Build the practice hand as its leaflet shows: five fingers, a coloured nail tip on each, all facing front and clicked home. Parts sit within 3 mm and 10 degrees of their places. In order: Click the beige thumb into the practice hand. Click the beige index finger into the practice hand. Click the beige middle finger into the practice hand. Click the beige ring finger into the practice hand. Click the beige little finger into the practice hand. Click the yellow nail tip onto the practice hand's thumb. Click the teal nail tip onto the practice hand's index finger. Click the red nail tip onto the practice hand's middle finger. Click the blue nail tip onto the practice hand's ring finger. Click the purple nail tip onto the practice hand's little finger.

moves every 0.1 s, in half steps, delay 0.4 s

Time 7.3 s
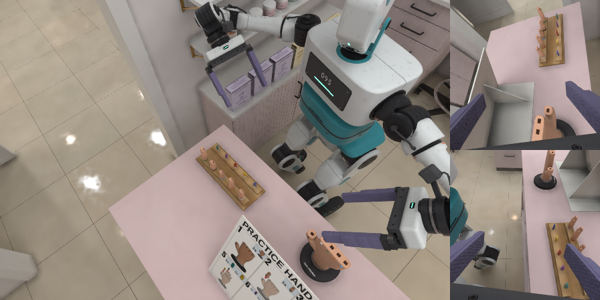C560 R503670397542567439415506448128e489669498 L549660294430568521557535574128e643673289

hold
R500496500 L500496500
R500482500e500482500 L500482500e500482500
R500466500e500466500 L500466500e500466500
R500454500e499456498 L500454500e502452501
R500448500e499454496 L500448500e504444501
R499498498500500500500 L499502498e500502500
Le496508499
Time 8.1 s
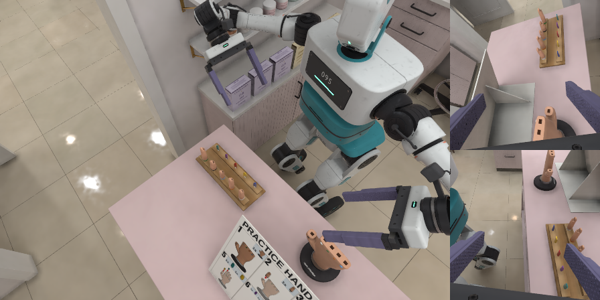C560 R503667397542567439415506448128e489667498 L549657294430568521557535574128e643671289

hold
hold
hold
R499500498500500500500
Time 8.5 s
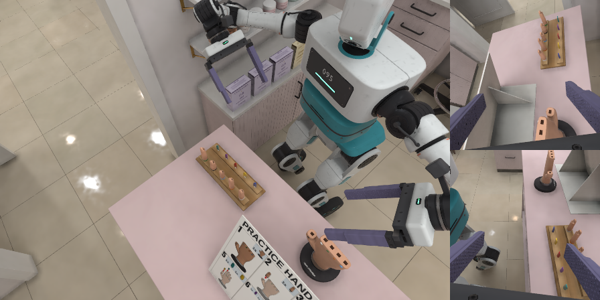C560 R503665397543567439415507448128e489665497 L549655294430568521557536574128e643668289

Re498510492
hold
Re498514492
hold
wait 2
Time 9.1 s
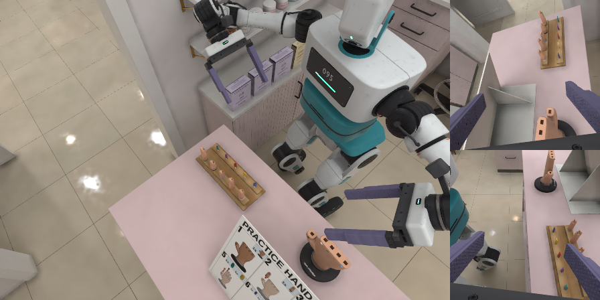C560 R503665397543567439415507448128e488665497 L549655294430568521557536574128e643668289

hold
L500498500
L497496497499500502500
L491494490497498505500
L482490482497496509500
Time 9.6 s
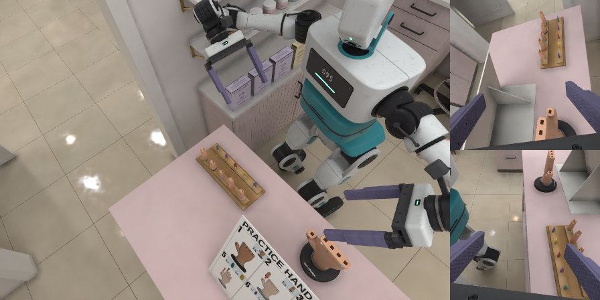C560 R503666397543567439415507448128e488667496 L549656294430568521557535574128e643668289

L473484475495496512500
L466478464493494517500e491502497
L461472455489492520500e491510497
L455468447487490525500e486508496
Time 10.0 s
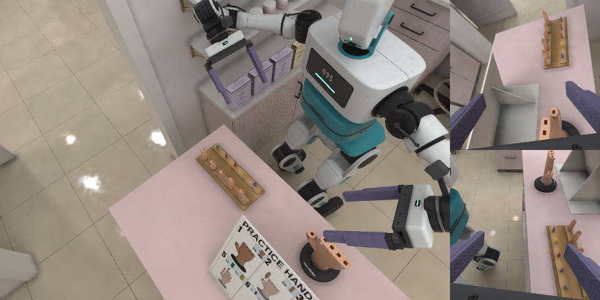C560 R503666397543567439415507448128e488667496 L548655293428566520555538574128e643668289

L451462435483490526500e491506497
L451456427478488530500e486508496
L451448421474486531500e486510496
L453440414470484532500e479510494
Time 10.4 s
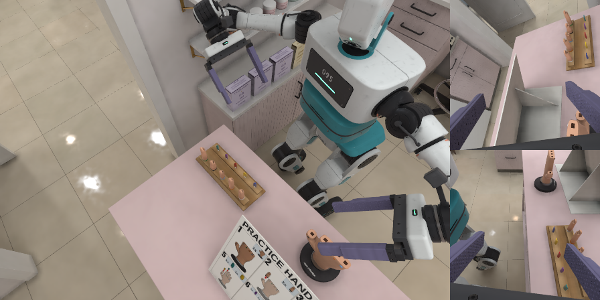C560 R503666397543567439415507448128e488667496 L540650284419557512545549574128e642669289

L455434407464482534500
L459428406458480534500
L465420406454478533500
L473410410447476533500e475502493
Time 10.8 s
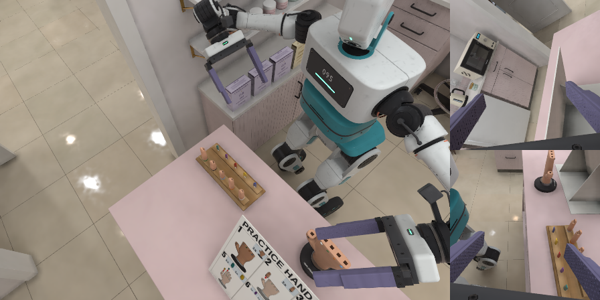C560 R503665397543567439415507448128e488667496 L529639268408538496526570567128e639669288

L479406417440476531500e479494494
L487400429435474528500e479490494
L492394446430472525500e477492494
L496392468425472523500e475484493
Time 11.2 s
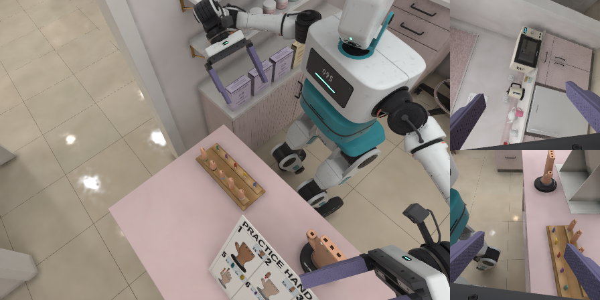C560 R503666397543567439415507448128e488667496 L520623248404510474498591542128e634670286

L500392487420472520500e477484494
L501402504419470514500e477480494
L499418517419470508500
L499430530418470506500
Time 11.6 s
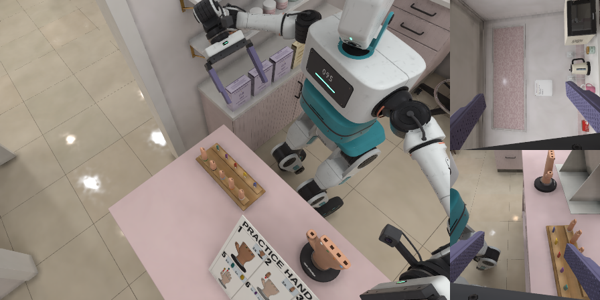C560 R503666397543567439415507448128e488667496 L518601234412474460476597491128e629669285

L498440540420470504500
Re499500498 L495452552419470502500e485474498
L496462564417472502500e490468501
L494476571417474502500e490470501
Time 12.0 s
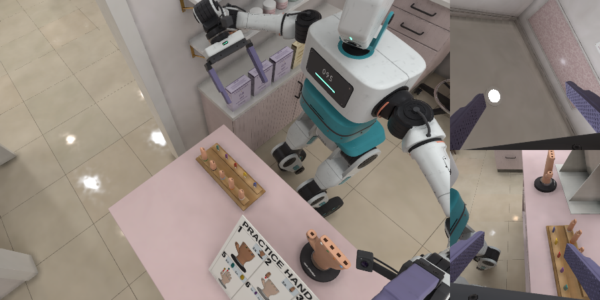C560 R503665397543567439415507448128e488667496 L518581235424443469476569432128e624664284

L494490575418476500500e494470502
L492502578418478500500e495472504
L495516575421480501500e497470503
L496530570423482500500e501470504
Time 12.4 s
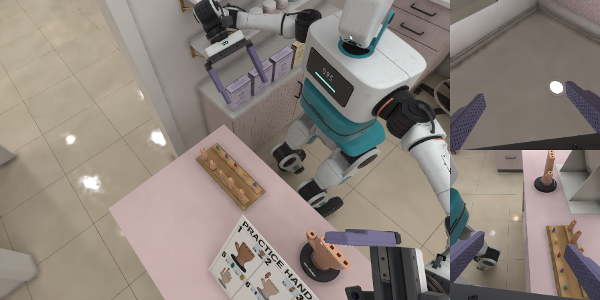C560 R503666397543567439415507448128e488667496 L517572248430429494495514401128e621658284

L499540565426486497500e501470504
L502552556430490496500e501472504
L506558546434492497500e503474503
L511560536438494496500e503474503
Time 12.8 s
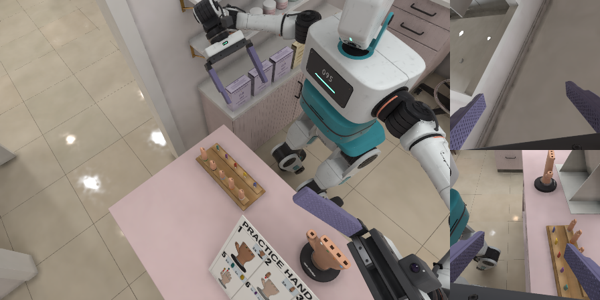C560 R503665397543567439415507448128e488667495 L515574264429434525512454412128e620652284

L517562528442498495500e504476507
L519562521448500495500e504478505
L521560513452500494500e506480506
L523556508458502494500e506480506
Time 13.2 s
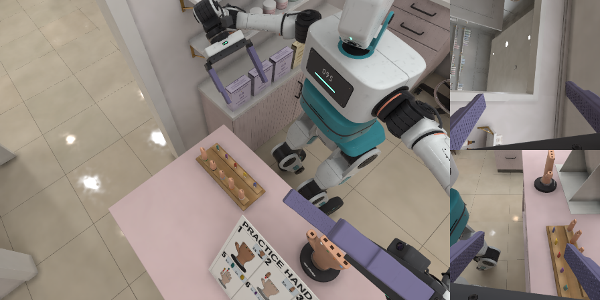C560 R503665397543567439415507448128e488667496 L516585276425456549517416449128e621646285

L525550505465502494500e506480505
L523544501469502493500
L523538499473502494500
L518532499479504494500
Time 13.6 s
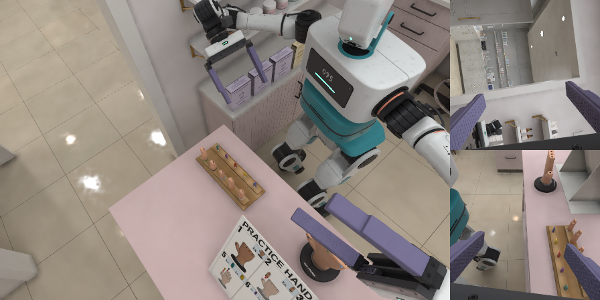C560 R503665397543567439415507448128e488667496 L521599280423480561513402485128e622642286

L516524497484502496500e501488502
L512518498489502497500e504488505
L508508500493502498500
L502504499
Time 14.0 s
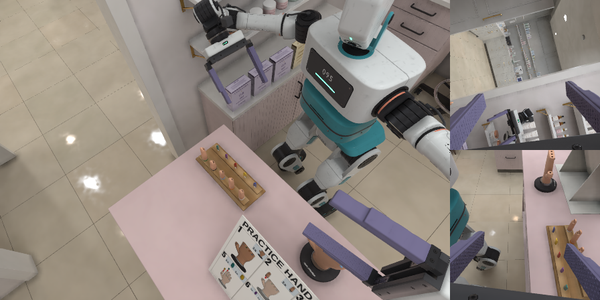C560 R503665397543567439415507448128e488667496 L526608280424498565509401508128e624639287

hold
hold
hold
R498502499500502500500
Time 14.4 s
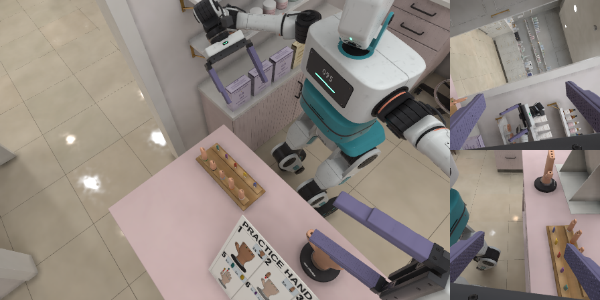C560 R503665397543567439415507448128e488667495 L528611279425504566507401515128e624637288

R486506496501510498500
R470514490504520493500e502514501
R453520483507532488500e501526496
R435528480507544483500e503536497
R419536481508554479500e506544498
R405542483507564475500e508548500
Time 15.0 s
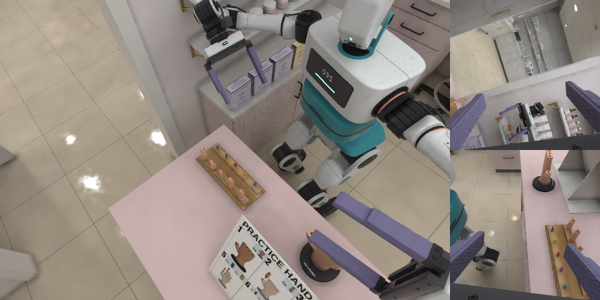C560 R502666397541567438413508451128e488667496 L528611280425504566507401515128e624637288

R390550489505574469500e513556502
R379558501504580465500e518560503
R373568516504584463500e522562504
R371576531501588462500e527564506
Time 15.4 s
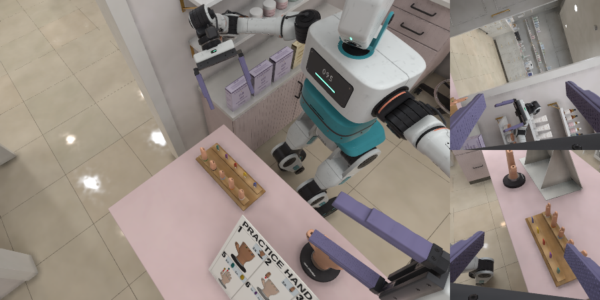C560 R488672393529566430404522481128e489675495 L528611279425504566507401515128e624637288

R372580547499590461500e532562509
R379584564497590461500e535558510
R389586575496586466500e535554512
R404584583495578470500e535548512
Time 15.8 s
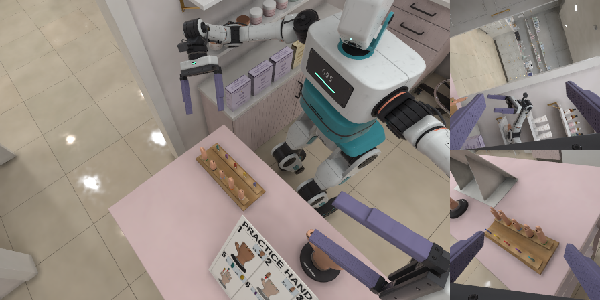C560 R463685393502564423419546536128e493688495 L528611280425504566507401515128e624637288

R421578585495572476500e535542512
R437568582496562480500e533534511
R453556573495550485500e528526510
R469542557497538490500e521520508
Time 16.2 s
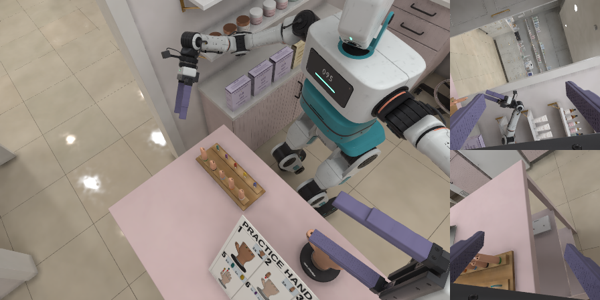C560 R436703407472566431474564572128e500700497 L528612280425504566507401515128e624637288

R482526537501524496500
R492510515501510498500 L502500499
R497502505
R500500500
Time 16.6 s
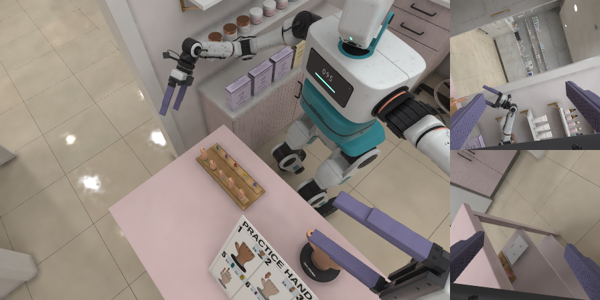C560 R422718425454570445519568570128e507708500 L528611280425504566507401515128e624637288

hold
hold
Re504512486
Re506528465
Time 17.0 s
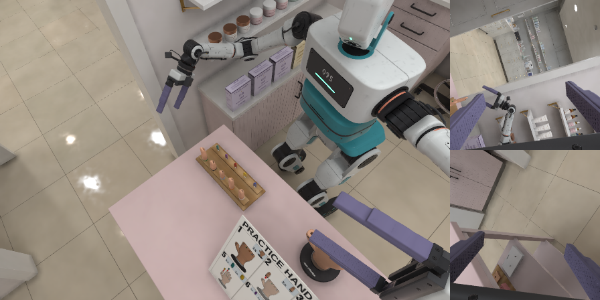C560 R420722430450571450529568568128e508710500 L528612280425504566507401515128e624637288

R501500498500500500500e508536450
Re508534443
R500500500e509530441
Re507524441
Re504516459
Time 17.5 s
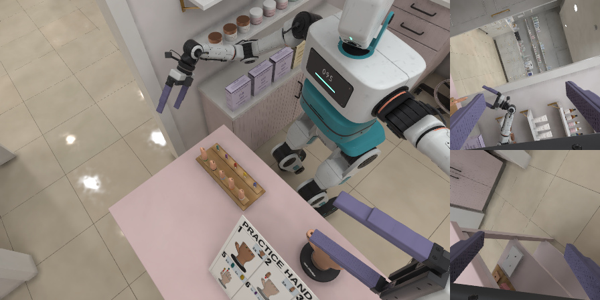C560 R420722430450571450528568568128e509712497 L528611280425504566507401515128e624637288

hold
hold
hold
hold
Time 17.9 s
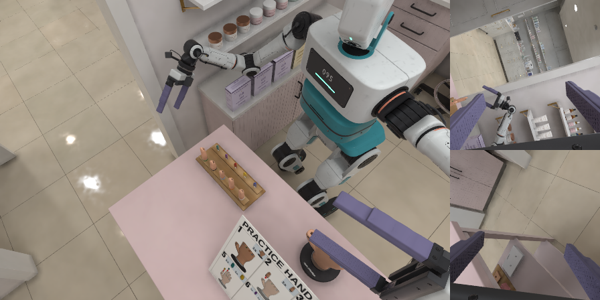C560 R420722430450571450528568568128e510719484 L528611280425504566507401515128e624637288

hold
B507500506
B522500516
B537501527
R496506495 B545501534
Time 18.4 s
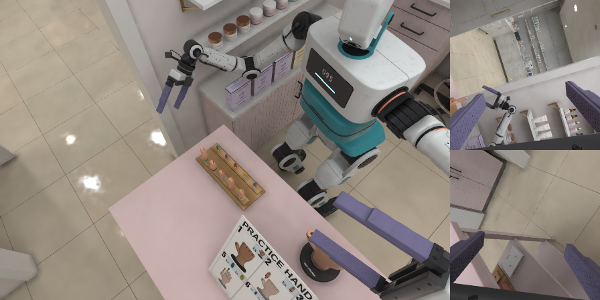C560 R420722430450571450529568568128e510720482 L528611280425504566507401515128e624637288

L499502496 B545501534
B536501527
B520501515
R501498504 L501498504
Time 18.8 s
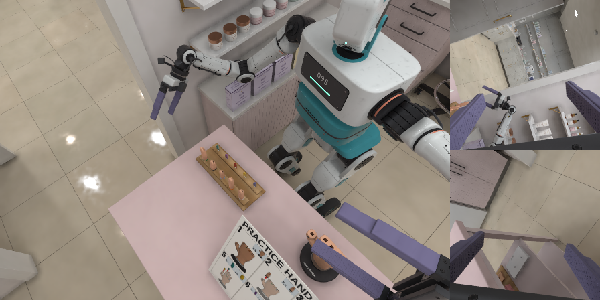C560 R412721418452570448525568569128e500720474 L527611273422504562507401515128e623637285

L504496507
hold
hold
hold
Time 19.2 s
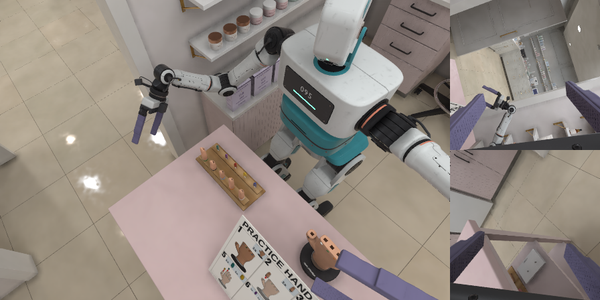C560 R399722394457571445520567571128e482720458 L525612259417504556505401515128e620637280

hold
hold
hold
hold
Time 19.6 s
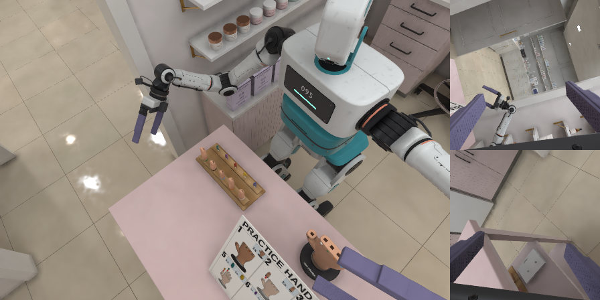C560 R400722395456571445520568571128e483720459 L526612260417504556505401516128e620637280

R500490500e500490500 L500490500e500490500
R500474500e500474500 L500474500e500474500
R500458500e498460501 L501458502e498460501
R500450500e496456499 L501450502e496454501
R500450500e496456499 L500452500e496456499
R500458500e500458500 L499458498e498460501
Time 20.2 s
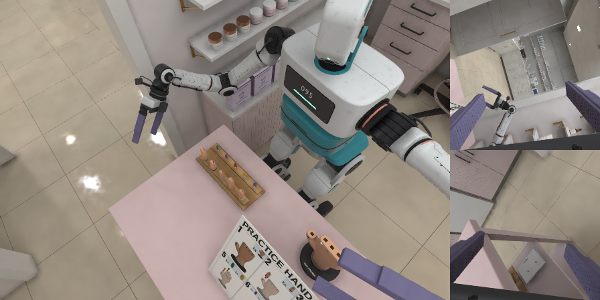C560 R399721395456571445520568571128e483719459 L526611260417504556505401515128e620636280

R500462500e502460499 L499460498e500460500
R500464500e502462501 L500464500e502462499
R501474502e507466502 L500476500e508468500
L500490500
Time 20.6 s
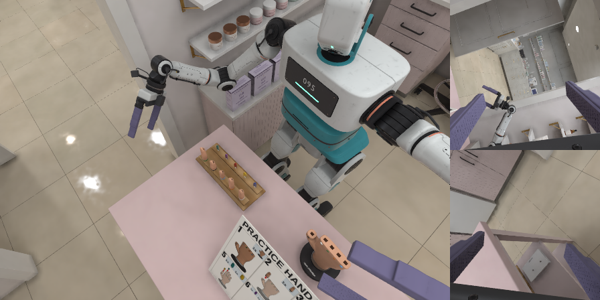C560 R399711395456571445520568571128e482710459 L526600260417504556505401516128e619627280

hold
R499502498
hold
hold
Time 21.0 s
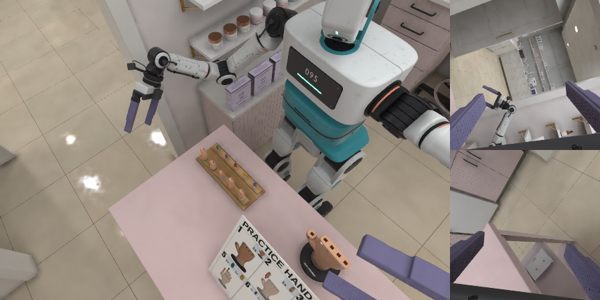C560 R400703395456571445520568571128e483701459 L526593260417504556505401516128e620619280

L490518503496500495500
L478542504490498486500e495504497
L468562505478498469500e480486502
L466576504465496452500e462464505
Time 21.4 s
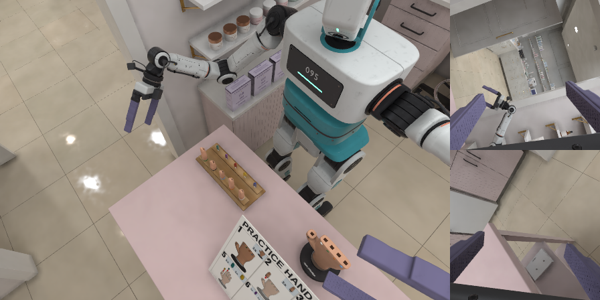C560 R399703395456571445520568571128e483701459 L526593260417504556505401516128e620618280

L466582504456494438500e449446511
L468586499452492433500e440440516
L472586498451494429500e428438524
L475584495453494429500
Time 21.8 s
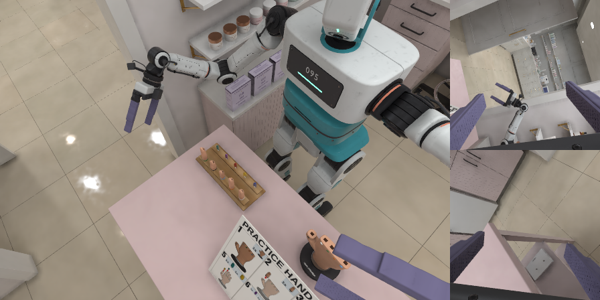C560 R400703395456571445520568571128e483701459 L522601261418519554493403524128e618617280

L477580494453492429500
L479576494453492429500e393462539
L480568496459494433500e383478542
L478562496466496443500e388492544
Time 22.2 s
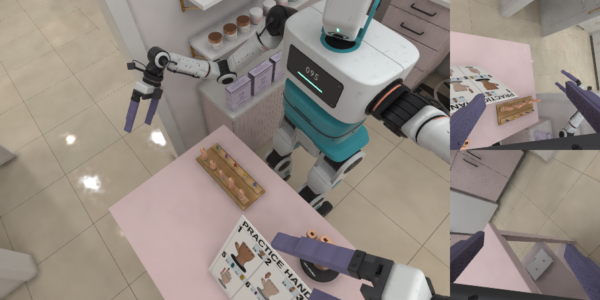C560 R400703395456571445520568571128e483701459 L515620261439571535450432553128e605605284

L479552498476498461500
L482540501485498479500
L490522501
L496508499
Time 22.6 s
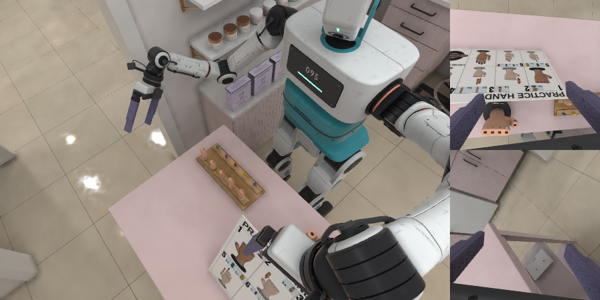C560 R400703395456571445520568571128e483701459 L510636260485599503424487564128e581596293

hold
hold
L491506517500502500486
L481514539500504500460
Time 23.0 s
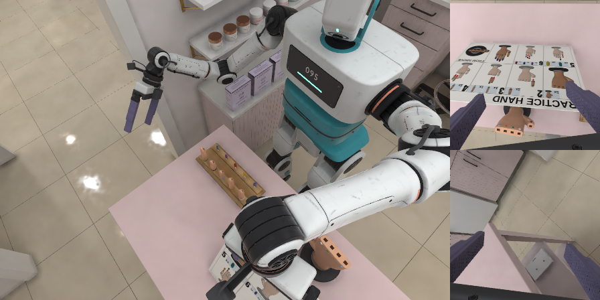C560 R399703395456571445520568571128e483701459 L506645260505599490423510563128e569598297

L467524564502514499460
L458532582502526501460
L453538594502542501460
L451542601504554501460
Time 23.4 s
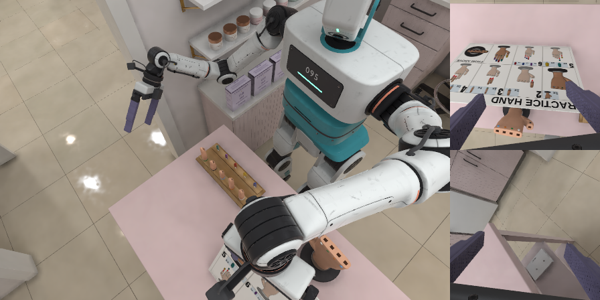C560 R400703395456571445520568571128e483701459 L505646262504599490423510564128e569597297

L452546604506560500463
L456550603506562500500
L461550604504564501500
L462552603504564501500
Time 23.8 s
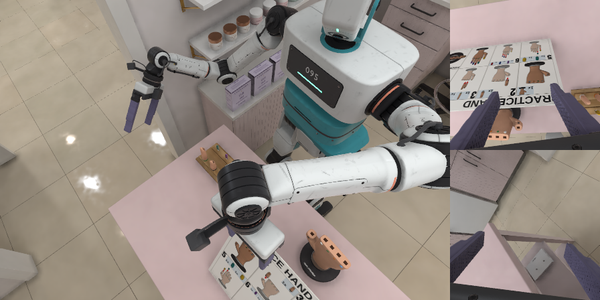C560 R399703395456571445520568571128e483701459 L497653279502599490437509577073e568596299

L463554605506562498500
L465556605506562498500
L466554602506562498500
L471554603504562499500e449524532
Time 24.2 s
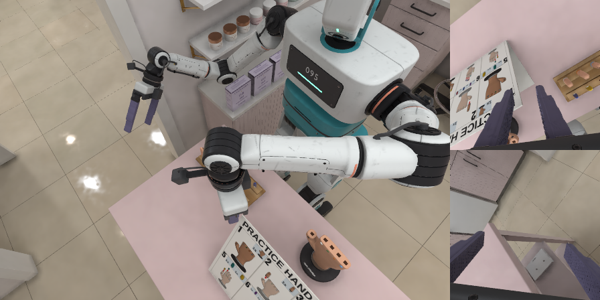C560 R400703395456571445520568571128e483701459 L487663302499600493480507598036e563599300

L471556605504562499500e447524539
L471556605503560497500
L470554601503552497500
L473554596502544499500
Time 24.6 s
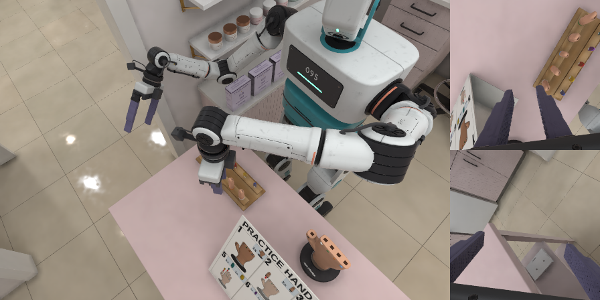C560 R399703395456571445520568571128e483701459 L480675325498600497528503596036e553604305

L479546582502528499500
L485538561500514500500
L490532535
L496526514
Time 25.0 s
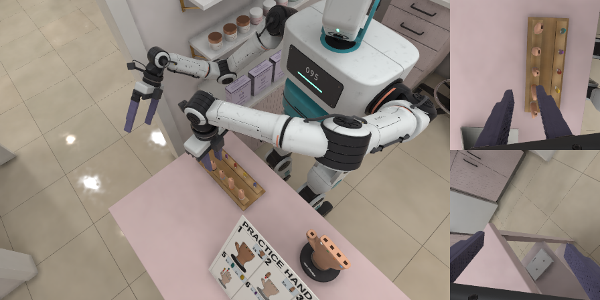C560 R399703395456571445520568571128e483701459 L473688348500600500567500574036e540611315

L499514502
L500504500
hold
hold
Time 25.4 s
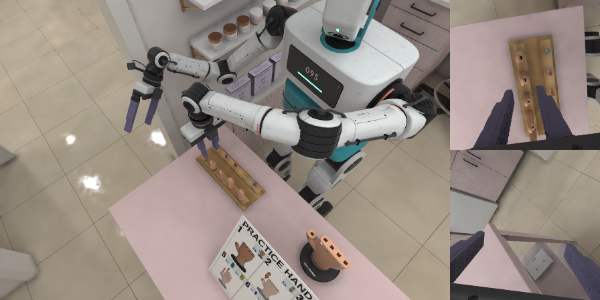C560 R399703395456571445520568571128e483701459 L470697362501600500577500564036e533617324

L499518496
L499536496
L499550496
L499556496502498501500
L499558498
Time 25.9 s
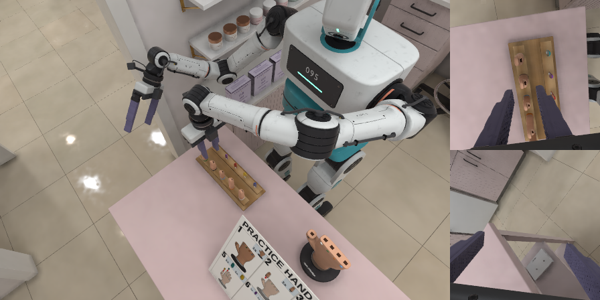C560 R400703395456571445520568571128e483701459 L470698362500600500577500564036e533618324

L498554501500500500500
L499544502
L500534500
L499522498
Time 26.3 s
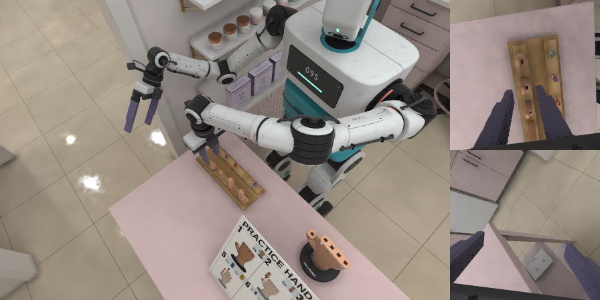C560 R400703395456571445520568571128e483701459 L470709361500600501576500565036e532623323

L500516500
hold
hold
L500500500500500500464
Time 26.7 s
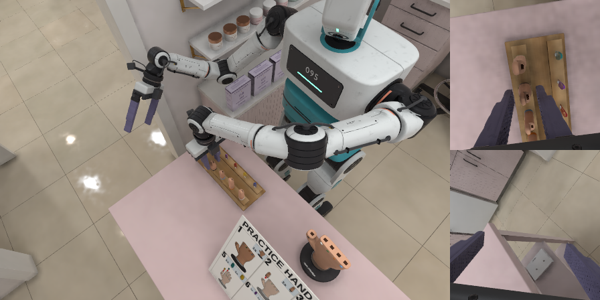C560 R399703395456571445520568571128e483701459 L469719361500600500576499565036e530629323

hold
hold
hold
hold
hold
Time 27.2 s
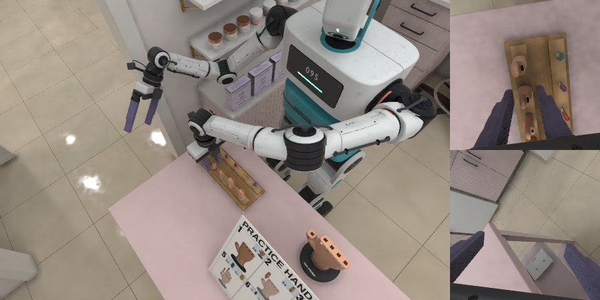C560 R400703395456571445520568571128e483701459 L469721361500600501576500565036e530630323

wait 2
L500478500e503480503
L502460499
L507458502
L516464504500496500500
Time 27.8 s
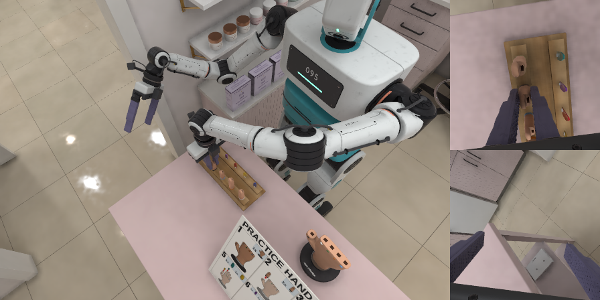C560 R400703395456571445520568571128e483701459 L469721361500600501576499565019e530630323

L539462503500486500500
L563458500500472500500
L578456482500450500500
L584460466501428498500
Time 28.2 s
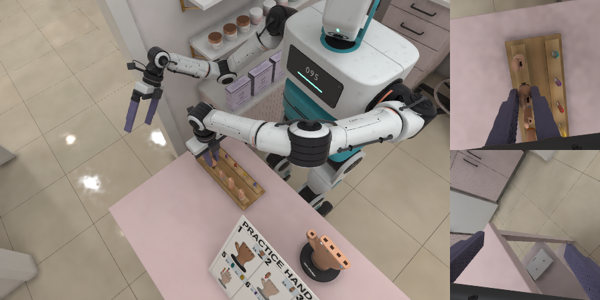C560 R400703395456571445520568571128e483701459 L470713361500600501576500565020e531625323

L578464453501416498500
L572468447501412498500e568442463
L568470442499412498500
L564472437499412498500
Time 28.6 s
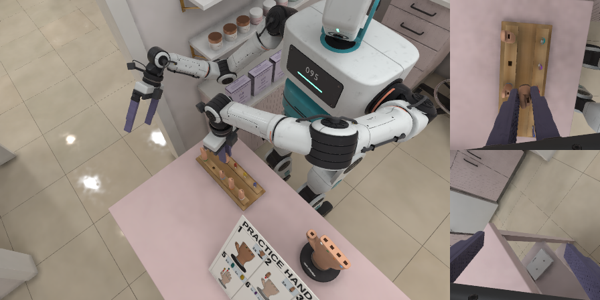C560 R400703395456571444520568571128e483701459 L484704359499600500554501584019e539614316

L561474433499412498500
L559476432499412498500
L557474433499412498500
L556474431501412498500e579498457
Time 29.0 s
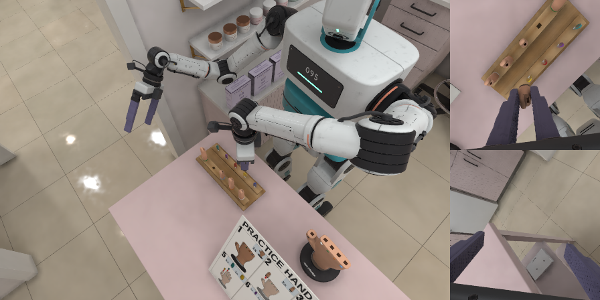C560 R400703395456571444520568571128e483701459 L500697347499600500491500600019e554601307

L556474429499412498500e582528440
L556476429499412498500e581538444
L556474429499414498500e582536454
L554472429499414498500e580538461
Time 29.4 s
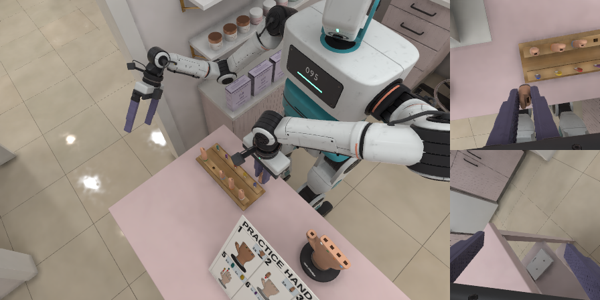C560 R400703395456571444520568571128e483701459 L513691332499600500431499572019e571593300

L556472429499412498500e578542468
L558472428499414498500e578546474
L561468427499424498500e580546482
L563466426499436496500
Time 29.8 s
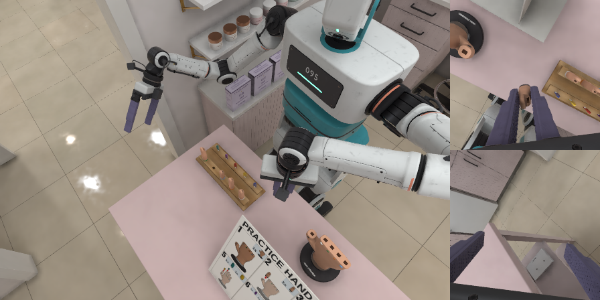C560 R399703395456571444520568571128e483701459 L525686317499600501401498514019e590600288

L555472439499460496500
L542484458498482499500
L522502477498494499500
L508516491
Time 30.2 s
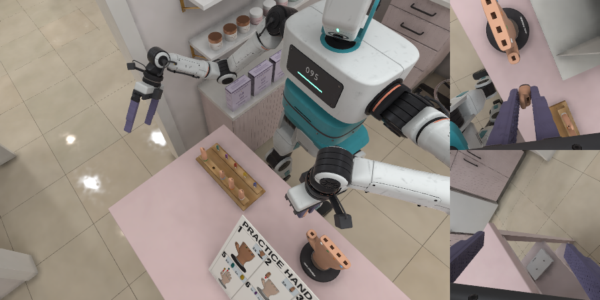C560 R400703395456571444520568571128e483701459 L538679301498600501411499455019e609610281

L501514498
hold
hold
L499510498
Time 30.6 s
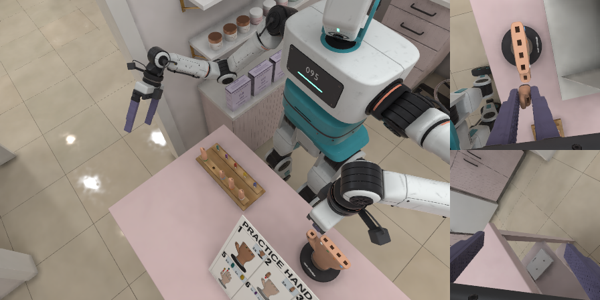C560 R400703395456571444520568571128e483701459 L545677294499600500418499443019e619616281

L498522499
L498532499e498522492
L499536498
L500536500
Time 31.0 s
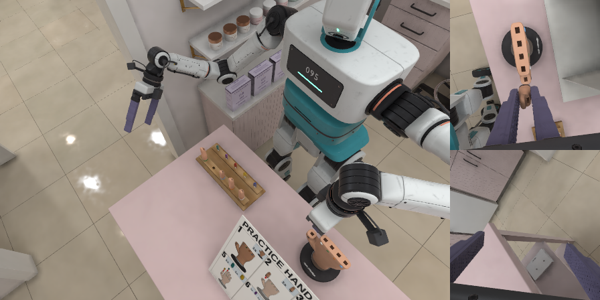C560 R400703395456571445520568571128e483701459 L545679293499600500418499443019e619617281

L500534500
L500530500
L500524500
L500520500e501514496
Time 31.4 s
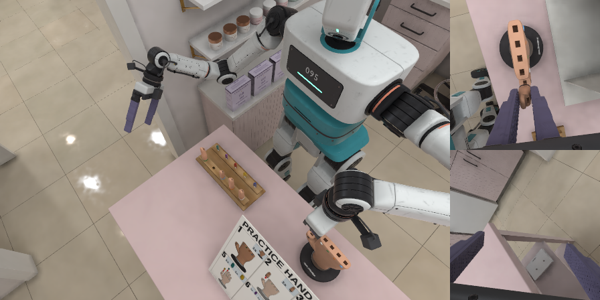C560 R400703395456571445520568571128e483701459 L545686293500600500418500443019e619620279

L500516500e498518494
L500516500
L500516500
L500514500
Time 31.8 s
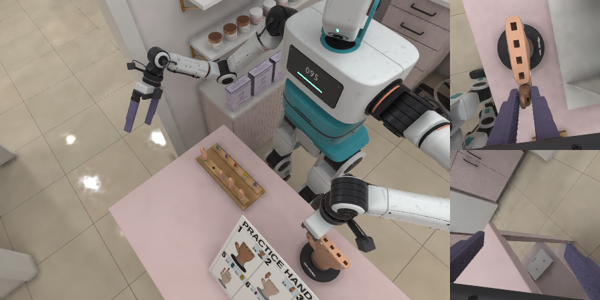C560 R400703395456571445520568571128e483701459 L545692293500600500418500443019e619623279

L500512500
L500508500
L500508500
hold
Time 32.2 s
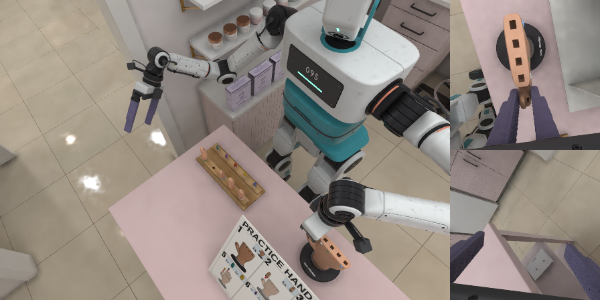C560 R399703395456571445520568571128e483701459 L545696293500600500418500443019e619625278

hold
L500502500
L500496500
hold
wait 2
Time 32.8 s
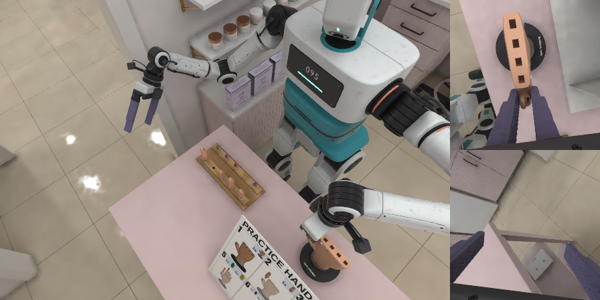C560 R400703395456571444520568571128e483701459 L545696293500600500418500443019e618626278

hold
L500498500
L500500500500500500517
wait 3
L500498500
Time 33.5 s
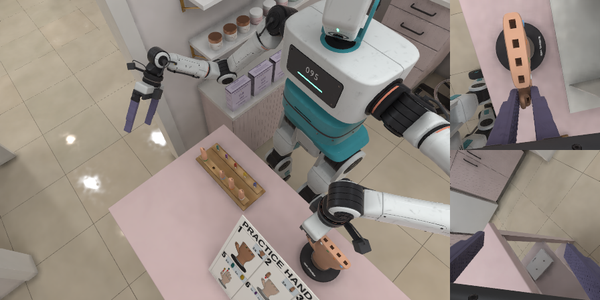C560 R400703395456571445520568571128e483701459 L545696293500600500418500443019e619626278

L500480500
L500462500
L500454500
L497456503500502500500
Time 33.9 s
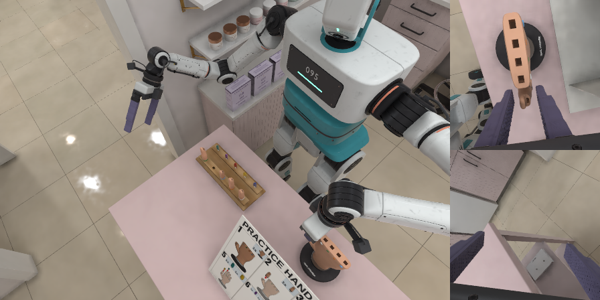C560 R399703395456571445520568571128e483701459 L545696293500600500418500443036e619626278

L483462513500512500500
L468472526500526500500
L460484533499546498500e452466502
L458492534500564500500e449470503
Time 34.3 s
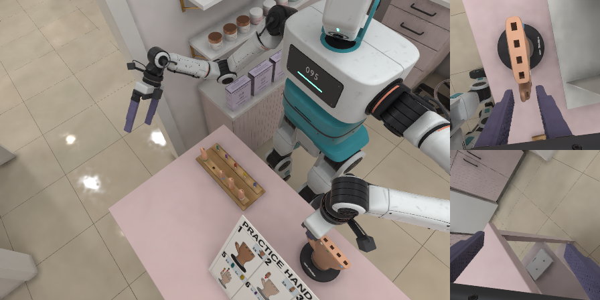C560 R400703395456571445520568571128e483701459 L545690293499600500418499443036e619624278

L455500532500576500500e450480501
L457506532500582500500e448488501
L459510531502584499500e450494501
L459514531502584501500e452496502
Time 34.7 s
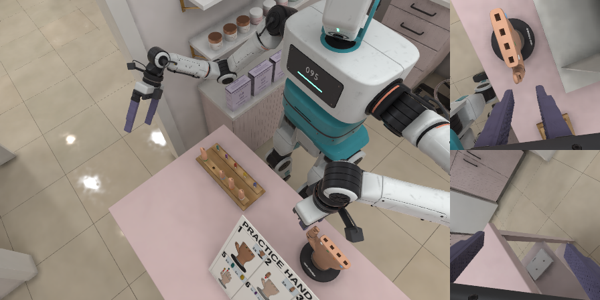C560 R400703395456571445520568571128e483701459 L539683298500600500408500461036e612619279

L459518529501584502500e452500502
L461518529501584502500
L461518529501584502500
L461520529501584502500
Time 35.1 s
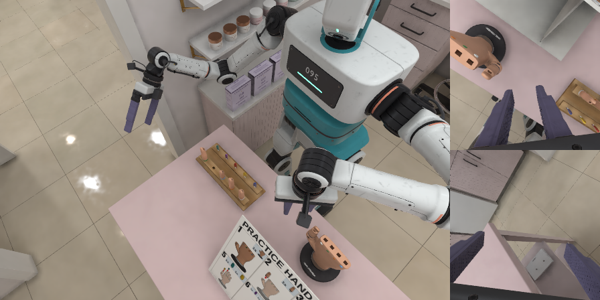C560 R400703395456571445520568571128e483701459 L530684305501600500402501521036e600615279

L461522529500584500500
L461522529500584500500e450508509
L461520529501584502500e453510510
L461518529501584502500e453510512
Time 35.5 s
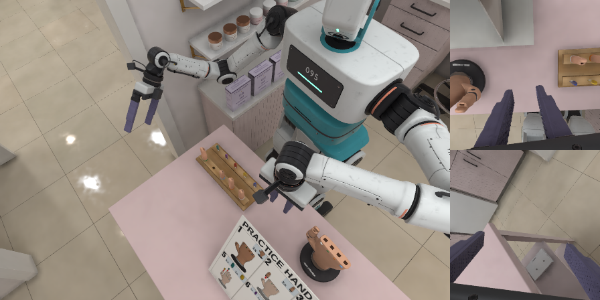C560 R400703395456571445520568571128e483701459 L521688312500600500434500575036e589616280

R500500500 L461518529501584502500
L459518529501584502500
L457516530501580502500
L457514532500572500500
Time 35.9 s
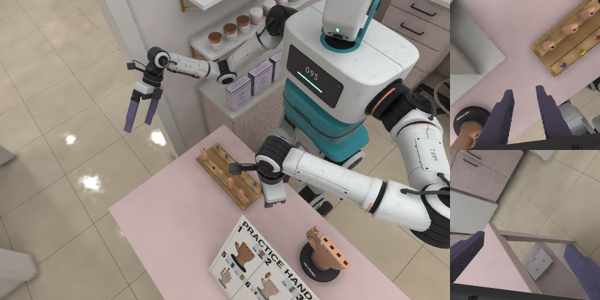C560 R399703395456571445520568571128e483701459 L512693318501600500493500600036e577618282

L456514534500556500500
L459514531501538502500
L473516521501518502500
L488518508
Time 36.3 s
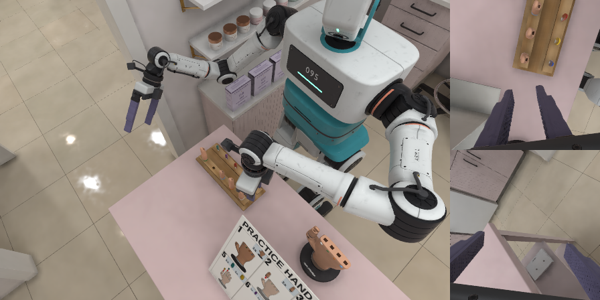C560 R399703395456571445520568571128e483701459 L503696325500600500553500585036e567622285

L496512501
L500504500
hold
hold
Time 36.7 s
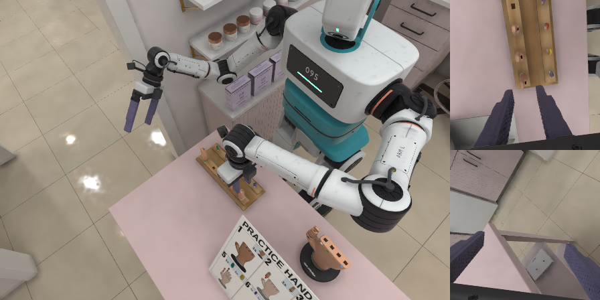C560 R399703395456571445520568571128e483701459 L495700331500600500576500564036e557625290

L500514500
L499526498
L499536498
L499540498e494510502
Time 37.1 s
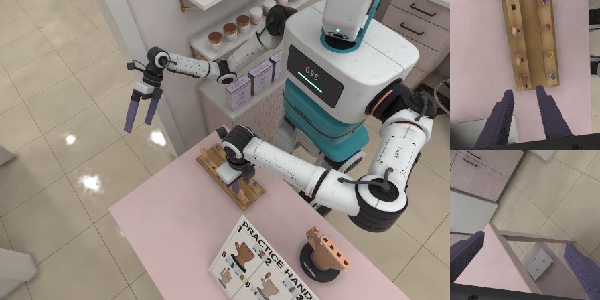C560 R399703395456571445520568571128e483701459 L495701332500600500576500565036e557626290

L500544500e494512502
L501540502
L500534500
L500524500
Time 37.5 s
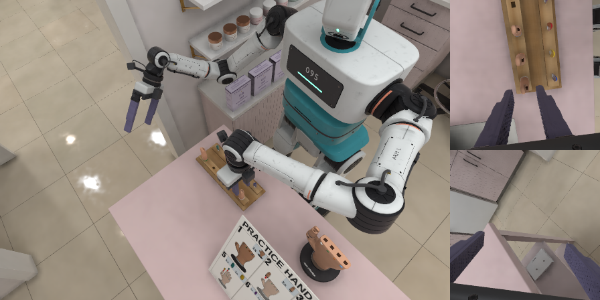C560 R399703395456571445520568571128e483701459 L495706331500600500576500565036e556628290

L500518500
L500510500
L500504500
hold
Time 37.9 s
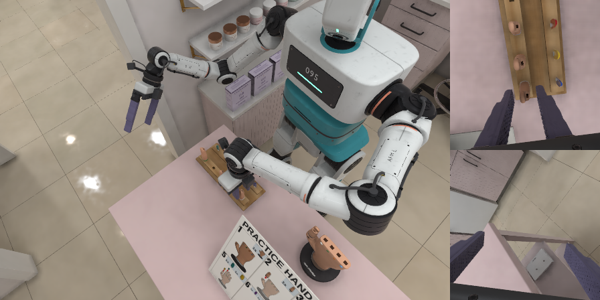C560 R399703395456571445520568571128e483701459 L495715331500600500576500565036e555631290

L500500500500500500464
hold
hold
hold
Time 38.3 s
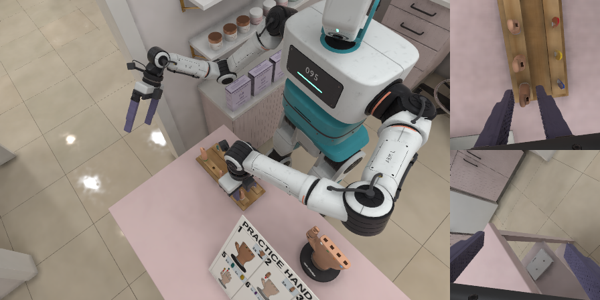C560 R399703395456571445520568571128e483701459 L495718331500600500576500565036e555632290

hold
hold
hold
hold
L500480500
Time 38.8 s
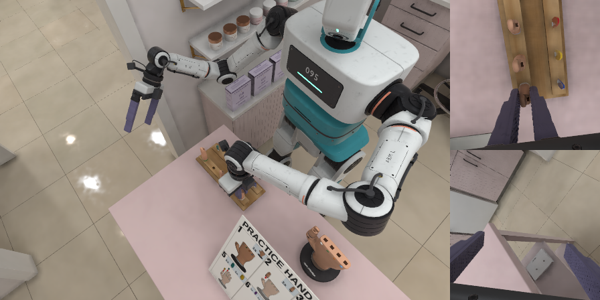C560 R399703395456571445520568571128e483701459 L495718331500600500576500565016e555632290

L500462500
L503460497
L512466492500496500500
L527462479500482500500
L543458468500464500500
L550458464500444500500
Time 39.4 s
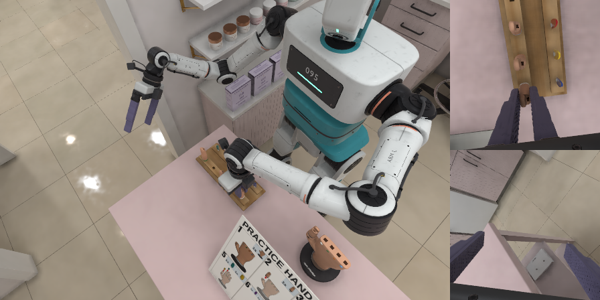C560 R399703395456571445520568571128e483701459 L495713331500600500576500565016e556630290

L550460464499428498500
L546462465499418498500e554472484
L544462466499416498500e554472486
L543460464500416500500e555474489
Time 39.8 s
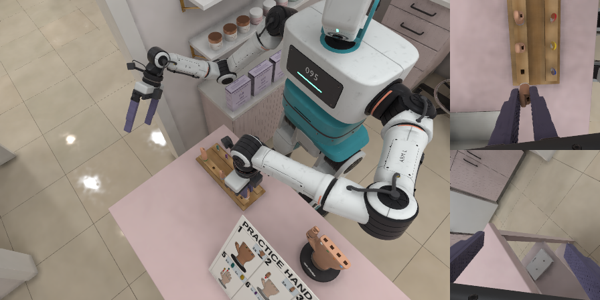C560 R399703395456571444520568571128e483701459 L500705327499600500566501575016e563626286

L543462464500416500500
L544462466501416498500
L542460466501414498500
L542460466499414498500
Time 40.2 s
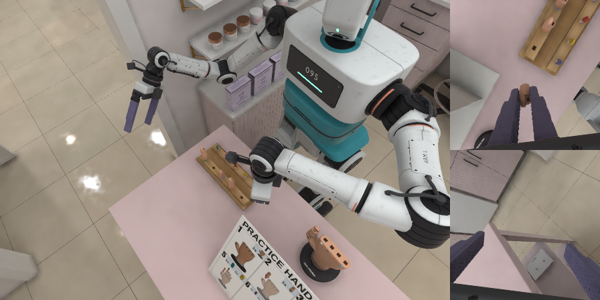C560 R399703395456571444520568571128e483701459 L511696319499600500513500599016e575621282

L541460464498416499500
L541460464500416500500e555484502
L543462464500416500500
L544462466499416498500
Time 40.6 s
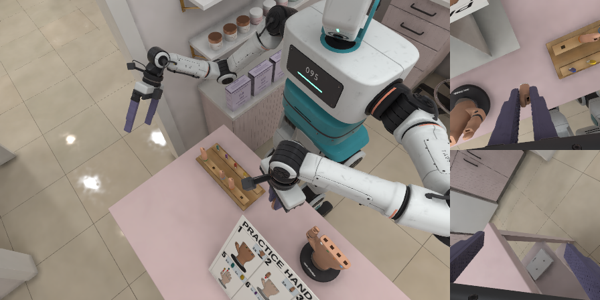C560 R399703395456571444520568571128e483701459 L520687311499600500450499587016e588617279

L543462464499416498500
L543462464500414500500
L545464463500416500500
L549464460499424498500
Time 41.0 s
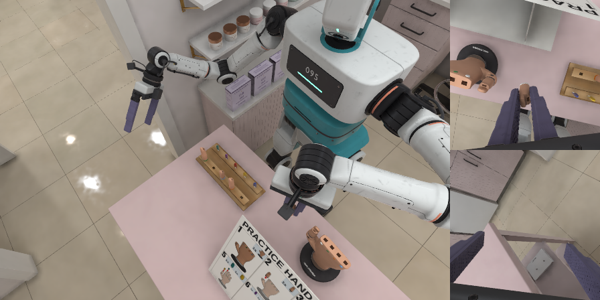C560 R399703395456571444520568571128e483701459 L529679303499600500408499539016e601615279

L548464458499434498500e542502508
L543470462499456498500
L537482470499478498500
L521502481
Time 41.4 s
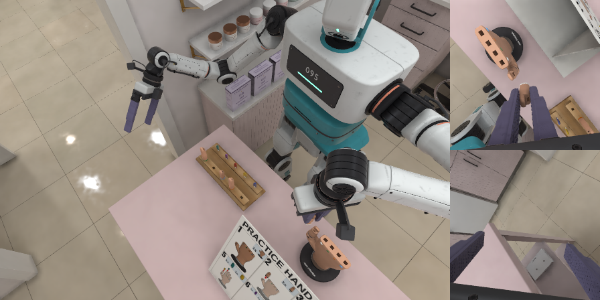C560 R399703395456571444520568571128e483701459 L539670295499600500403499476016e612616280

L508516493500498500500
L502514499
hold
hold
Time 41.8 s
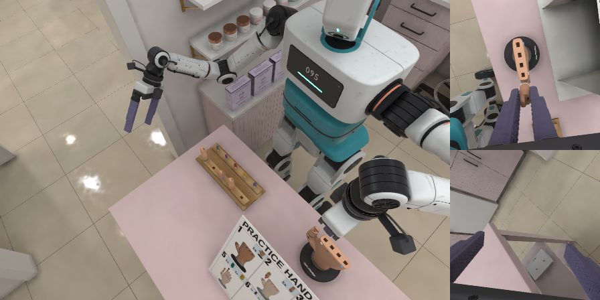C560 R400703395456571444520568571128e483701459 L549664287500600500417500444016e620618281

L498512501
L498522499
L499530498
L500532500
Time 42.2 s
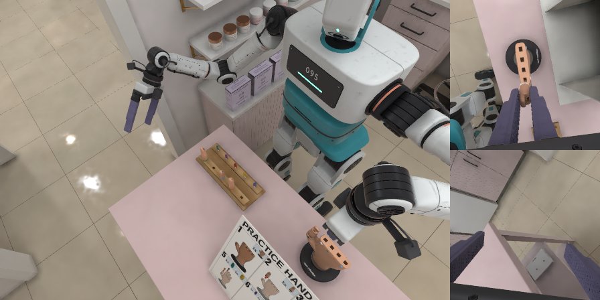C560 R399703395456571445520568571128e483701459 L550666286500600500418500443016e622620280

L500530500
L500524500
L500518500
L500516500
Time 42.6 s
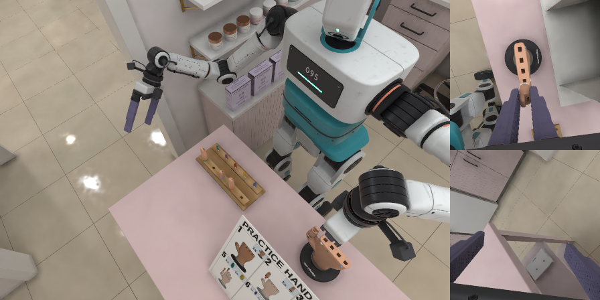C560 R399703395456571445520568571128e483701459 L549671286500600500418500443016e622622280

L500516500
L500516500
L500514500
L500512500
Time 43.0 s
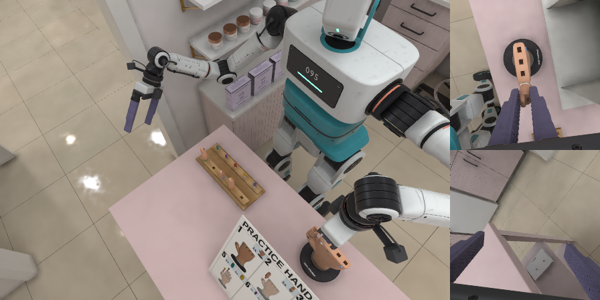C560 R399703395456571445520568571128e483701459 L550676286500600500418499443016e623624280

L500510500
L500508500
hold
hold
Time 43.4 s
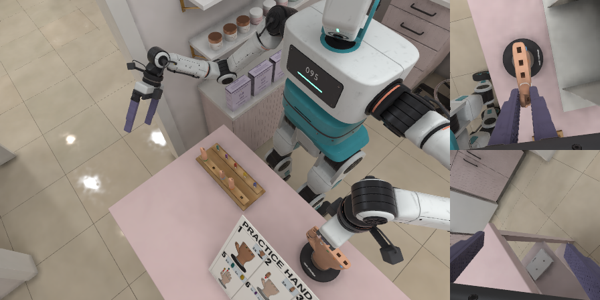C560 R399703395456571445520568571128e483701459 L550680286500600500418500443016e623625279

L499502498
L499498498
L500496500
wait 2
L499498498
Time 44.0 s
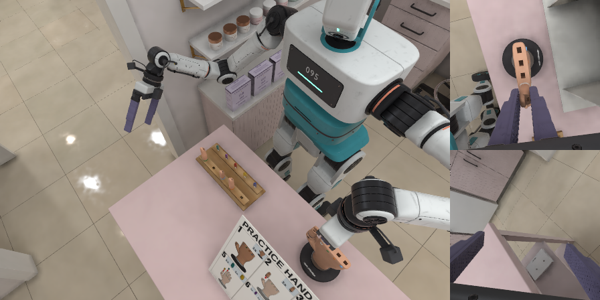C560 R400703395456571445520568571128e483701459 L550680286499600499418499443016e624626279

L499502498499500498520
hold
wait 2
L501496502
L501478502
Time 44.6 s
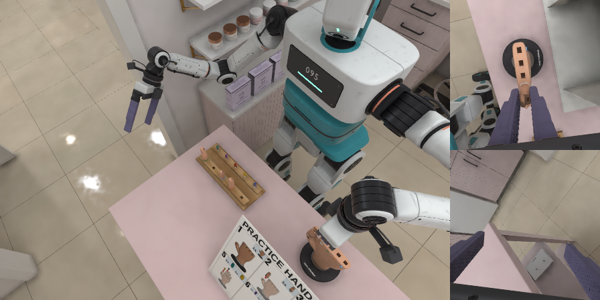C560 R400703395456571444520568571128e483701459 L550680286500600499418499443018e623625279

L498458501
L497450503
L495452510500502500500e491472505
L478468532500508500500e476464505
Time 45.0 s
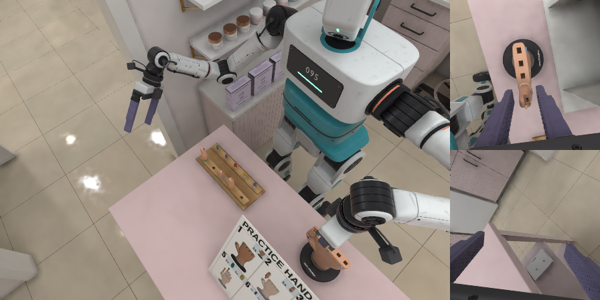C560 R399703395456571445520568571128e483701459 L550679286500600499418500443036e623625279

L459484556500520500500e457460503
L437500576500544500500e434458501
L425514583502566499500e418458504
L422524580502580499500
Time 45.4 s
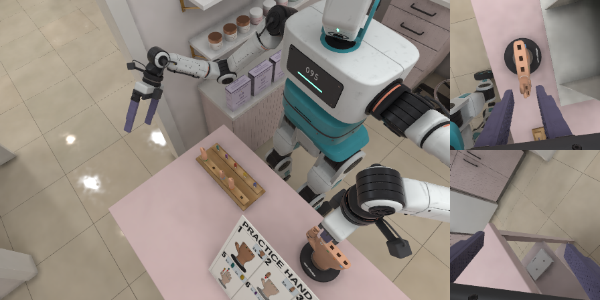C560 R399703395456571445520568571128e483701459 L548669288500600499417499444036e621621280

L422528572502586501500
L423530569502588501500
L422532568502590501500
L422534566502590501500
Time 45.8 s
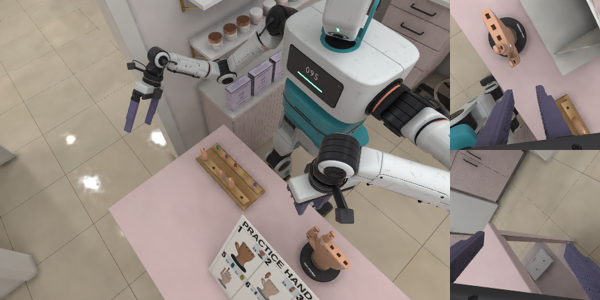C560 R399703395456571445520568571128e483701459 L535670305501600499402500479036e607611281

L421534564501590502500e407508524
L421534564501590504500e407514530
L419534564502588501500e408522534
L419534564502588501500e410526540
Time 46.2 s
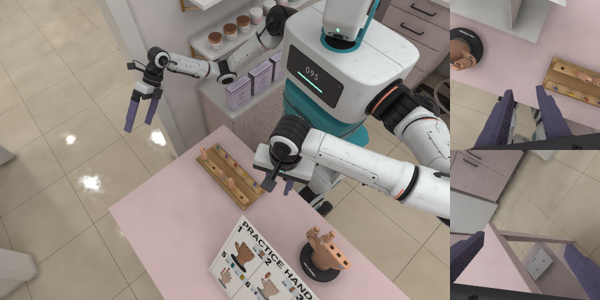C560 R399703395456571445520568571128e483701459 L518677320501600500411501545036e586609283

L421534564501590502500e414528547
L421534564501590504500
L419532564501590504500
L419530564501590502500
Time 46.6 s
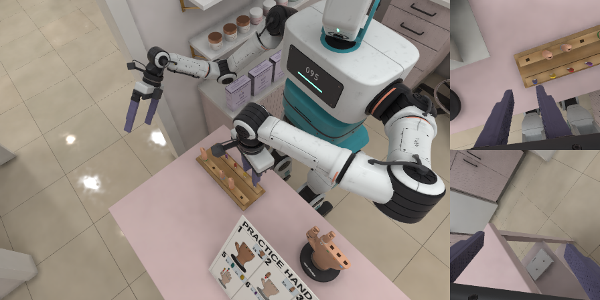C560 R399703395456571445520568571128e483701459 L501684334502600500458501591036e564612291

L420530568501588502500
L418530573501580502500
L416528576501568504500
L431524567501544504500
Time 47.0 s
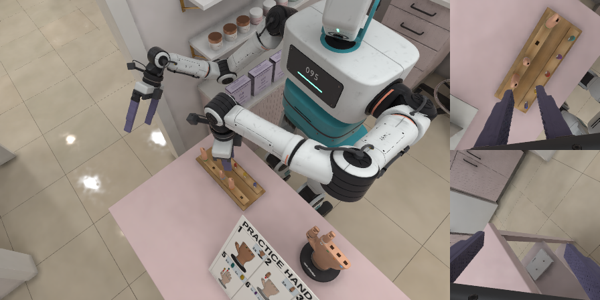C560 R399703395456571445520568571128e483701459 L484691349501600500525500597036e546619303

L448520549499522502500
L469520528499508502500
L485522511
L494514500
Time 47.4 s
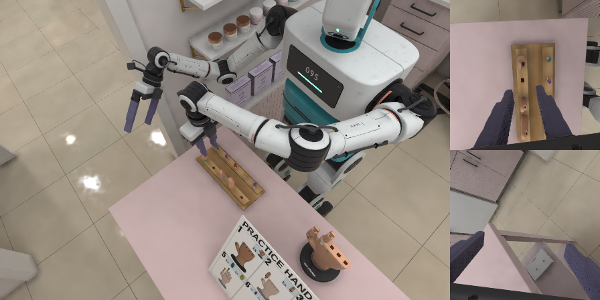C560 R399703395456571445520568571128e483701459 L467698366501600501572499569036e531628322

L497504497501500502500
L499500498
hold
L499502498
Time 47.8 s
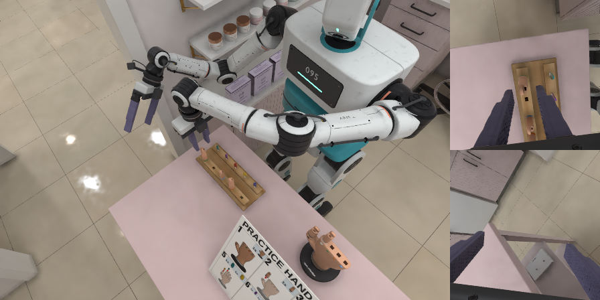C560 R399703395456571445520568571128e483701459 L462702372501600500576499565036e526632334

L499512498
L499522498
L499532498
L499536498
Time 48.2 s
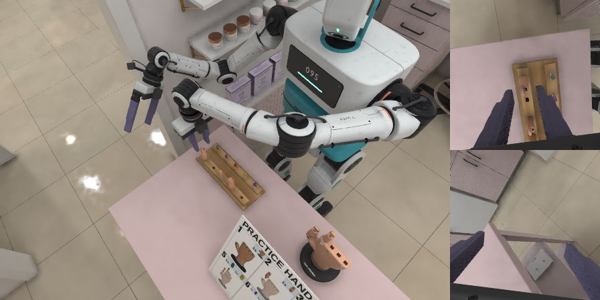C560 R399703395456571445520568571128e483701459 L461702371500600500576500565036e526632334

L500536500
L498528501
L500520500
L500514500
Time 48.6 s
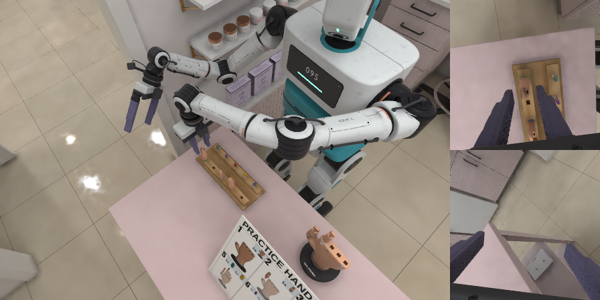C560 R399703395456571445520568571128e483701459 L461707371500600500576500565036e526634333

hold
hold
L500500500500500500464
hold
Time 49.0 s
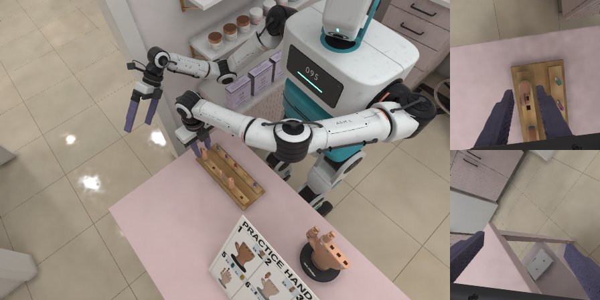C560 R399703395456571445520568571128e483701459 L461713371500600500576500565036e526638333

hold
hold
hold
hold
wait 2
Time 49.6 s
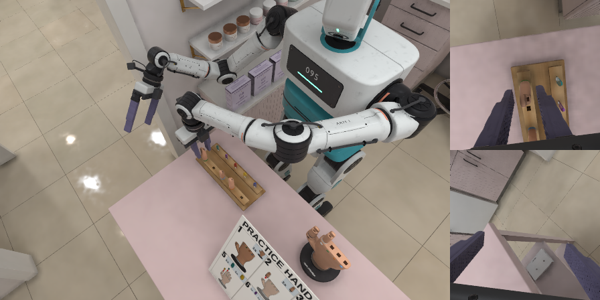C560 R399703395456571445520568571128e483701459 L461714371500600500576500565028e526638333

L500480500
L502460499
L505456496
L510462493
L526458475500492500500
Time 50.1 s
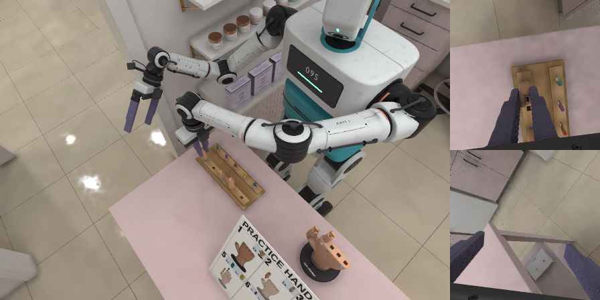C560 R399703395456571445520568571128e483701459 L461713371500600500576500565016e526638333

L544448459500482500500
L562440443500466500500
L573440432499448498500e557448414
L576442427501430498500e567446417
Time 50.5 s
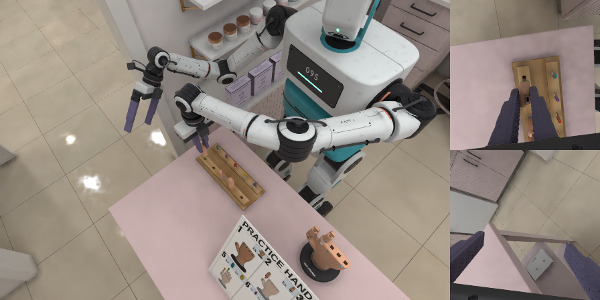C560 R399703395456571444520568571128e483701459 L463704370500600500576500565016e526634331

L577444424501418498500
L579448424501414498500
L581452421501414498500
L581454421499414498500
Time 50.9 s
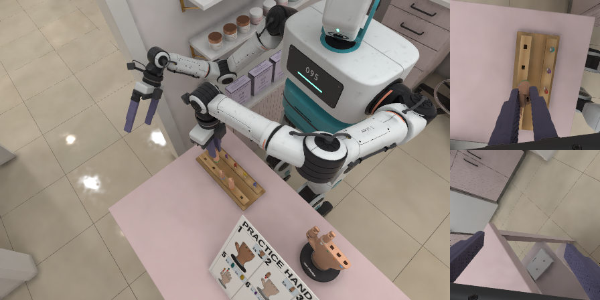C560 R399703395456571444520568571128e483701459 L477691356499600500552501585016e536623314

L580454419499412498500
L580454419501412498500
L580454419501414498500
L580456419499414498500e601480474
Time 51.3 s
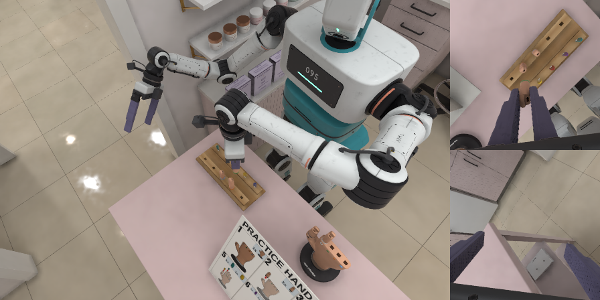C560 R399703395456571444520568571128e483701459 L494680339498600500490499600016e553614297

L581454421499414498500e601484480
L581454421501412498500e597494483
L582454419501412498500e593500489
L582454419499414496500
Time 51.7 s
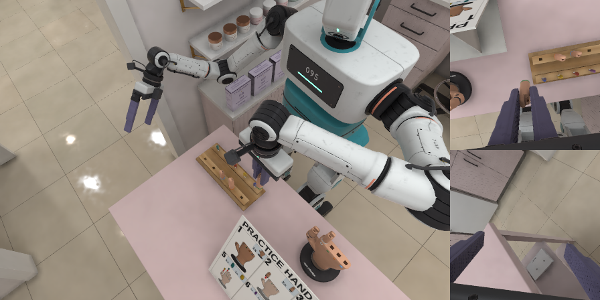C560 R399703395456571444520568571128e483701459 L511670322498600500432499573016e575609287

L581452423499414498500
L579452424499416498500
L580456426499424498500
L570474435499442498500
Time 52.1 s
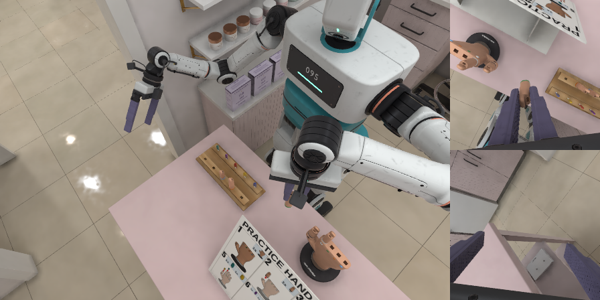C560 R399703395456571444520568571128e483701459 L528660304498600500401498516016e597608283

L558494449499460498500
L540528465499474498500
L523554480499484498500e529530498
L510560491499492498500
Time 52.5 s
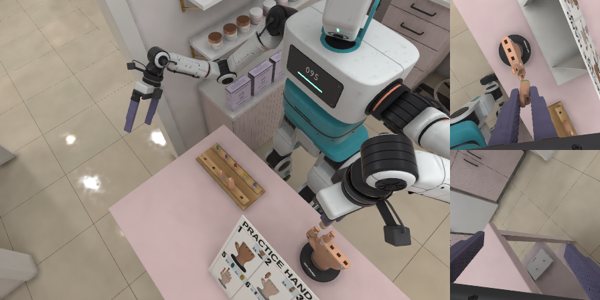C560 R399703395456571444520568571128e483701459 L545650288498600500409498459016e614611282

L503548497
L500528500
L500508500
hold
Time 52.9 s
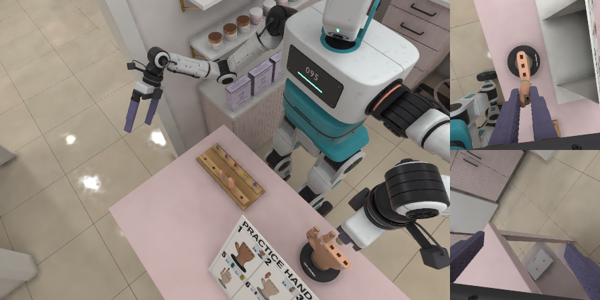C560 R400703395456571444520568571128e483701459 L553658282499600500417499444016e622618281

hold
L500510500
L501520502
L501528502
L500530500
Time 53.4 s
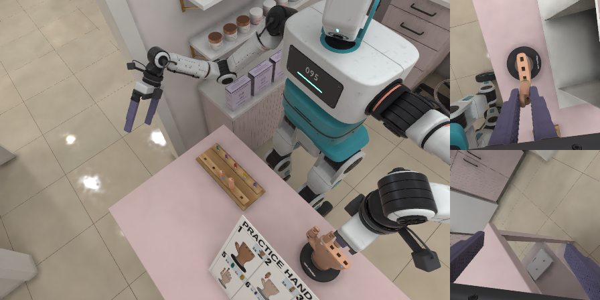C560 R399703395456571445520568571128e483701459 L553663282499600499417499443016e624621281

L500528500
L500524500
L500520500
L500518500
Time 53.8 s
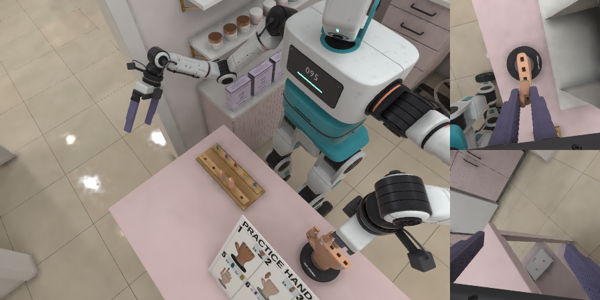C560 R399703395456571445520568571128e483701459 L553667282499600499417499443016e625623280

L500516500
L500514500
L500512500
L500512500
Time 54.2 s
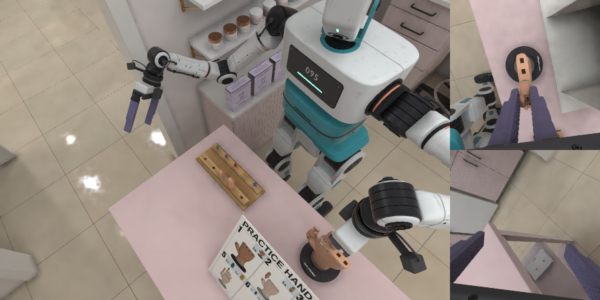C560 R399703395456571445520568571128e483701459 L553672282499600499418499443016e626625280

L500510500
L500508500
hold
hold
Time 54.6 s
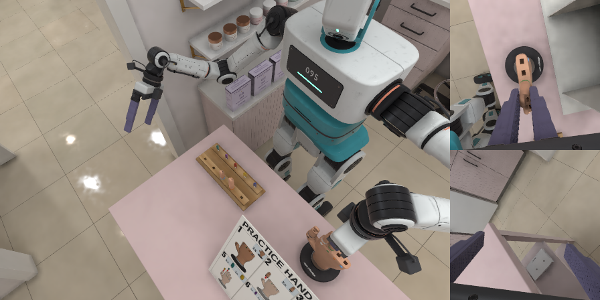C560 R399703395456571445520568571128e483701459 L553675282499600499417499444016e626627280

L501500502
L501496502
hold
hold
L501498502
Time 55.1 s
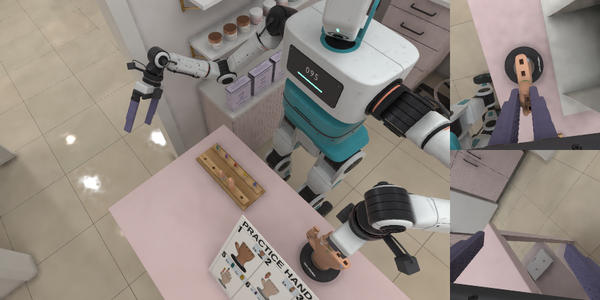C560 R399703395456571445520568571128e483701459 L553676282499600499418499443016e626627280

L501500502500500500520
hold
hold
hold
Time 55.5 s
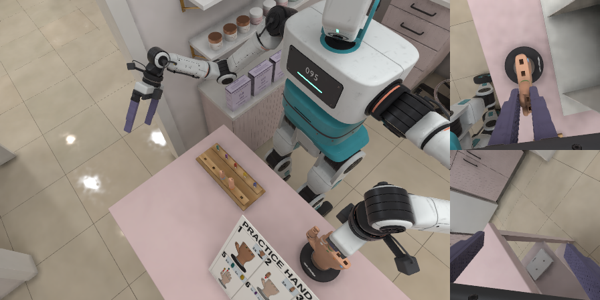C560 R399703395456571445520568571128e483701459 L553676282500600499418499443016e626627280

hold
hold
L499496498
L500478500
L500460500
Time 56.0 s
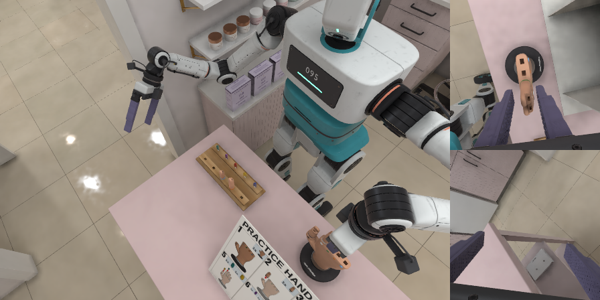C560 R399703395456571445520568571128e483701459 L553676282500600499417499444036e626627280

L498454501e492478502
L495456506e491470505
L482466524500508500500
L468480545500520500500
L453498558502544499500
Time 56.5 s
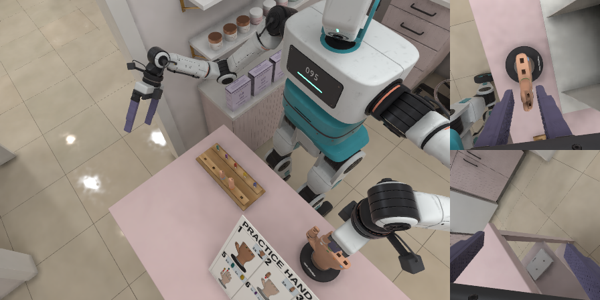C560 R399703395456571445520568571128e483701459 L553672282499600499418499443036e625626280

L441512562502566499500
L440524558500578500500
L443528555501584502500
L446532550502586501500e446486500
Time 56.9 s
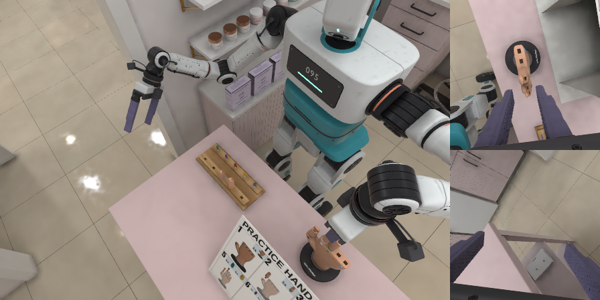C560 R400703395456571445520568571128e483701459 L549664287499600499414499450036e621619281

L445536546502586501500
L442536543501586502500
L444538542501586502500
L444538542501586502500
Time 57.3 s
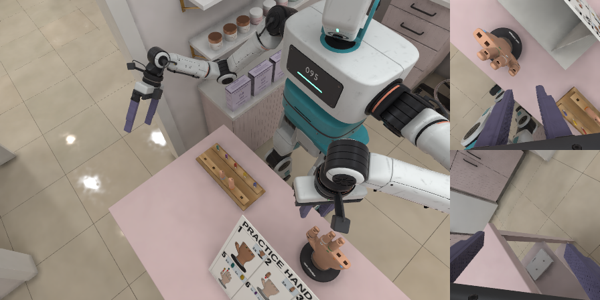C560 R399703395456571445520568571128e483701459 L537668300500600500400500504036e608614280

L444538542501584502500e433506508
L443538540501584502500
L444538542501586502500
L444538542501586502500
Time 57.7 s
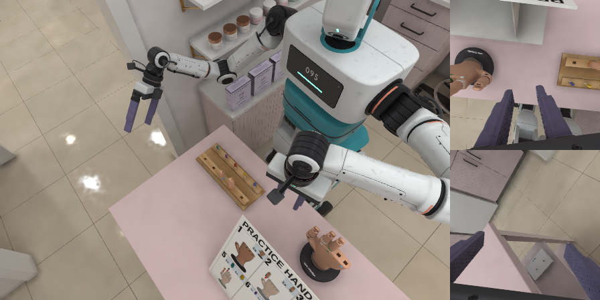C560 R399703395456571445520568571128e483701459 L525676310500600500423500564036e593613280

L444538542501586502500
L444536542501586502500e434522522
L442536545501586502500e435518528
L440536550501582502500
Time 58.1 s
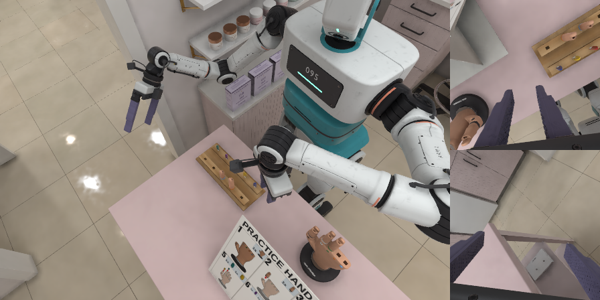C560 R399703395456571445520568571128e483701459 L512685319500600500478500598036e578615283

L438536550501574502500
L444530548501552502500
L452526542501528502500
L470524526501512502500
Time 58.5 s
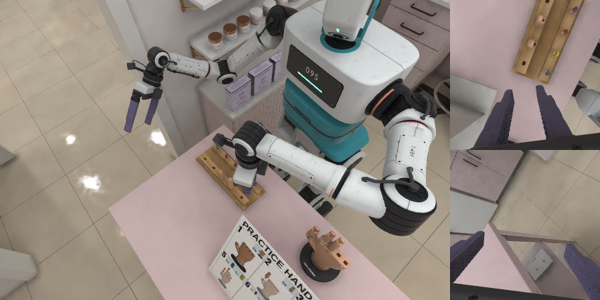C560 R399703395456571445520568571128e483701459 L500693329501600501543499590036e562620288

L488524510
L496514501
hold
hold
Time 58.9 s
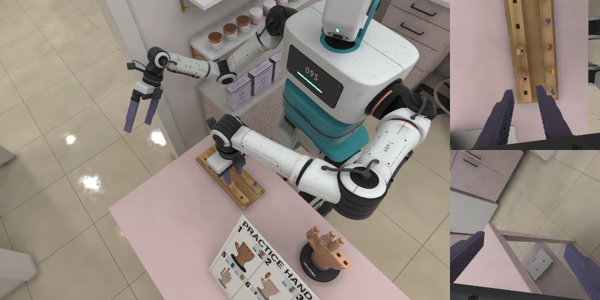C560 R399703395456571445520568571128e483701459 L488700340501600501575499566036e549626297

hold
L502512499498500501500
L504524499
L502534499
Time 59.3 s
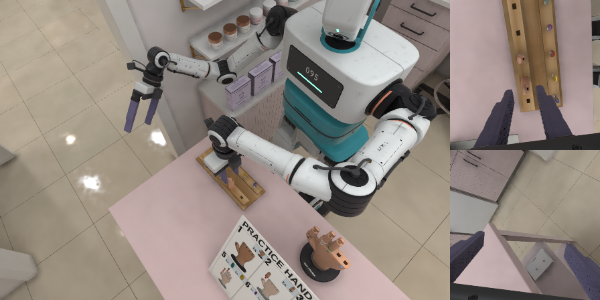C560 R399703395456571445520568571128e483701459 L486703341500600501576499565036e547627298

L500538500500502500500
L500538500
L500532500
L500520500
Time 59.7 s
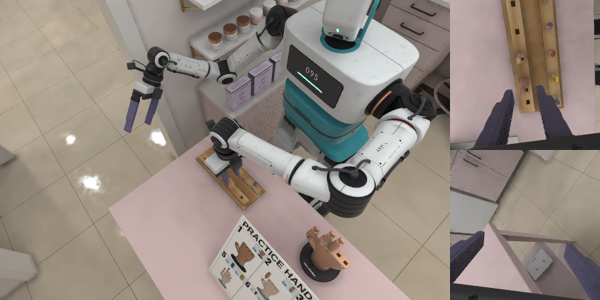C560 R399703395456571445520568571128e483701459 L486707341500600500576500565036e547628298

L500512500
L500506500
hold
hold
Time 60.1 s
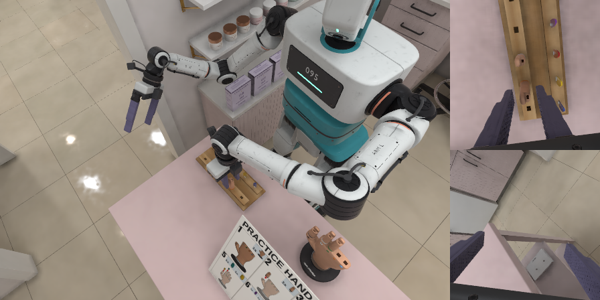C560 R399703395456571445520568571128e483701459 L486714341500600500577500564036e546632298

L500500500500500500464
hold
hold
hold
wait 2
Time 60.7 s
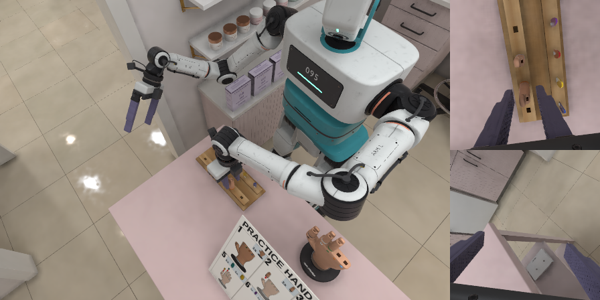C560 R399703395456571445520568571128e483701459 L486716341500600500577500564036e546633298

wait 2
L500480500
L500460500
L505458496500498500500
L514464490500496500500
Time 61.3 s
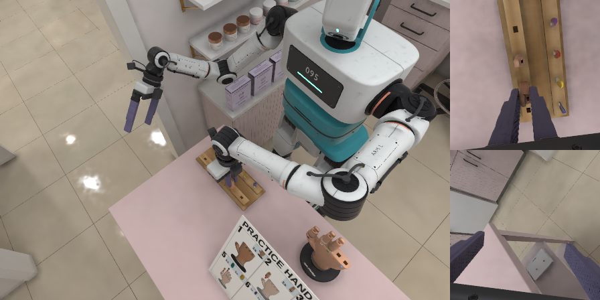C560 R399703395456571445520568571128e483701459 L486716341500600500577500564016e546633298

L529458470500486500500
L544450453500470500500e552464465
L555448441500446500500
L557450434499426498500
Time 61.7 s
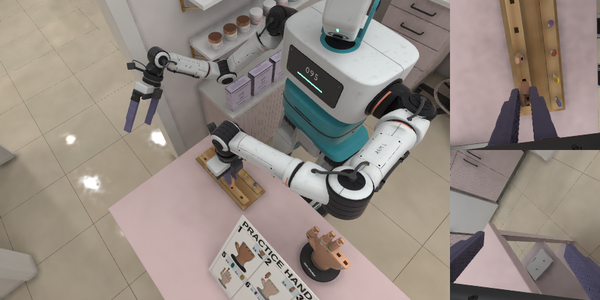C560 R399703395456571445520568571128e483701459 L487708341500600500576500565016e547630297

L555454433501416498500
L554456436501412498500
L552458436499412498500
L552458436499414498500e570476483
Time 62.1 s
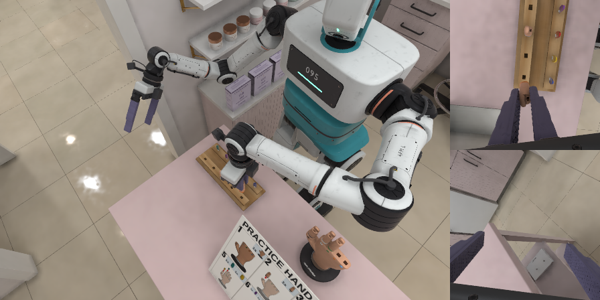C560 R400703395456571444520568571128e483701459 L497697330499600500553501585016e558623290

L552458436499414498500e571478487
L551460434499414498500e569488487
L552460436499412498500e566490490
L552460436500412500500e565492495
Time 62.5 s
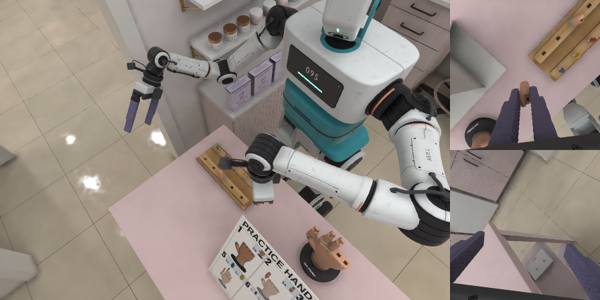C560 R399703395456571444520568571128e483701459 L509688315499600500489500599016e574619283

L552462436498414501500e564496497
L554462436499414498500e558498499
L556462437499414498500
L559462438499412498500
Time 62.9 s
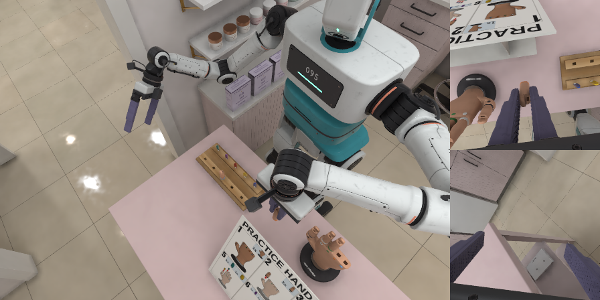C560 R399703395456571444520568571128e483701459 L520679301500600500430499571016e590615280

L560462442499412498500
L565464445499416498500
L573466453499426498500
L577468466499440498500
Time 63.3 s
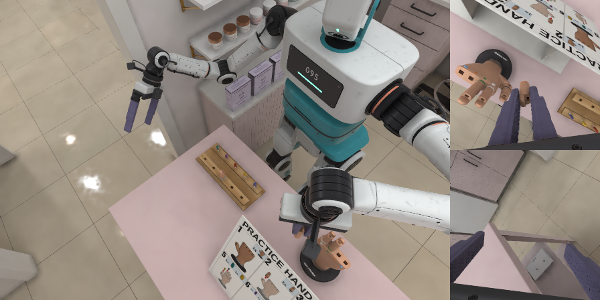C560 R399703395456571444520568571128e483701459 L532670287499600500401499513016e604615279

L566482490499462498500
L550500512499482498500
L528516517
L509522510
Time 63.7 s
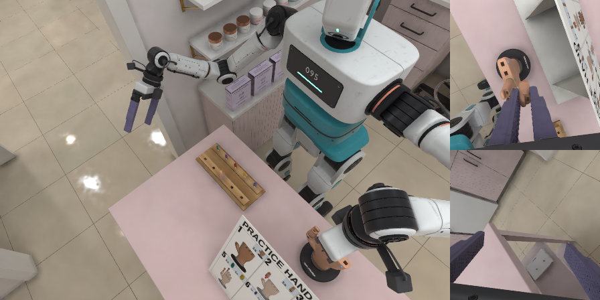C560 R399703395456571444520568571128e483701459 L547662276499600500411499454016e617619279

L501516502
hold
hold
hold
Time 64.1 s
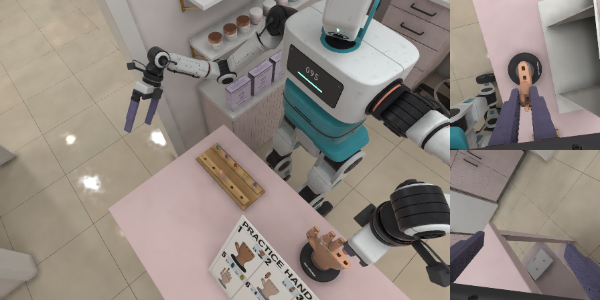C560 R400703395456571444520568571128e483701459 L556663277500600500418500443016e626624280

L500510500e505498503
L498522499
L498528499
L500532500
L500528500
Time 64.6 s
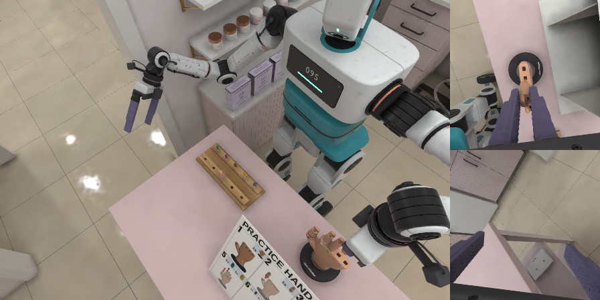C560 R399703395456571445520568571128e483701459 L556664277500600500418500443016e626625280

L500524500
L500520500
L500516500
L500514500
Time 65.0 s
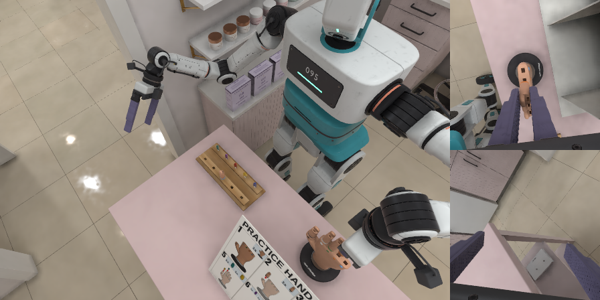C560 R399703395456571445520568571128e483701459 L556670277500600500418500443016e627626280

L500514500
L500514500
L500512500
L500510500
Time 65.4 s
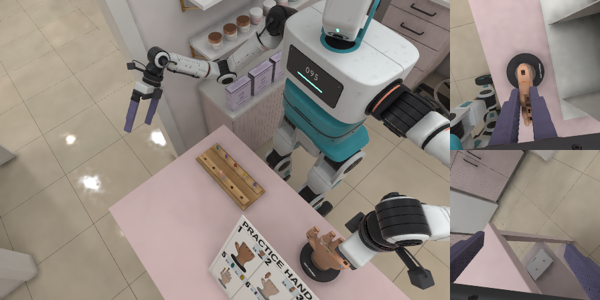C560 R399703395456571445520568571128e483701459 L556675277500600500418500443016e628628280

L500508500
hold
hold
L500500500
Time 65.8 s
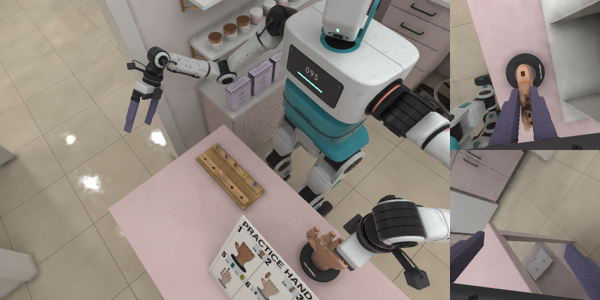C560 R399703395456571445520568571128e483701459 L556678277500600500418500443016e628630280

L500496500
hold
hold
L498498501
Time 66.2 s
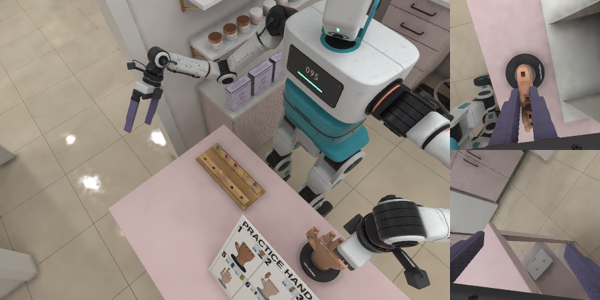C560 R400703395456571445520568571128e483701459 L556678277499600500418499443016e629630280

L498500501500500500520
hold
hold
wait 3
L502496499
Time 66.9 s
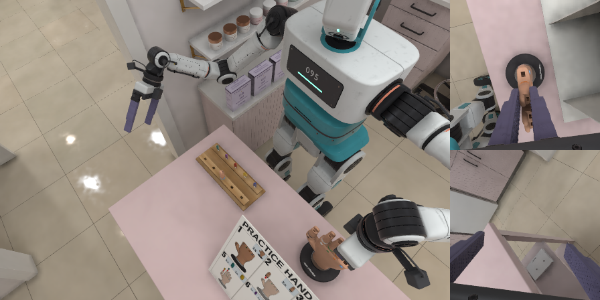C560 R400703395456571445520568571128e483701459 L556678277500600500418499443016e629630280

L502478499
L500458500
L498446501
L497446503
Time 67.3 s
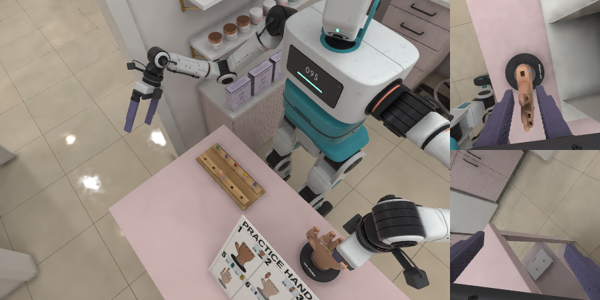C560 R399703395456571445520568571128e483701459 L556678277499600500418499443036e629630280

L489458520499504498500e484466503
L476470539499512498500
L452486563500532500500
L435502580500556500500
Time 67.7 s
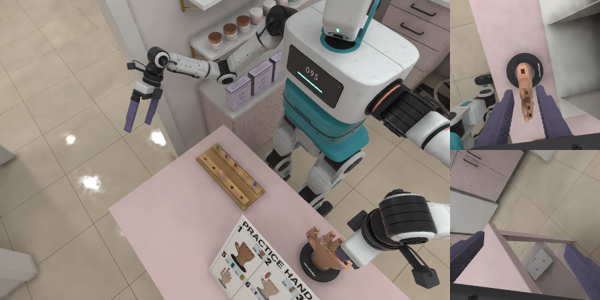C560 R399703395456571445520568571128e483701459 L556670277499600500418499443036e627627280

L430518580500574500500
L430530572502586499500
L432538565502590499500e429480499
L433542560502590501500e427486501
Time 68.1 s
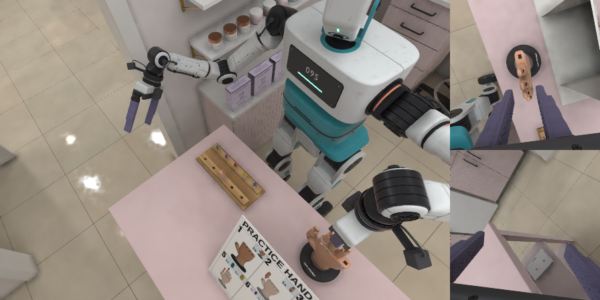C560 R400703395456571445520568571128e483701459 L550663285500600500412500453036e621619280

L432546558502590501500e425494502
L430548557502590501500e420502504
L429550555501592502500e416508507
L431550554501592502500e417514510
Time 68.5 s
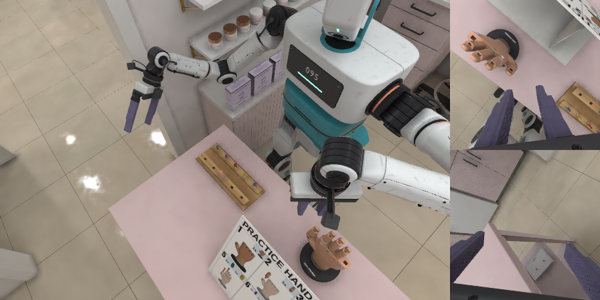C560 R399703395456571445520568571128e483701459 L535669301501600499401501513036e605613280

L431550554501590502500e417518515
L429548555502590501500e416522519
L429548555502590501500
L431548554501590502500
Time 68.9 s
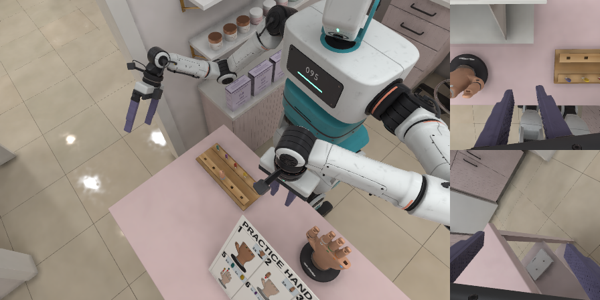C560 R399703395456571445520568571128e483701459 L520679314501600499432501573036e587612282

L430548557501592502500
L428546558501590502500
L425546563501584502500
L422546566501576502500
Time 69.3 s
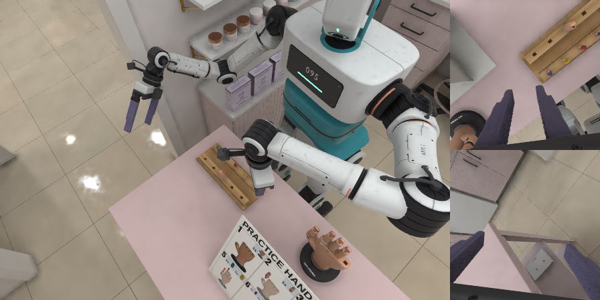C560 R399703395456571445520568571128e483701459 L505689327501600500493501600036e567617286

L431540561501552502500
L446532548501528502500
L466526527
L485524511501502504500e491506511
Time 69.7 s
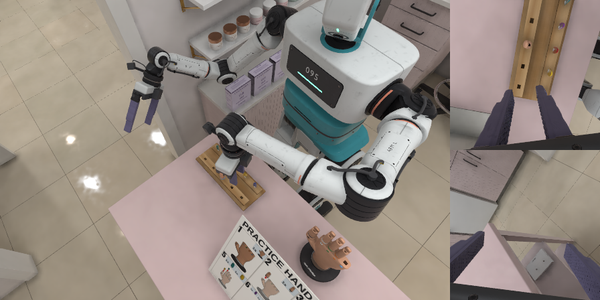C560 R399703395456571445520568571128e483701459 L490700340501600499557500582036e549625296

L494514502
L499504498
hold
hold
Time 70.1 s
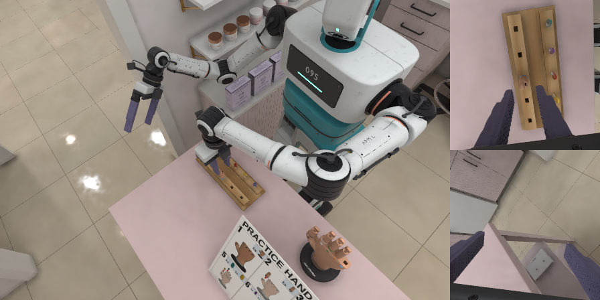C560 R399703395456571445520568571128e483701459 L478707351501600499576499565036e538631307

L500512500
L500524500
L500534500
L500538500
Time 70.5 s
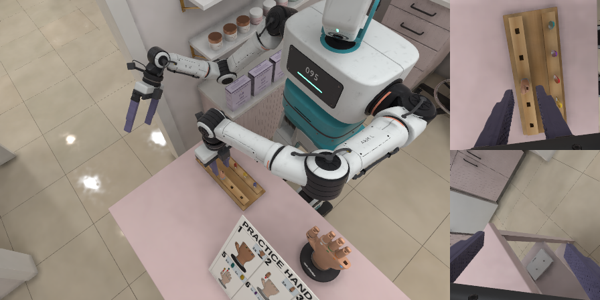C560 R399703395456571445520568571128e483701459 L478709351500600500576500565036e538631307

L500536500
L500530500
L500522500
L500512500
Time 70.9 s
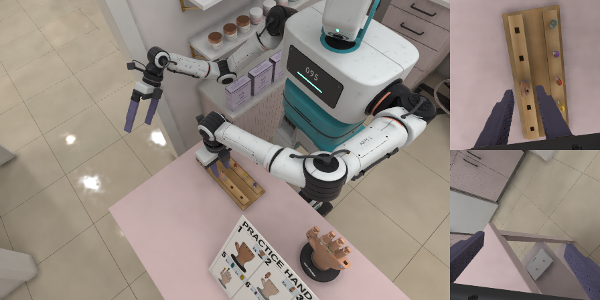C560 R399703395456571445520568571128e483701459 L478713351500600500576500565036e538633307

L500506500
hold
hold
L500500500500500500464
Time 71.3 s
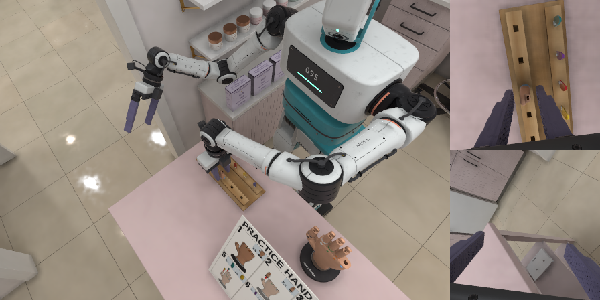C560 R399703395456571445520568571128e483701459 L478720351500600500576500565036e537637308

hold
hold
hold
hold
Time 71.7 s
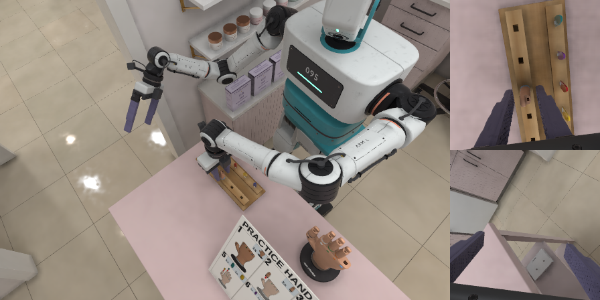C560 R399703395456571445520568571128e483701459 L478721351500600500576500565036e537637308

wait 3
L500480500
L502460499
L505458496
L510462491499498498500
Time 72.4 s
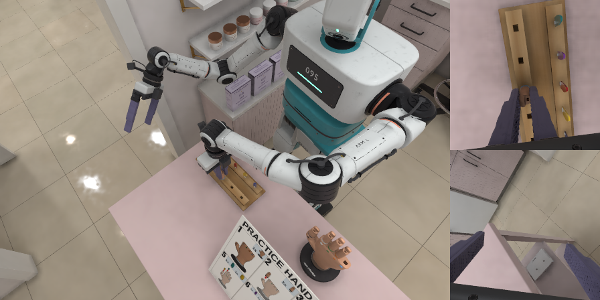C560 R399703395456571445520568571128e483701459 L478721351500600500576500565016e537637308

L528458475499492498500
L545452457500482500500
L561448440500464500500
L570446427501444498500
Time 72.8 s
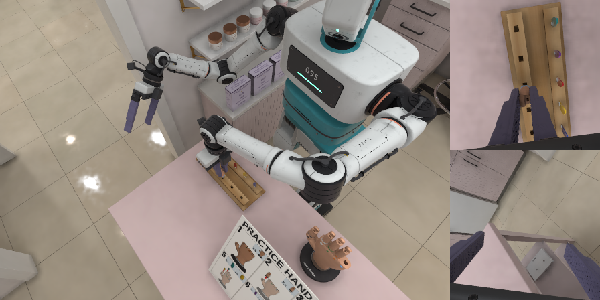C560 R399703395456571444520568571128e483701459 L478714351499600500576501565016e538634307

L570446420501428498500
L569450418499418498500
L569452418499414498500e588466459
L567452419499414498500e590468466
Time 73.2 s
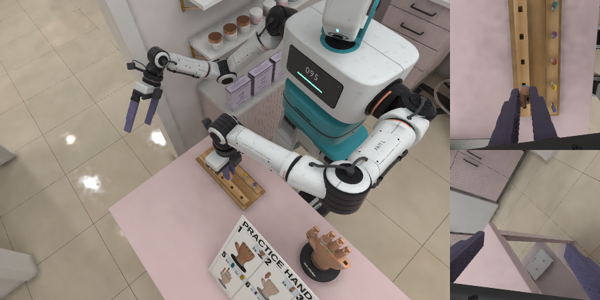C560 R399703395456571444520568571128e483701459 L487704342499600499565501576016e547627298

L567450419499414498500
L567450419499414498500
L567448419499414498500
L567446419499414498500
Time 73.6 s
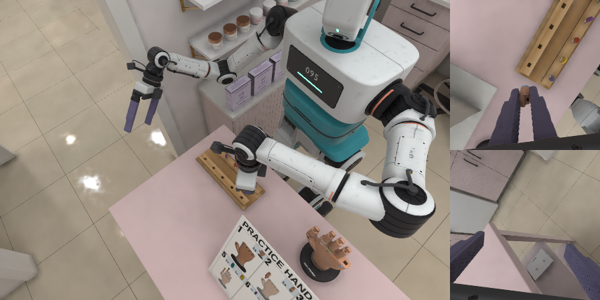C560 R399703395456571444520568571128e483701459 L502693324499600500512500599016e567620285

L568444423499414498500
L569442425499414498500e573490501
L568438427499414498500
L569434431499412498500
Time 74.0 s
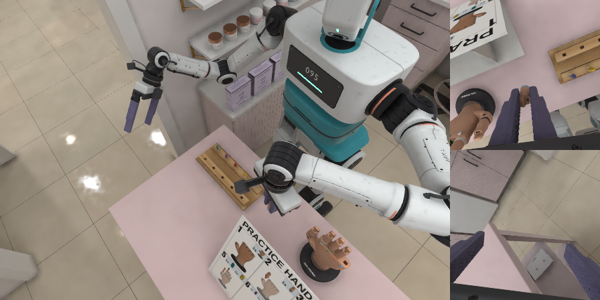C560 R399703395456571444520568571128e483701459 L517682306499600500450500586016e587617280

L572434434499412498500
L573434438499416498500
L574440446499422498500
L573452457499432498500e540502509
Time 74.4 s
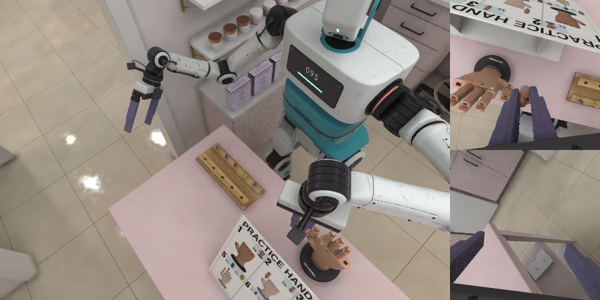C560 R399703395456571444520568571128e483701459 L532669290499600500408499538016e605616279

L562482471499448498500e540506509
L549514481499464498500
L533552490499474498500
L520576496501480498500
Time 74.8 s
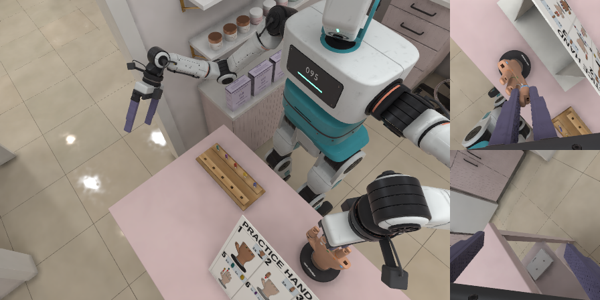C560 R399703395456571444520568571128e483701459 L547655277499600500403499476016e617617280

L508572498501488498500
L502554499
L501528502
L500508500
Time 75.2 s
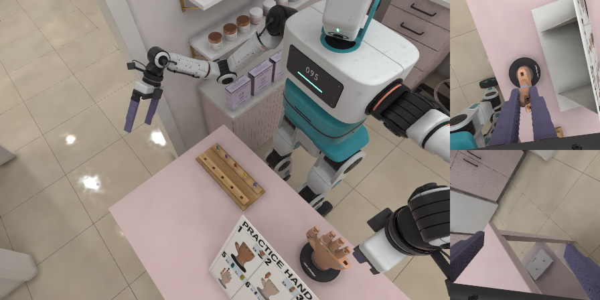C560 R399703395456571444520568571128e483701459 L558657272499600500415499448016e626622281

hold
hold
L500510500
L500522500
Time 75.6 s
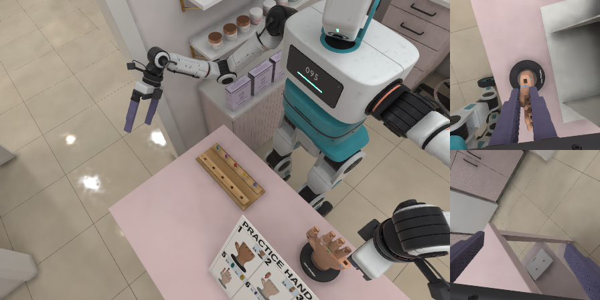C560 R399703395456571445520568571128e483701459 L559670272501600500418501443016e629628281

L500530500
L500532500
L500530500
L500526500
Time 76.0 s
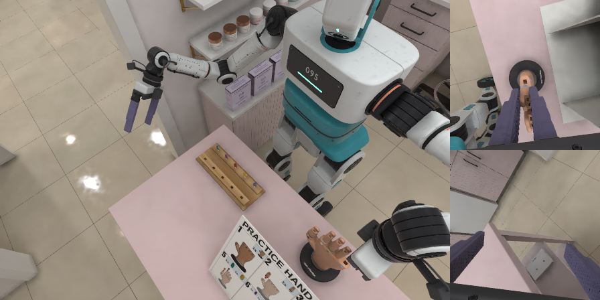C560 R399703395456571445520568571128e483701459 L559671272501600500418501443016e629629281

L500520500
L500516500
L500516500
L500516500
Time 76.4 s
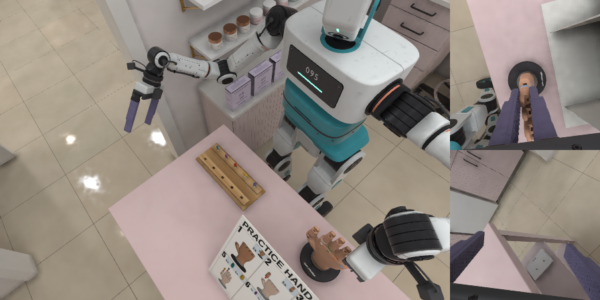C560 R399703395456571445520568571128e483701459 L559678272501600500418501443016e630631281

L500514500
L500510500
L500508500
L500508500
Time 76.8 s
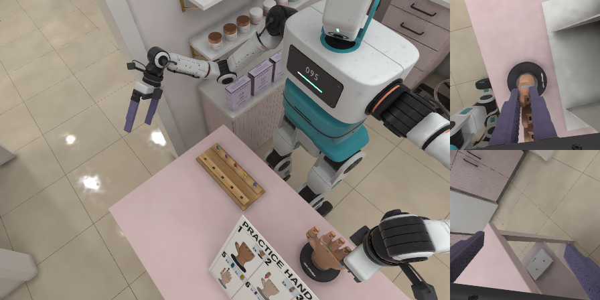C560 R399703395456571445520568571128e483701459 L559682272501600500418501443016e631633281

hold
hold
L499500498
L499496498
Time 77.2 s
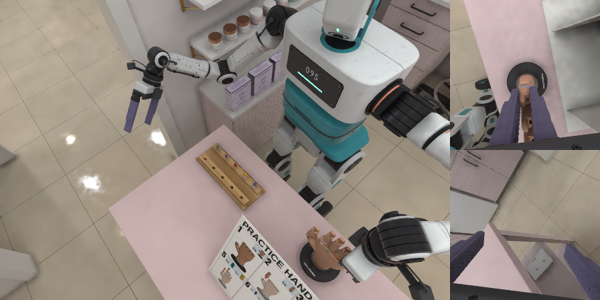C560 R399703395456571445520568571128e483701459 L559683272501600500418501443016e631634281

hold
hold
L500498500
L500500500498500501521
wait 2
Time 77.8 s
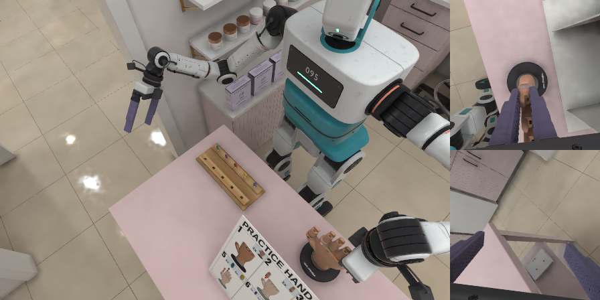C560 R399703395456571445520568571128e483701459 L559683272501600500418501443016e631634281

hold
L500496500
L500478500
L500456500e492478500
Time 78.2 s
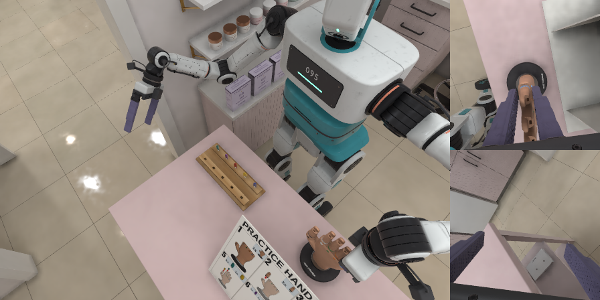C560 R399703395456571445520568571128e483701459 L559683272500600500418500443034e632634281

L500436500
L497424503500500500496
L486432517500506500500
L473446535500514500490
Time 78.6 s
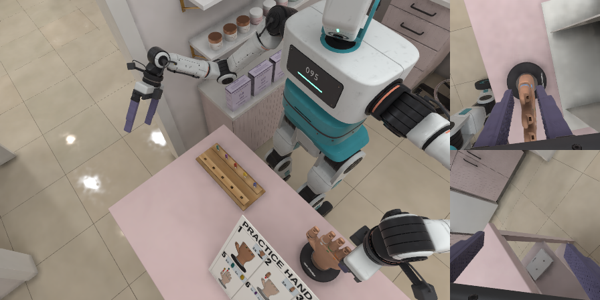C560 R399703395456571445520568571128e483701459 L559680272500600500418500443037e631633281

L455468560500538500500
L438488579500562500495e454452499
L437510582501578498500
L442526576502586499500
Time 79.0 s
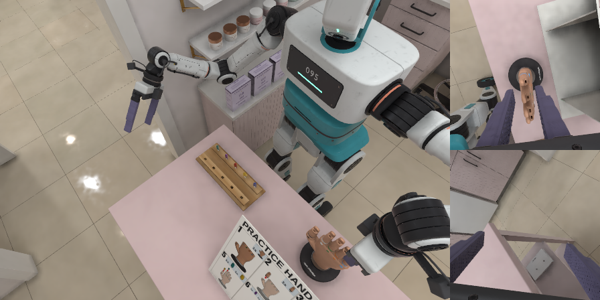C560 R400703395456571445520568571128e483701459 L557665274500600500416500446027e628626281

L446540571502588501500
L448546568501588502500
L449550566501588502500e443490498
L448554564502588501503e439492500
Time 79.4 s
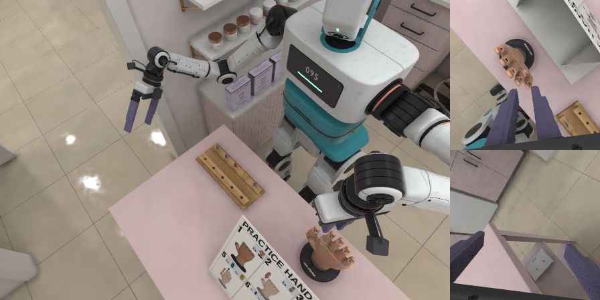C560 R399703395456571445520568571128e483701459 L545664291501600499400501492022e618617280

L450556563502590501500
L452556563502590501500
L452558563501588502500
L450558563501588502496
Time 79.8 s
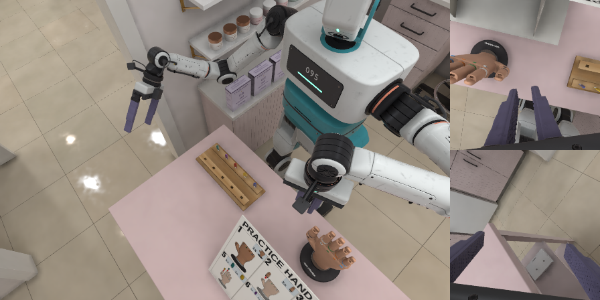C560 R399703395456571445520568571128e483701459 L534674306501600499417501556022e605614280

L450556561502588501500e421514514
L450556561502588501500
L450554561501588502506
L446552564501588502500
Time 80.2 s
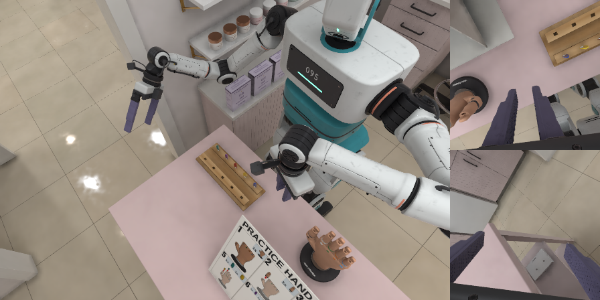C560 R399703395456571445520568571128e483701459 L524686320500600499470501595025e589615280

L442554570501582502500
L440554572501574502500
L447544566501550502500e427522547
L457536551501526502500
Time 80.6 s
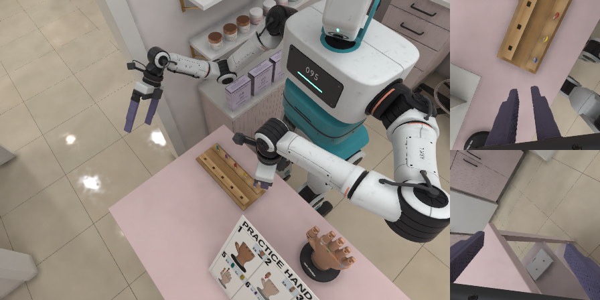C560 R399703395456571445520568571128e483701459 L513698334500600499537500593021e570619284

L473530529
L489524512501502502500
L497514503
hold
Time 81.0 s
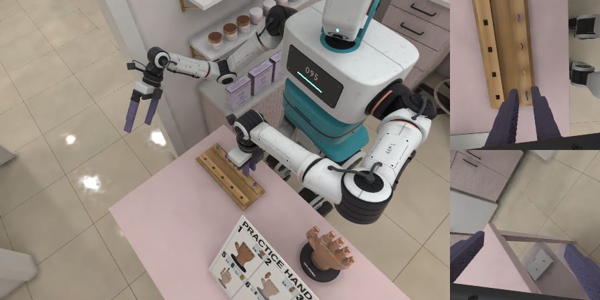C560 R399703395456571445520568571128e483701459 L501709349500600499575500567021e552625294

hold
hold
L499510498
L499522498501500498500
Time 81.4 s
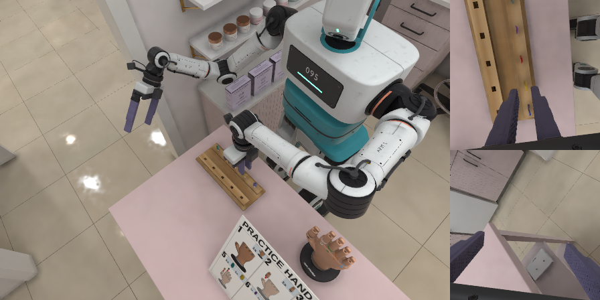C560 R399703395456571445520568571128e483701459 L498713352500600500576501565021e547628297

L499530498
L500534500
L501534502
L500528500
L500520500
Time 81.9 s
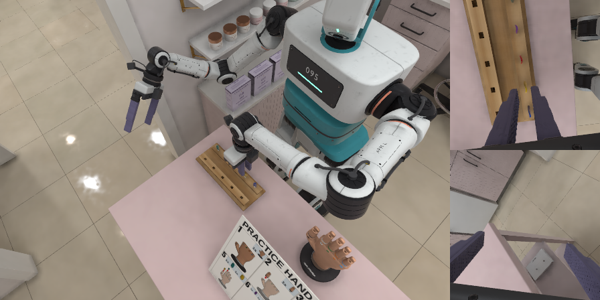C560 R399703395456571445520568571128e483701459 L498715351500600500576500565021e547630297

L500512500
L500506500
hold
hold
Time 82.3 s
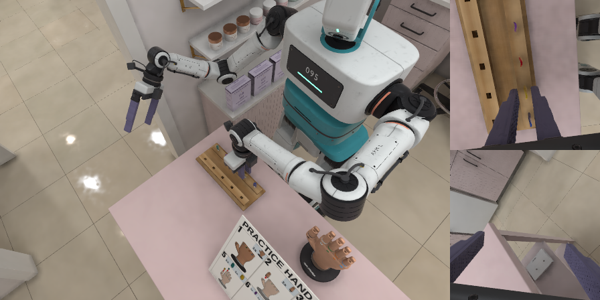C560 R399703395456571445520568571128e483701459 L498722351501600500576499565021e546634297

L500500500500500500480
hold
hold
hold
hold
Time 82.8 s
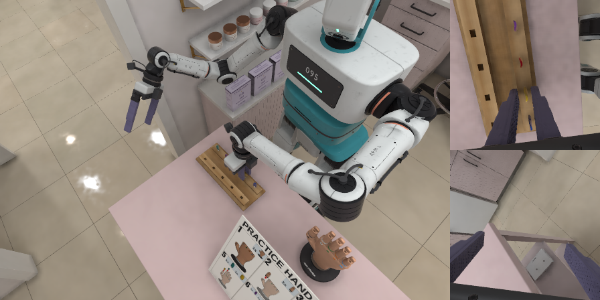C560 R399703395456571445520568571128e483701459 L498724351501600500576499565021e546635298

hold
hold
hold
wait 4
L500480500
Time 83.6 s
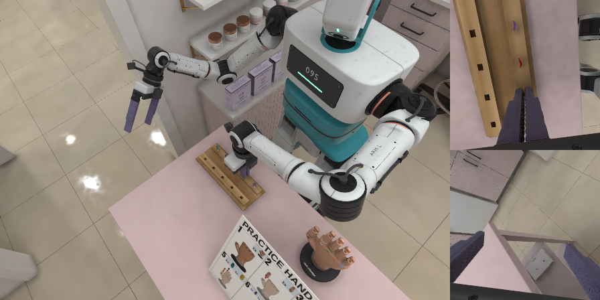C560 R400703395456571445520568571128e483701459 L498724351501600500576499565004e546635298

L503458497500498500500
L514444483500486500500
L526440469500470500500
L533446457500448500500e551460468
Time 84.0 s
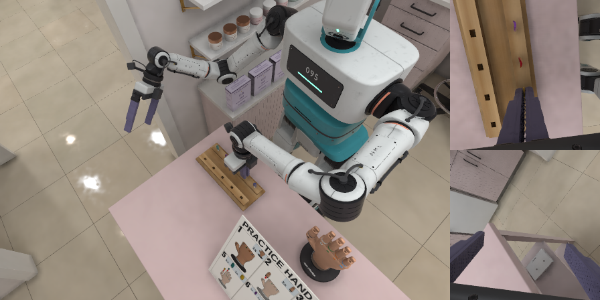C560 R399703395456571445520568571128e483701459 L498724351501600500576499565003e546635298

L537456451500430500500e555462469
L539462450499420498500
L539464450499416498500
L539468449499414498500
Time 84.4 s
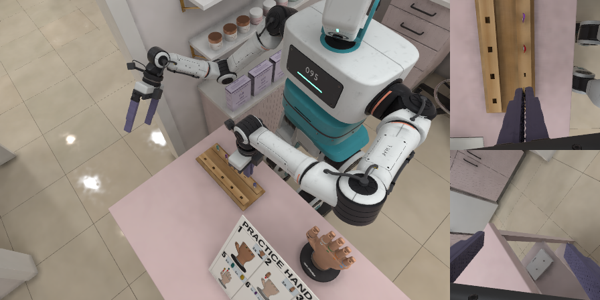C560 R399703395456571444520568571128e483701459 L502711347499600500565500576003e551628294

L541468450499414498500
L539468450498414499500
L539468450498414499500e560476486
L539468450499414498500e562478490
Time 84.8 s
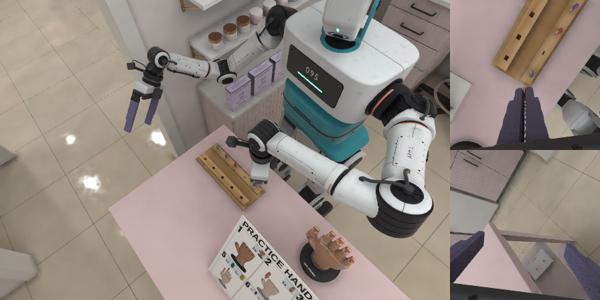C560 R399703395456571444520568571128e483701459 L511703335499600500508500600003e564621287

L539466450499414498500
L539466450499414498500
L540468452499414498500
L540468452499414498500
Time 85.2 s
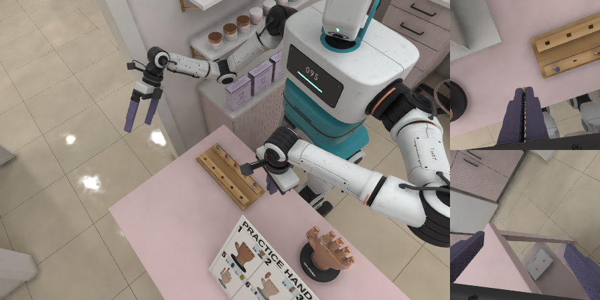C560 R399703395456571444520568571128e483701459 L519696324500600500445500584003e578617282

L537466451499414498500e556492500
L537464451499414496500e553492503
L540464452499416496500e553498503
L541462448499422498500e555506502
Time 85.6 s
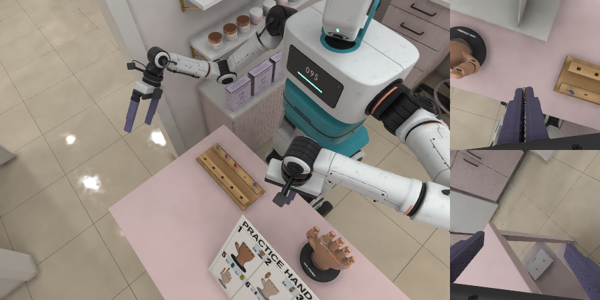C560 R399703395456571444520568571128e483701459 L528688314500600500405500533003e593615279

L542462445499432498500e553508503
L538468453499456498500
L529480464499478498500
L516500478
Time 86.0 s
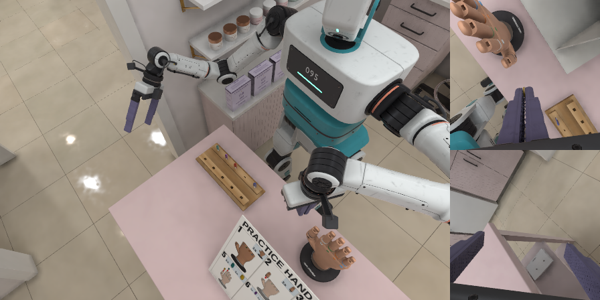C560 R399703395456571444520568571128e483701459 L536680303501600501405501469003e606615279

L506516492
hold
L500504500
hold
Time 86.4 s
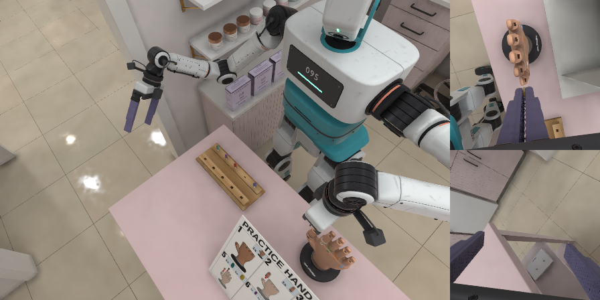C560 R399703395456571444520568571128e483701459 L544675293501600502418502443003e616617280

hold
L498508501
L496518501
L498524501
L499526498
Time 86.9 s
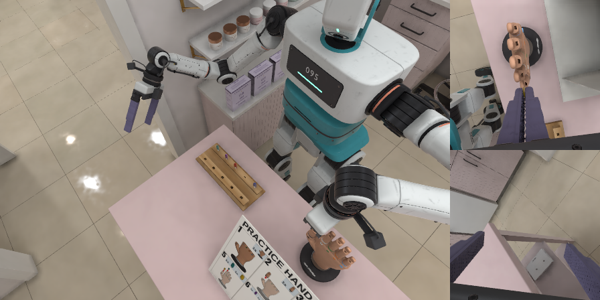C560 R399703395456571445520568571128e483701459 L544677293502600501418502443003e616619279

L499524498
L498520501
L500516500
L500512500
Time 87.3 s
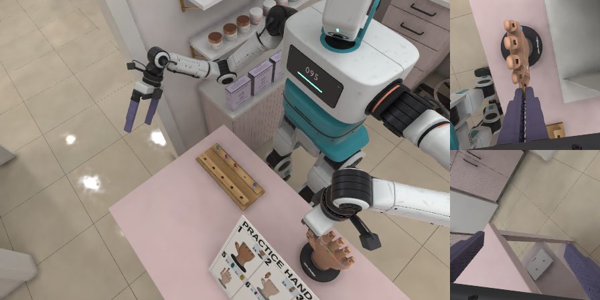C560 R399703395456571445520568571128e483701459 L544681293502600501418502443003e616620279

L500510500
L500512500
L500512500
L500512500
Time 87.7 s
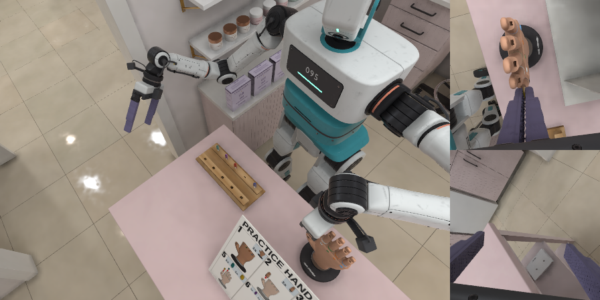C560 R399703395456571445520568571128e483701459 L544685293502600501418502443003e616621278

L500512500
L500512500
hold
hold
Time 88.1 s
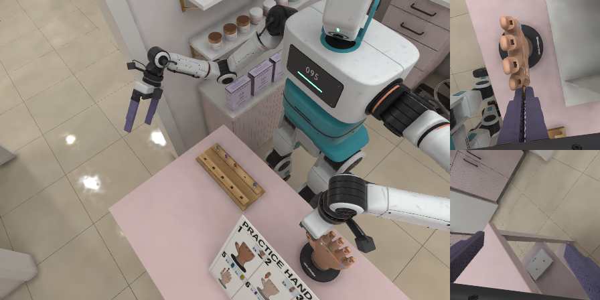C560 R400703395456571444520568571128e483701459 L544687293502600501418502443003e616622278

L500504500
L500498500
hold
hold
hold
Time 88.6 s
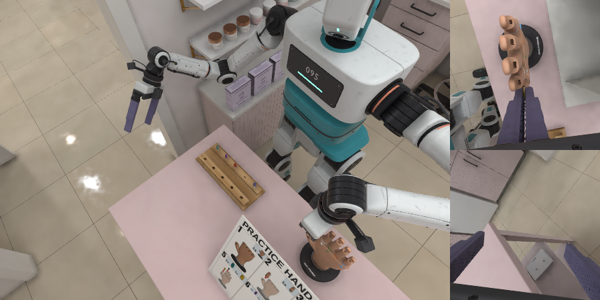C560 R400703395456571444520568571128e483701459 L544687293502600501418502443003e616622278

hold
L500500500
L500502500500500500517
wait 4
L500502500
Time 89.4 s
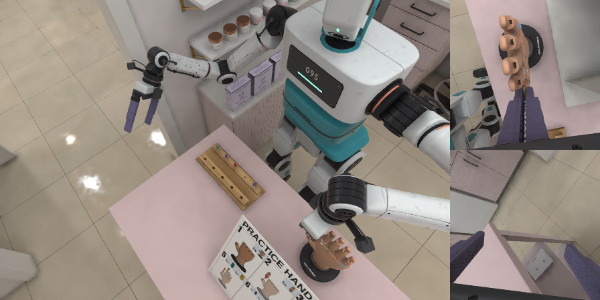C560 R399703395456571445520568571128e483701459 L544687293502600501418502443003e616622278

L500498500
L500478500
L500456500
L498436501e496474507
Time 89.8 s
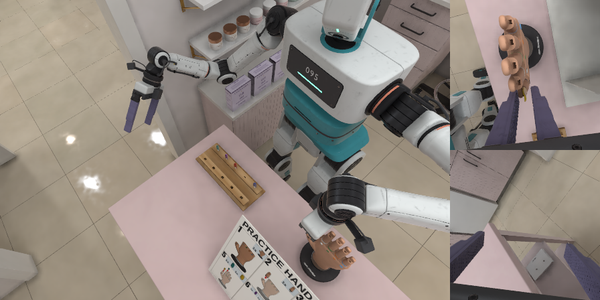C560 R399703395456571445520568571128e483701459 L544687293502600501418502443020e616622278

L498428501e497468509
L499444502
L494470508
L479498527500506500500
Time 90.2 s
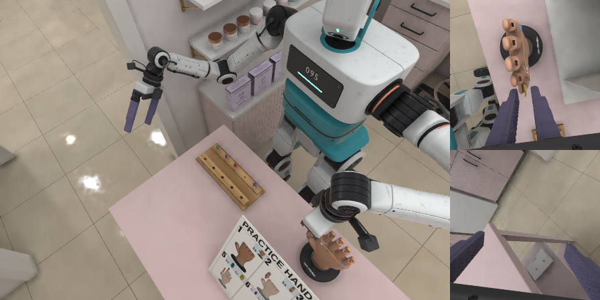C560 R399703395456571445520568571128e483701459 L544681293502600501418502443020e616621279

L461516545500516500500
L446530564500540500500
L436538578500562500500
L436538580501578502500e413480510
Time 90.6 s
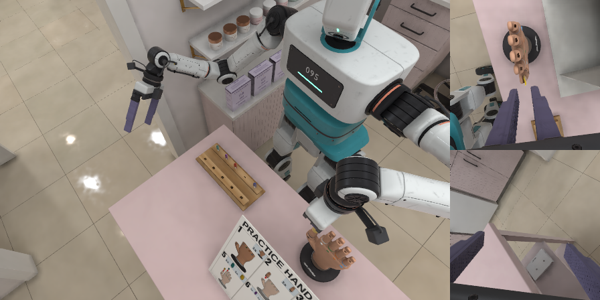C560 R400703395456571445520568571128e483701459 L542671294501600501417502444020e615616280

L439536575501586502500e416488511
L440536572501588502500e412496514
L440536571502588501500e413504516
L440534571503588503500e414512520
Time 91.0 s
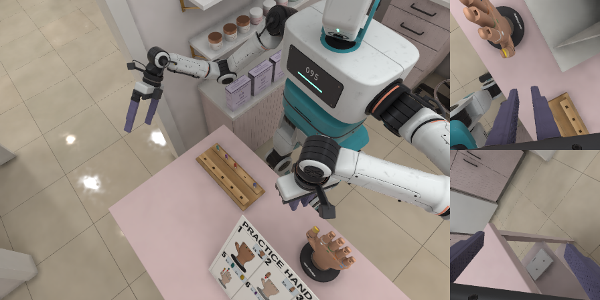C560 R399703395456571445520568571128e483701459 L530678309503600500403502476020e601611281

L440534572501590504500e415516524
L440534572501590504500e412518533
L439534573502588501500
L439532573502588501500
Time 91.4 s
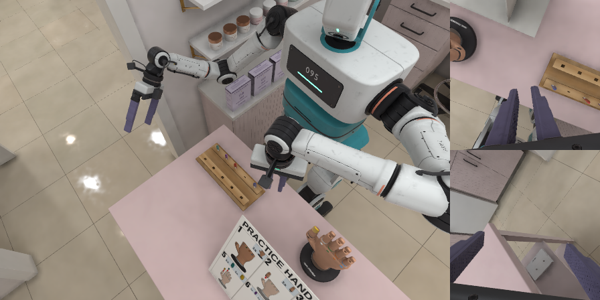C560 R399703395456571445520568571128e483701459 L518685325502600499409503541020e581610284

L440532571501588502500
L440532572501588502500
L439532573502588501500
L439532573502588501500
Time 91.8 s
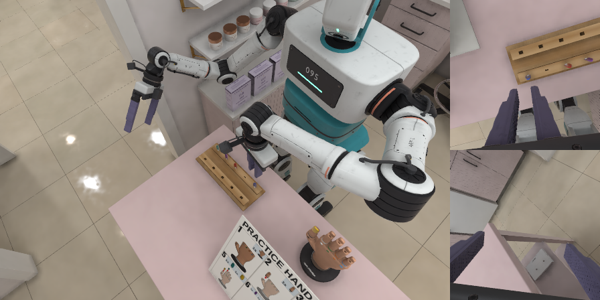C560 R399703395456571445520568571128e483701459 L505693342501600499455501589020e562614291

L439532573501586504500
L433532577501582504500
L432534579501574502500
L440534571501552502500
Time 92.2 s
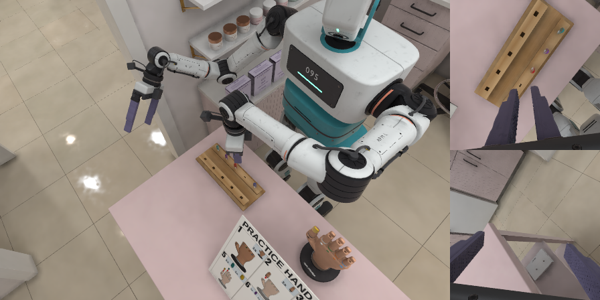C560 R399703395456571445520568571128e483701459 L492700358501600499520500598020e544621303

L454530554501526502500
L471526530501510502500
L486524510
L494516502
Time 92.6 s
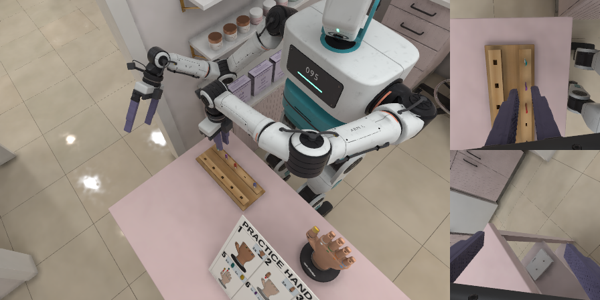C560 R399703395456571445520568571128e483701459 L478707375501600500571500570020e531630320

hold
hold
hold
L501510498
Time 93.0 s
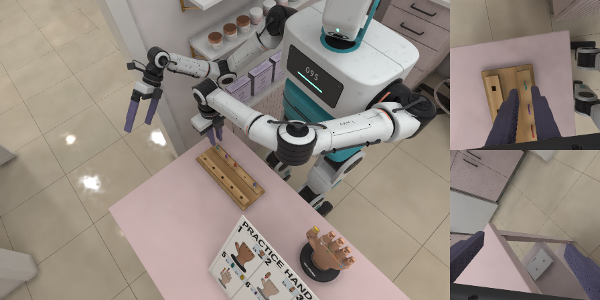C560 R399703395456571445520568571128e483701459 L473713381500600500576500565020e527635330

L502522499
L502532499
L500536500
L500534500
L500528500
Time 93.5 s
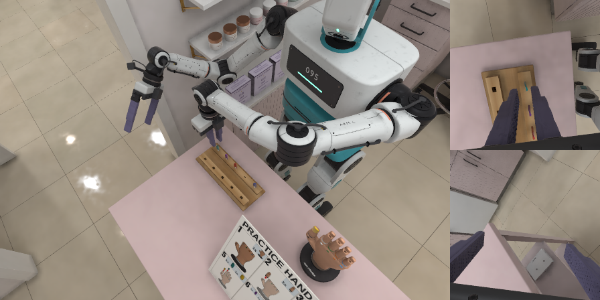C560 R399703395456571445520568571128e483701459 L473714381500600500576500565020e527636330

L500520500
L500512500
hold
hold
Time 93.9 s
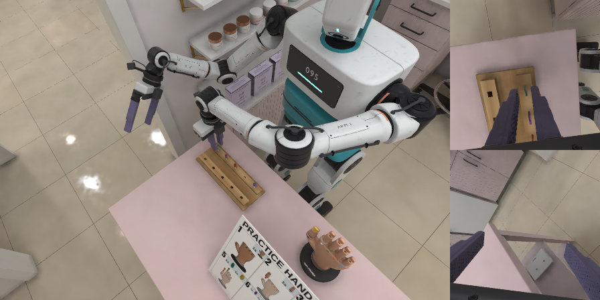C560 R399703395456571445520568571128e483701459 L473721381500600500576500565020e526640330

L500500500500500500480
hold
hold
hold
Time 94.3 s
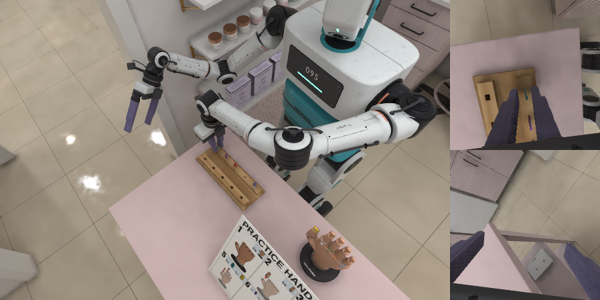C560 R399703395456571445520568571128e483701459 L473724381500600500576500565020e526641330

hold
hold
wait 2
L500478500
L503456497
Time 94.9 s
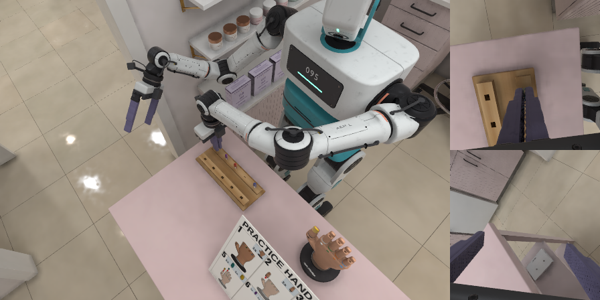C560 R399703395456571445520568571128e483701459 L473724381500600500576500565004e526641330

L514442483498494501500e512454478
L527438465500484500500
L545438442500466500500
L561444425499446498500
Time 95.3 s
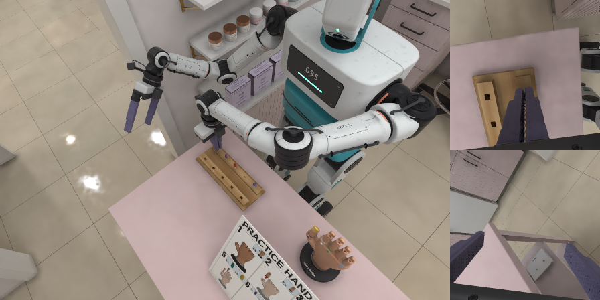C560 R399703395456571445520568571128e483701459 L473722381500600500576500565004e526640330

L567452417499430498500
L567458419499420498500
L565460420499414498500
L563460418499414498500
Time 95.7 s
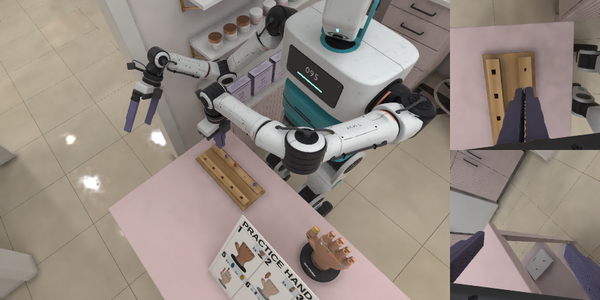C560 R399703395456571444520568571128e483701459 L479709374498600500567501575004e531630320

L565460418499414498500
L565460420499414498500
L565460420499414498500e587468455
L564458420499414496500e591468462
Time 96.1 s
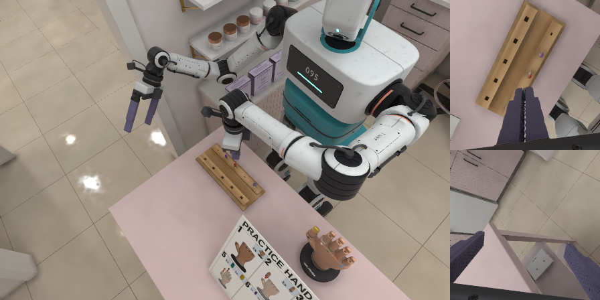C560 R399703395456571444520568571128e483701459 L493699356498600499515501599004e545621302

L564456420499414498500
L564456420499414498500
L564454420501414498500
L564452422501414496500
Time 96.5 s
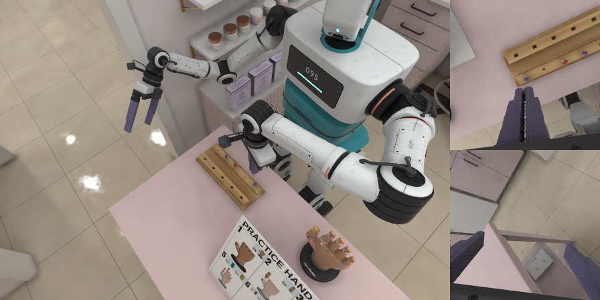C560 R399703395456571444520568571128e483701459 L507690338499600499452501588004e564614290

L562452423499412496500
L560450421499414498500e585496497
L562448421499416498500
L564446420499420498500
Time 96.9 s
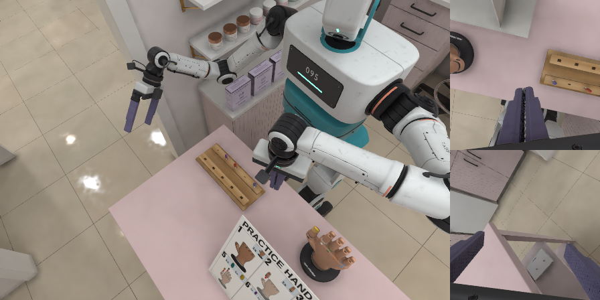C560 R399703395456571444520568571128e483701459 L521680321500600500409500541004e586610283

L562448423499436496500
L557450426499454496500
L547462440499474498500
L533478459499488498500
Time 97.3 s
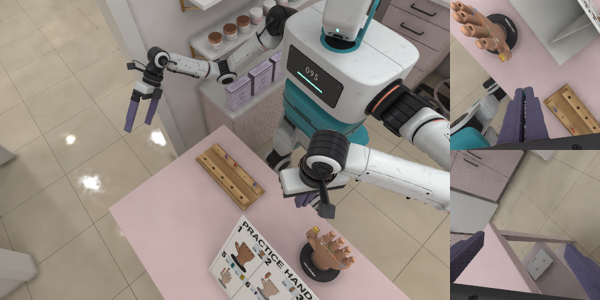C560 R399703395456571444520568571128e483701459 L534669304500600501403500477004e605611281

L516500476
L503514491
L499514498
hold
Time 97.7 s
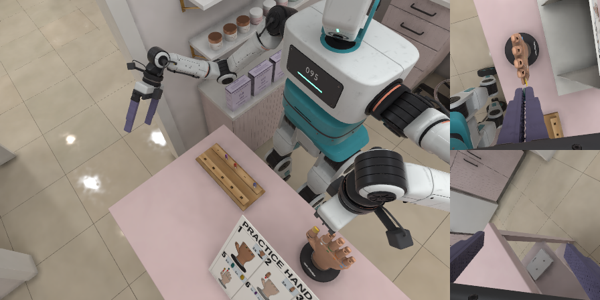C560 R399703395456571444520568571128e483701459 L547659289501600501417501444004e617615281

hold
hold
L502510499
L501520498
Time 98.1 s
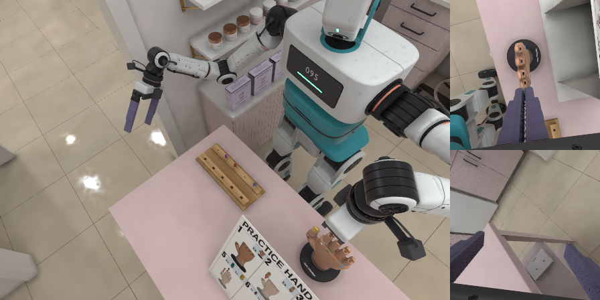C560 R399703395456571445520568571128e483701459 L549660286502600501418502443004e618616281

L499526498
L500528500
L500526500
L500520500
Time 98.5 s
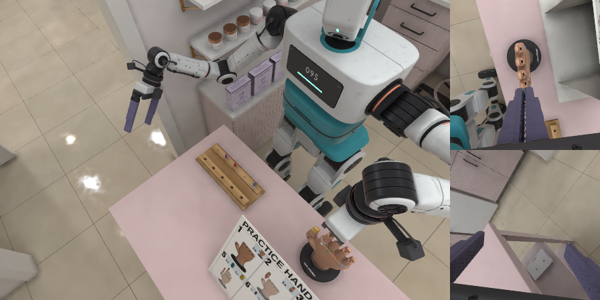C560 R399703395456571445520568571128e483701459 L549662286502600501418502443003e619617281

L500516500
L500512500
L500510500e502498501
L500512500e502498501
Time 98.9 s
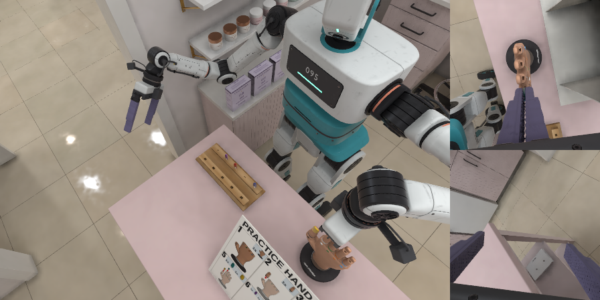C560 R399703395456571445520568571128e483701459 L549667286502600501418502443003e620619280

L500512500
L500512500
L500512500
L500512500
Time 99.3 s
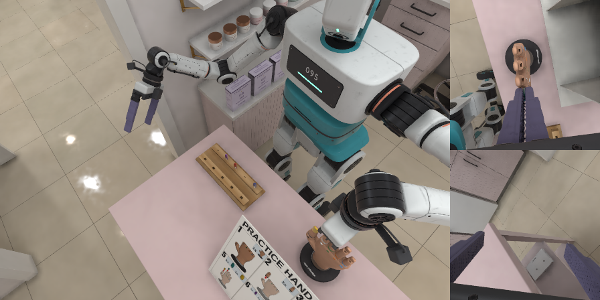C560 R399703395456571445520568571128e483701459 L549670286502600501418502443003e620620280

hold
hold
L500504500
L500498500
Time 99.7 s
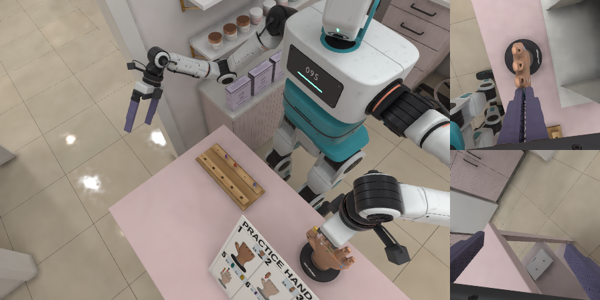C560 R400703395456571444520568571128e483701459 L549671286501600501418502443004e621621280

hold
hold
L500498500
hold
hold
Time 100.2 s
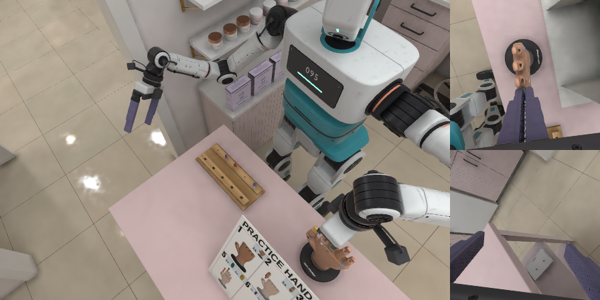C560 R399703395456571445520568571128e483701459 L549671286502600501418502443003e620621280

L500502500
L500502500500500500517
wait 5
L500490500
L500474500
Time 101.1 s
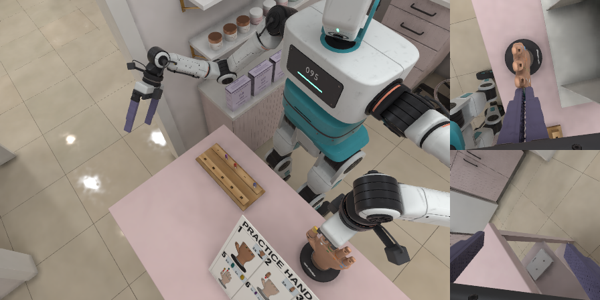C560 R399703395456571445520568571128e483701459 L549671286502600501418502443010e620621280

L494466508500502500500
L486470521500504500500
L470486540500518500500
L450506563500540500500
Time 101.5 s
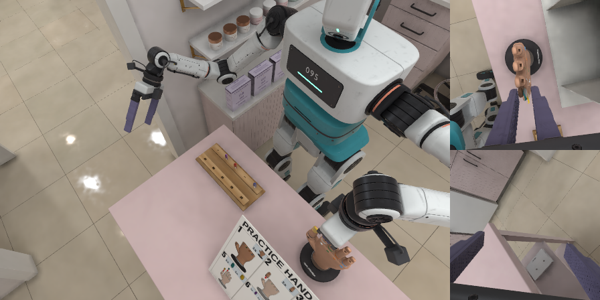C560 R399703395456571445520568571128e483701459 L549671286502600501418502443020e620620280

L441524574500562500500e440468503
L442534572500580500500e438476502
L447540566501588502500e439488500
L450544563502590501500e437496500
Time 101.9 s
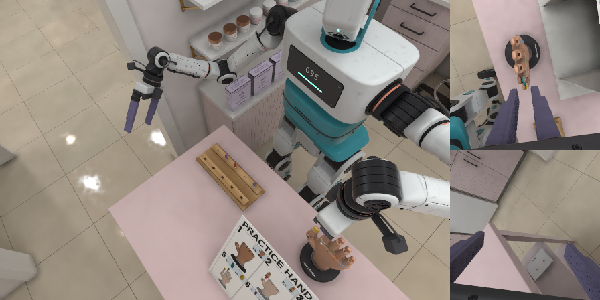C560 R400703395456571445520568571128e483701459 L545665290502600501414502448020e616616280

L452546563502590501500
L450546561501590502500
L452546561501590504500
L452548561502590501500
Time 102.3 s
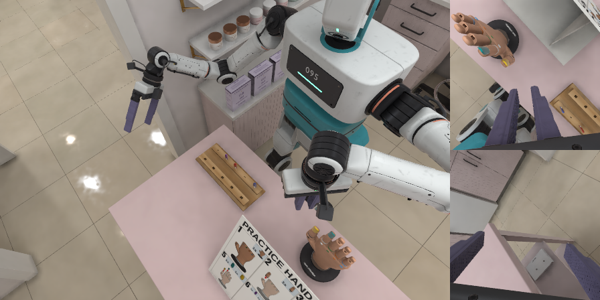C560 R399703395456571445520568571128e483701459 L533671306502600499400502502021e602611281

L452548561502590501500e427514514
L452548561502588501500e428516518
L452546561502588501500e427522520
L452546561502590501500e426526525
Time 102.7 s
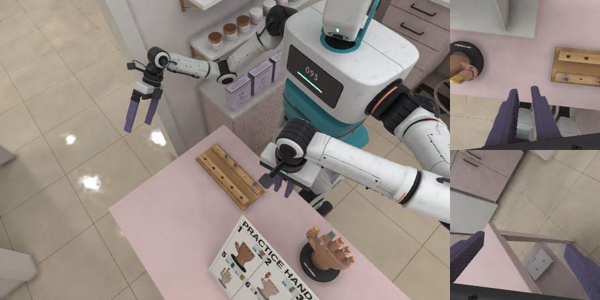C560 R399703395456571445520568571128e483701459 L523682320501600498424502565021e586612282

L452546561501590502500
L450544561501588502500
L449544566502586501500
L444546569502584501500
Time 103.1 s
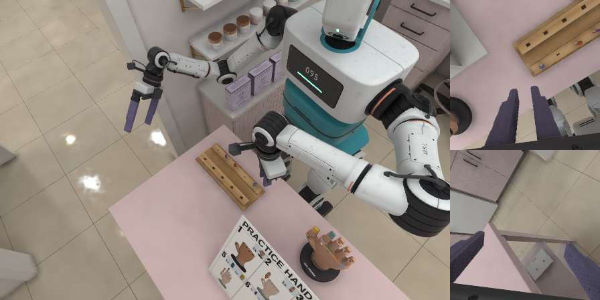C560 R399703395456571445520568571128e483701459 L512692333501600499482501598021e569616286

L446542569501568502500
L452536563501542502500
L465532544501522502500
L483528520
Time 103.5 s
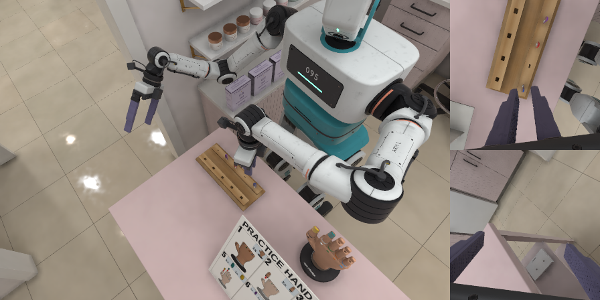C560 R399703395456571445520568571128e483701459 L501702348501600500548500588021e552623294

L494520506
hold
hold
hold
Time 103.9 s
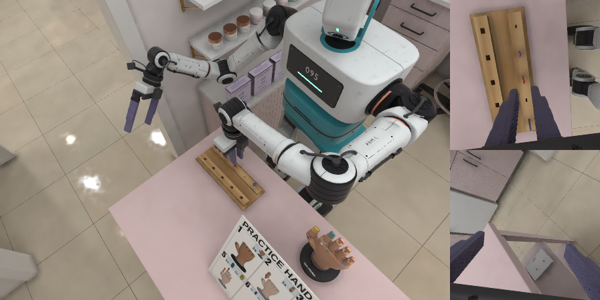C560 R399703395456571445520568571128e483701459 L491711361501600500576500565020e540630306

L499510498
L498522499
L498532499
L499536498
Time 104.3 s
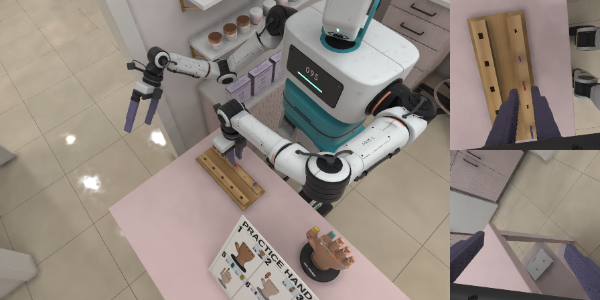C560 R399703395456571445520568571128e483701459 L490713362500600500576500564020e539631306

L500532500
L500528500
L500520500
L500512500
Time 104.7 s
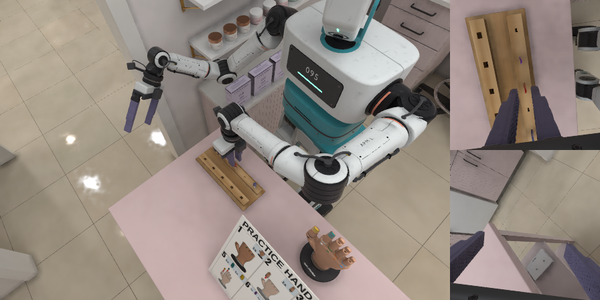C560 R399703395456571445520568571128e483701459 L490717361500600500576500565020e538634306

hold
L500502500
L500500500502500499480
hold
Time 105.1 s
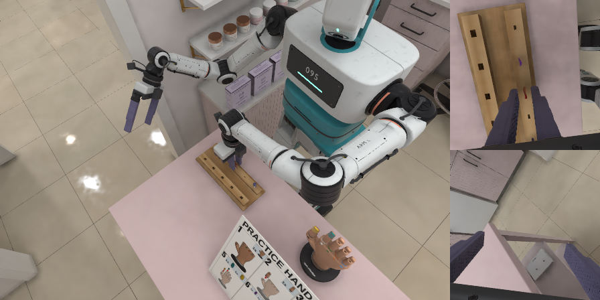C560 R399703395456571445520568571128e483701459 L490723361500600500576500565020e538637307

hold
hold
hold
hold
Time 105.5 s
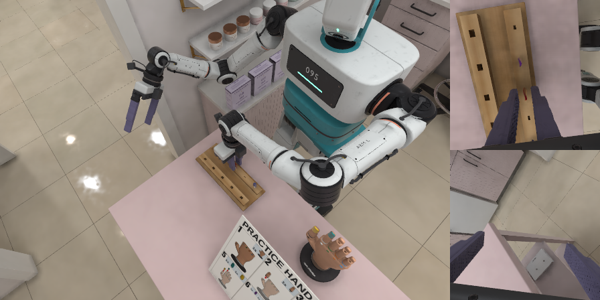C560 R399703395456571445520568571128e483701459 L490724361500600500576500565020e538637307

hold
hold
L500484500e501482502
L500466500e504474499
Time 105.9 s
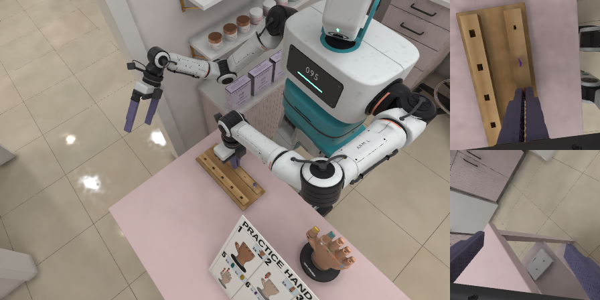C560 R399703395456571445520568571128e483701459 L490724361500600501576499565004e538637306

L508462493500498500500
L517466480500494500500
L531460459500480500500
L545446442500464500500
L553440434500442500500
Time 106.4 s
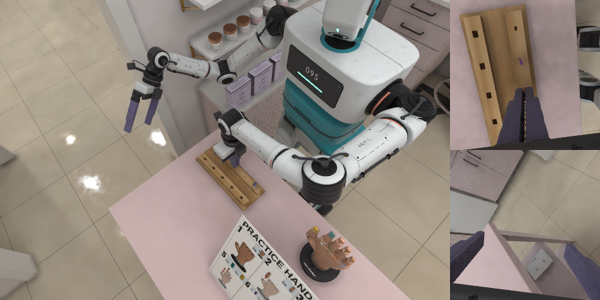C560 R399703395456571445520568571128e483701459 L490720361500600501576500565003e538634306

L555440433499424498500
L551440434499416498500
L550440437499414498500e572458468
L550442439499412496500e573458473
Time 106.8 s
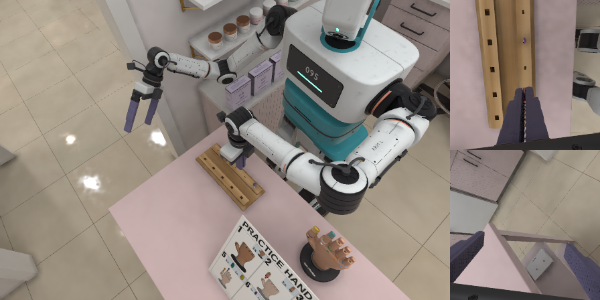C560 R399703395456571444520568571128e483701459 L496711353499600501566500575003e546628298

L550442439499412496500
L550442437499414498500
L548442437499414498500
L548442439499414498500
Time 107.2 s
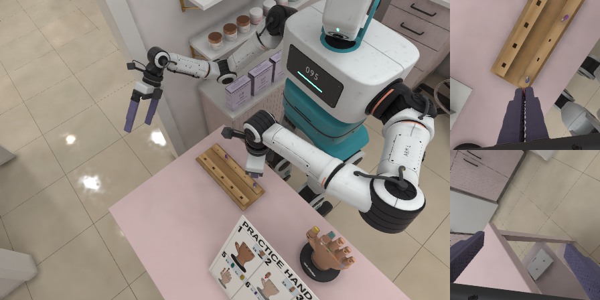C560 R399703395456571444520568571128e483701459 L508697339498600500511500599003e563620288

L550442439499414496500e574478494
L552444436499414496500e572482497
L550444437499414498500e570490497
L549446435499414498500e567494501
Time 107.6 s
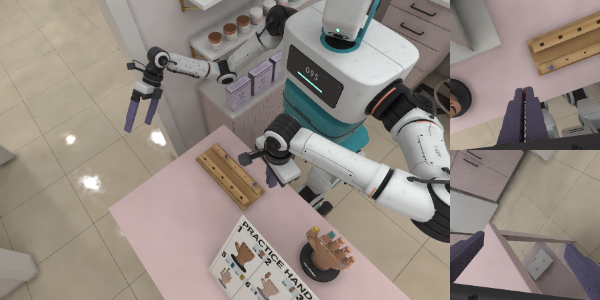C560 R399703395456571444520568571128e483701459 L518685325499600500447500585003e581614283

L551448434499414498500
L553450434499414496500
L554450431499414496500
L557452426499426498500
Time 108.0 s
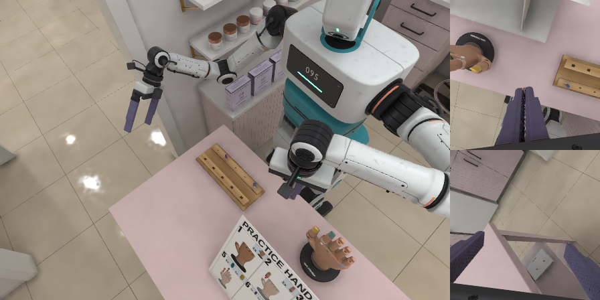C560 R399703395456571444520568571128e483701459 L529672311500600500406500535003e598611281

L560456423499442498500
L551470432499464498500
L535486452499482498500
L519506473
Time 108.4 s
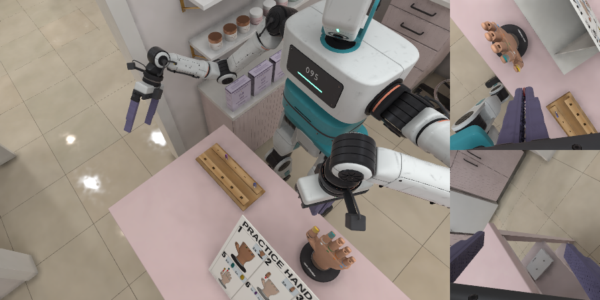C560 R399703395456571444520568571128e483701459 L541661297501600501405501470003e611612281

L507518489e509504502
L501514498
hold
hold
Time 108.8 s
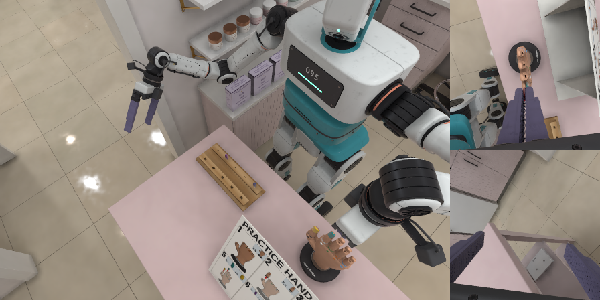C560 R400703395456571444520568571128e483701459 L551654283501600502418502443003e620616281

L497510497
L496518495
L496524495
L497526497
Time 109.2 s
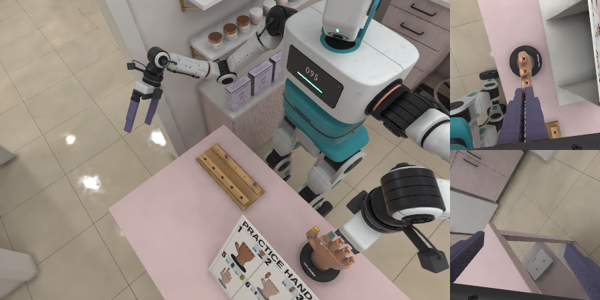C560 R399703395456571445520568571128e483701459 L553657282501600501418502443003e621617281

L500526500
L500520500
L500514500
L500512500
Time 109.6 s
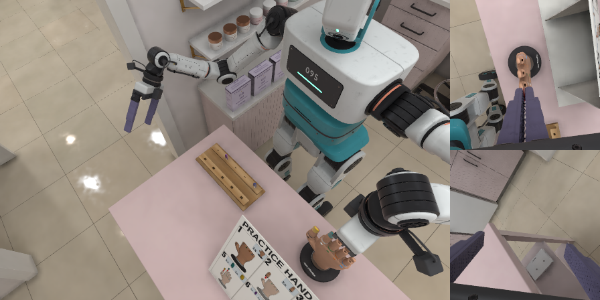C560 R399703395456571445520568571128e483701459 L552660281501600501418502443003e621618281

L500512500
L498512501
L498512499
L499512498
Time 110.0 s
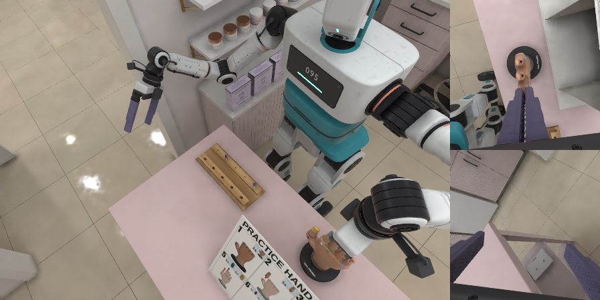C560 R399703395456571445520568571128e483701459 L552664281501600501418502443003e622620280

L499512498
L499510498
hold
hold
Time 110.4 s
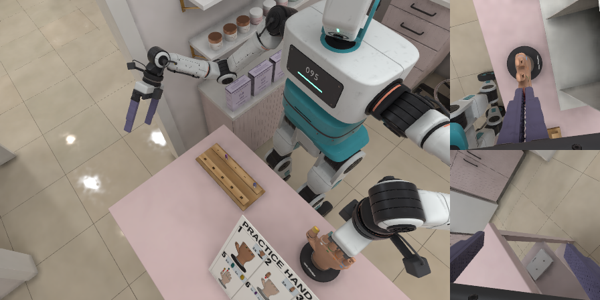C560 R400703395456571444520568571128e483701459 L552666281502600501418502443004e622621280

L499504498
L499498498
hold
hold
hold
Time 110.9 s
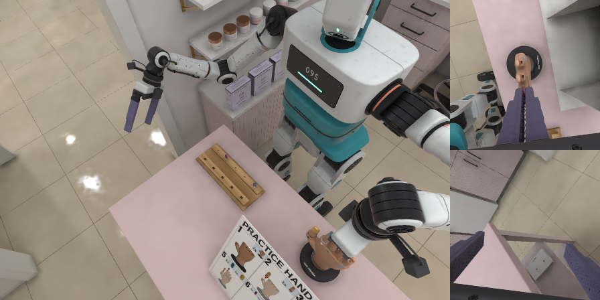C560 R400703395456571444520568571128e483701459 L552667281501600501418502443003e623622280

hold
L498500499
L499502498498500501517
hold
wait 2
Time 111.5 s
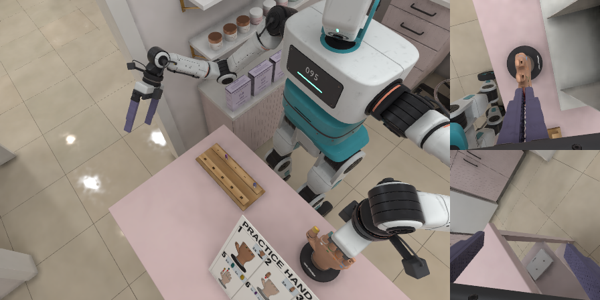C560 R399703395456571445520568571128e483701459 L552667281501600502418502443004e623622280

hold
hold
L501498502
L500482500
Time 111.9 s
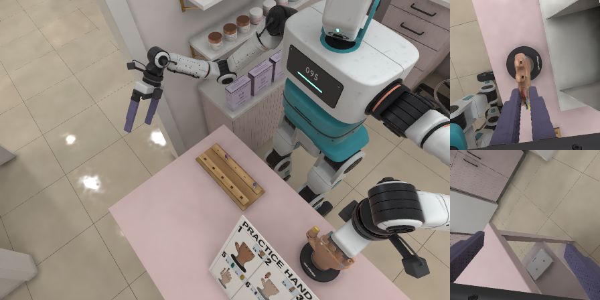C560 R399703395456571445520568571128e483701459 L552667281501600501418502443021e623622280

L499466502
L490466514500502500500
L482478529500508500500
L468496547500530500500e471472502
L458514563499552498500e463472501
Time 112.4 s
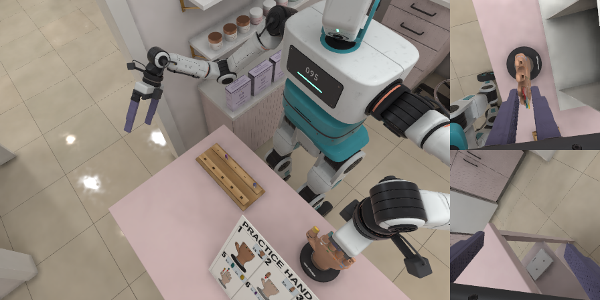C560 R399703395456571445520568571128e483701459 L552665281501600501418501443021e622621280

L455528564500570500500e458480498
L459538558502582499500e459492496
L461544551502588501500e461498495
L463546549502588501500
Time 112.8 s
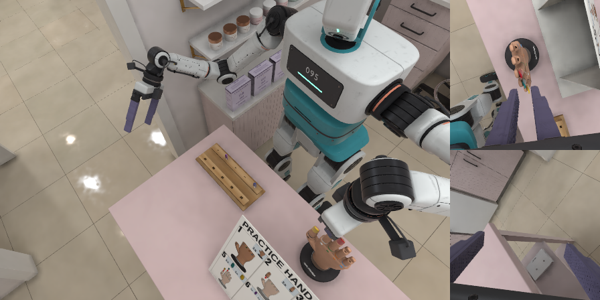C560 R400703395456571445520568571128e483701459 L547661289501600500410501457021e618616281

L465548548501588502500
L464550546501588502500
L463550545502588501500
L464550546502588501500e449508499
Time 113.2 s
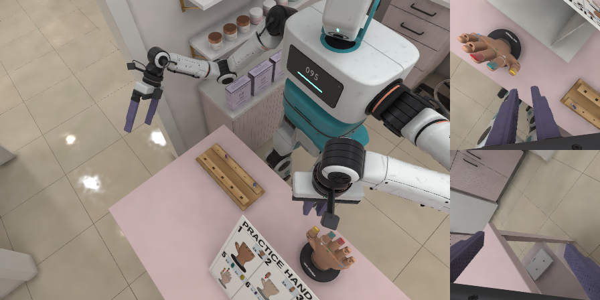C560 R399703395456571445520568571128e483701459 L538670301502600499402502518021e608613280

L464550546502588501500e449504503
L463550545501588502500
L463550545501588502500
L464548546502588501500
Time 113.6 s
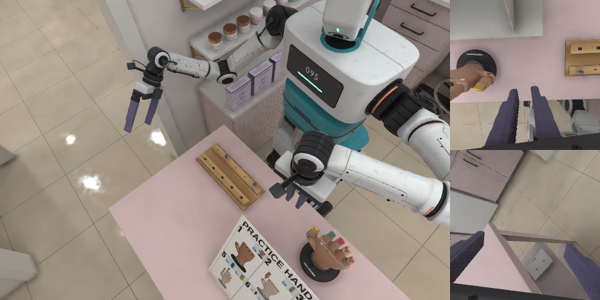C560 R399703395456571445520568571128e483701459 L530681312501600499434502575021e597615279

L462548547502588499500
L460548548502588499500
L459550550502586501500e436522517
L459550552502580501500e436518524
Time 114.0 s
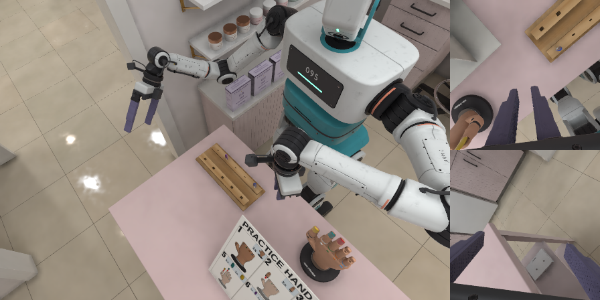C560 R399703395456571445520568571128e483701459 L522692322500600499496501600021e585617280

L461548551501558502500e437526526
L463546545501536502500e445526525
L475536528501518502500
L491528513
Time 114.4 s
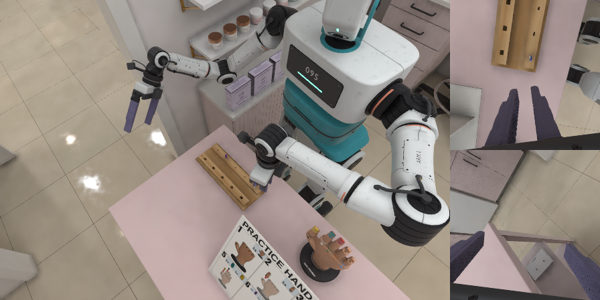C560 R399703395456571445520568571128e483701459 L513703333501600500559500581021e570623283

L499514502
L500504500
hold
hold
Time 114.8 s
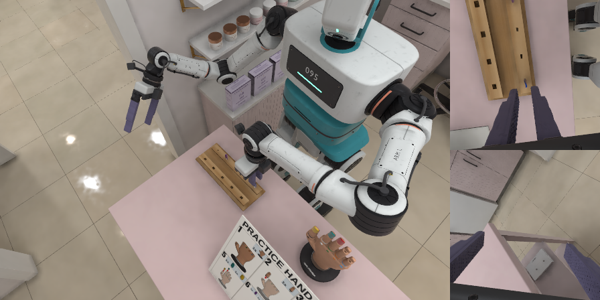C560 R399703395456571445520568571128e483701459 L507712341500600499577500564021e558627289

L501510502
L501522502
L501532502
L498534501502500499500
L500532500
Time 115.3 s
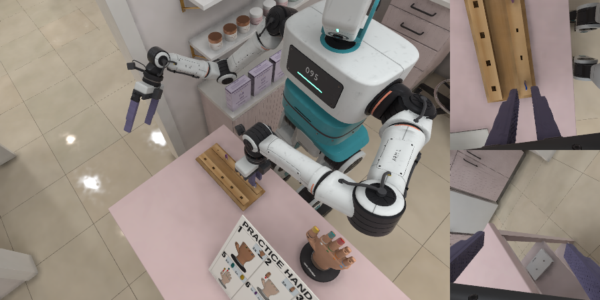C560 R399703395456571445520568571128e483701459 L507713341500600500576500565021e557628289

L500528500
L500520500
L500512500
hold
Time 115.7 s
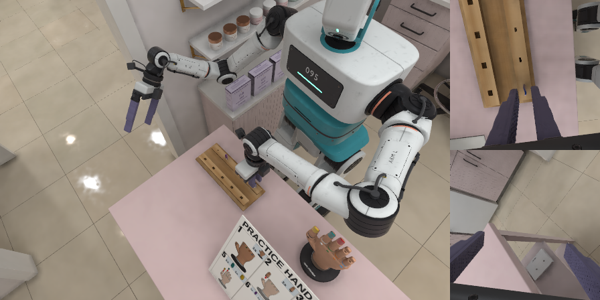C560 R399703395456571445520568571128e483701459 L507719342500600500576500565021e556632289

hold
L500500500500498500480
hold
hold
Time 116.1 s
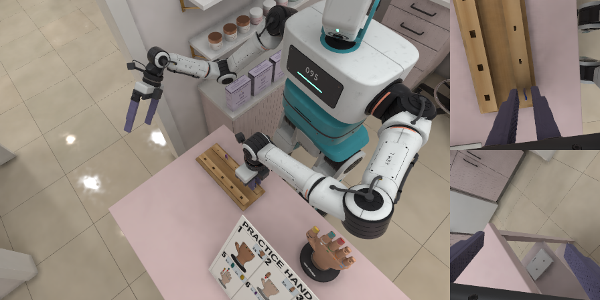C560 R399703395456571445520568571128e483701459 L507724342500600501576499565021e556635289

hold
hold
hold
hold
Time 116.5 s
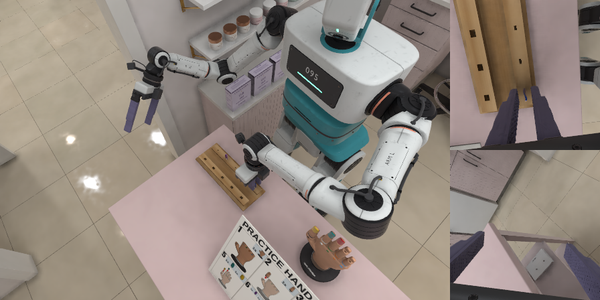C560 R399703395456571445520568571128e483701459 L507724342500600501576500565021e556635289

hold
L500482500
L501464498
L507460489
L518462478499492498500
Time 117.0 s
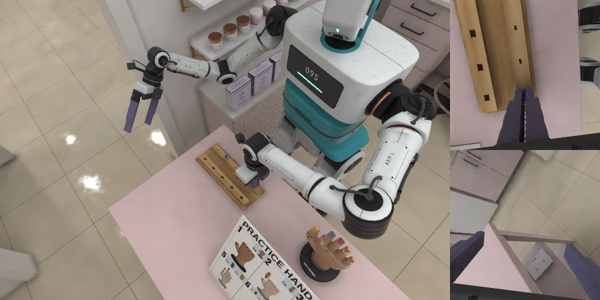C560 R399703395456571445520568571128e483701459 L507724342500600501576499565004e556635289

L531450457500472500500
L543436443500450500500
L545432440498428501500e576458475
L543434443498416499500e572460482
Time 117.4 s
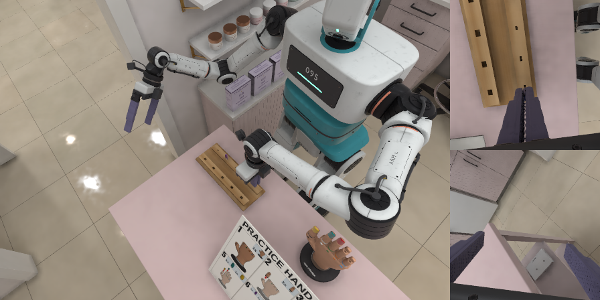C560 R399703395456571444520568571128e483701459 L507718341500600501576500565004e558632288

L540436446499410498500e569468487
L538436447499410498500e566474490
L539434449499410498500e563474495
L539432449499410498500
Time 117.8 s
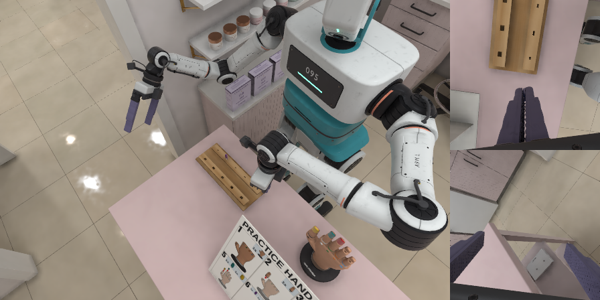C560 R400703395456571444520568571128e483701459 L515705330499600500548500588004e572625282

L539432449498410499500
L537434451497410497500
L535434452499410496500
L537432449499410498500e548482508
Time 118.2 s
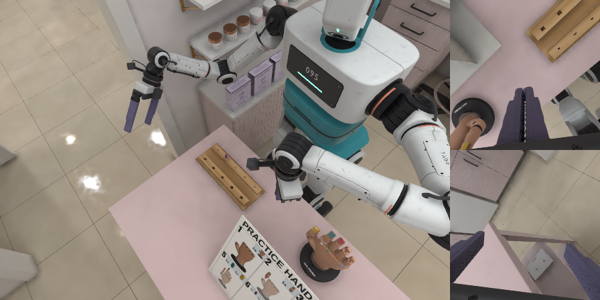C560 R399703395456571444520568571128e483701459 L524691318499600500481500598004e588618279

L539432449499410498500e547484509
L539434449499410498500e540488509
L539438449499410498500e536490508
L541440444498412499500e534494509
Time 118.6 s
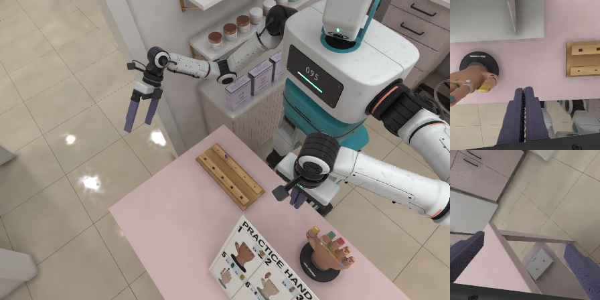C560 R399703395456571444520568571128e483701459 L532676307501600499423501564004e601615279

L547446435499416498500e533500507
L552456430499424498500e533506505
L549478433499448498500
L541500442498472499500
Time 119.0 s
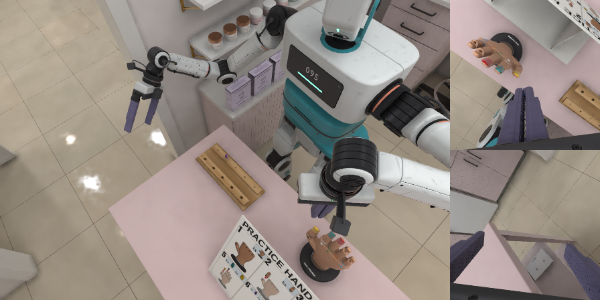C560 R399703395456571444520568571128e483701459 L541661295501600500400501500004e611613281

L524518463498488499500
L510526486
L501518498499500498500
hold
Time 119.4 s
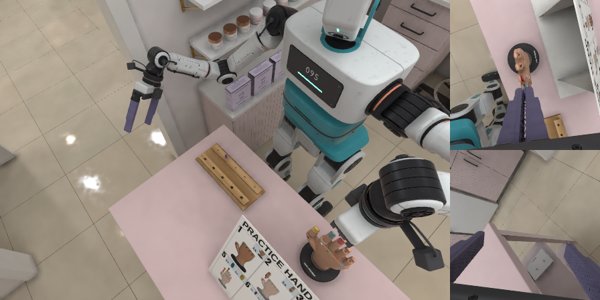C560 R399703395456571444520568571128e483701459 L551652281501600502414502448003e619615281

hold
hold
L502512499
L502524499
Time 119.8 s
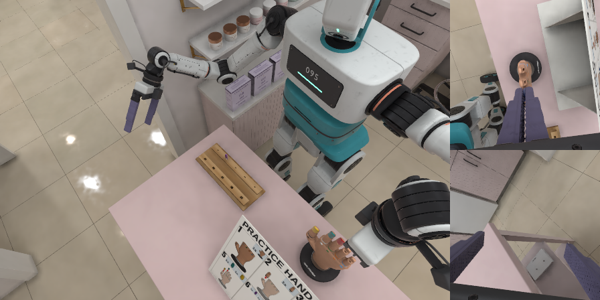C560 R399703395456571445520568571128e483701459 L555656276502600501418502444004e622618281

L502534499
L502538499
L500534500
L501526502
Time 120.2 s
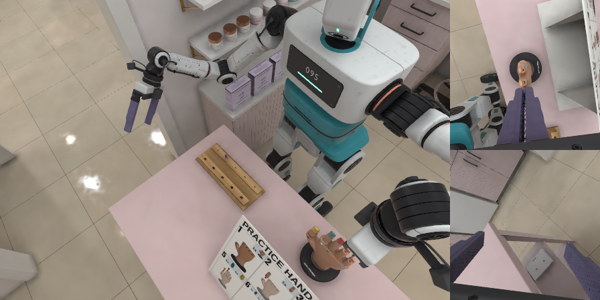C560 R399703395456571445520568571128e483701459 L555657276502600501417502444003e622619281

L500518500
L500514500
L500512500
L500512500
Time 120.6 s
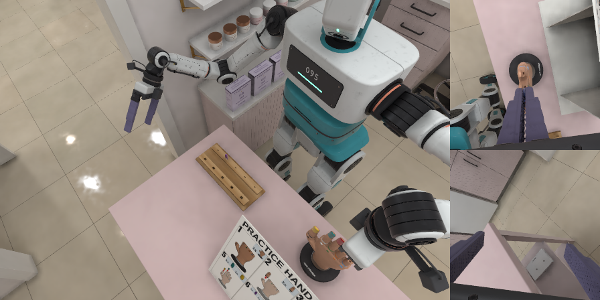C560 R399703395456571445520568571128e483701459 L555664276502600501417502444004e624623280

L500512500
L500512500
L500512500
L500512500
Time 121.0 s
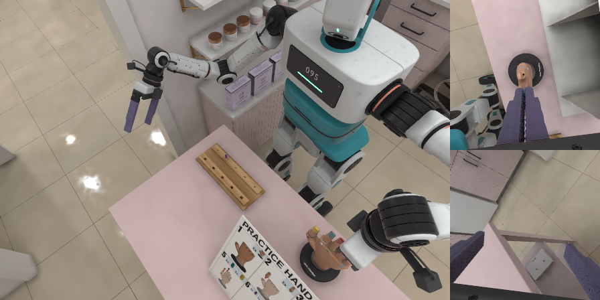C560 R399703395456571445520568571128e483701459 L555668276502600501417502444004e625624280

hold
hold
L499504498
L499498498
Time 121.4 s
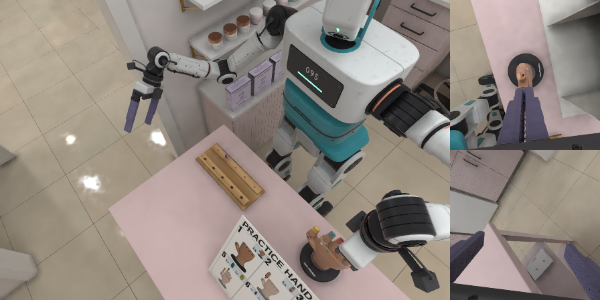C560 R399703395456571445520568571128e483701459 L555669276502600501417502444004e625625280

hold
L500498500
hold
hold
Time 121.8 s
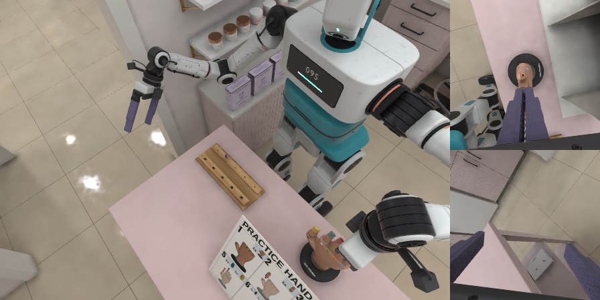C560 R400703395456571445520568571128e483701459 L555669276502600501417502444004e625625280

L500500500
L500502500500500500517
hold
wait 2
L500498500
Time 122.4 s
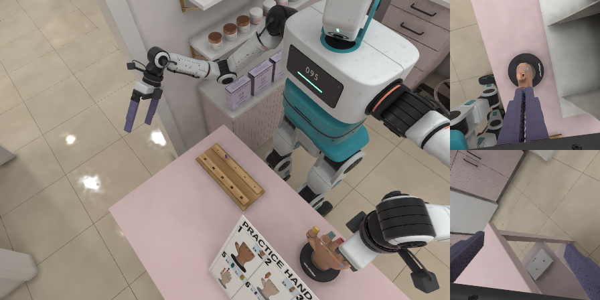C560 R399703395456571445520568571128e483701459 L555669276502600501417502444004e625625280

L500480500
L498462501e495478504
L495458506
L490466516500502500500
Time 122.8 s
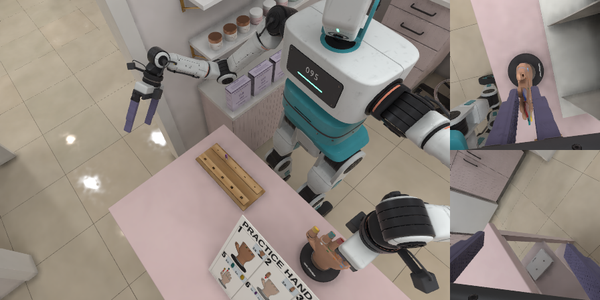C560 R399703395456571445520568571128e483701459 L555669276502600501417502444021e625625280

L472474538500510500500
L452480561498522501500
L436496580498546501500
L429514590500568500500e437460505
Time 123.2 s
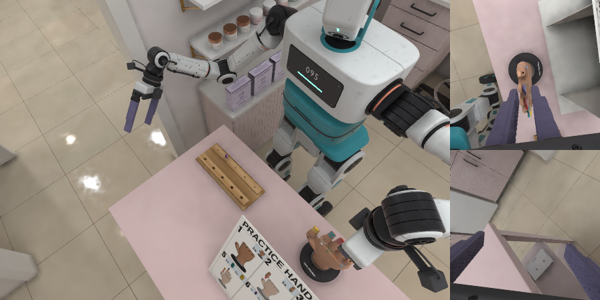C560 R399703395456571445520568571128e483701459 L555663276502600501417502444021e624621280

L431528588502580499500e433466506
L433538583502586501500
L436544580502590501500
L438550577502590501500
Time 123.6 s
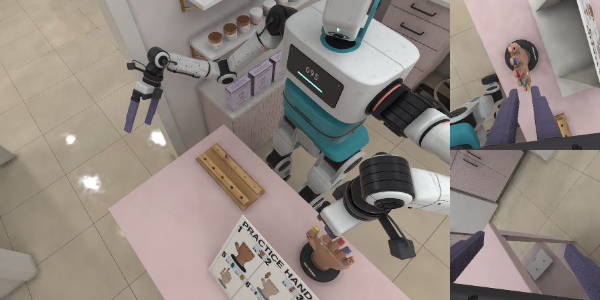C560 R399703395456571445520568571128e483701459 L545659289502600499408502461021e615614281

L438554577503588503500
L437556576503588503500e417506510
L439558575501590502500e415508515
L439560575501590502500e412518519
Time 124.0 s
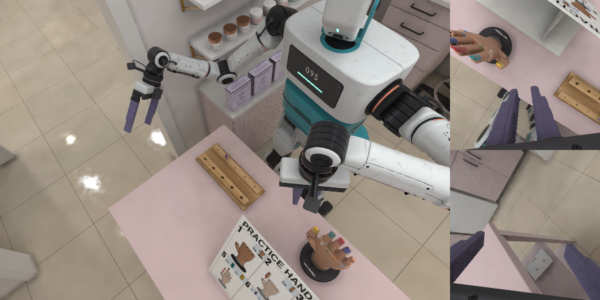C560 R399703395456571445520568571128e483701459 L531666308502600499403503523021e599609282

L439560573502590501500e413526522
L439560573502590501500e414528528
L439560573502588501500
L439558575502588501500
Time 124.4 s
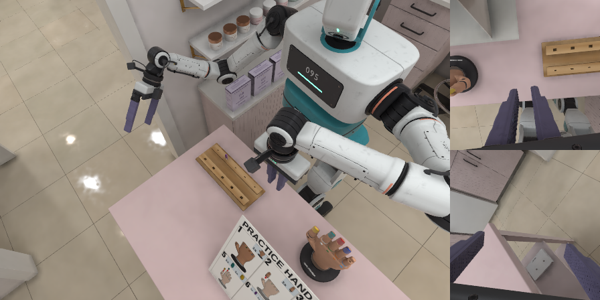C560 R399703395456571445520568571128e483701459 L518678325501600498439502579021e579610285

L437556576503590503500
L437554576502588501500
L435554580501578502500
L431552582501564502500
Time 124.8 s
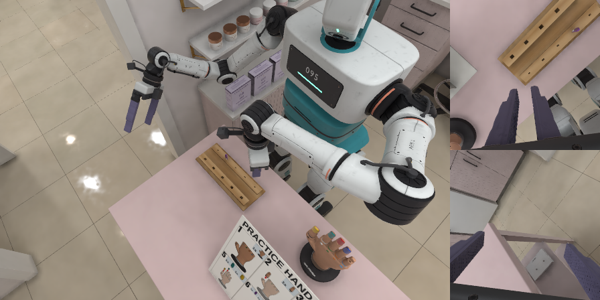C560 R399703395456571445520568571128e483701459 L505692341501600499502501600021e559616292

L440540571501542502500
L454530554501520504500
L471526530501508504500
L488524510
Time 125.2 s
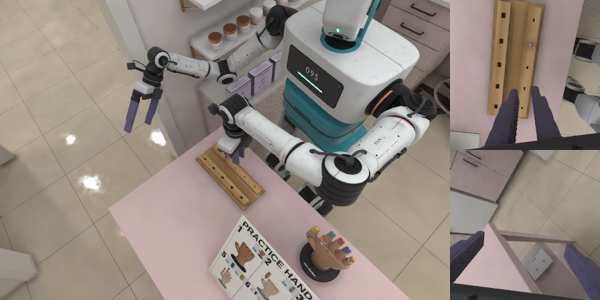C560 R399703395456571445520568571128e483701459 L492704359501600500561500579021e542626305

L496514501
hold
hold
hold
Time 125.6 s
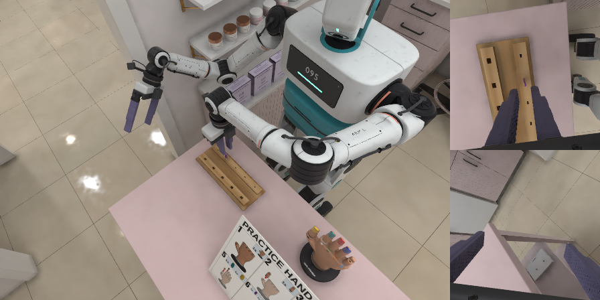C560 R399703395456571445520568571128e483701459 L482711371500600500576500565021e532632317

L500512500
L500524500
L500532500
L500536500
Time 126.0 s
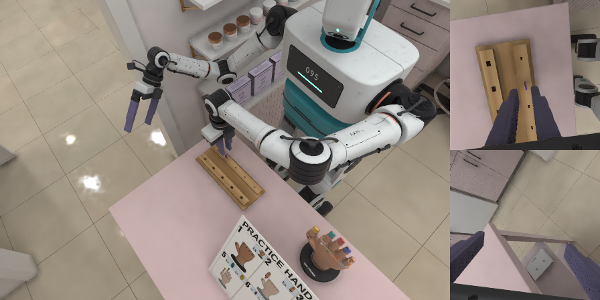C560 R399703395456571445520568571128e483701459 L481713371500600500576500565021e532633317

L500534500
L500528500
L500520500
L500512500
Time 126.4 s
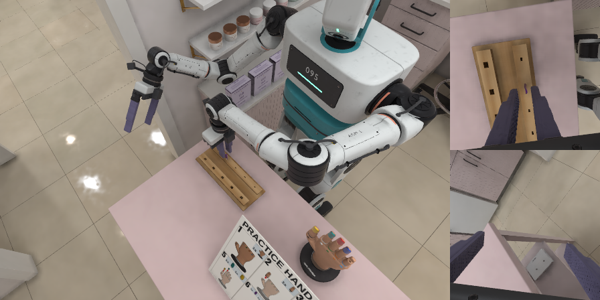C560 R399703395456571445520568571128e483701459 L481718371500600500576500565021e532635317

L500506500
hold
hold
L500500500500500500480
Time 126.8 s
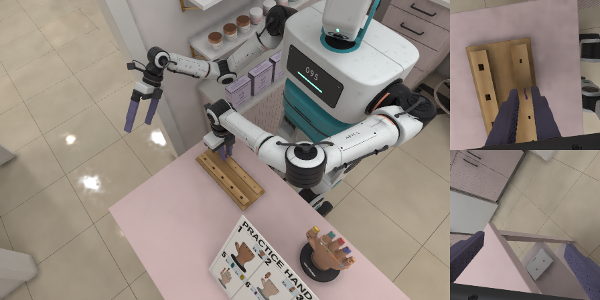C560 R399703395456571445520568571128e483701459 L481724371500600500576500565021e531639318

hold
hold
hold
hold
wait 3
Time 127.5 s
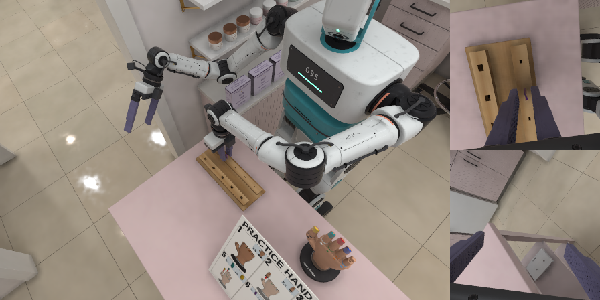C560 R399703395456571445520568571128e483701459 L481724371500600500576500565021e531639318

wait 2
L500484500
L501466498
L509464489500498500500
L519470480499496498500
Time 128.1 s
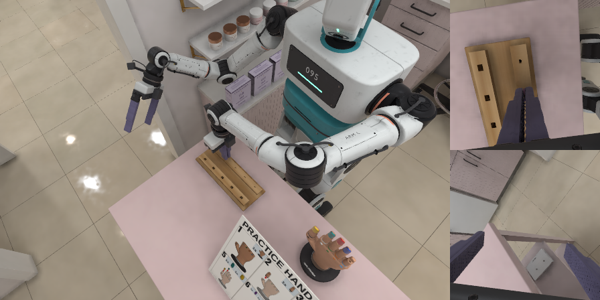C560 R399703395456571445520568571128e483701459 L481724371500600500576500565004e531639318

L535466456499486498500e532464455
L551456432500472500500e549458435
L560450417500450500500e567458423
L563446410499432498500
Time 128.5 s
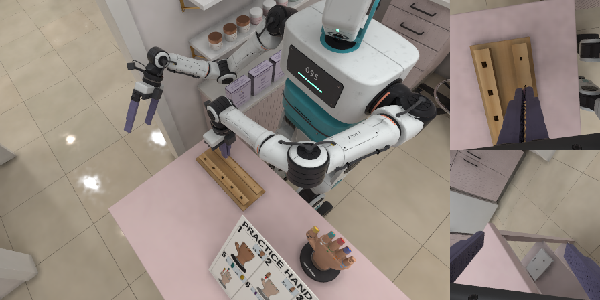C560 R399703395456571444520568571128e483701459 L482719370499600500576501565004e532636316

L561444406499418498500
L559442407499412498500
L558442407499410496500
L556442408499410496500
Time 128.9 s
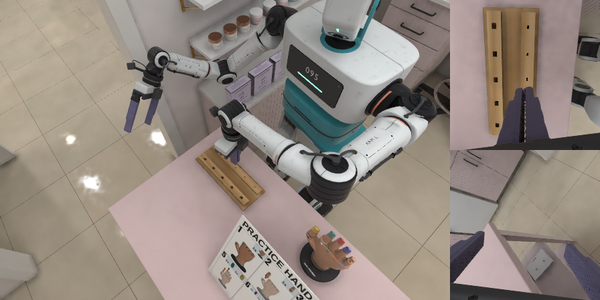C560 R400703395456571444520568571128e483701459 L492710357499600500560501580004e543628303

L555442406498410499500
L555442406498410499500e594474472
L556440408499410498500e590474481
L556440408499410498500
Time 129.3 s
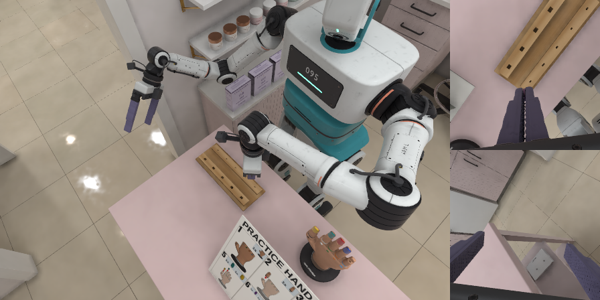C560 R400703395456571444520568571128e483701459 L505697337499600500500500600004e562620289

L556440408499408496500
L556440408499408496500
L558438409499410498500
L561440411498410499500
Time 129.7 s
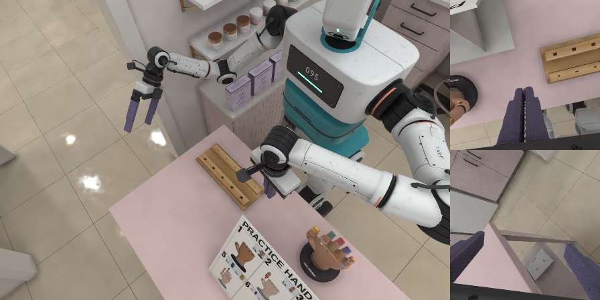C560 R399703395456571444520568571128e483701459 L517684316500600499437500577004e583614282

L565440411497410497500e560498505
L570442414499412496500e557498508
L579444422499426498500e556506506
L586452432499442498500e558516505
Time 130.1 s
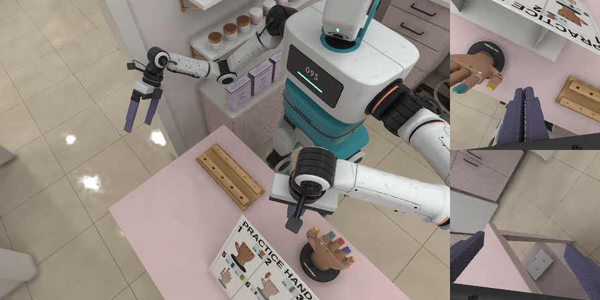C560 R399703395456571444520568571128e483701459 L529671296501600500402501520004e601614279

L580472455499464498500
L568494475499482496500
L541510490
L516520497
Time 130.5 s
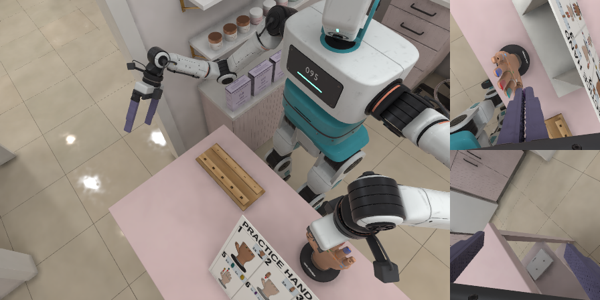C560 R399703395456571444520568571128e483701459 L544658278501600501409502458004e614615280

L504516501
L500506500
hold
hold
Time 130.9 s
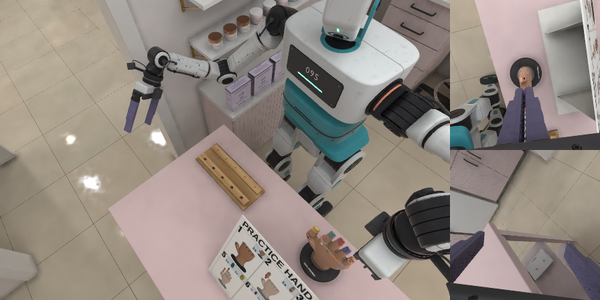C560 R400703395456571444520568571128e483701459 L558656272502600501418502443003e624621281

L499510498
L499522498
L499530498
L498536499
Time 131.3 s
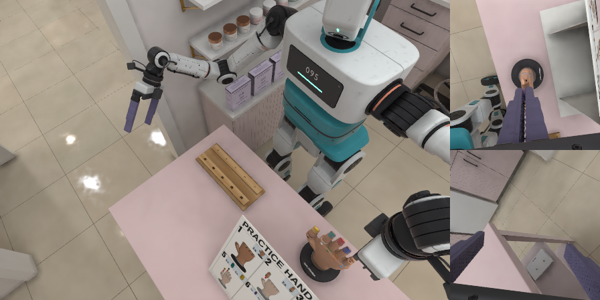C560 R399703395456571445520568571128e483701459 L559658272502600501418502443004e625622281

L498538501
L500536500
L500530500501500502500
L500524500
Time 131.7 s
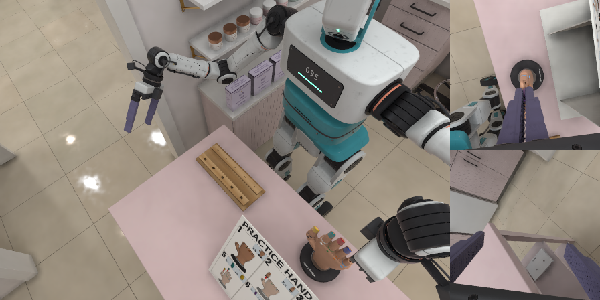C560 R399703395456571445520568571128e483701459 L558663271502600501418503443003e625623280

L500516500
L500512500
L500512500
L500512500
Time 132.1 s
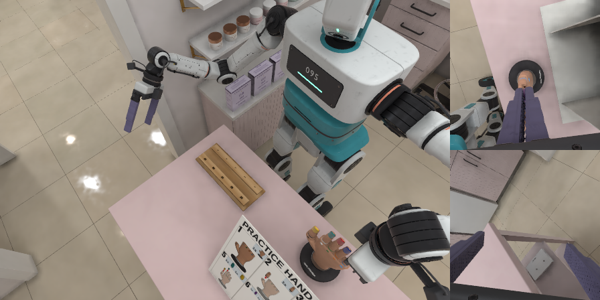C560 R399703395456571445520568571128e483701459 L558670271502600501418502443003e627627280

L500512500
L500512500
L500512500
L500512500
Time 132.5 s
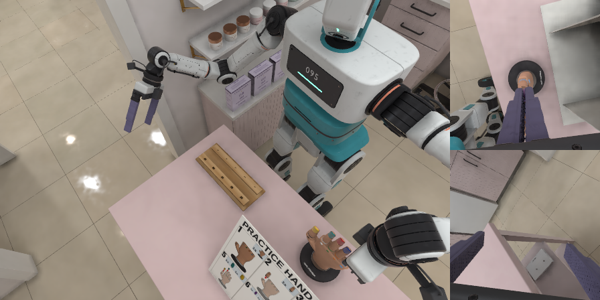C560 R400703395456571445520568571128e483701459 L558673271502600501418502443004e628628280

hold
hold
L498502501e501492502
L498498501
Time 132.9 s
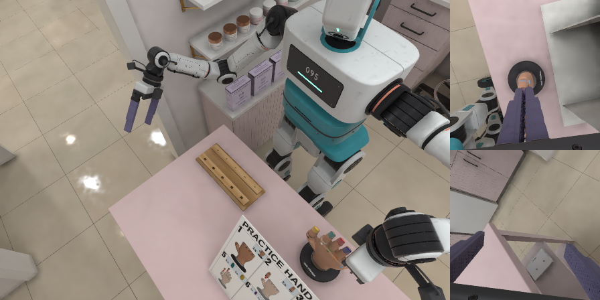C560 R399703395456571445520568571128e483701459 L558674271502600501418502443004e628629280

L500496500
hold
hold
L498498501
L498500501500500500517
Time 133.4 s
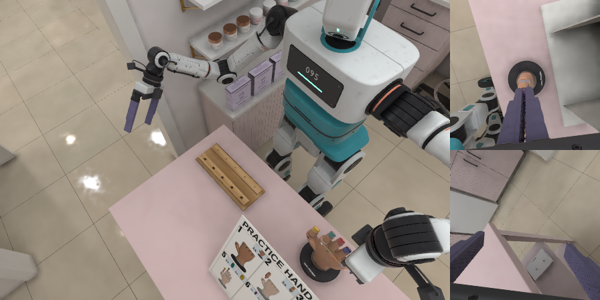C560 R399703395456571445520568571128e483701459 L558674271502600501418502443004e628628280

hold
hold
L500502500
hold
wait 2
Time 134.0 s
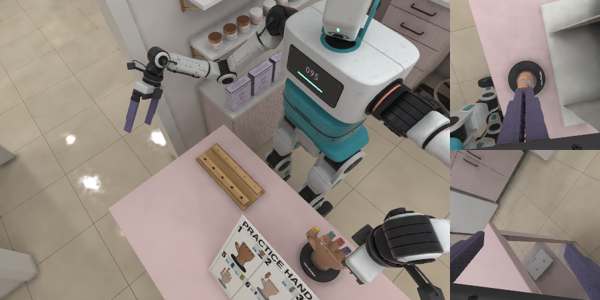C560 R400703395456571445520568571128e483701459 L558674271502600501418502443004e628628280

L500500500
L500496500
L500476500
L500454500
L500446500498500501505
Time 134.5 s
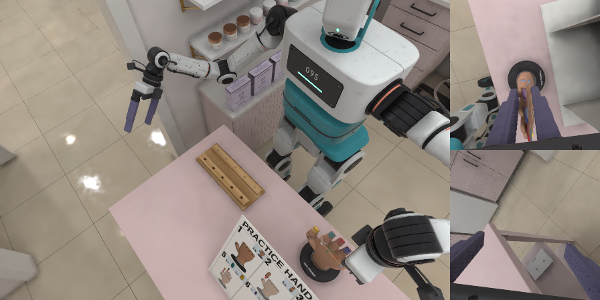C560 R399703395456571445520568571128e483701459 L558674271502600501418502443021e628628280

L497448505498500499534
L489464524491502492500
L477480549479504486540
L461492572459508475533e426420510
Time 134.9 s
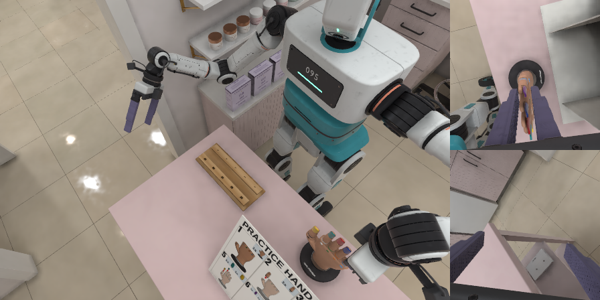C560 R399703395456571445520568571128e483701459 L558669271502600501418502443021e627626280

L453502585443512465500e380390524
L453508585441512464500e351392541
L455510579445512469500e339410561
L464508567460510479500e365434570
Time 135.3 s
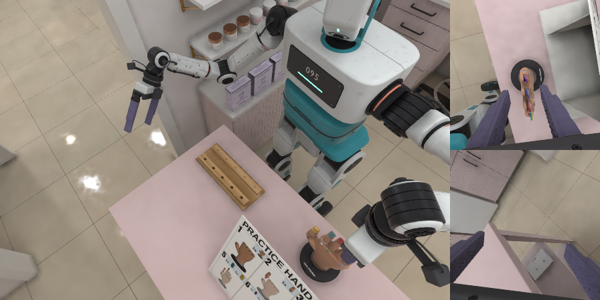C560 R400703395456571445520568571128e483701459 L556661277507599493417502444059e622619281

L473506556478506488500e411452565
L485504534491502497500e456470542
L493502512e488488516
hold
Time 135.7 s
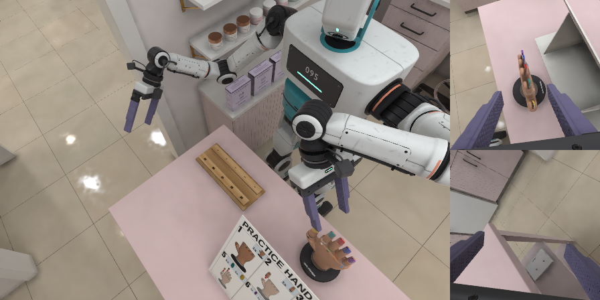C560 R399703395456571445520568571128e483701459 L546662295528582450413500451070e591597290

hold
hold
hold
hold
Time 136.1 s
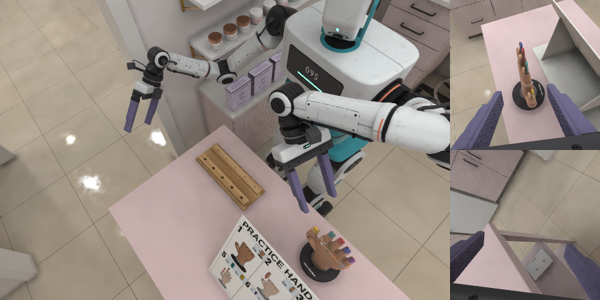C560 R399703395456571445520568571128e483701459 L542663303530574440411499454070e578589300

hold
hold
hold
hold
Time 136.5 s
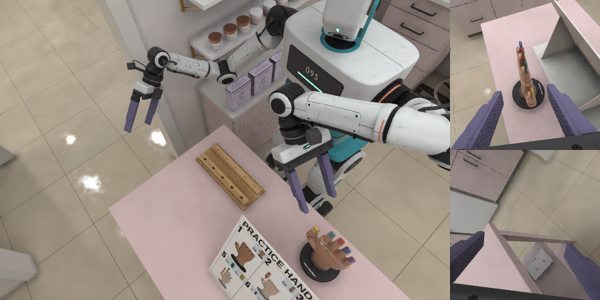C560 R399703395456571445520568571128e483701459 L542663303530575441411499454070e579590300

hold
hold
hold
hold
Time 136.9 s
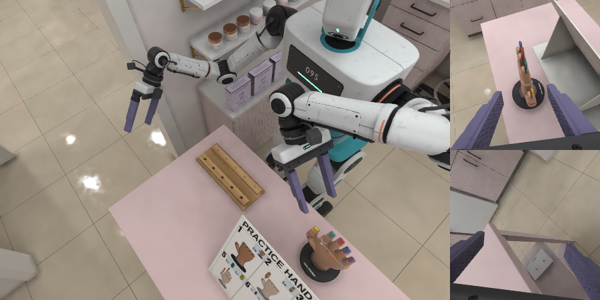C560 R399703395456571445520568571128e483701459 L542663303530575441411499454070e579590300

done
